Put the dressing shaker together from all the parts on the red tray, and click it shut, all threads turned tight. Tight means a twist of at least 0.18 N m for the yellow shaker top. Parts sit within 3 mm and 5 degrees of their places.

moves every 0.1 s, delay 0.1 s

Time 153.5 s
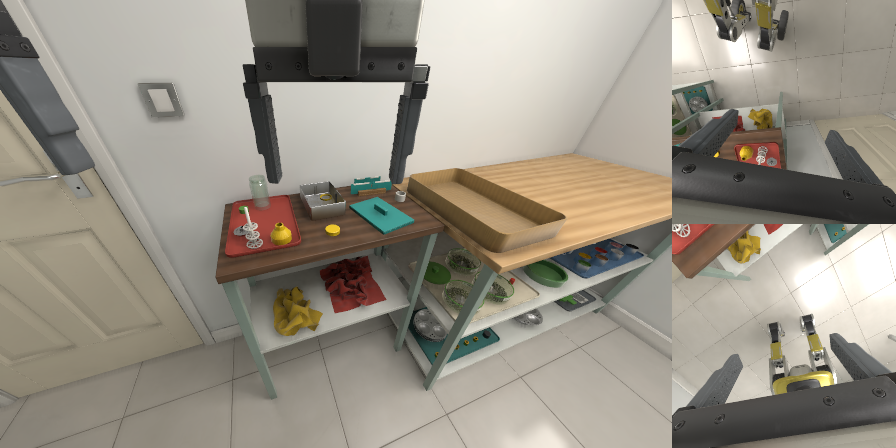C534 R501521299500600500600500499110e568480276 L434515289500600500400500501110e392481234

hold
B503500504
B512500515
B525501529
L499501502 B537501543
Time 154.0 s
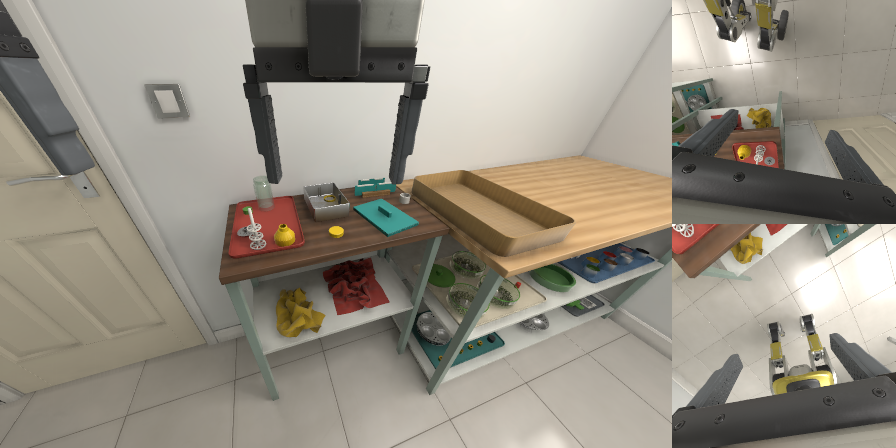C534 R501521299500600500600500499110e568480275 L434515289500600500400500501110e392481234

B548502555
R499500501 B555503565
B560504571
B563504574
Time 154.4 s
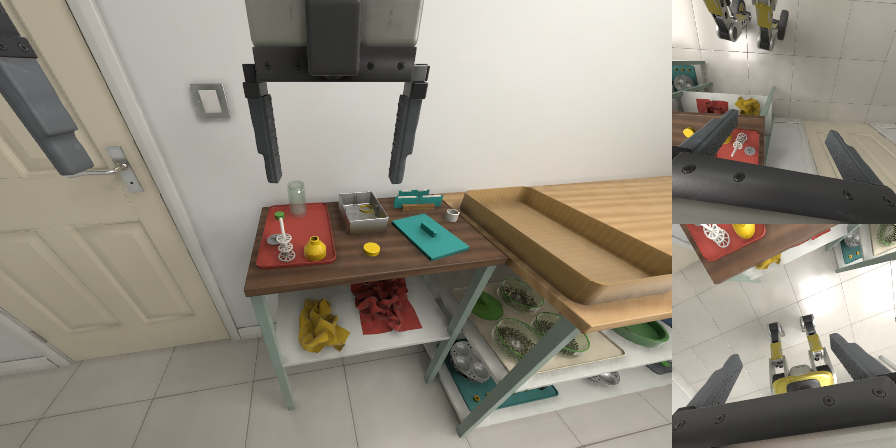C534 R500521299500600500600500499110e569480271 L434515289500600500400500501110e392481233

R499500500 L499500499 B563504574
B560504571
B555504565
B548503557
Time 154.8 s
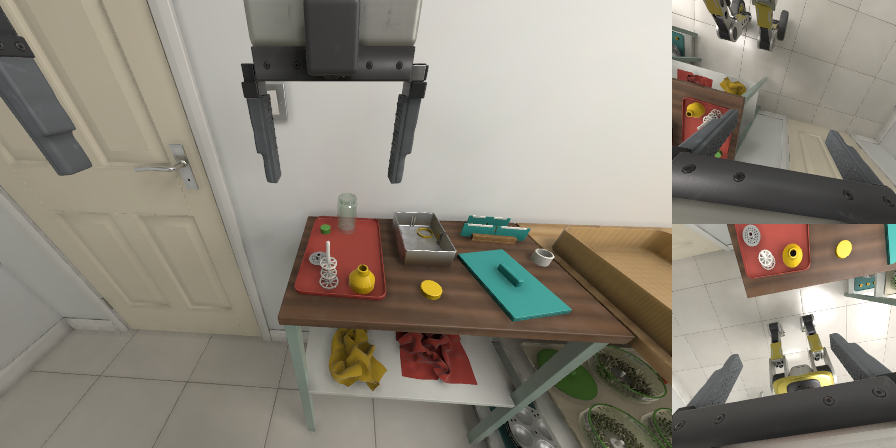C534 R500521299500600500600500499110e569480271 L434515288500600500400500501110e392481233

R500500499 L500500500 B538502545
B526501532
B514501517
R501499498 L501499498
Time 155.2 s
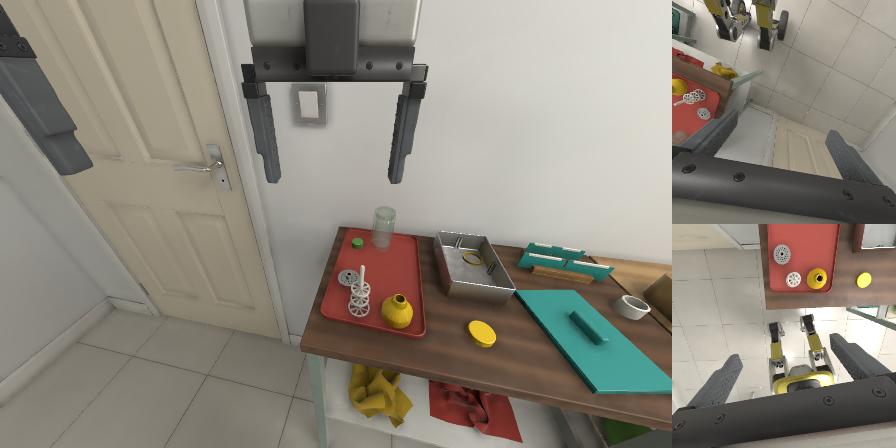C535 R500521299500600500600500499110e568480275 L434515289500600500400500501110e392481233

L501499499
hold
hold
hold
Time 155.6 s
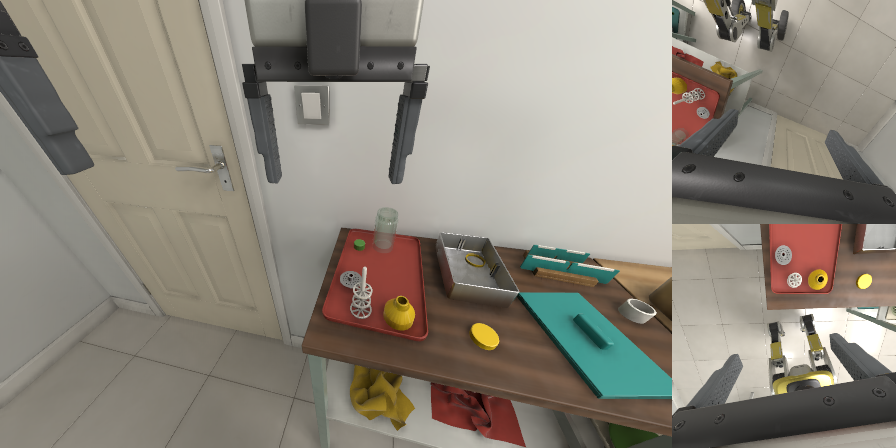C534 R500521299500600500600500499110e568480277 L434515289500600500400500501110e392481234

hold
hold
R504511506503500500488 L501511496495492500500
R508524512506500500466 L502524492489482499500
R513538519509501500500 L503536489483473497500
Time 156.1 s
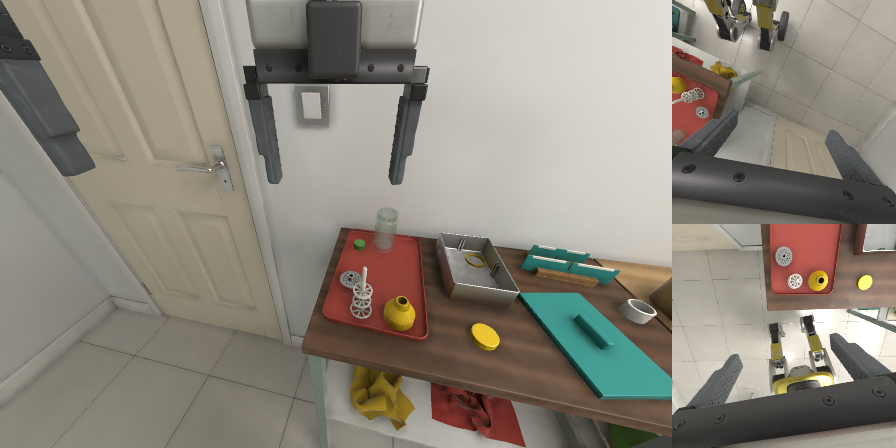C534 R501522300500600502600500499102e569480277 L434516288500600498400500497110e392481234

R515546523511501500478e518511505 L505543486480466494500
R516549524512501500500e517511504 L506546485479463491500
R516549523512501500480e515512505 L507546485479463488500
R515549523512500500500e512513507 L508546487481463485500
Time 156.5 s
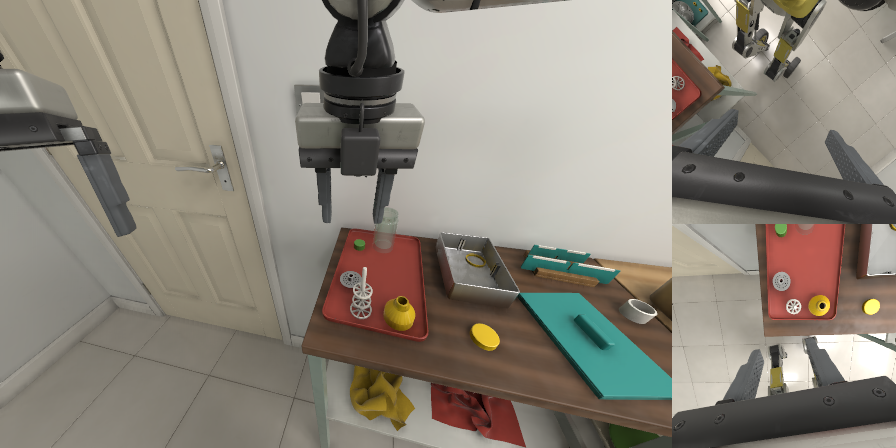C534 R507541308500599517600500498054e576485279 L436533283515595473412501452110e389485236

R514548521511500499492 L509544489484464484500
R510536515508501499500 L507536492489470485500e474544481
R506523508505501500500 L506529495493476488500
R504516505503500500500 L506525496494479489500e487530478
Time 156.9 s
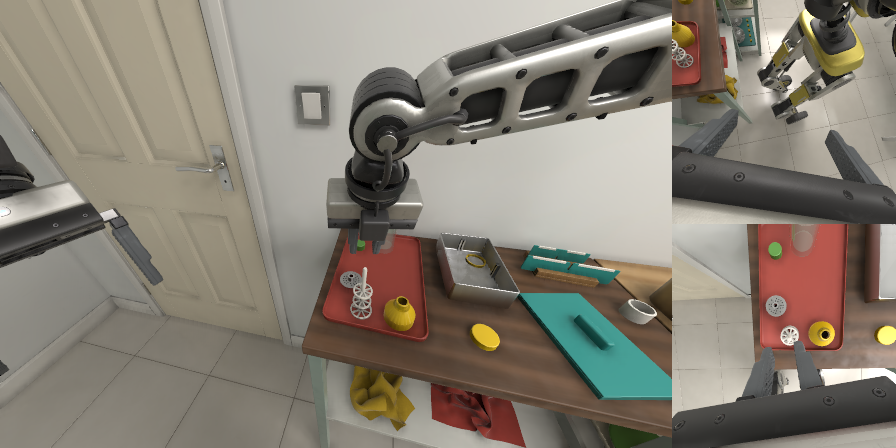C534 R513560317501595531600500497026e580490282 L439552278551580469447501415110e378501231

R503513504502500500500 L506526496494479488500e498506476
L506528498496477486500e507483476
L505530499497475485500e509479481
L508529507498475485500e502496492
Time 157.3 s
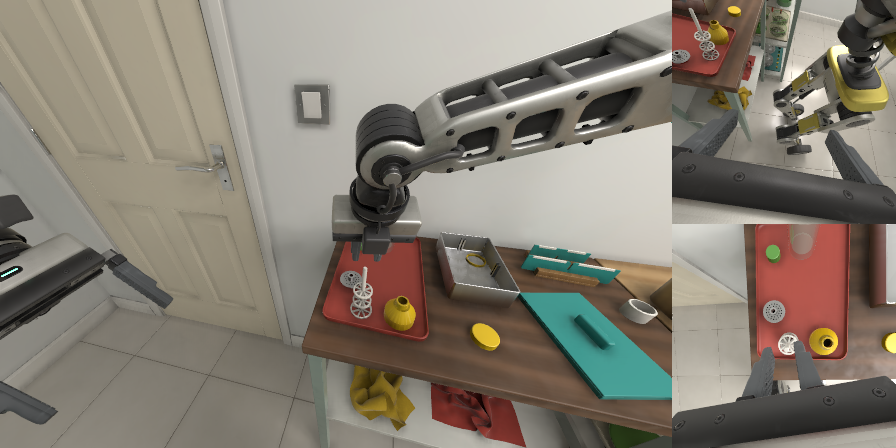C534 R514565319501594534600500497026e580492283 L442563277573566483477501403110e376505222

L513527520499477486494
L519522534500482489500
L524515544500488493496
L527510549500492496500
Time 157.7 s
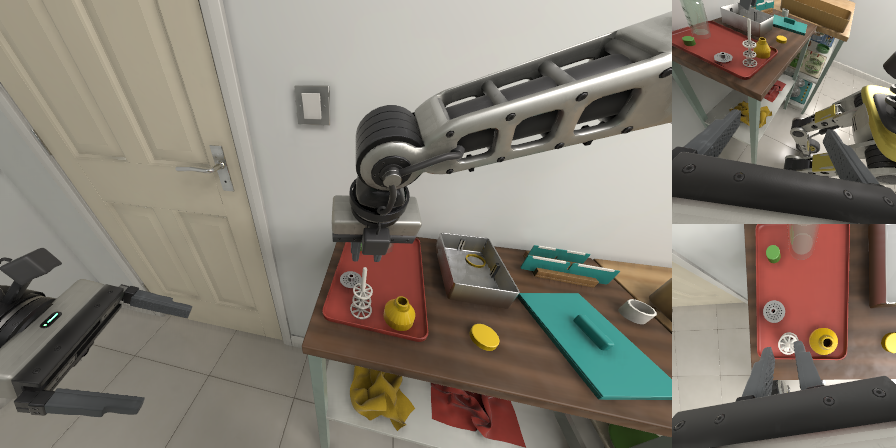C534 R514565319501594534600500497026e580492283 L448574284587549509510500400104e374511223

L525508549501493496500
L524507550501492496497e506585527
L525507552501492496500e516577532
L527506553501492497496
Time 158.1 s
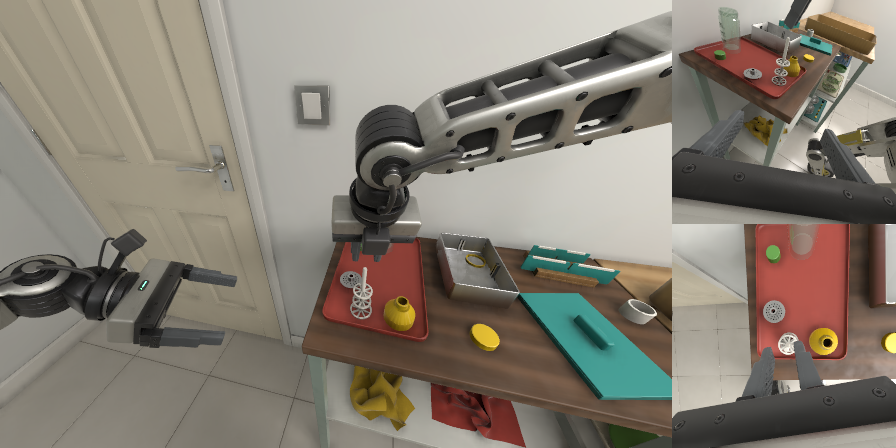C534 R514565319501594534600500497026e580492283 L459578305588543519521499402097e372543235

L526507552501492497500
L526508552502493497496
L525509552502493497500
L525508552501493497497
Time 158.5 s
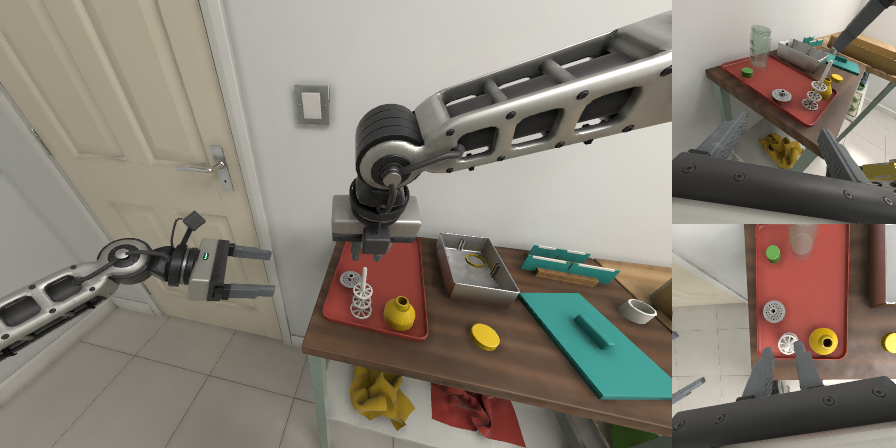C534 R514565319501594534600500497026e580492283 L471581327588537528530500405089e383565251

L525508552501492497500
L525508552502492497496
L524508552502492497500
L521507546502493497500
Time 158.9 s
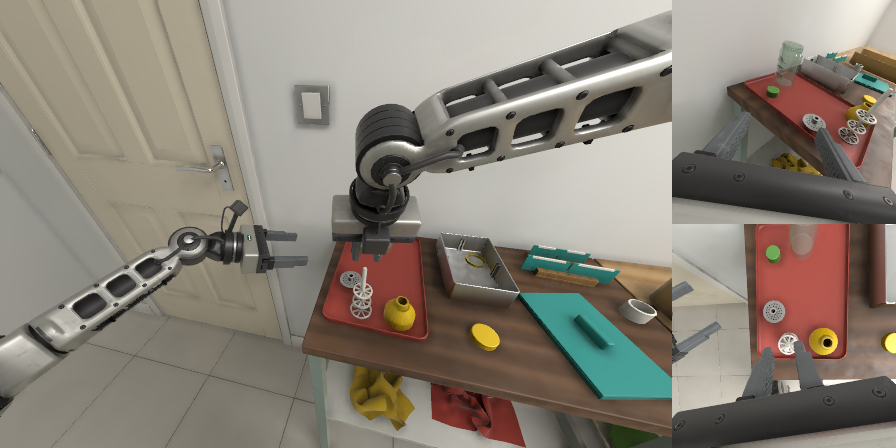C534 R514565319501594534600500497026e580492283 L482584349587532538540500408082e397573266

L517506537502495498500
L510505525501496499500
hold
L499501503500499500497
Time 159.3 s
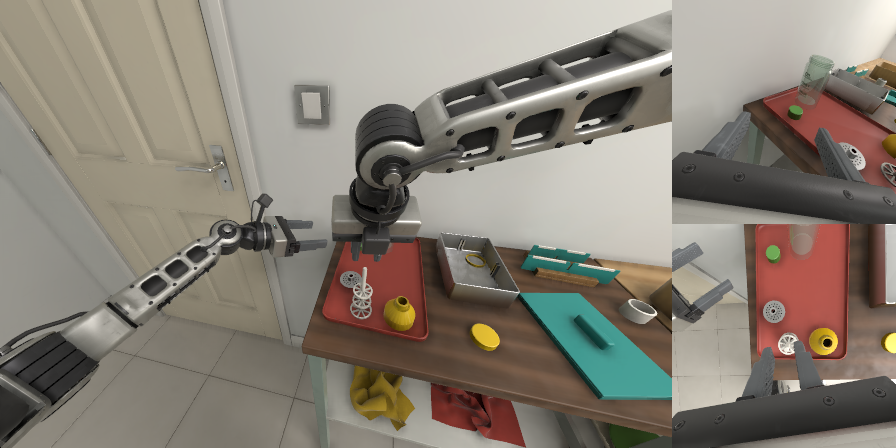C534 R514565319501594534600500497026e580492283 L490586364585528545546500411082e410576276

L499500500500500500497
hold
hold
hold
R500511499
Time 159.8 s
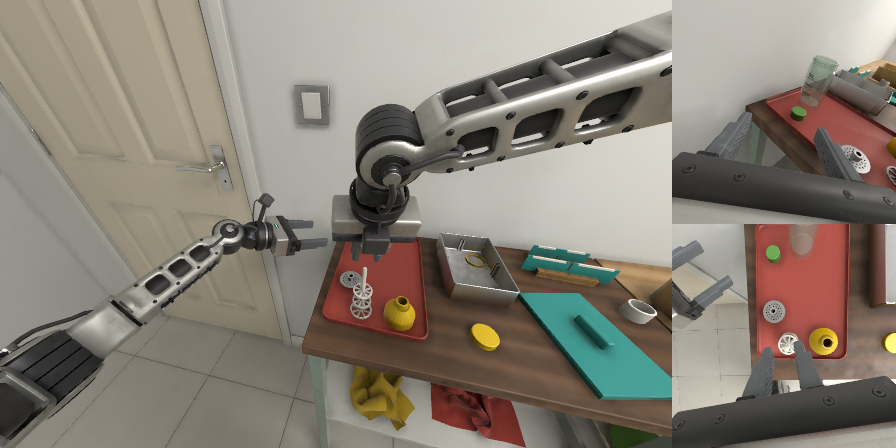C534 R514565319501594534600500497026e580492283 L490587365585528545547500412079e410576276

R500521499
R501524499
R500518500
R500510500
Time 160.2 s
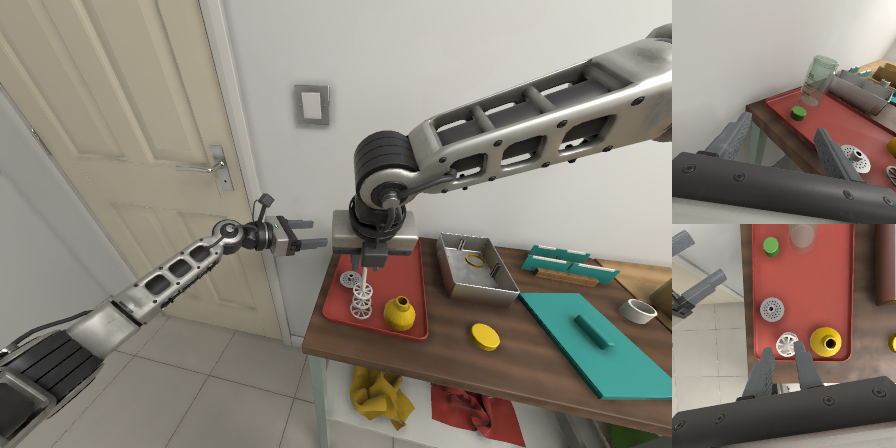C534 R514572318501594534600500497026e579494285 L490587365585528545547500412079e410576276

R500503500
hold
hold
R500500500500500500474
hold
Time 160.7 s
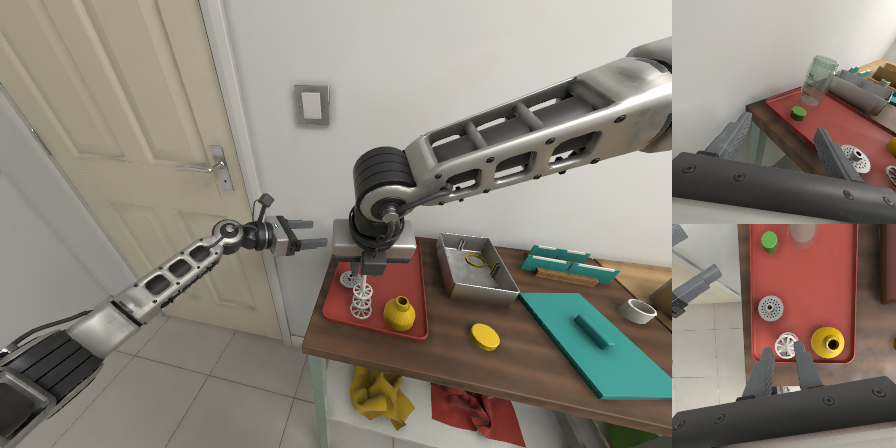C534 R514574318501594534600500497026e579496286 L490587365585528545547500412079e410576276

hold
hold
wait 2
R500498500
R500490500
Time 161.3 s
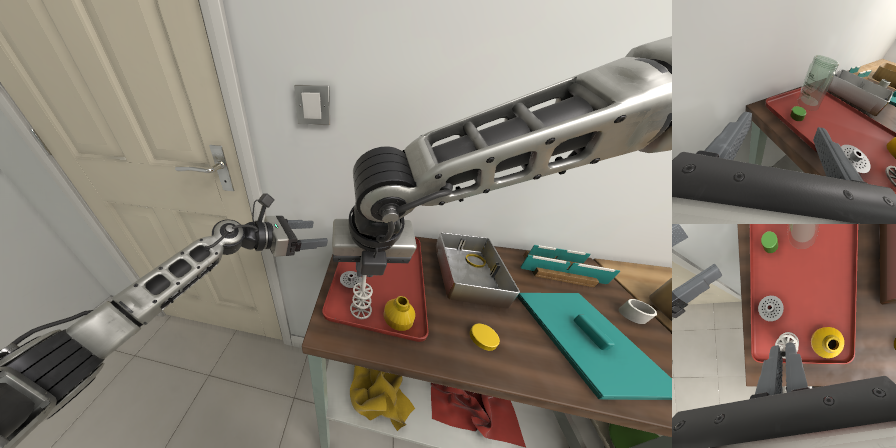C534 R514574318501594534600500497007e579496286 L490587365585528545547500412079e410576276

R501480503
R505470511e507489490
R508463521
R512462531
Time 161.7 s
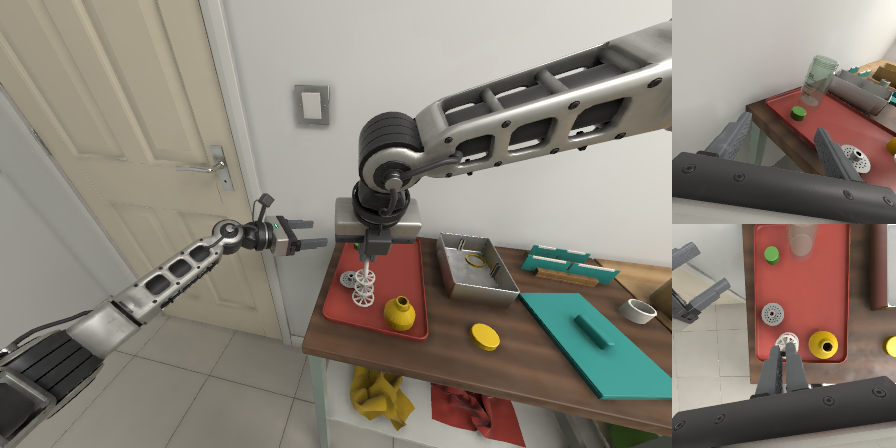C534 R515565321501594534600500497007e580493284 L490587365585528545547500412079e410576276

R515466539
R517471543
R517476542
R514482534
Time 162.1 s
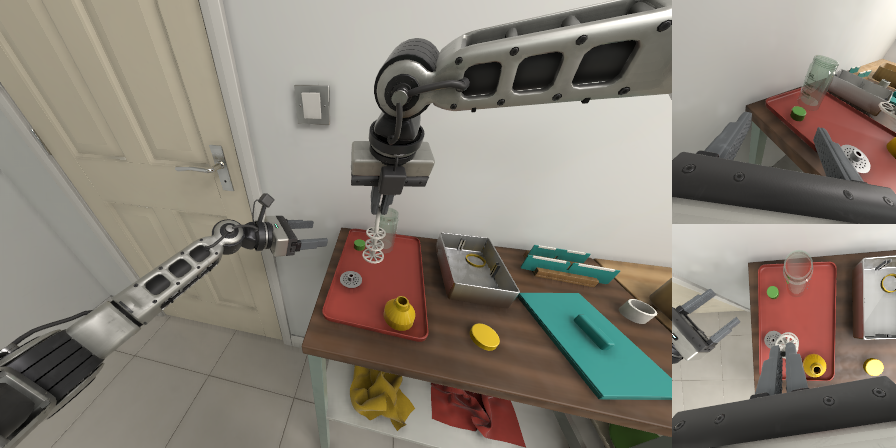C534 R522551338501594534600500497007e583493282 L490587365585528545547500412079e410576276

R510487527
R511486531e491501505
R515484539e487503507
R518484545
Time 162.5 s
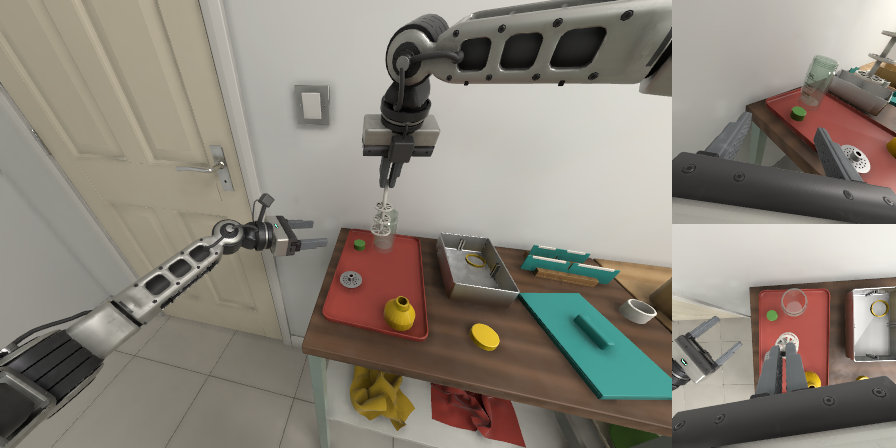C534 R527544352501594534600500497007e581494284 L490587365585528545547500412079e410576276

R517486545
R514493537
R510501525
R505503513
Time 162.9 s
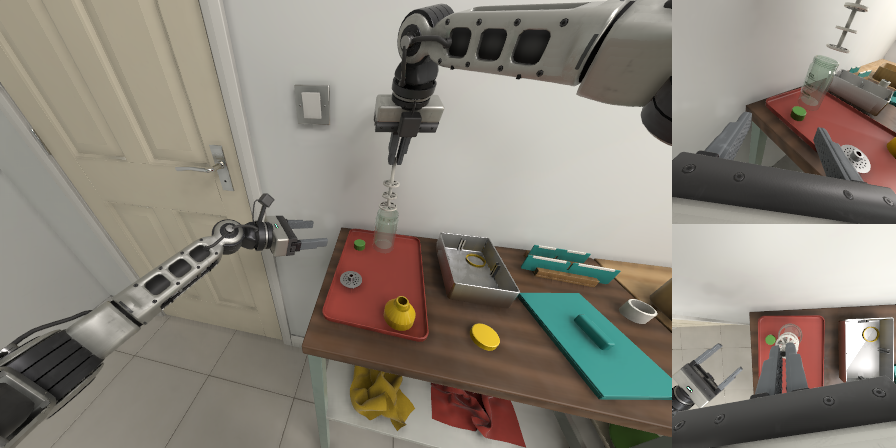C534 R533540368501594534600500497007e572498289 L490587365585528545547500412079e410576276

R502501504
hold
hold
R500507500
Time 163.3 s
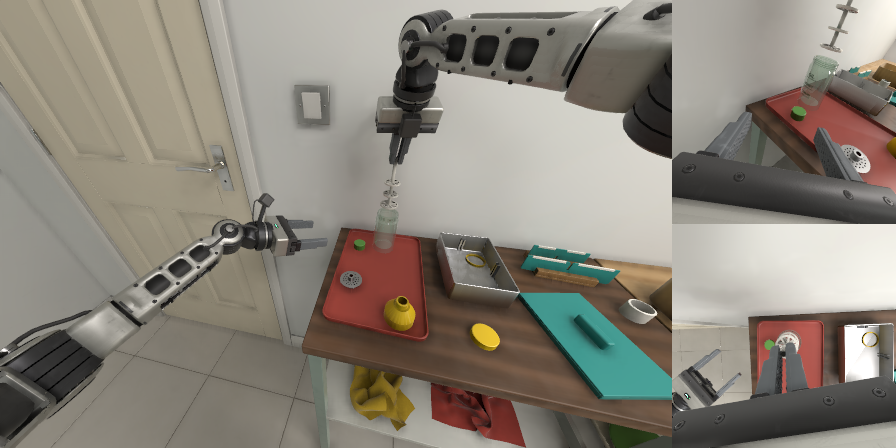C534 R534540370501594534600500497007e571500291 L490586365585528545547500412079e410576276

R500514499
R500518499
R500520500
R500530500
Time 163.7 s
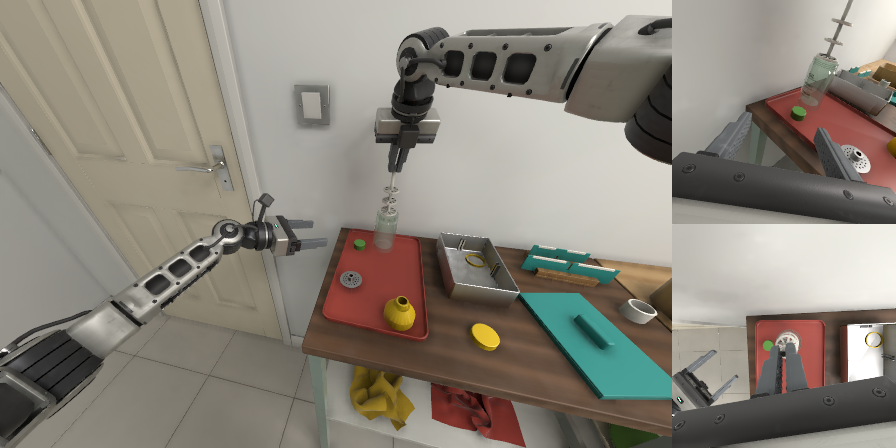C534 R534546370501594534600500497007e572501291 L490586365585528545547500412079e410576276

R500540500
R500546500
R501544500e505514504
R500534500
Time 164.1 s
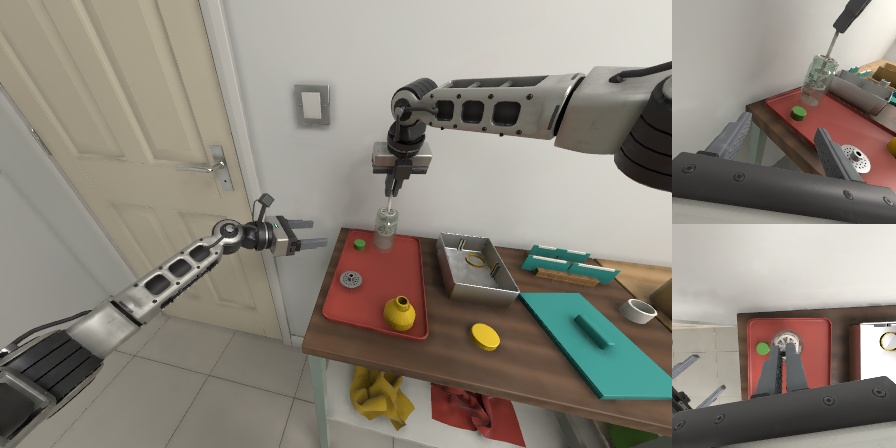C534 R534563370501594534600500497007e576507293 L490587365585528545547500412079e410576276

R500522500
R500511500
hold
hold
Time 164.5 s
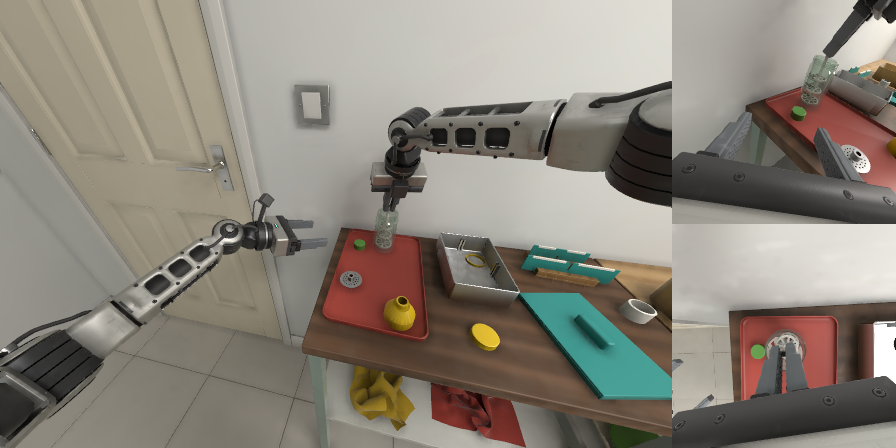C534 R534571370501594534600500497007e576511294 L490586365585528545547500412079e410576276

hold
R500500500500500500519
hold
R500500500
hold
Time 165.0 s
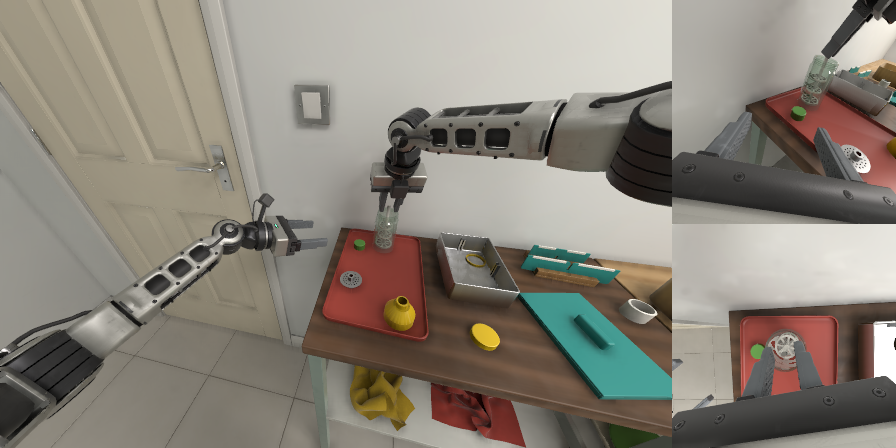C534 R534571370501594535600500497026e576511294 L490586365585528545547500412079e410576276

R500494500
R500484500
R497481496499500500500
R492488490498500500500
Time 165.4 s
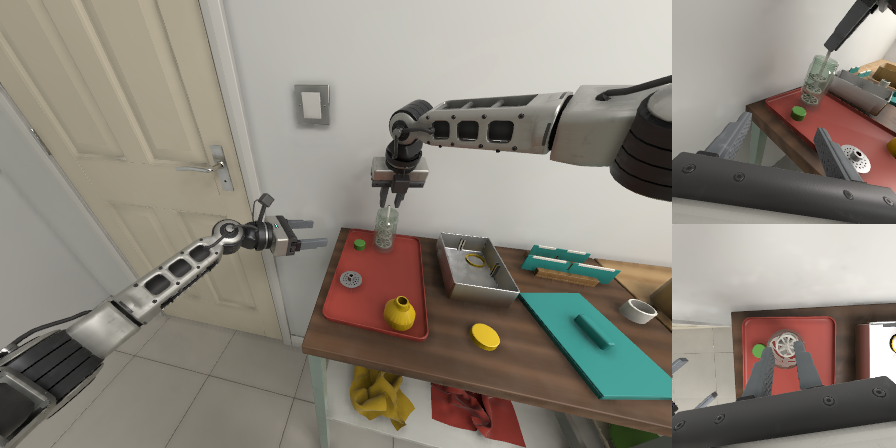C534 R534567370501594534600500496026e576509293 L490586365585528545547500412079e410576276

R484500481497500500500
R477512470495500500500
R475519467495500500503
R478519471496500500500
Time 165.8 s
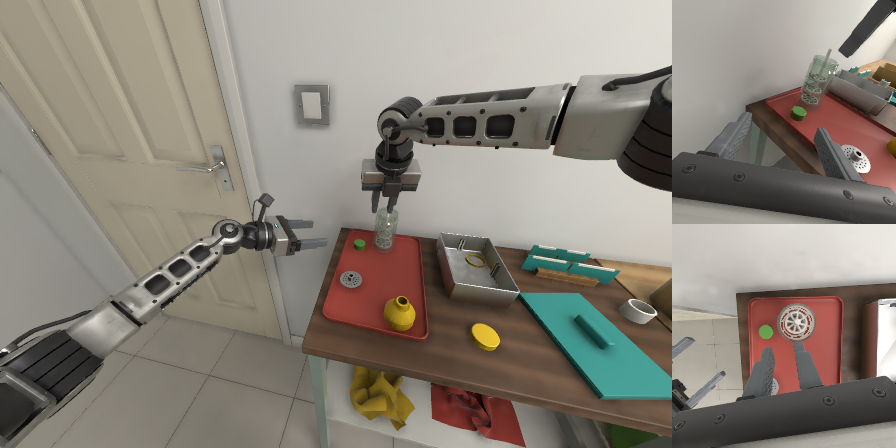C534 R527569360501596529600500497026e576507293 L490586365585528545547500412079e410576276

R481518475496500501500
R481518475495500501500
R479522472495500500500e491501503
R476527468495499500500e488503504
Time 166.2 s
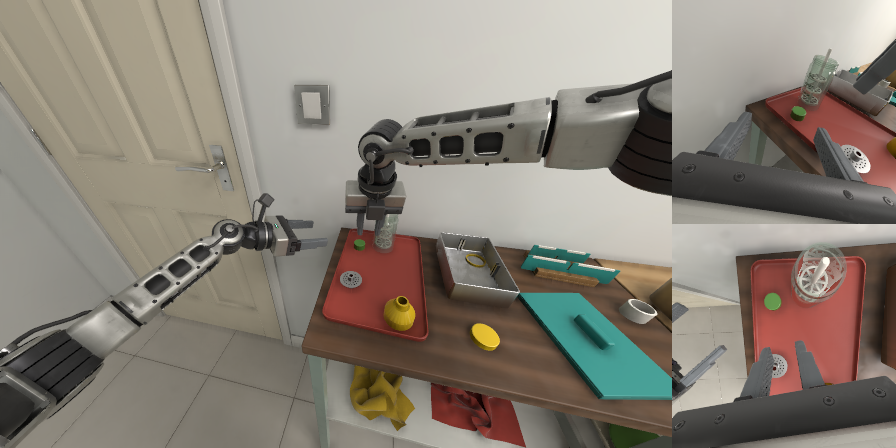C534 R518577349501597523600500496029e574508293 L490586365585528545547500412079e410576276

R477529471495499500500
R483528478496500500500
R490520488
R497510495
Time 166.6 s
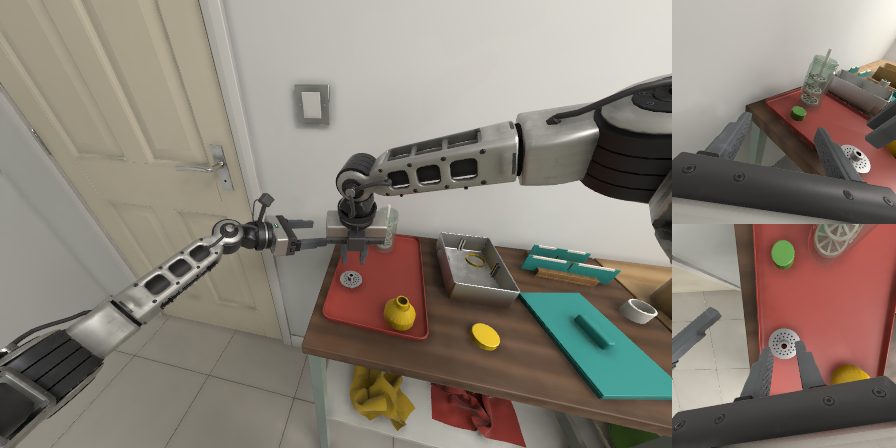C534 R510588338501598518600500497029e569510295 L490586365585528545547500412079e410576276

hold
hold
hold
R500511500
R500522500
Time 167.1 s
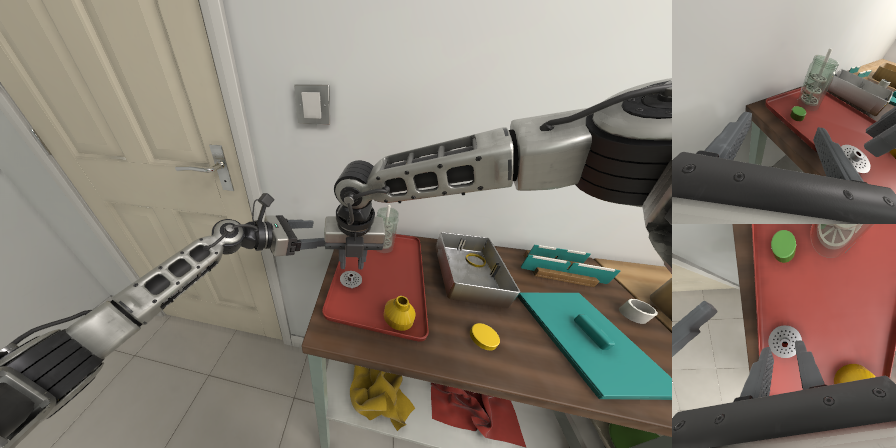C534 R510590338501598518600500497029e569511296 L490586365585528545547500412079e410576276

R500525500
R500519500500500501500
R501511500
R501504500
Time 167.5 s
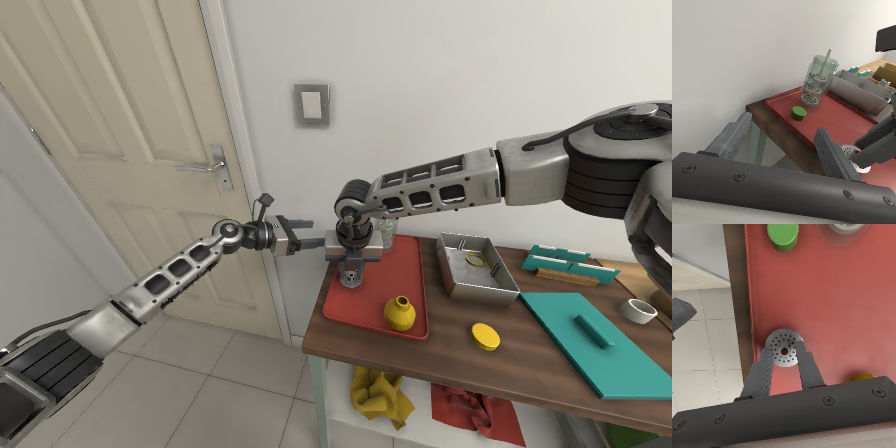C534 R510598337500598517600500497029e568516297 L490586365585528545547500412079e410576276

hold
hold
R500500500500500500471
hold
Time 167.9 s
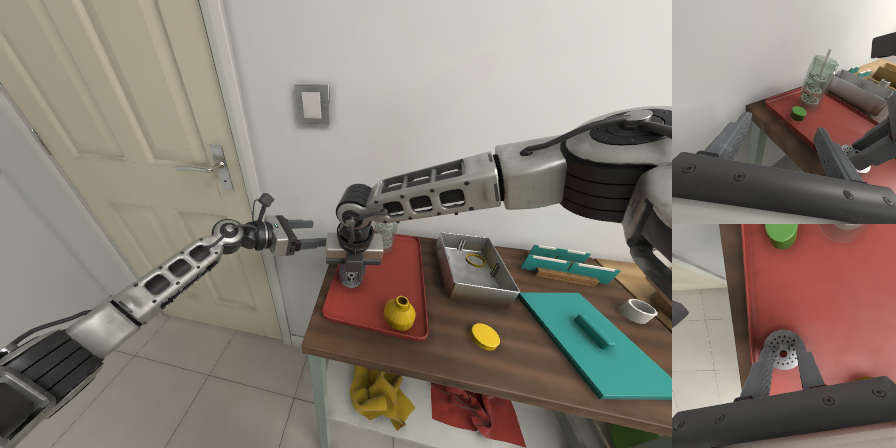C534 R510600338500598517600500497026e568517297 L490586365585528545547500412079e410576276

hold
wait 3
R500495500
R500487500
R501476502
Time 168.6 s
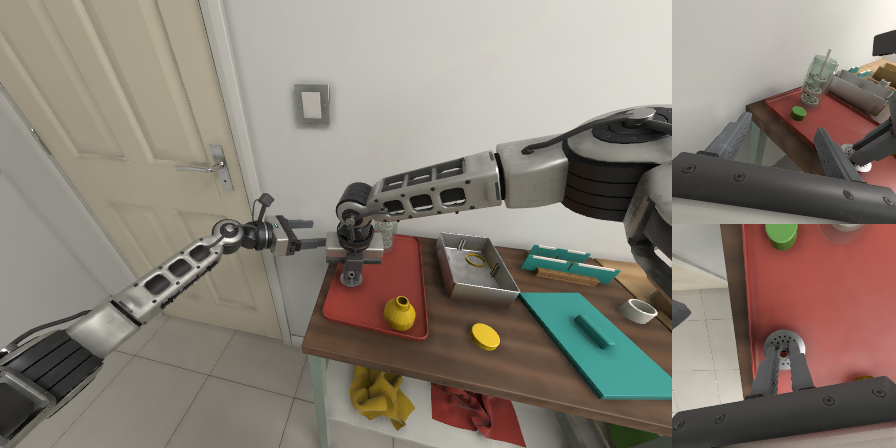C534 R510598338500598517600500497015e568516297 L490586365585528545547500412079e410576276

R503466505
R508459510e505481494
R513457517e506482493
R518459523e507487494
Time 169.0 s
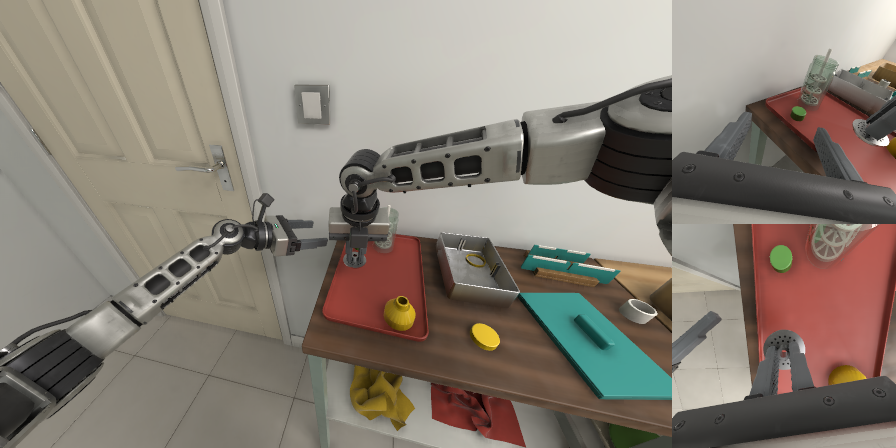C534 R512583341500598517600500497015e571510295 L490586365585528545547500412079e410576276

R521464527
R521471527
R517479523
R516484521
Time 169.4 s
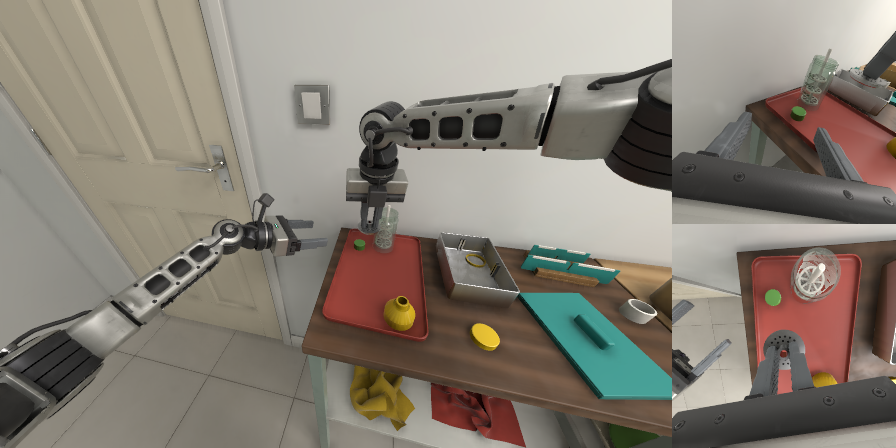C534 R521569351500599517600501497015e573507293 L490586365585528545547500412079e410576276

R517484522
R520483527
R523482531
R522488529
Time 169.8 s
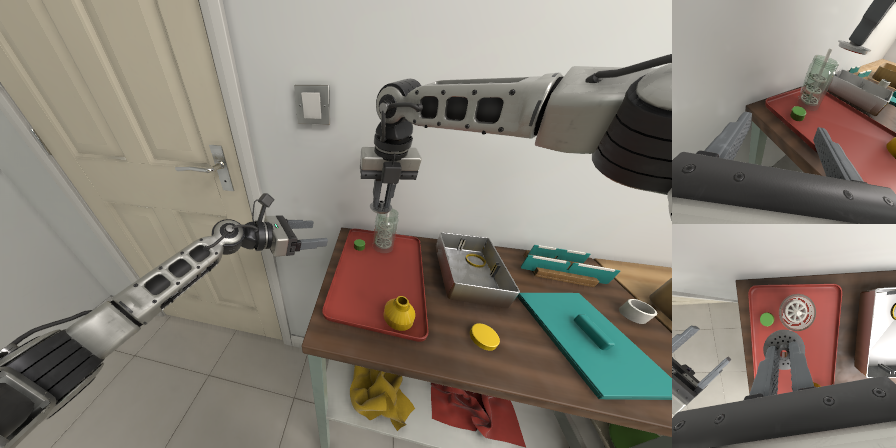C534 R528562362500599517600501497015e571507294 L490586365585528545547500412079e410576276

R516497521
R509502512
R504502505
hold
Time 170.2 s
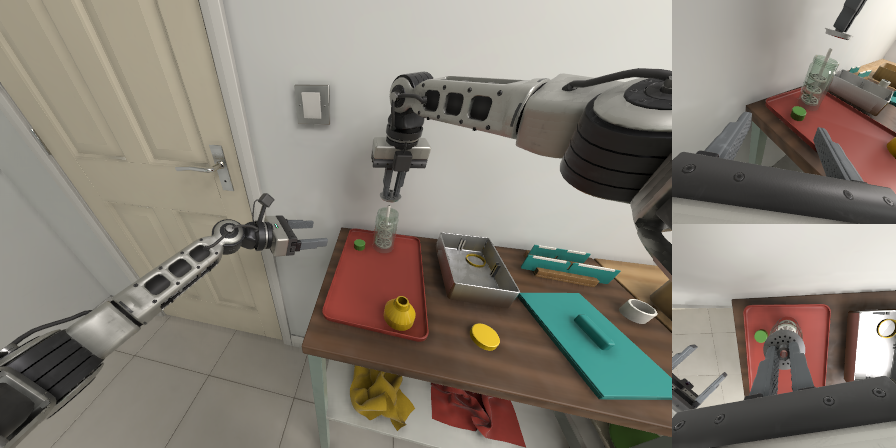C534 R534560370500599517600501497015e567510296 L490586365585528545547500412079e410576276

hold
hold
R500506500
R500511500
R500514500
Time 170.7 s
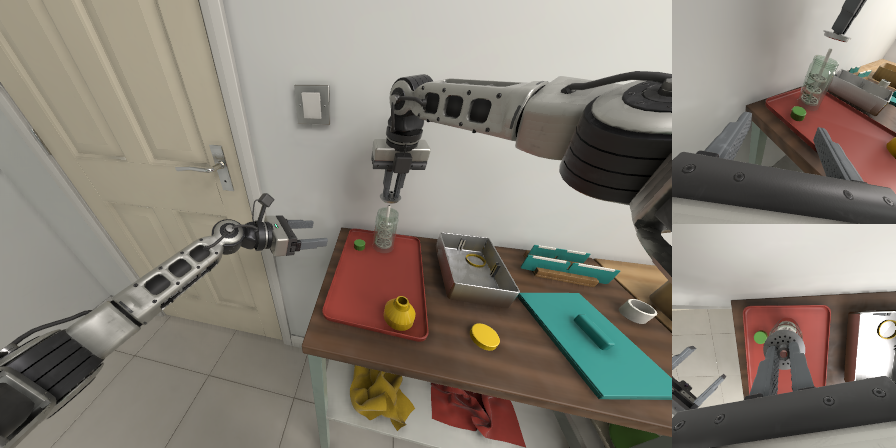C534 R534562370500598517600500497015e567511296 L490586365585528545547500412079e410576276

R500514500
R500515500
R500515500
R500514500
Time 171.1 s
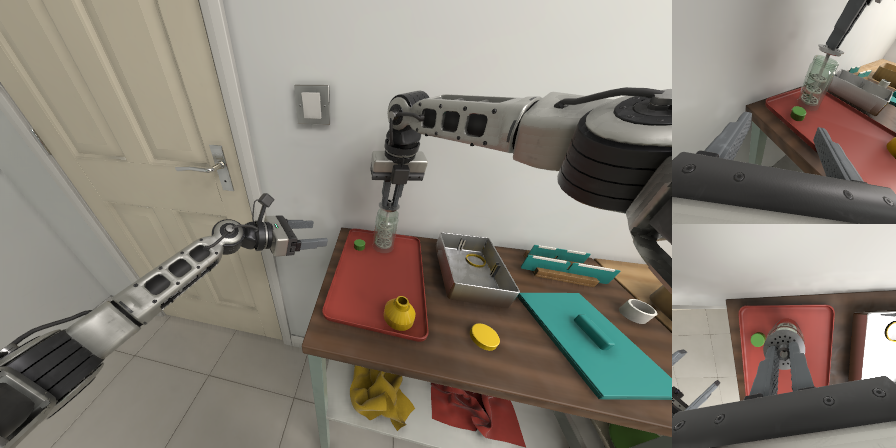C534 R534568370500598517600500497015e568513296 L490586365585528545547500412079e410576276

R500511500
R500506500
hold
hold
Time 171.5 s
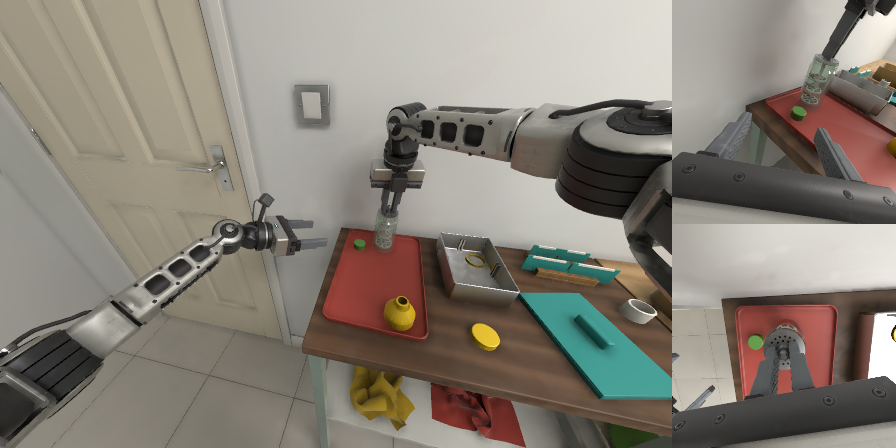C534 R534572370500598517600500497015e569515297 L490586365585528545547500412079e410576276

R500501500500500500515
hold
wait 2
R500498500
R500489500
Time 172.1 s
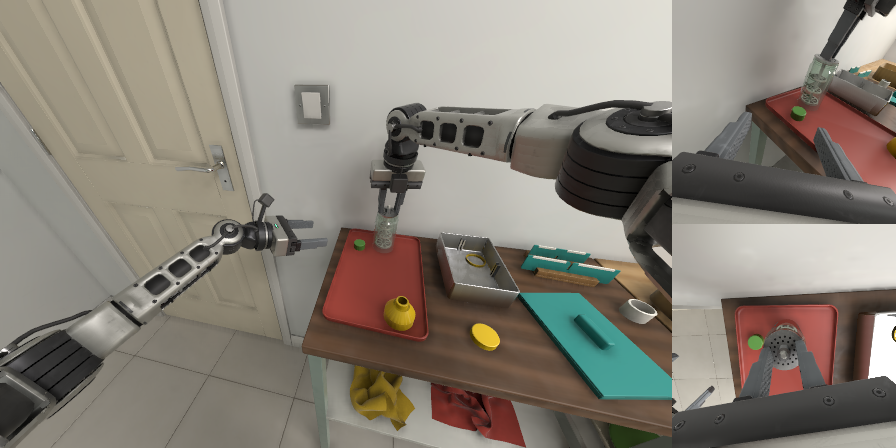C534 R534572370500598517600500497030e569516297 L490586365585528545547500412079e410576276

R499480498500500500504
R499482491499499500500
R499490481498497500509e514485493
R499500466497495500500
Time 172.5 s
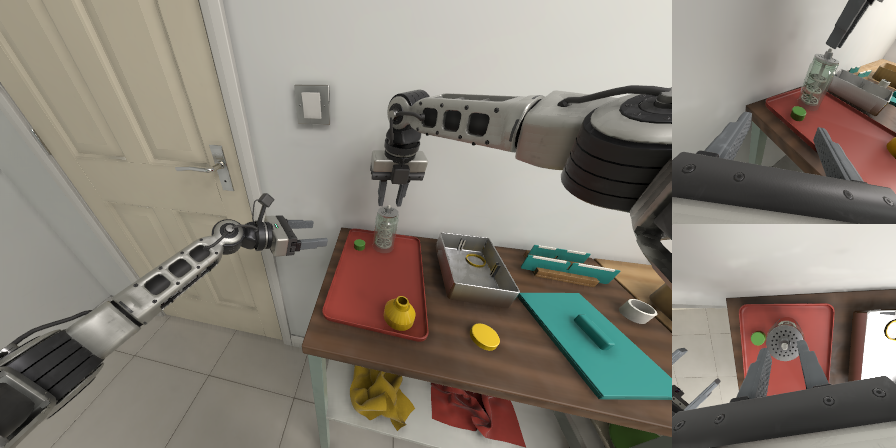C534 R534566368500599517600500497034e569513296 L490586365585528545547500412079e410576276

R499507454496494500508
R499511450495494500500
R499512453495494500504
R499511462496495500500
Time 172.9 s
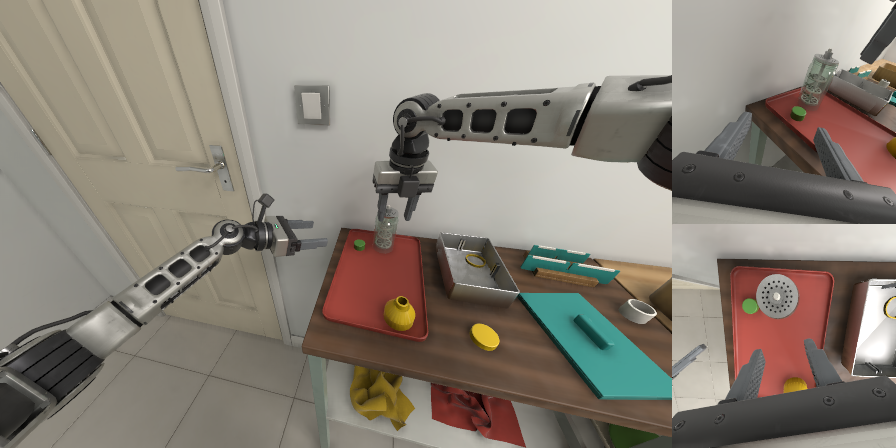C534 R534569351499599512600500505050e582508291 L490587365585528545547500412079e410576276

R499510470497496500508
R499512466496495499500
R499515458496494499508e514498491
R499519452496494499500e514498491
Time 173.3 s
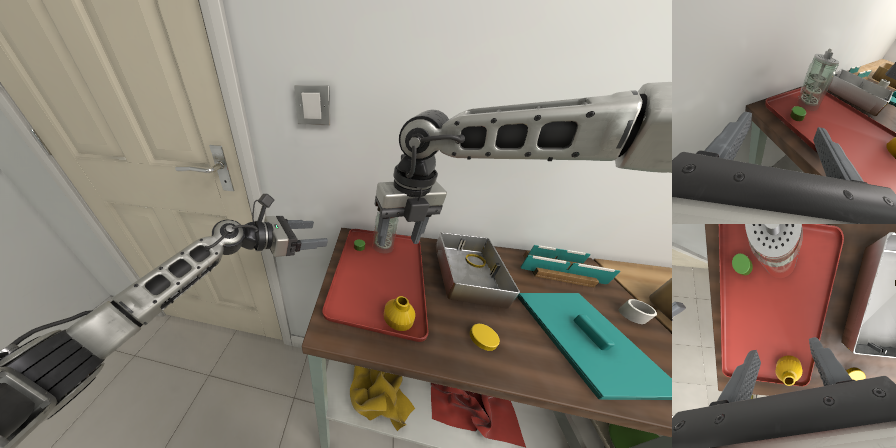C534 R533573336499600507599500513062e589507287 L490587365585528545547500412079e410576276

R498521452495494499504e513502493
R499522463496495500500e509505497
R500520476497497500500
R500512488
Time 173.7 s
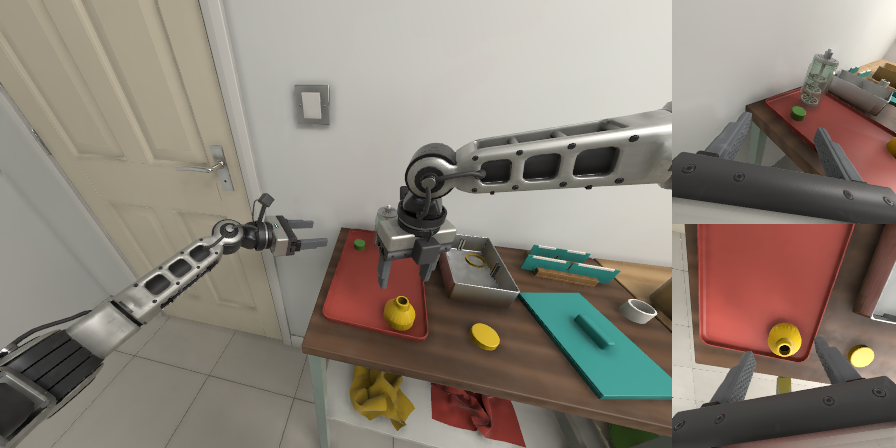C534 R533582317500600502598500521074e595508284 L490586365585528545547500412079e410576276

R499504496499499500500
hold
hold
R500510500
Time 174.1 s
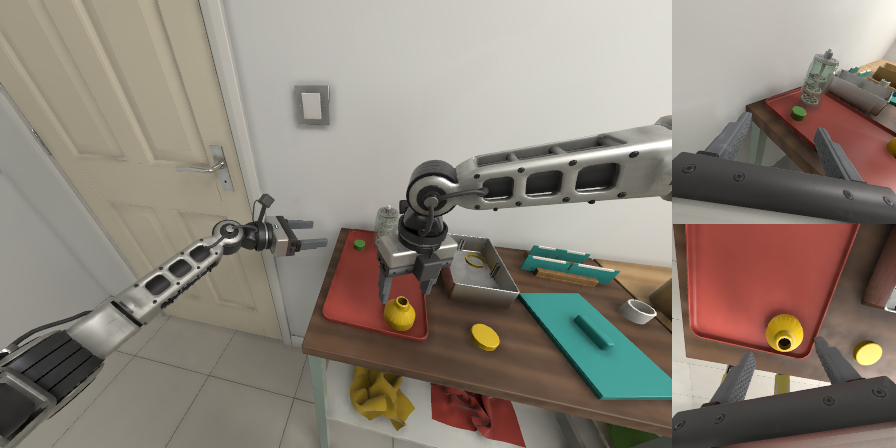C534 R533585314500600500597500523074e595509284 L490587365585528545547500412079e410576276

R500521500
R500531500
R500534500
R500528500
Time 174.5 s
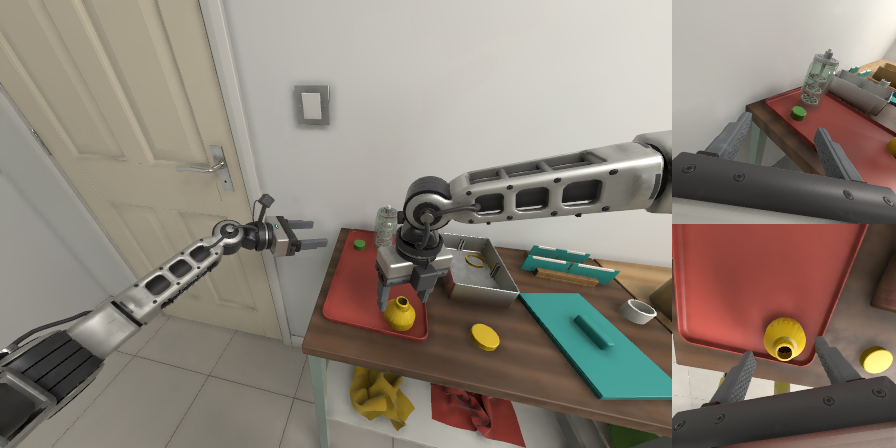C534 R533593314500600500597500523074e594513286 L490587365585528545547500412079e410576276

R501518500
R500508500
R500503500
hold
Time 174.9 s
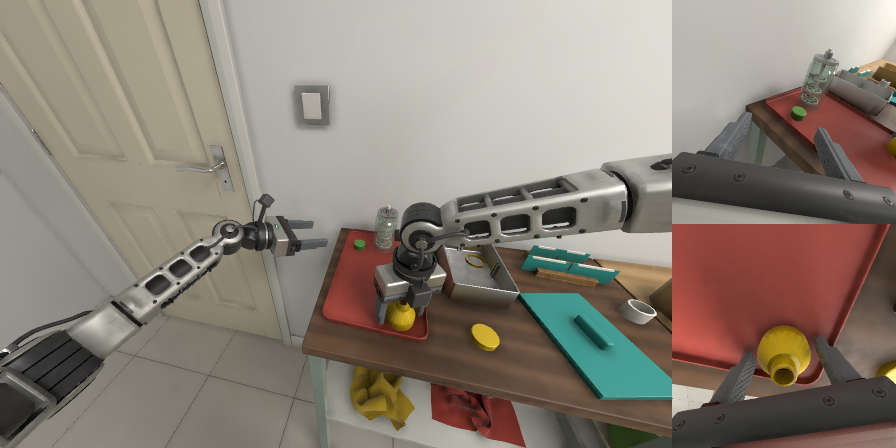C534 R533602314500600500597500523074e593517288 L490587365585528545547500412079e410576276

hold
R500500500500500500460
R500500500500500500460
R500500500500500500460
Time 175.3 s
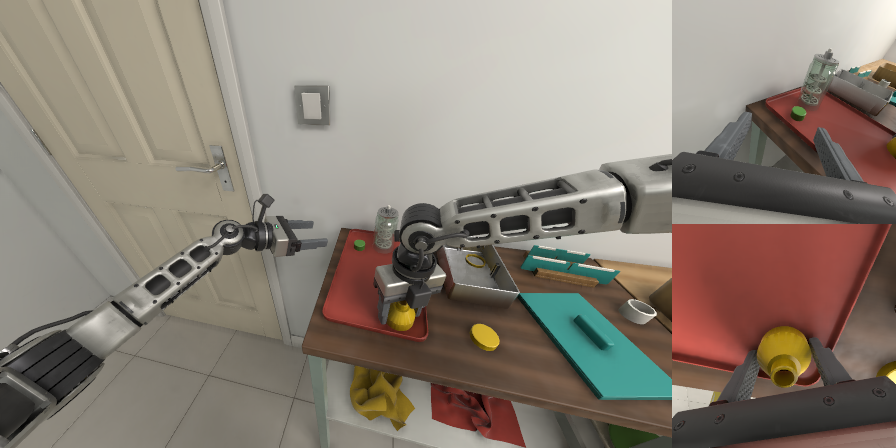C534 R533602314500600500597500523059e593517288 L490587365585528545547500412079e410576276

R500500500500500500490
R500500500500500500490 L502500500
R500500500500500500490 L513500498
R500498500 L527500496
R500491497 L541500495
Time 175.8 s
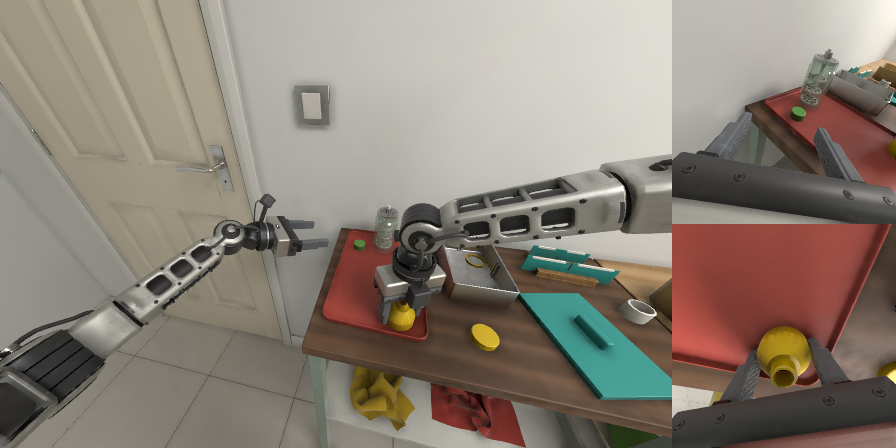C534 R533602314500600500597500523059e594517288 L492587365585528545547500412079e411576276

R500482494e502487495 L548500494
R500469491 L551501495
R500458491 L549502499
R499450494 L546503506
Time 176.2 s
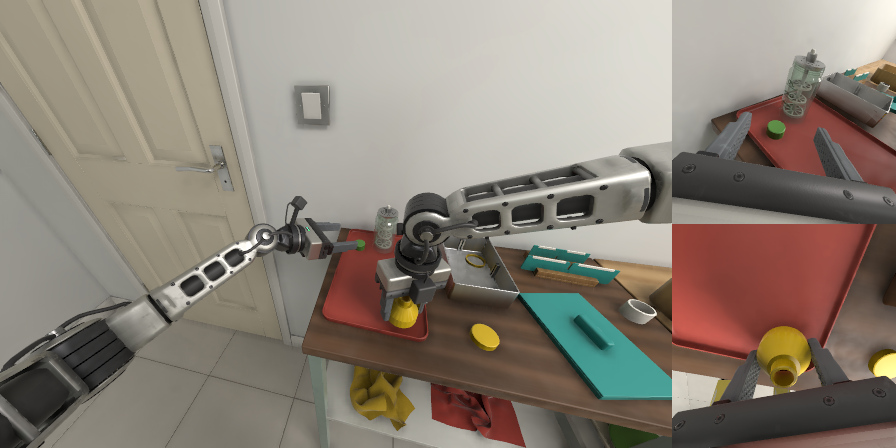C534 R533594312500600500597500523059e595512286 L511587363585528545547500412079e420576281

R498447500500499499500 L543503513
R495451512500494499500e493480495 L539504517
R491458524500488500500e485485502 L535505518
R486468536499483500500e478494511 L527505515
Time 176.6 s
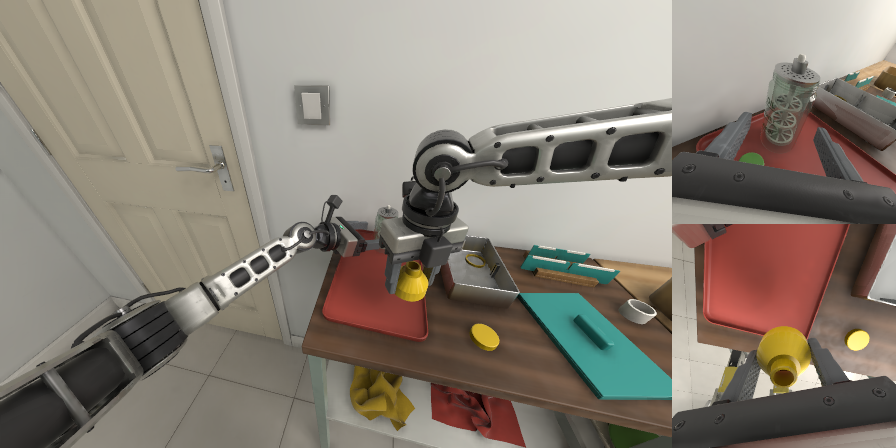C534 R532573312500600500596500526059e595504282 L530588367585528545547500412079e436575287

R484477542500480500500e472500516 L518503510
R486486536500483500500e475502514 L508502505
R490490526501488500500 L502500502500499500460
R495495513501494500500 L500499500500499500460
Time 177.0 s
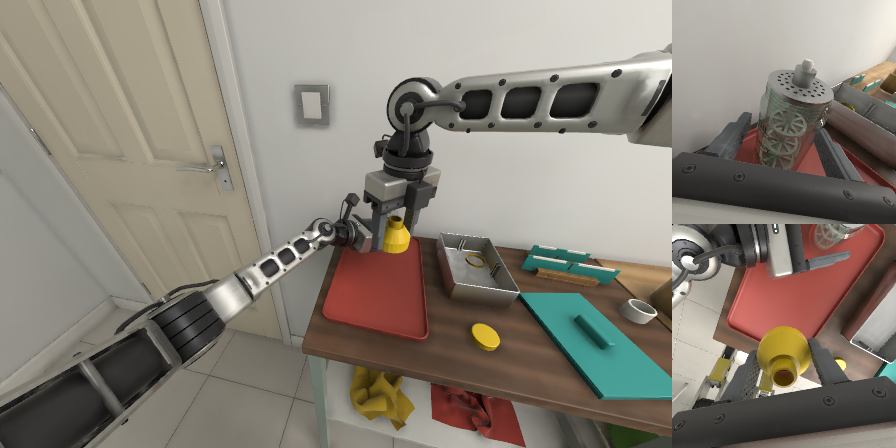C534 R526562327500600499587500550059e585502287 L538590372585528545547500412079e448572289

R499499504 L500500500500500500460
L500500500500500500490
R500500500500500500500 L500500500500500500490
R500500500 L500500500500500500490
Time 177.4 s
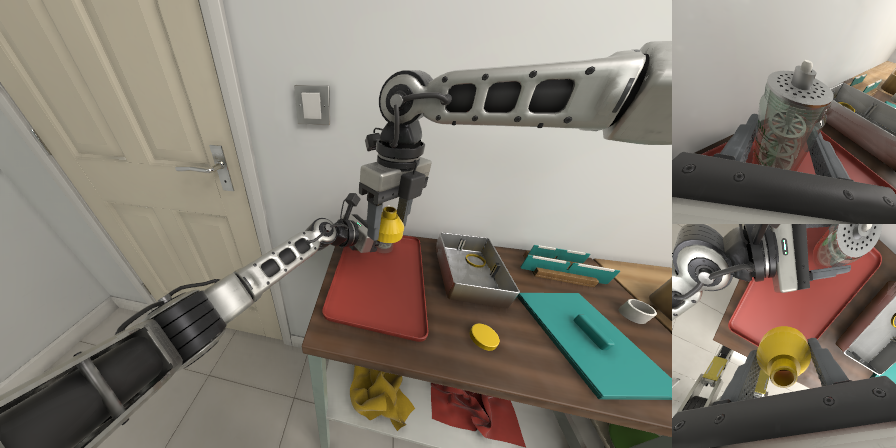C534 R525560331500600500584500554059e583503288 L538590372585528545547500412059e448572289

L499499499
L498494496
L497489490
L495489478
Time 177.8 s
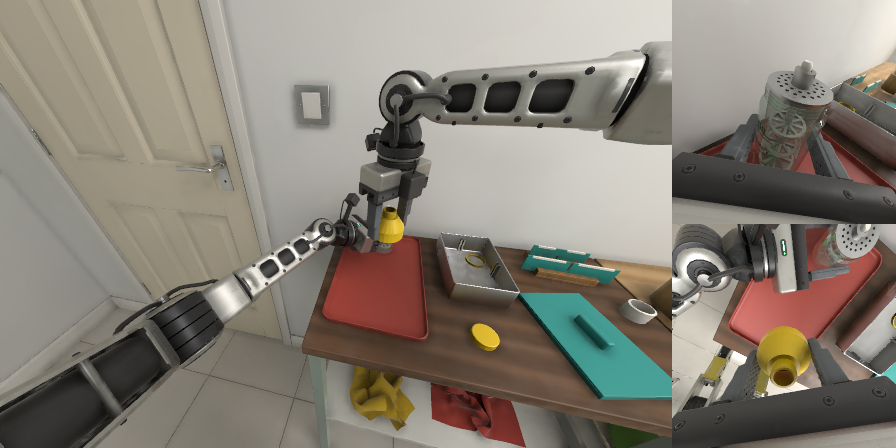C534 R525560331500600500584500555059e583503288 L538589371585528545547500412059e446572289

L492494466
L489499458
L489498456
L490499456
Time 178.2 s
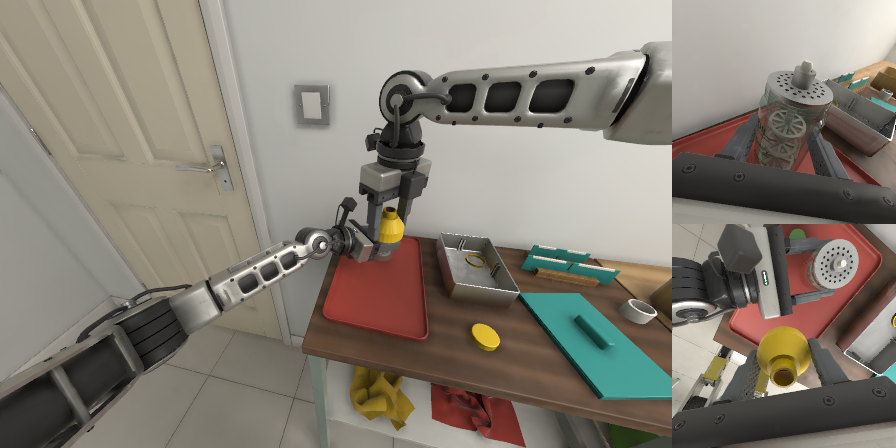C534 R525560331500600500584500554059e583503288 L535587358584528546548500412059e433574287

L490498457
L490499459
L491500464
L494504475
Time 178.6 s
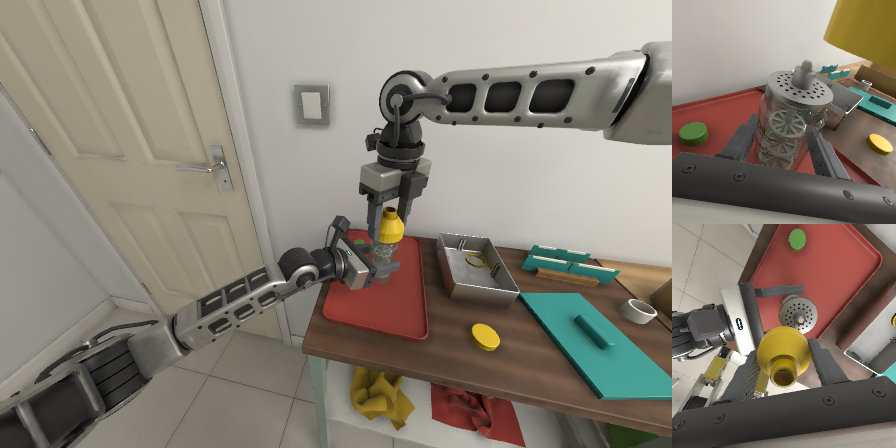C534 R525560331500600500584500554059e583503288 L530587340585528545547500412059e423583277

L497509487
L499507496
hold
hold
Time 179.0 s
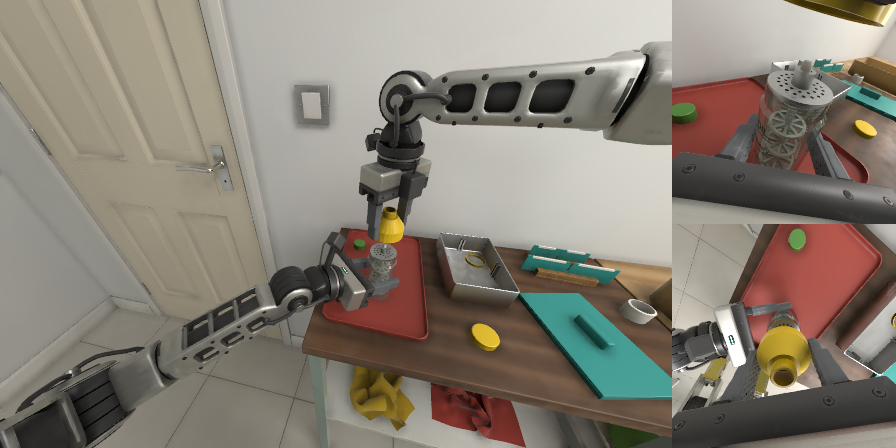C534 R525560331500600500584500554059e583503288 L528590333585528545547500412059e421587271

R500512501
R500524502
R500529501
R500526501
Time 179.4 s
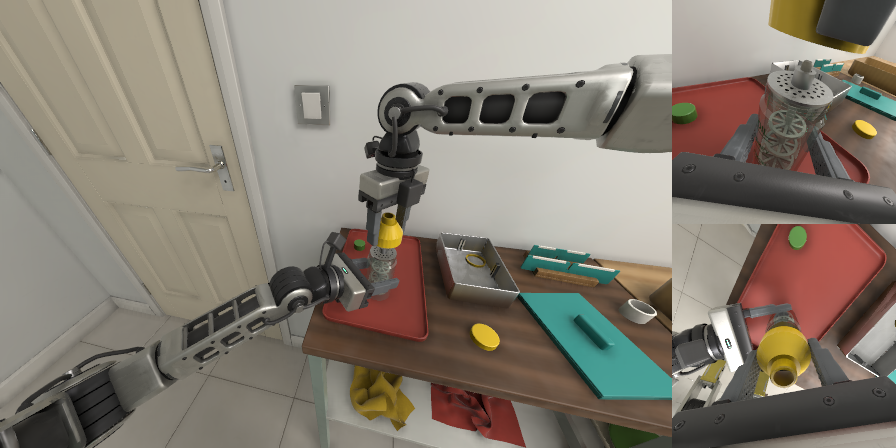C534 R525565331500600500584500555059e583505289 L528590333585528545547500412059e421587271

R500520501
R500514500
R501509500
hold
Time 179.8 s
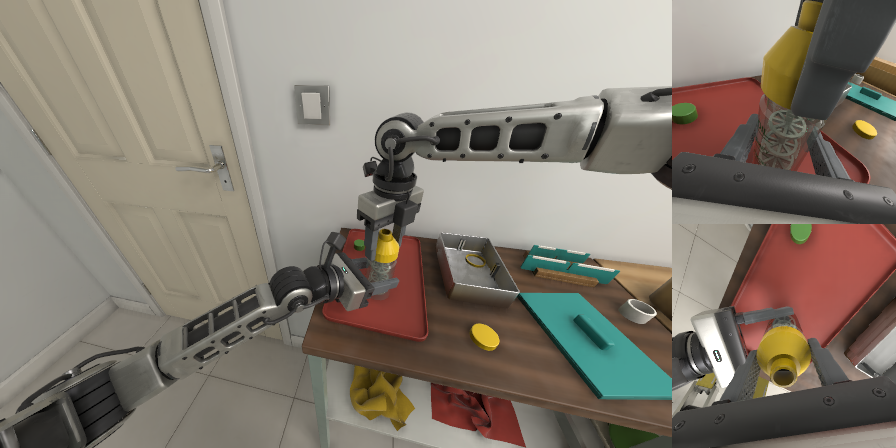C534 R525574331500600499584500554059e583509291 L528590333585528545547500412059e421587271

R501501501
hold
R501501501500504500500
R501501501500522500500e497494499
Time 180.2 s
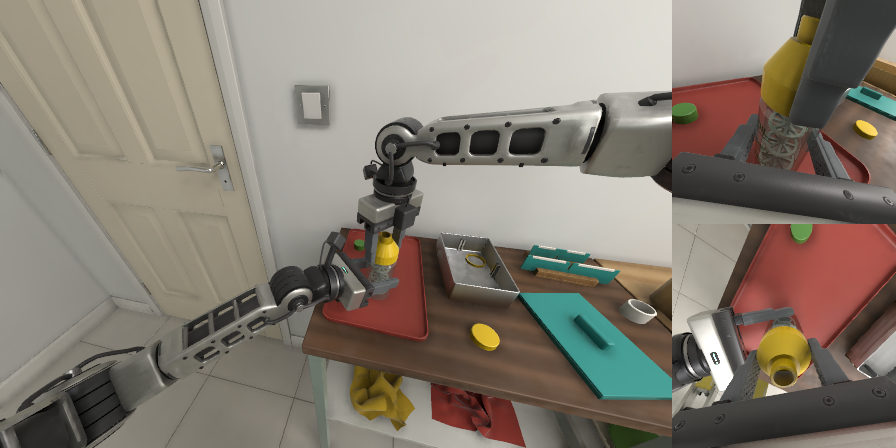C534 R525575331500600500584500554059e583509291 L528590333585528546547500412059e421587271

R501501501500542500500
R500502501500552499500
R501502501500554499500
R501502501500555500500e495490498
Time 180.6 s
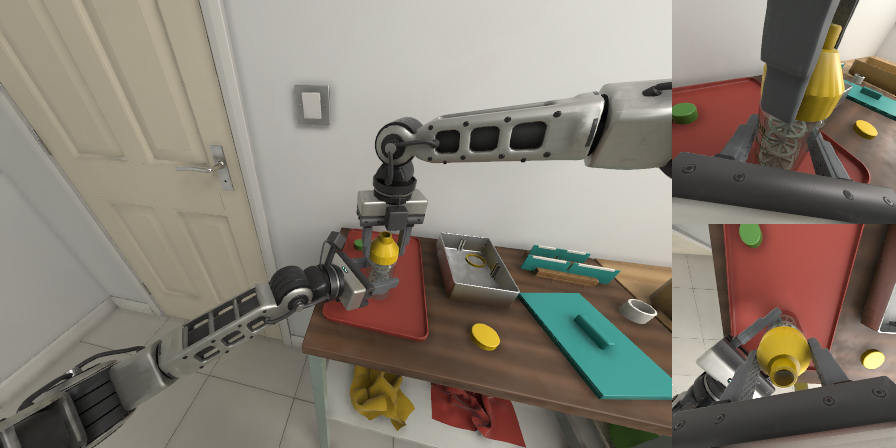C534 R524575331500600500600500498059e582507290 L528589333585528546547500412059e421587272

R501502501500555500500
R501502501500555500500
R501502501500555500500
R501502501500555500500e493489497
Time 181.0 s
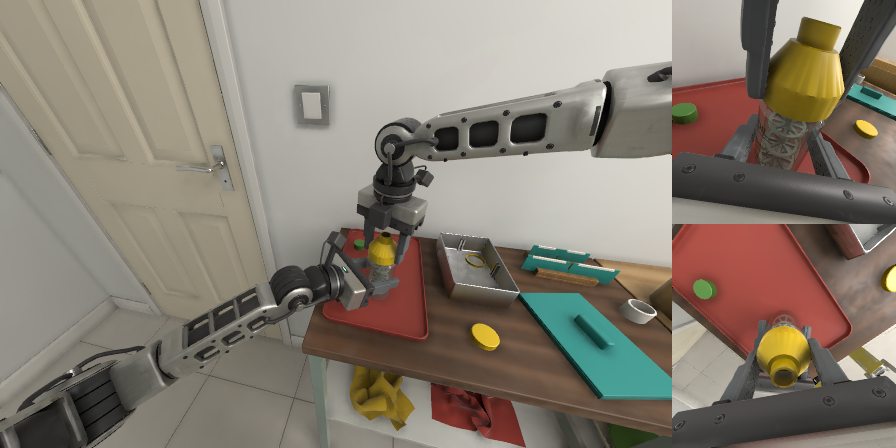C534 R525575331500600500569500427059e581503289 L529590333584528545547500412059e421587272

R501502501500555500500
R501502501500555500500
R501502501500555500500
R501502501500555500500
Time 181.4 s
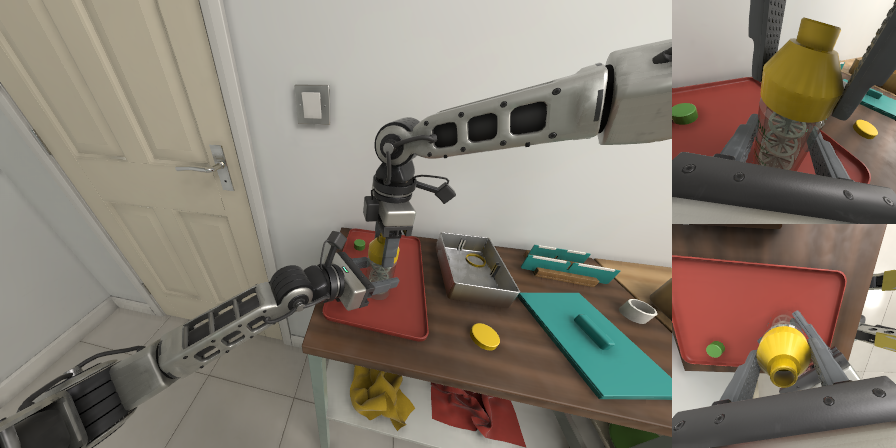C534 R525575331500600500496500400059e578499288 L529589333584528546547500412059e421587272

R501502501500555500500e497496499
R501502501500555500500e500500500
R501502501500555500500e500500500
R501502500500554500500e501501500
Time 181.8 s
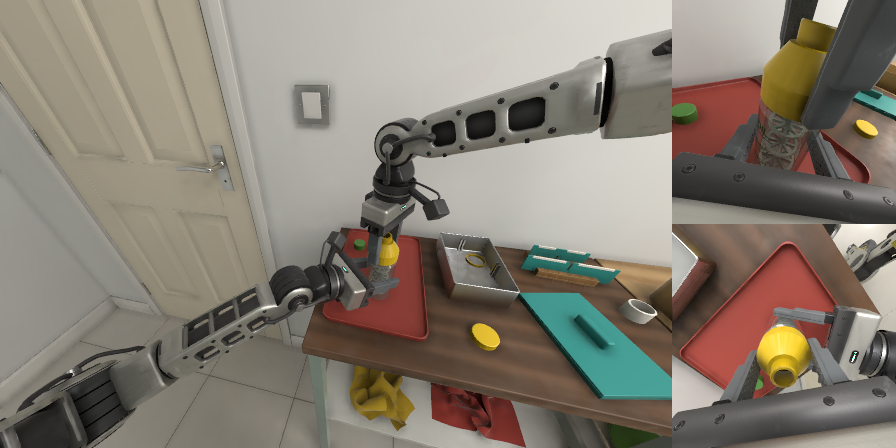C534 R525575331500600499426499433059e577497287 L528589333584528546547500412059e421587272

R501502500501554500500e500500500
R501502500500555500500e500501501
R501502501500555500500e499500501
R501502501500555500500e500501501
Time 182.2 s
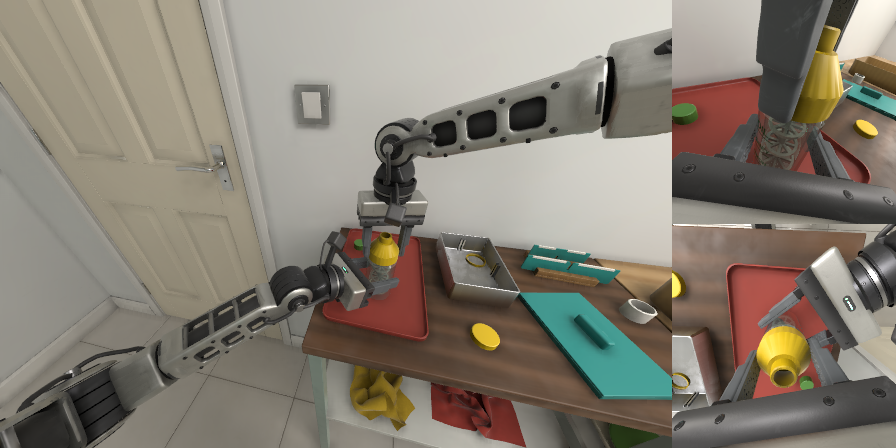C534 R525575331500600500400500505059e577497287 L528589333584528546547500412059e421587271

R500502501500555500500e500500500
R500502501500555500500e501503501
R500502501500555500500
R501502501500555500500e501502501
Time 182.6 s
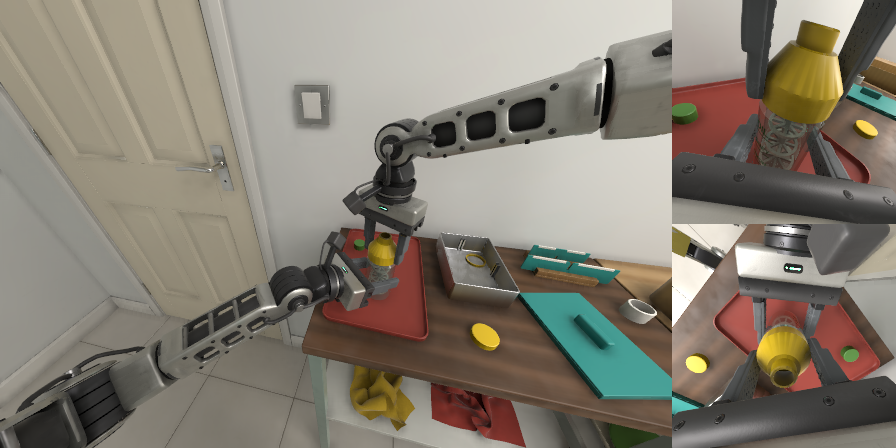C534 R525575331500600500433500575059e577497287 L528589333585528546547500412059e421587271

R500502501500555500500
R500502501500555500500
R500502501500551499500
R500502501500533500500
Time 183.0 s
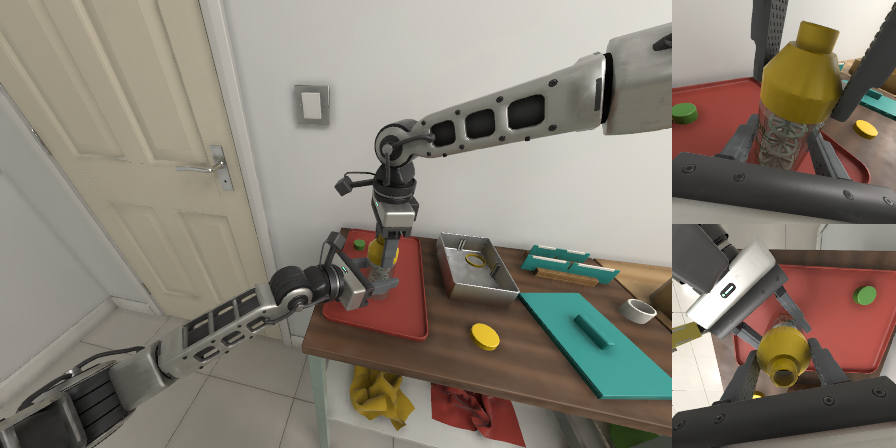C534 R525575331500600500506500600059e576495287 L528590333585528546547500412059e421587272

hold
hold
hold
R500502501501500500515
hold
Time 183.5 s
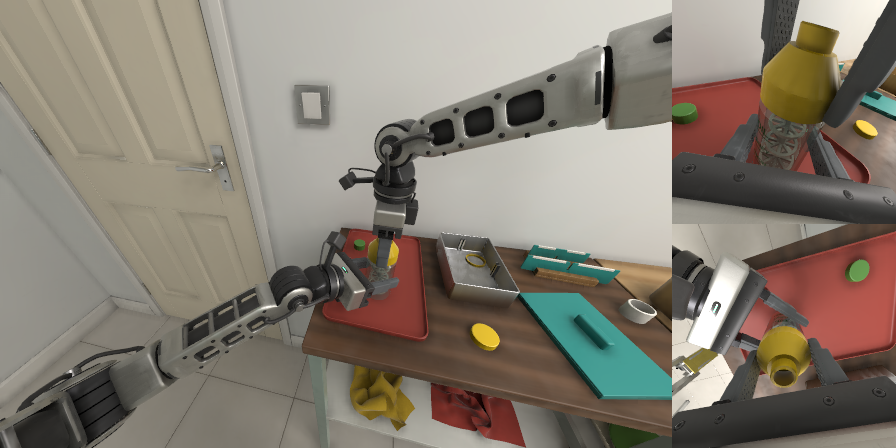C534 R525575331500600500525500597059e574494286 L528589333585528545547500412059e421587272

hold
R500499500
R500499500500489500500
R500499500500468500500
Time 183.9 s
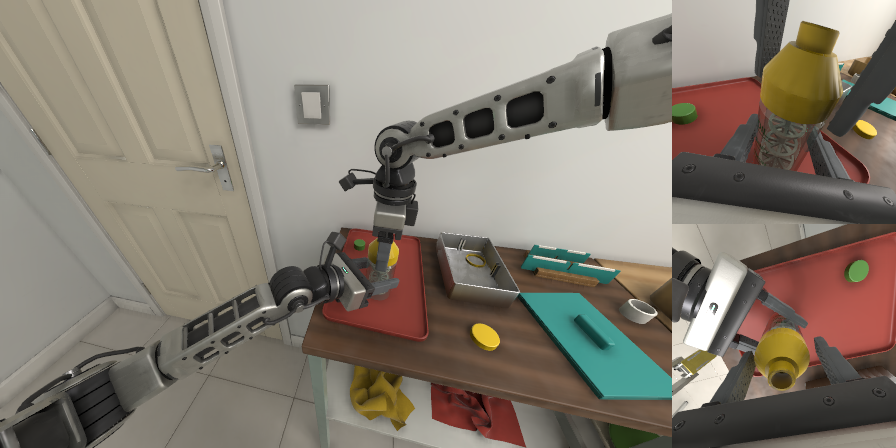C534 R525576331500600500525500597074e574494286 L528589333585528545547500412059e421587271

R500500500500453500500
R500500500500448499500
R500499500500448500500
R500499500500448500500
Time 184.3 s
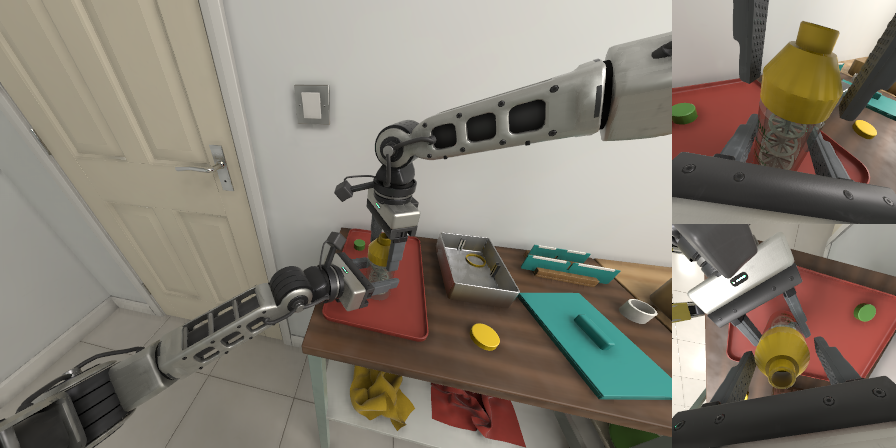C534 R525576331500600500467500594074e577498288 L528589333585528545547500412059e421587271

R500500499500447500500
R500500500500447500500
R500500500500448500500
R500500500500448500500
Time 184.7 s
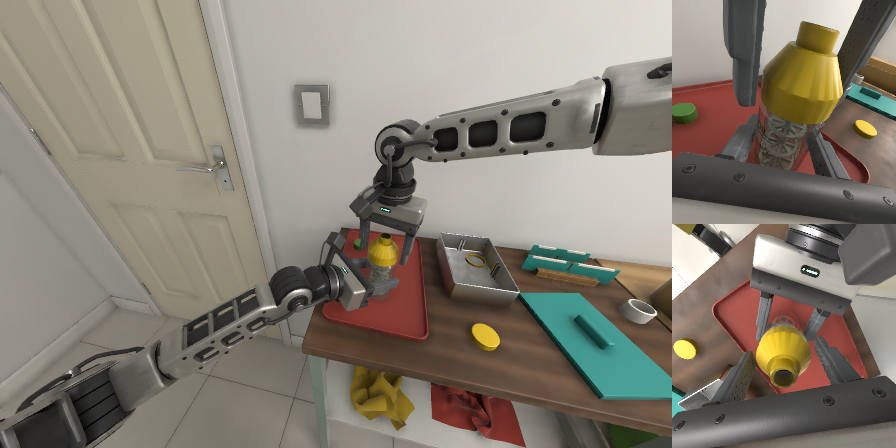C534 R525575331500600500410500545074e580502289 L528589333585528545547500412059e421587271

R500500500500447500500
R500500500500447500500e503506501
R500500500500447500500
R499500499500447500500
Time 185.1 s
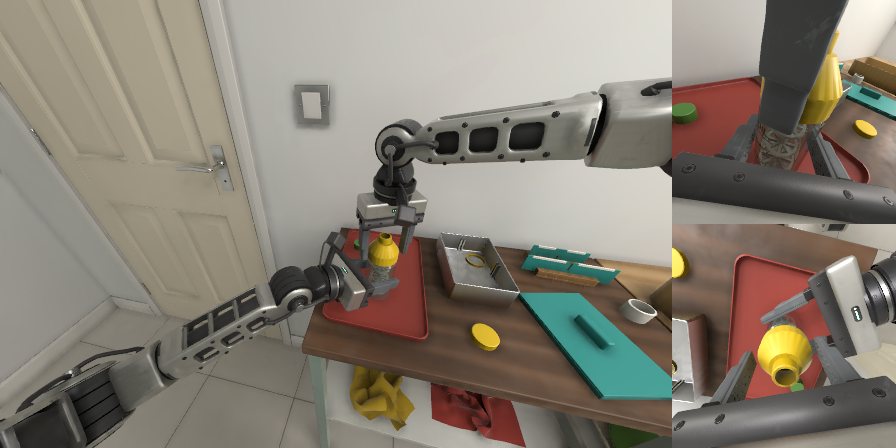C534 R525575331500600500405500470074e582506290 L528589333585528545547500412059e421587271

R500500500500448500500
R500499500500448500500
R500500500500447500500e502505501
R500500500500447500500
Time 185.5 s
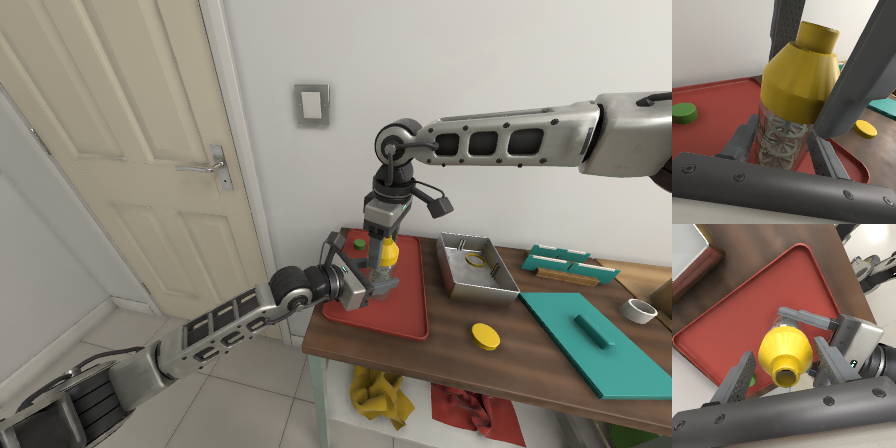C534 R525575331500600500453500412074e583510291 L528589333585528545547500412059e421587271

R500500500500459500500
R500500500500480500500
R500500500500495500460
R500500500500500500460
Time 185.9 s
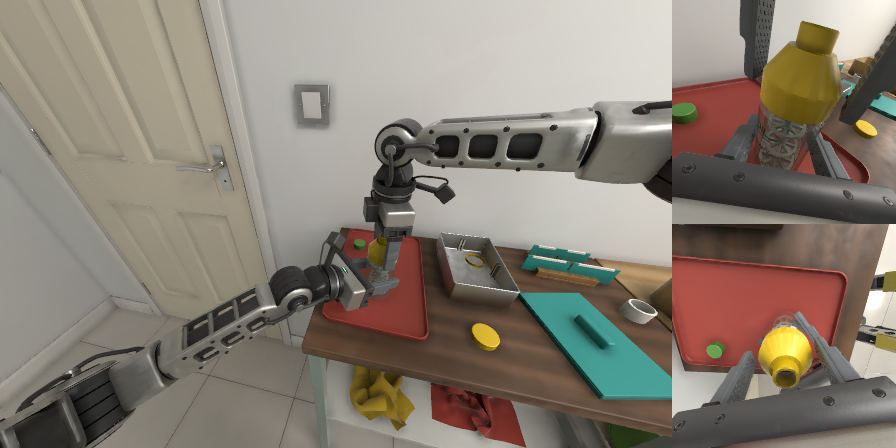C534 R525575331500600500508500400074e584512291 L528589333585528545547500412059e421587271

R500500500500500500460
R500500501500500500490
R500500500500512500490
R500500500500534500490
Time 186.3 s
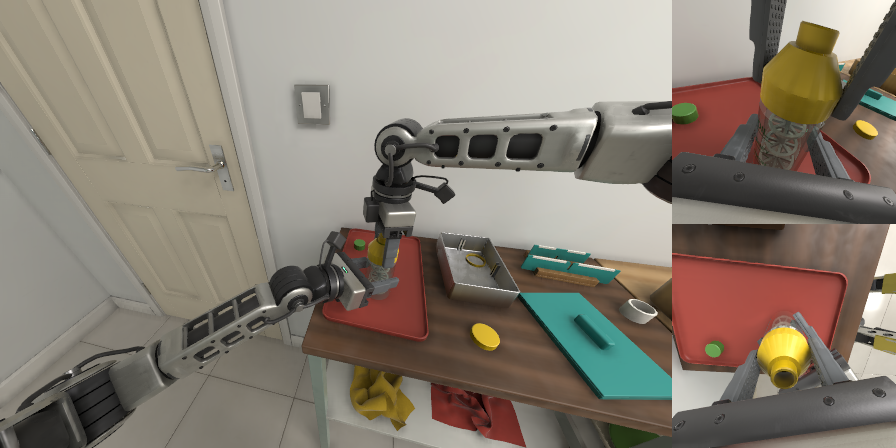C534 R525575331500600499508499400059e584512291 L528589333585528546548500412059e421587271

R500500500501549500500
R500500500501554500500e497490498
R500500501500555500500
R500500501500555500500
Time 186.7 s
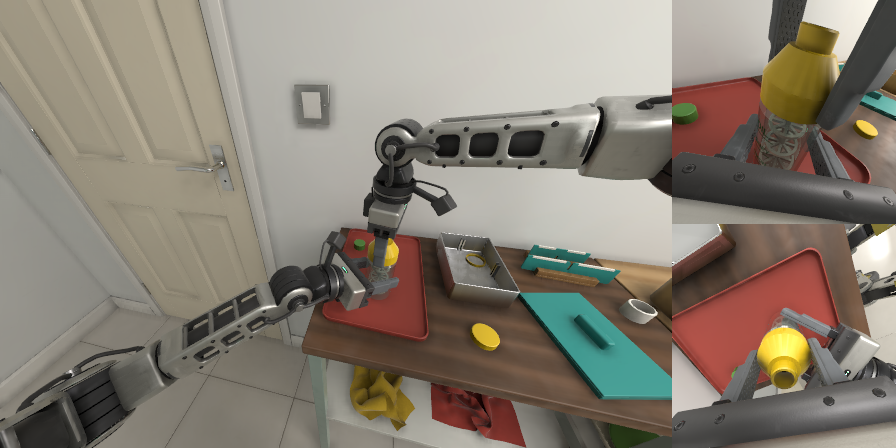C534 R525575331500600500449500414059e583509291 L528589333585528546547500412059e421587271

R500500501501555500500
R500500501501555500500
R500500501501555500500e496489497
R500500501501555500500
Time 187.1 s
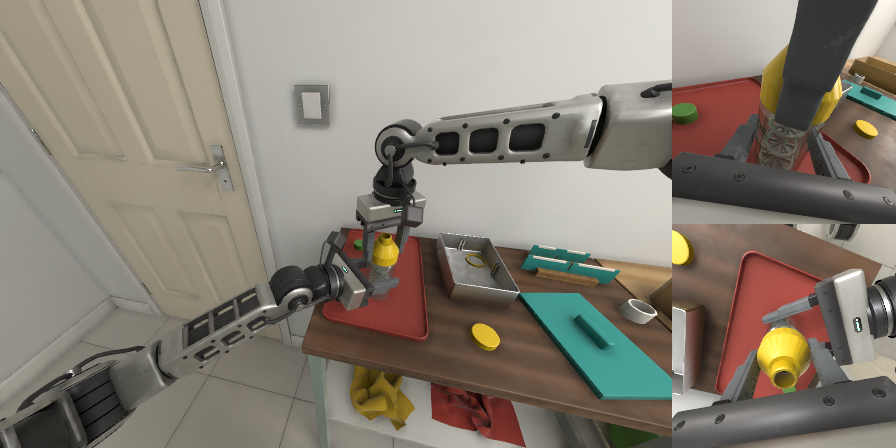C534 R525575331500600499403500477059e582506290 L528589333584528545547500412059e421587272

R500500501501556500500
R501500502500556500500
R501500502500555500500e493488497
R501500501501555499500
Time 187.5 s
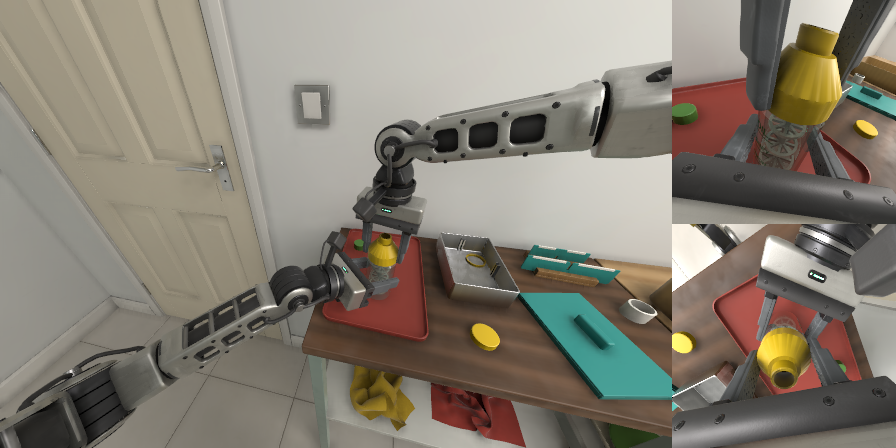C534 R524575331500600499416500555059e580502289 L528589333584528546547500412059e421587272

R501500501501555499500
R501500501501555500500
R501500501500555500500
R501500501500555499500
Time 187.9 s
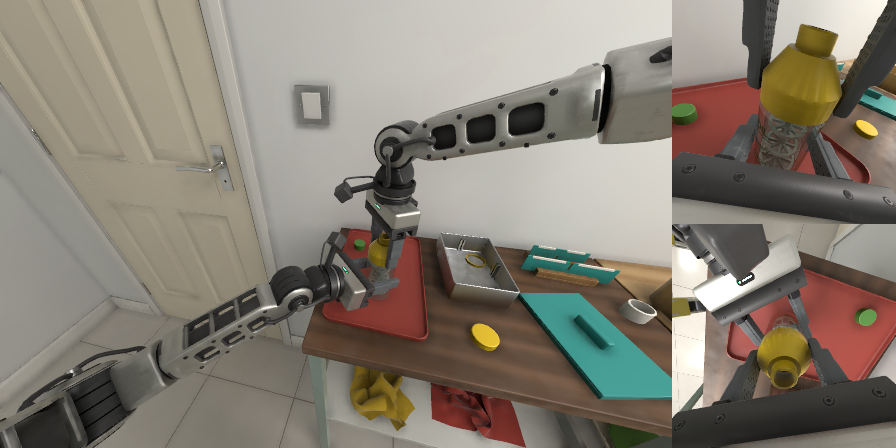C534 R524576331500600500482500598059e577497287 L529590333585528545547500412059e421587272

R501500501500543499500
R501500501501522499500
hold
hold
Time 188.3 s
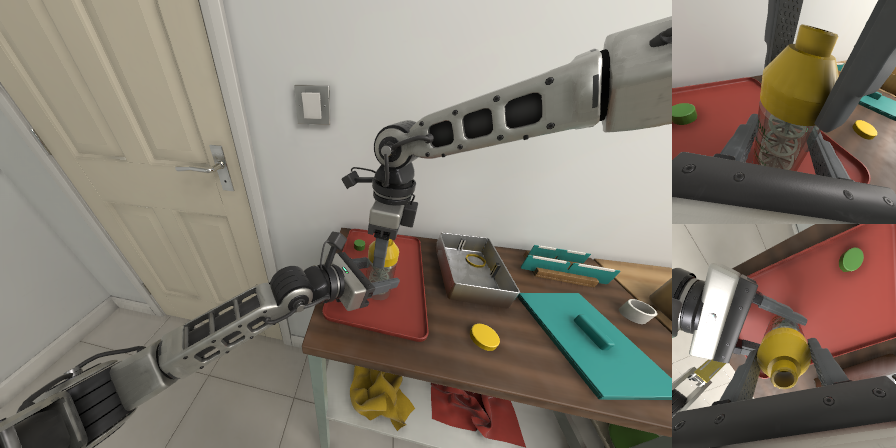C534 R525576331500600500540500592059e574494286 L529590333585528545547500412059e421587271

hold
R501500501500499500515
hold
hold
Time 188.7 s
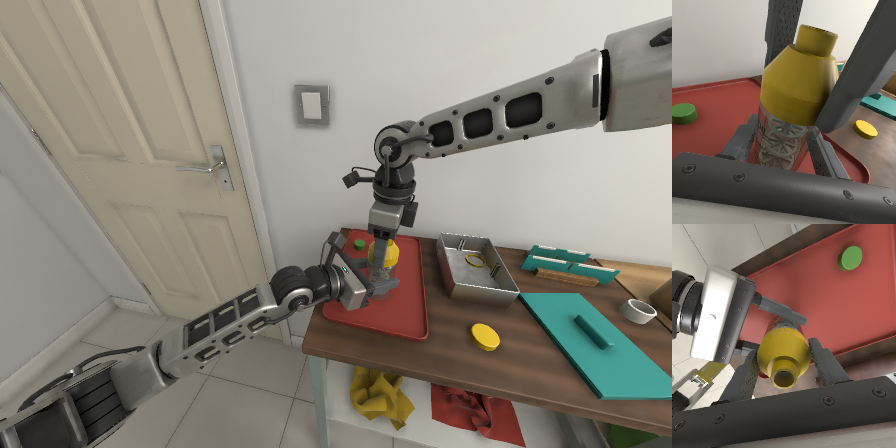C534 R525576332500600500540501592074e574494286 L529590333585528545547500412059e421587271

R499500499
R499500499501488500500
R500500499501466500500
R501500500500451500500
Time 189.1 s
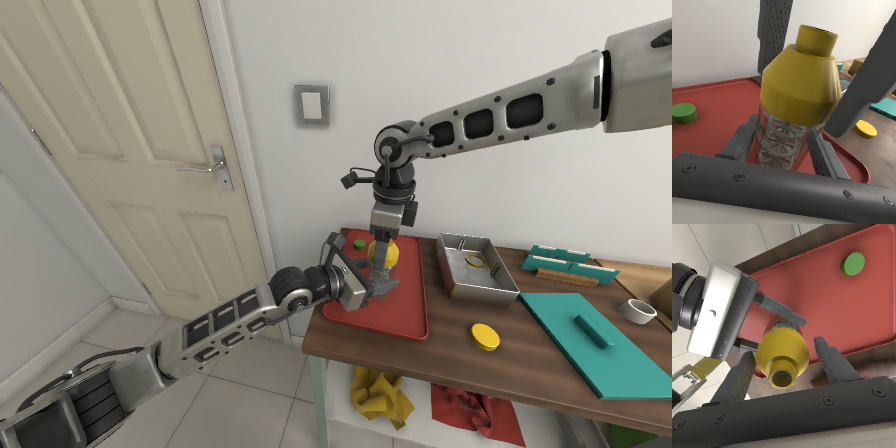C534 R525576331500600500528500596074e575494286 L529590333585528545547500412059e421587271

R500500500500446500500
R500500500500445500500e505509503
R500500500500445500500
R500500500500445500500
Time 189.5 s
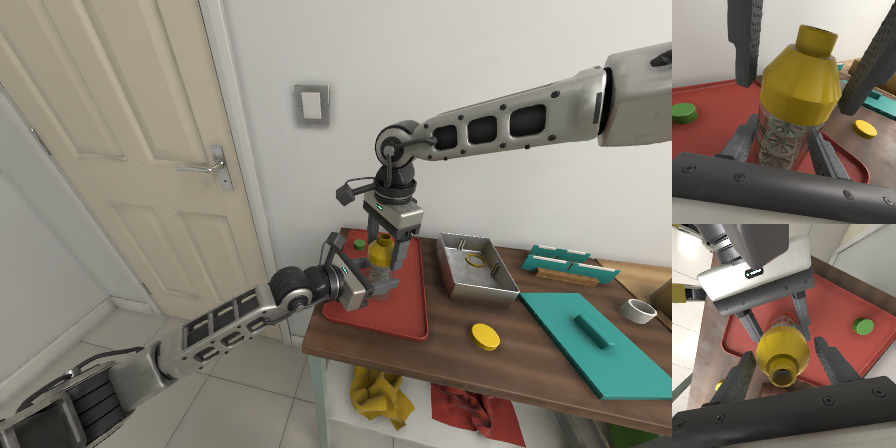C534 R525576331500600500451500587074e578499288 L528589333585528545547500412059e421587271

R500500500500445500500
R500500500500445500500
R499500500501444500500
R500500500501444500500
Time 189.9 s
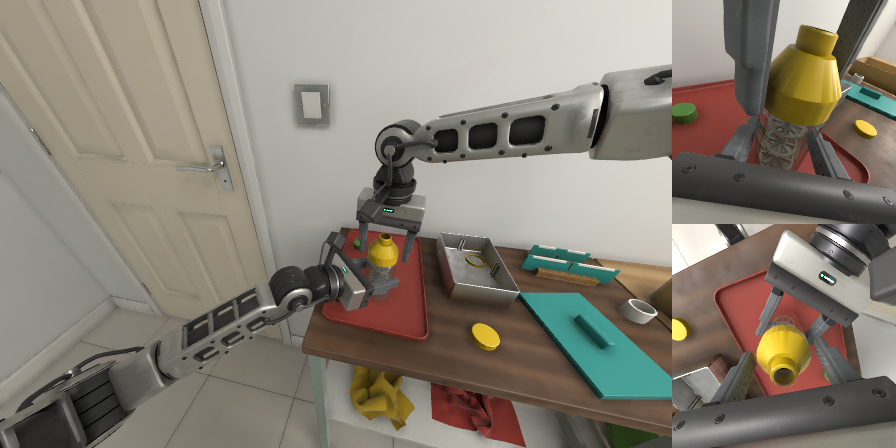C534 R525576331500600500403500525074e581503289 L528589333585528545547500412059e421587271

R500500499500445500500e503507502
R500500500500445500500
R500500500500445500500
R500500500500445500500
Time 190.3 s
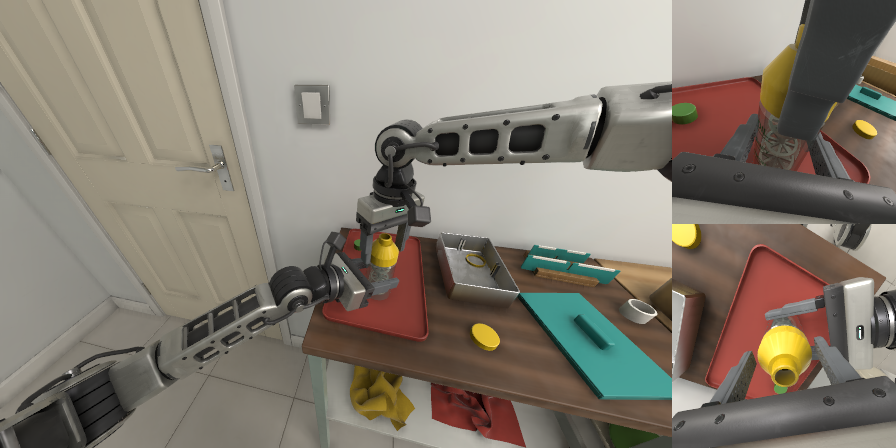C534 R525576331500600500416500446074e583507290 L528589333585528545547500412059e421587271

R500500500500445500500
R500500500500445500500e501504501
R500500500500445500500
R500500500500457500500
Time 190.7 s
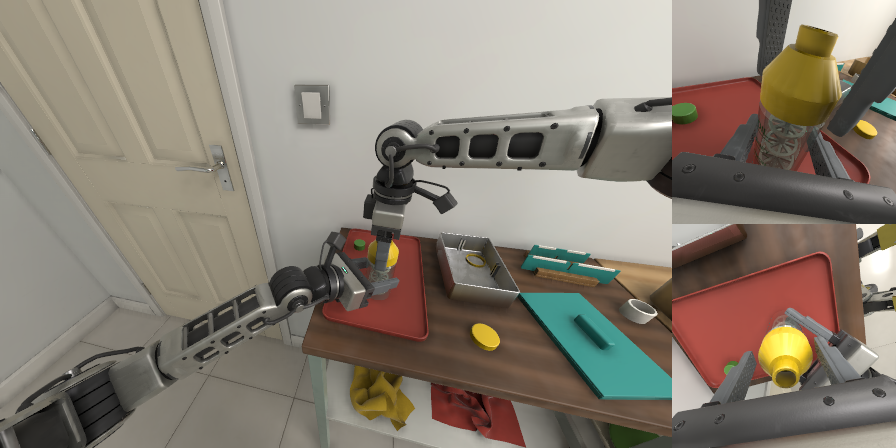C534 R525576331500600500480500402074e584511291 L528589333585528545547500412059e421587271

R500500500500478500500
R500500500500494500460
R500500500500500500460
R500500500500500500460
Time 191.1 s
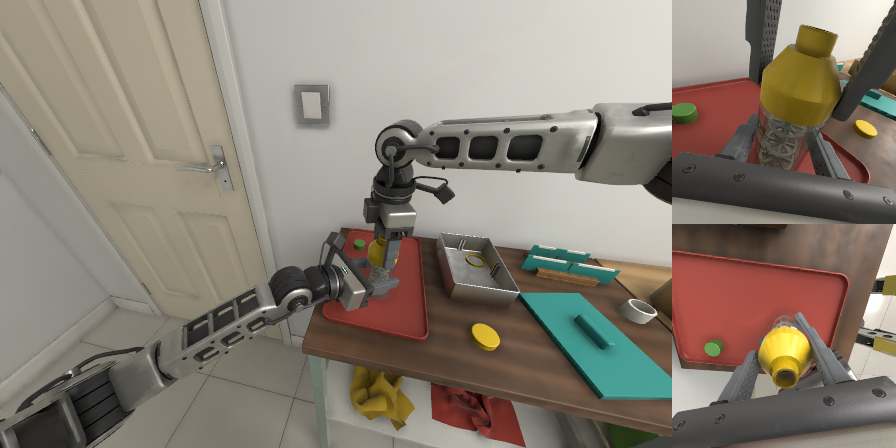C534 R525576331500600500510500401059e584512291 L528589333585528546547500412059e421587271

R500500501500500500490
R500500500500512500490
R500500500501534500490
R500500500501550500500
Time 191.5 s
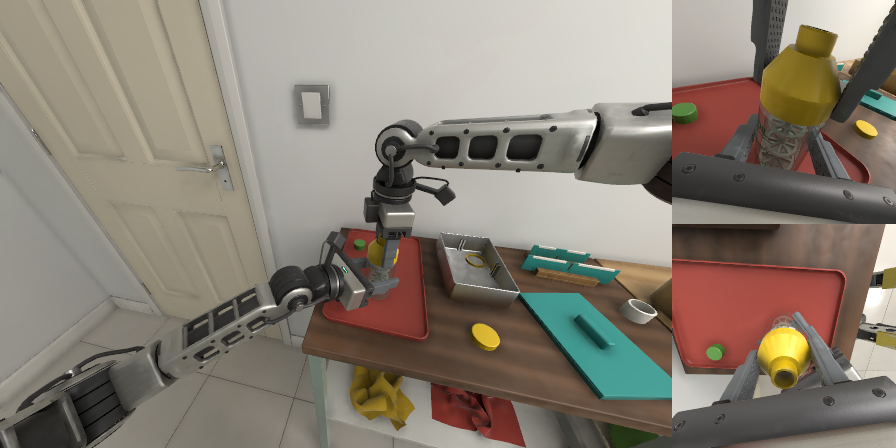C534 R525576331500600499497499400059e584512291 L528589333585528545547500412059e421587271

R500500501500555500500
R500500501500555500500e496490498
R500500501500555500500
R500500501501555500500
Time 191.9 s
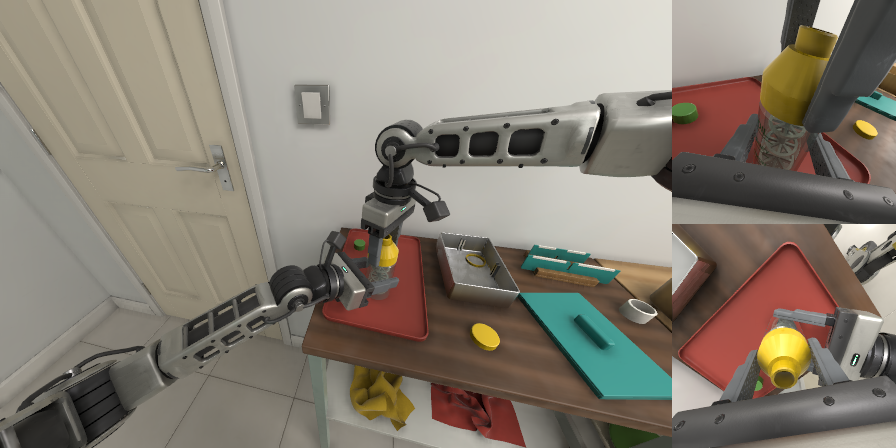C534 R525576331500600499427499432059e583509291 L528589333584528546547500412059e421587272

R500501501501555500500
R500501501500555500500
R500500502500555500500e494489498
R500500502500555500500
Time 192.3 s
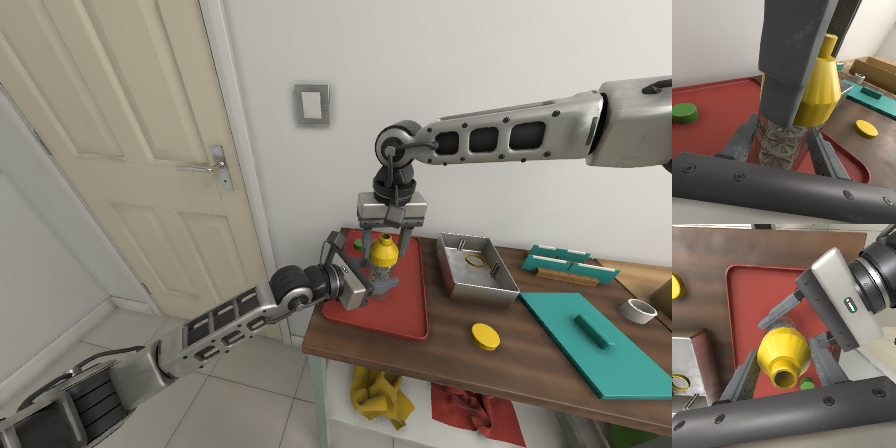C534 R525576331500600499400500506059e582506290 L528589333584528546547500412059e421587272

R501501501501555499500
R501501501501555500500
R501501501500555500500
R501500501500555500500
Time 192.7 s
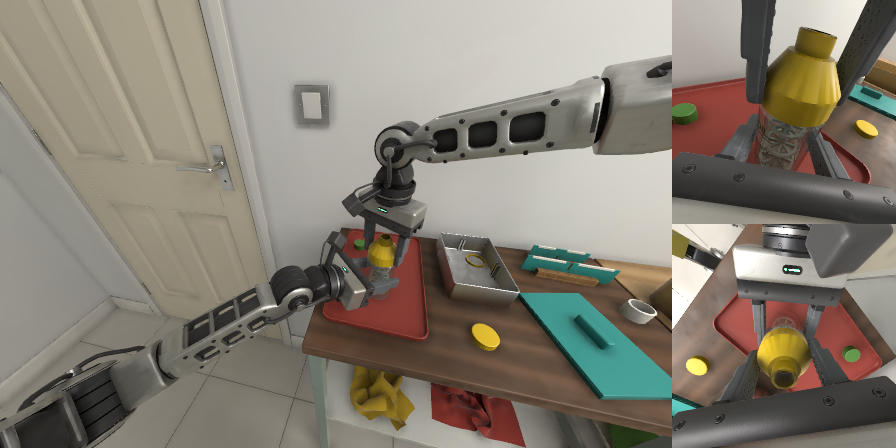C534 R524576331500600500435500576059e580501289 L529590333584528546547500412059e421587272

R501501501500556499500e491487496
R501501501500556499500
R501501501500555500500
R501500501500543500500
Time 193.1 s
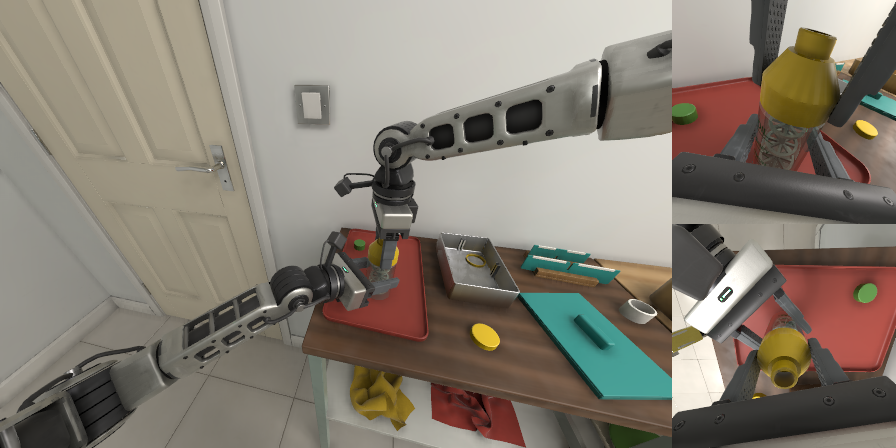C534 R524576331500600500510500599059e576497287 L529590333585528545547500412059e421587272

R501500500500522500500
hold
R501500501501503500500
hold
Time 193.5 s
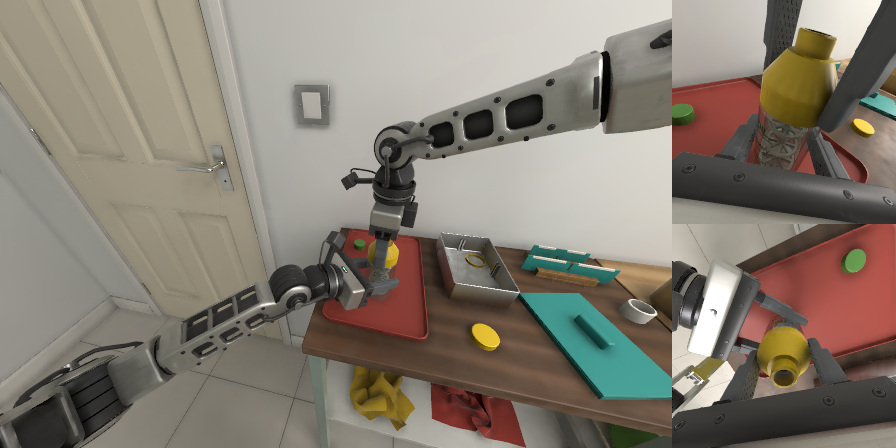C534 R525576331500600500536501593059e575495287 L529589333586528543545500411059e420585273

hold
R500500502500503500515 L499500501500498500521
hold
hold
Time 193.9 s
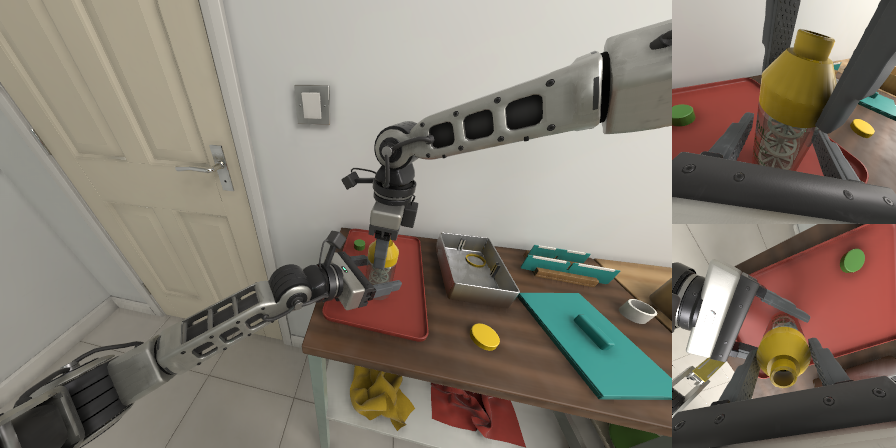C534 R525576331499600500537501593073e575495287 L528589333585528544546500411080e420585273

L500501500
R500492499 L493500496
R500478499 L480498490500499500500
R500466502 L466496484
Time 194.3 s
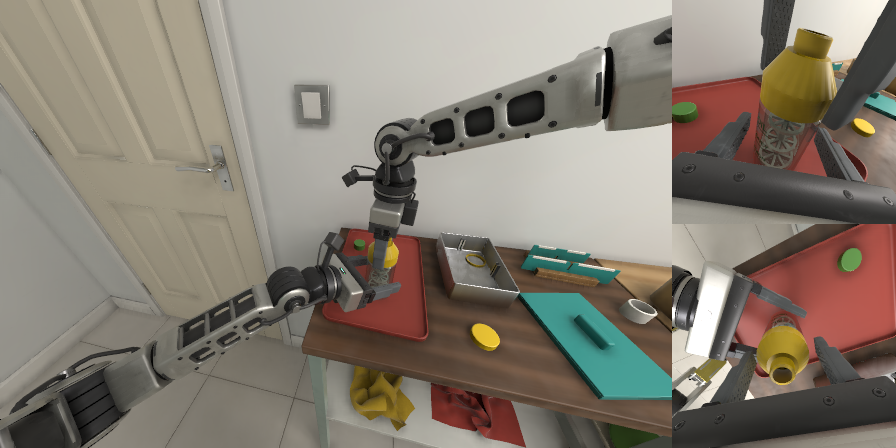C534 R525574331500600500538500592074e575494286 L526589332585528545547500412080e420586271

R499460506501502500500 L457494479
R497467516501504502492 L456494478
R494482528501507503500 L462495480
R492499540502510505492 L474497487
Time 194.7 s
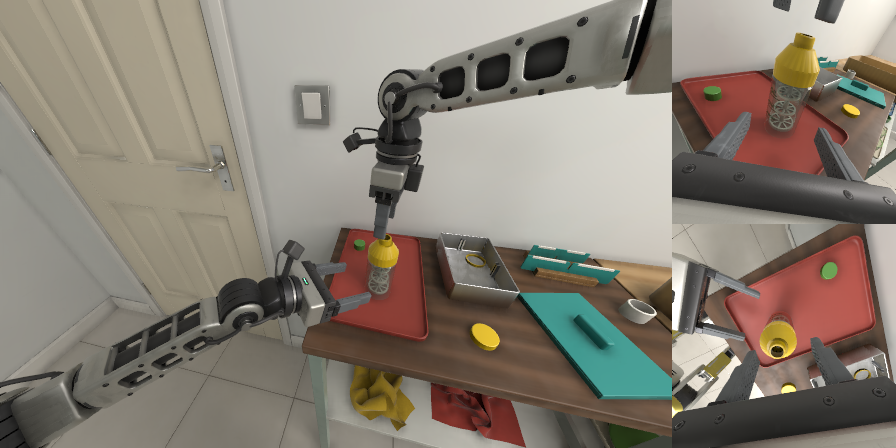C534 R524559336498600501542500591066e574490284 L509587323584528546548500412080e404583262

R490509549503512506500 L488498495
R490514553504513506491
R490517553505514505500
R491524546504512504497
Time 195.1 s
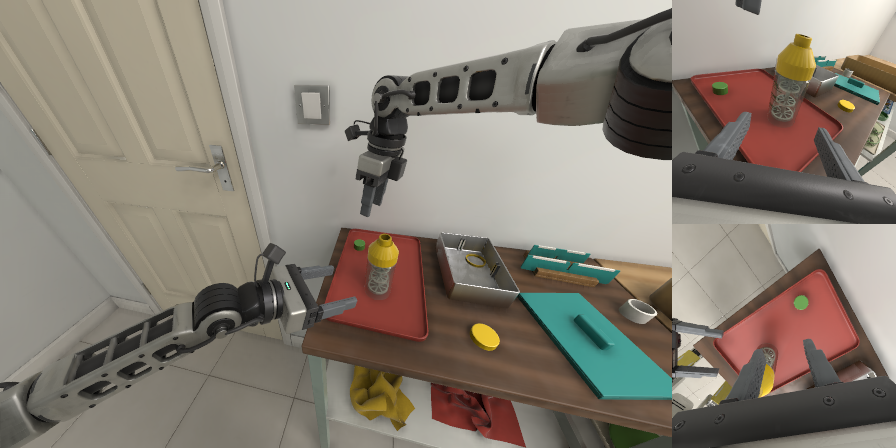C534 R520563357490599506558501582048e565499291 L504586321585528546547500412080e397580258

R493534534504509504500
R496544521503505502500
R499550510 L500500499
R499546503501501500500
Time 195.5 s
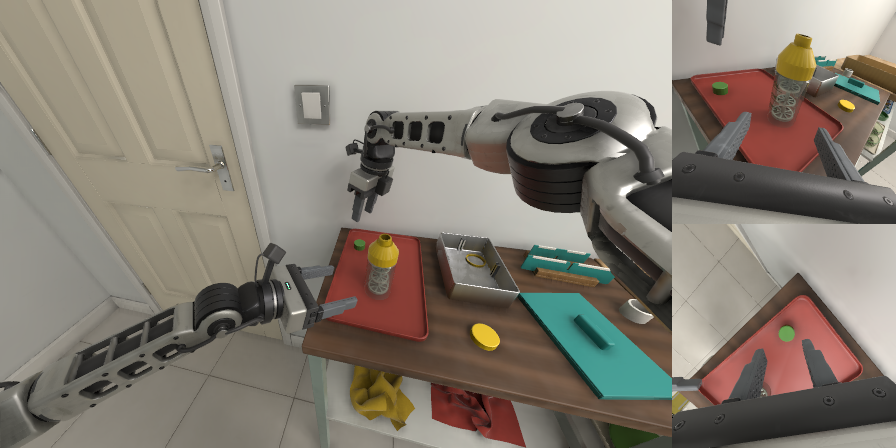C534 R517578369487599511566500575045e555514297 L504586321585528546547500412080e397580258

R500535500
R501521500
R500509500
hold
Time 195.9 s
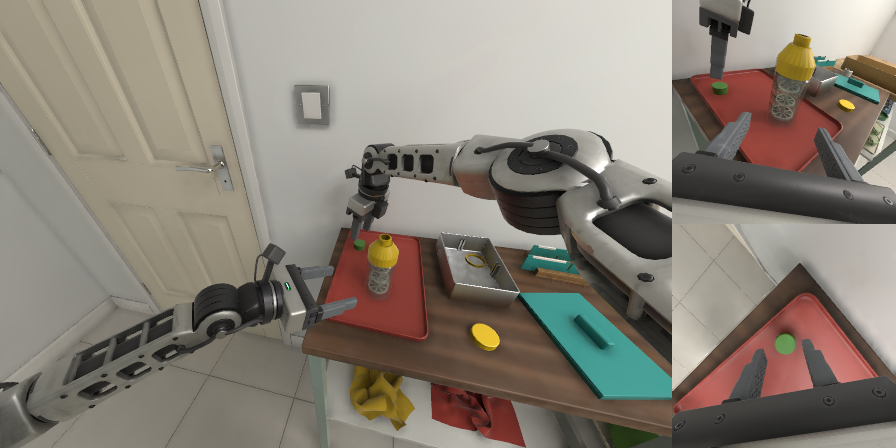C534 R517591369487598512567500574045e555522299 L504586321585528545547500412080e397580258

hold
hold
hold
R501511500
R501522501
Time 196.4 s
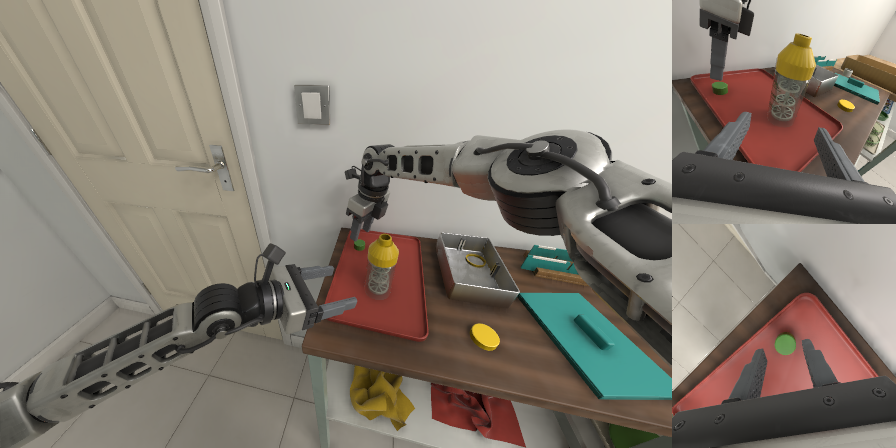C534 R517591369487598512567500574045e555522299 L504586321585528546547500412080e397580258

R500526501
R500520500
R500511500
R500503500
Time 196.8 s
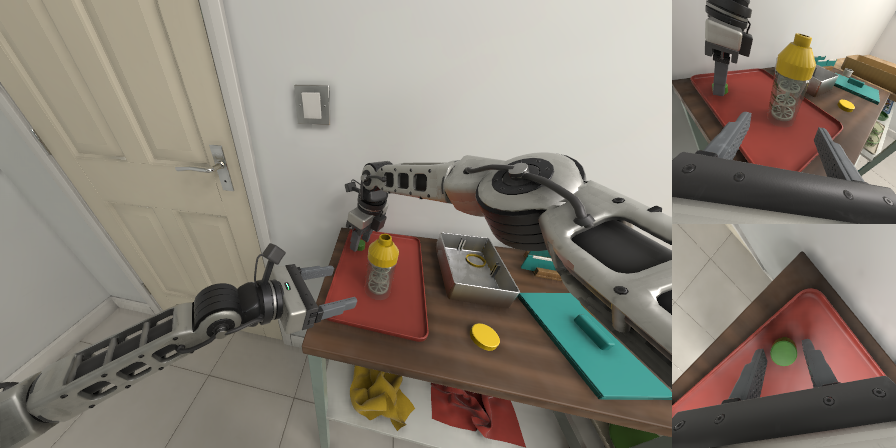C534 R517601369487598512567500574045e554528300 L504586321585528546547500412080e397580258

hold
hold
R500500500500500500460
R500500500500500500460
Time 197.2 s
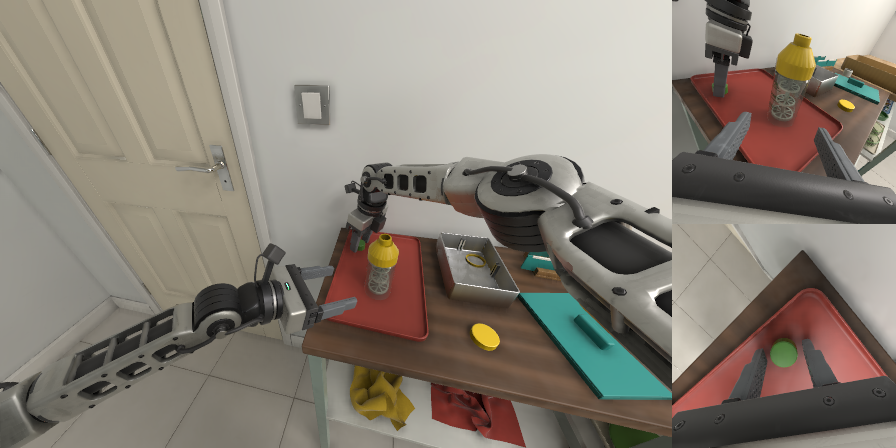C534 R517601369487598512567500574043e554528300 L504586321585528546547500412080e397580258

R500500500500500500469
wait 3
R500498500
R500491500
R500482500
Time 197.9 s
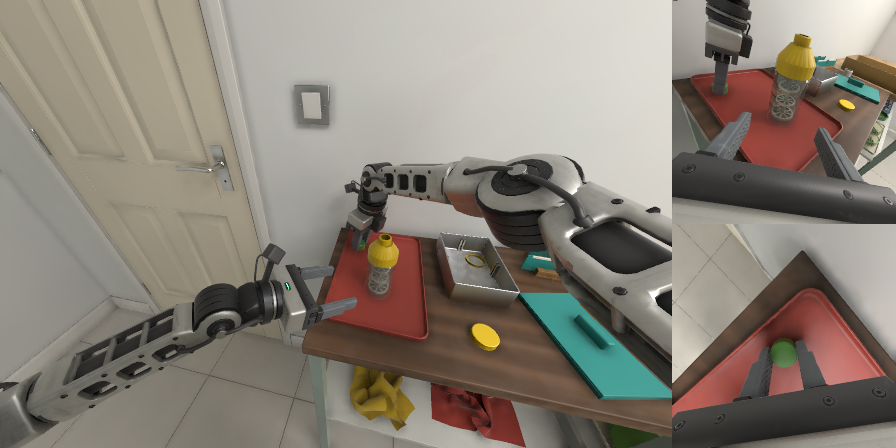C534 R517600369487598512567500574030e554528300 L504586321585528545547500412080e397580258

R501469498500499500500
R501460494499498500500
R503454487499496500500
R504453480500493500500e521458489
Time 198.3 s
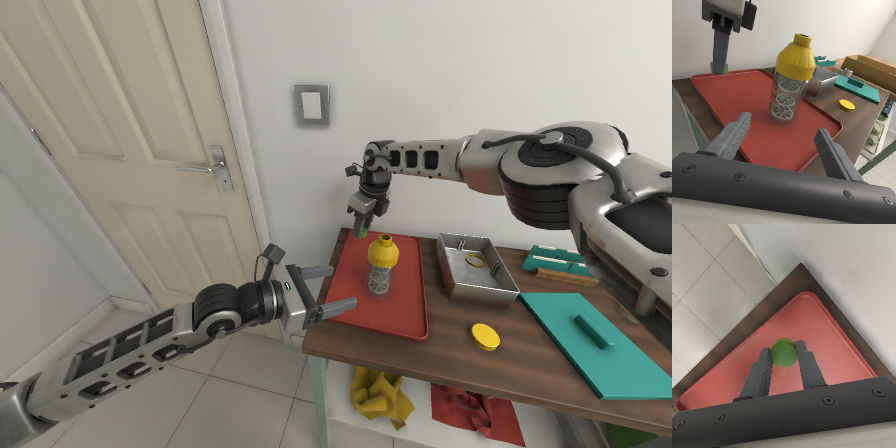C534 R518586368487599511565500576030e556520299 L504586321585528545547500412080e397580258

R505455473500491500500
R506460468499489500500
R506469469499489500500
R505477471500491500500
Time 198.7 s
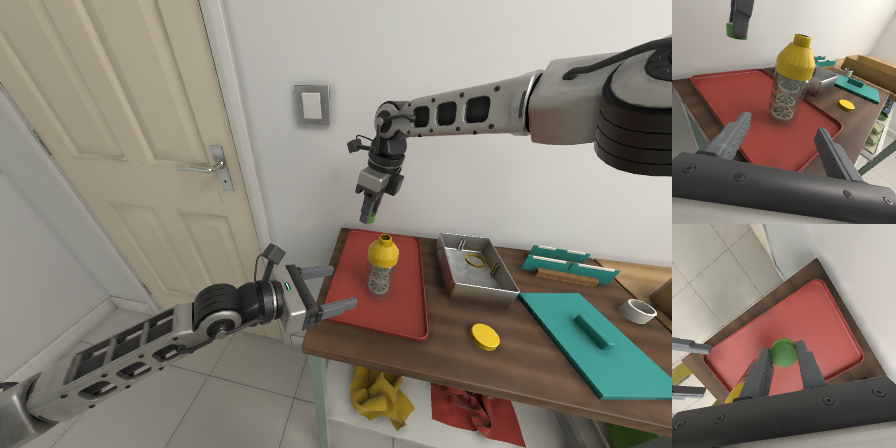C534 R520568356486598510554500584030e567503293 L504586321585528545547500412080e397580258

R505482473500491500500
R505483472499490500500
R506482466499489500500
R507483461499488500500
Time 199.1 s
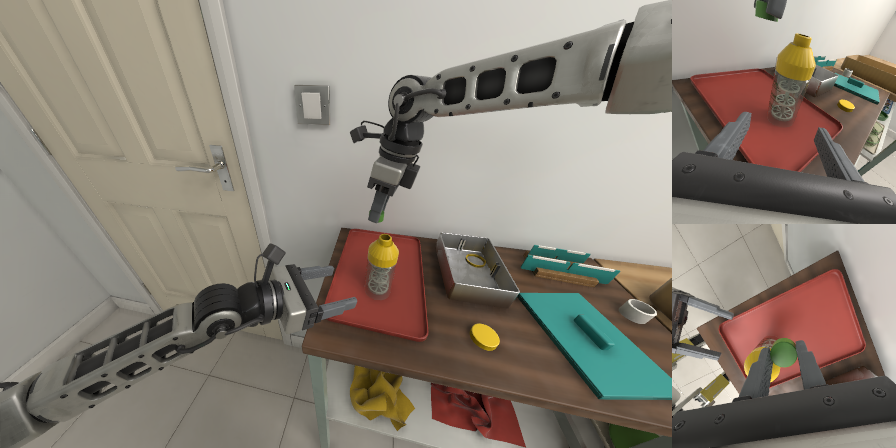C534 R522560344484598507542500591030e576495286 L504586321585528545547500412080e397580258

R506490468500489500500
R504500479499492500500
R502504491
R501502497
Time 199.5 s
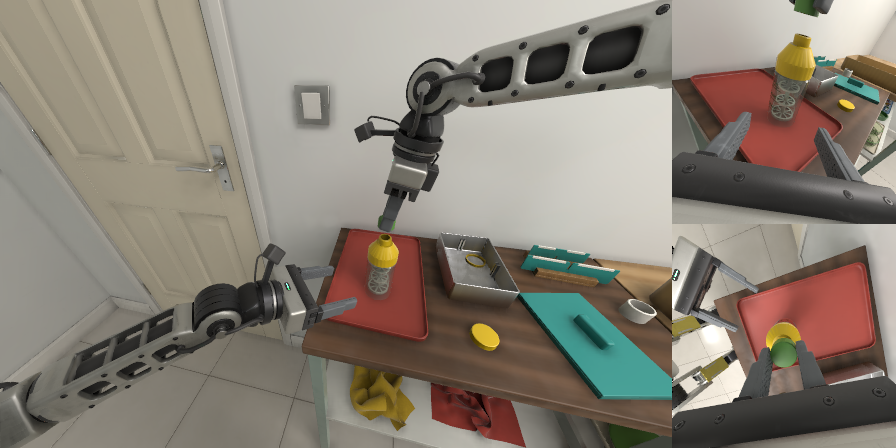C534 R524557332484599505529500596030e584490280 L504586321585528545547500412080e397580258

R500501500500500500500
R500500500
R500501500
R500507499
R500515498
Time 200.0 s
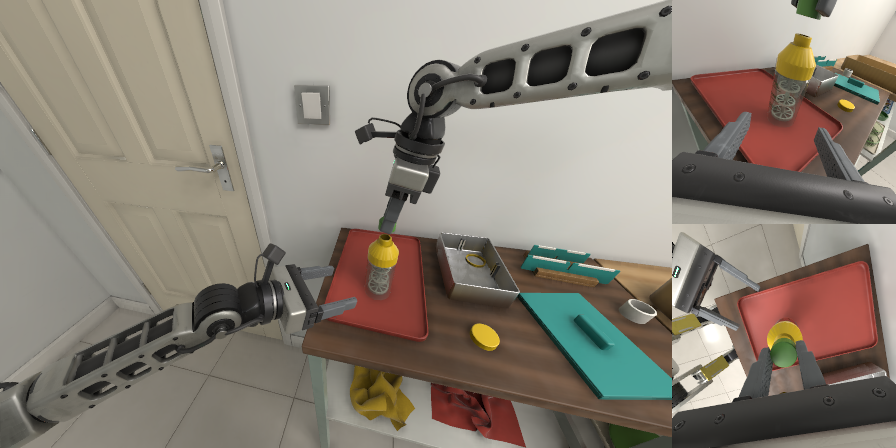C534 R524558332483598505529500596030e585491280 L504586321585528546547500412080e397580258

R500518499
R500516500
R499514500
R499512500
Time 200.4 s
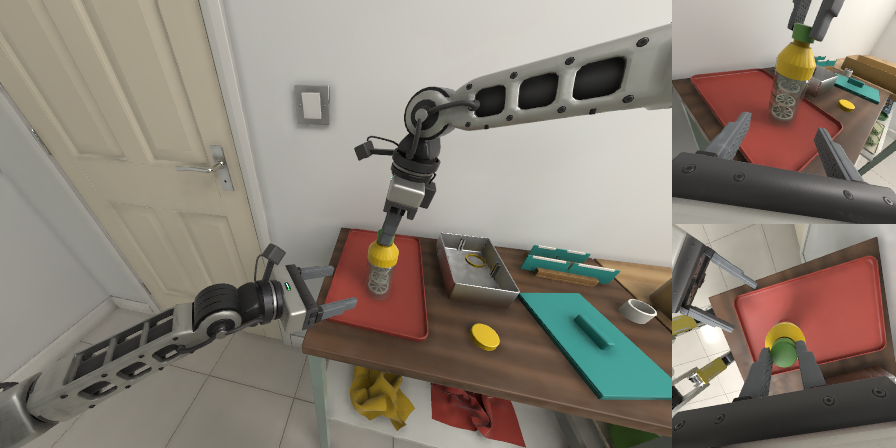C534 R524565331483599505529500596030e585493281 L504586321585528545547500412080e397580258

R499511500
R499515500
R500516500
R500514500
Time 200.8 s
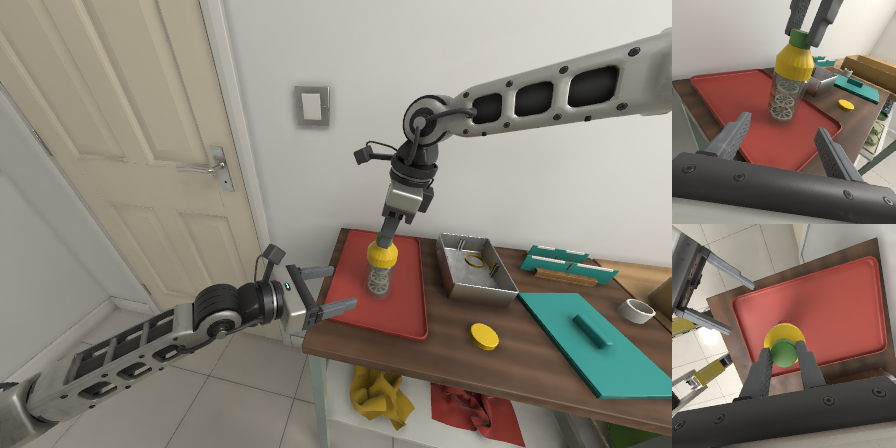C534 R524566332483598506529499596030e585493282 L504586321585528546547500412080e397580258

R500508499 L500501502
R501501499
R501496499
R500493499
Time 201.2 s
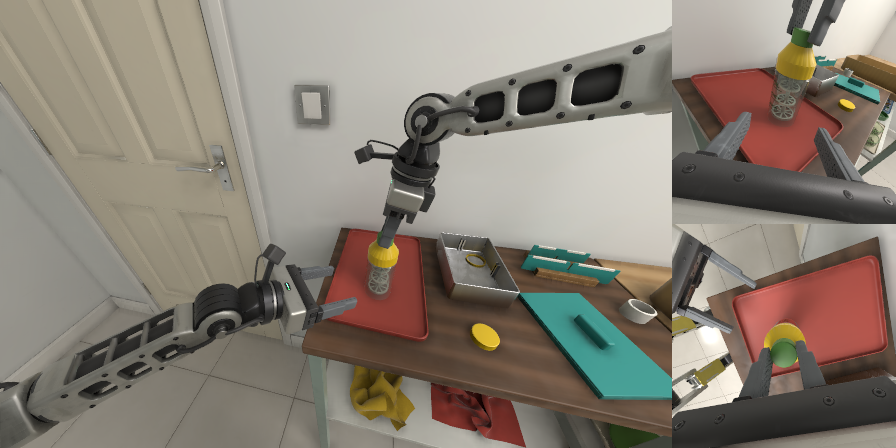C534 R524566331483598505529500596030e585493281 L504586321585528545547500412080e397580258

R499492500
hold
hold
hold
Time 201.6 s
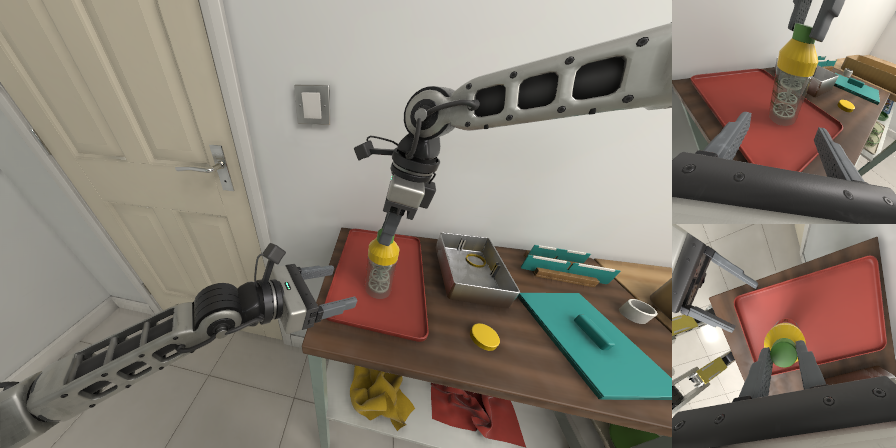C534 R524564331484599505529500596030e585493281 L504586321585528545547500412080e397580258

R500502500
R500506500
hold
R500501500500500500530
hold
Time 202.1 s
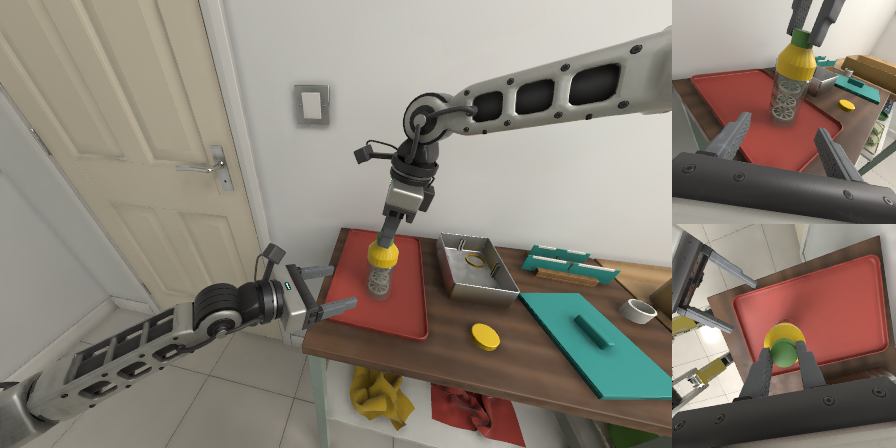C534 R524566331484599505529500596030e585493282 L504586321585528546547500412080e397580258

hold
hold
R501498499
R501488498
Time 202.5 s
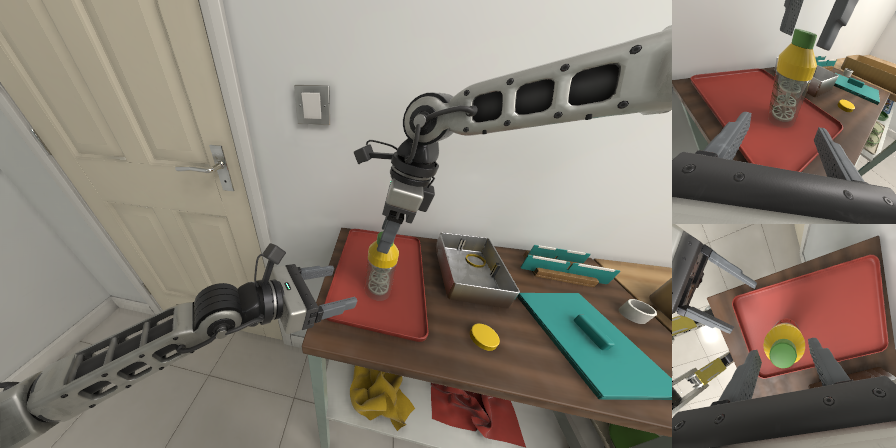C534 R524566331484599505529500596060e585493282 L504586321585528546547500412080e397580258

R502475496500500500506
R506464488
R510459479500500500514e513481476
R514462470
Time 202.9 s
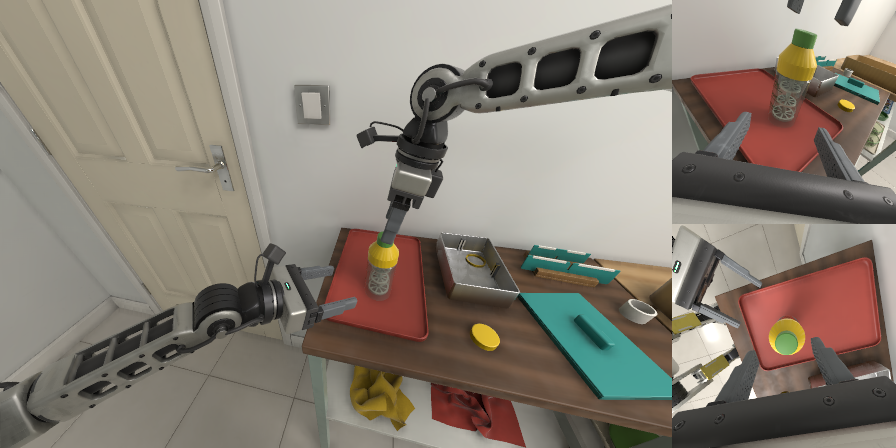C534 R526556329483599505529500596066e587490278 L504586321585528545547500412080e397580258

R517469465500500500506
R517478466
R514485471
R507492483
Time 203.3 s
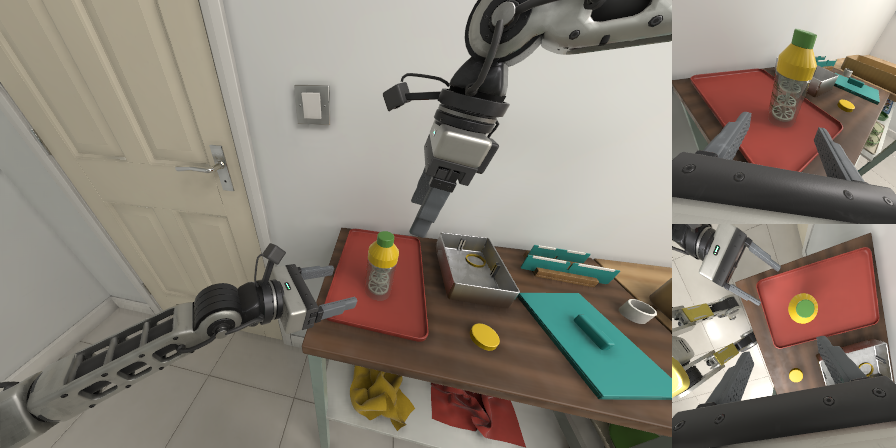C534 R532543315483598506529500596080e596484265 L504586321585528545547500412080e397580258

R502498494
hold
hold
R500500500
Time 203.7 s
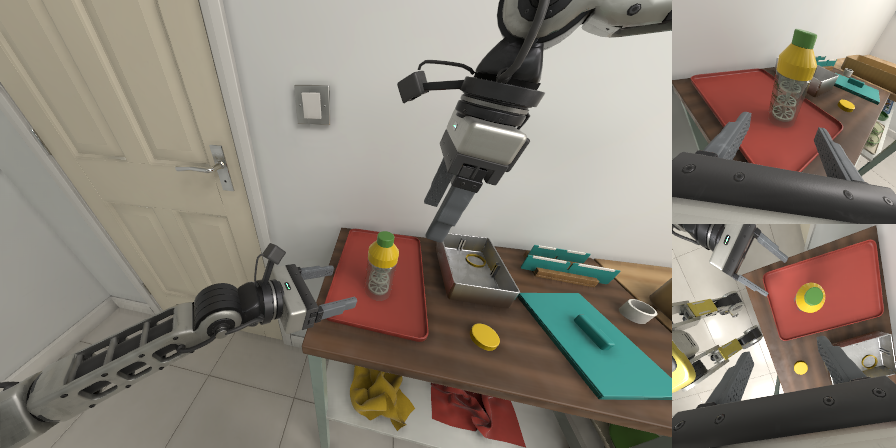C534 R534541311483598505529500596080e599484262 L504586321585528545547500412080e397580258

hold
R500500500
hold
hold
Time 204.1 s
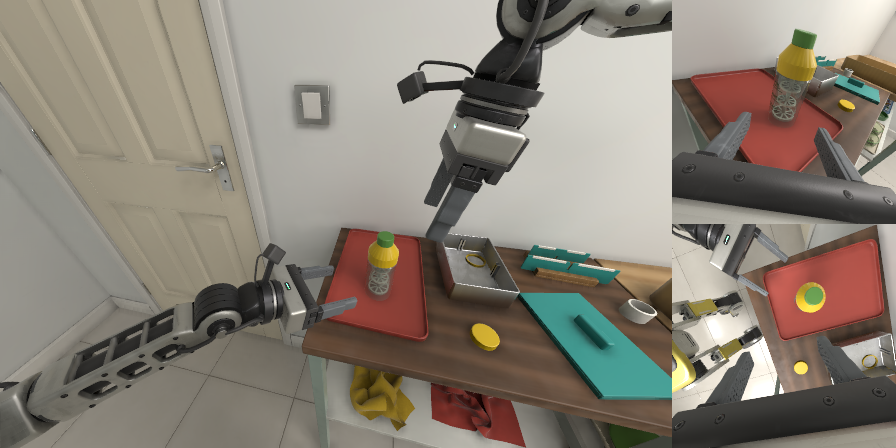C534 R534541311483598505529500596080e599484262 L504586321585528546547500412080e397580258

hold
hold
hold
hold
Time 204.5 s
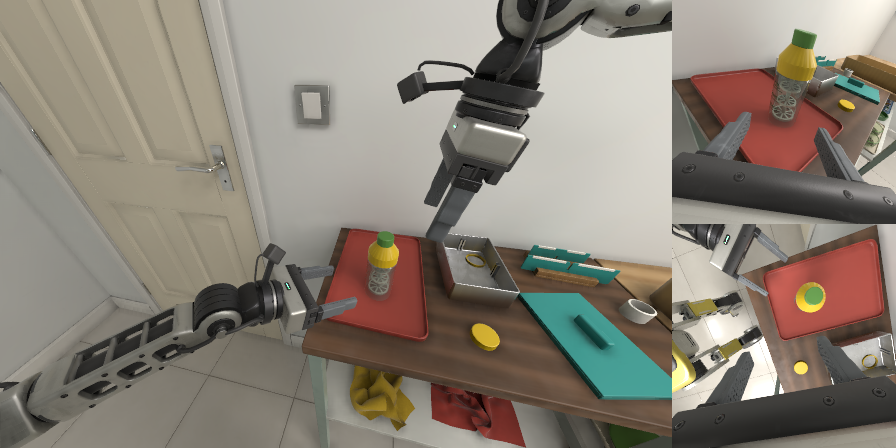C534 R534541311483598505529500596080e599484262 L504586321585528545547500412080e397580258

done
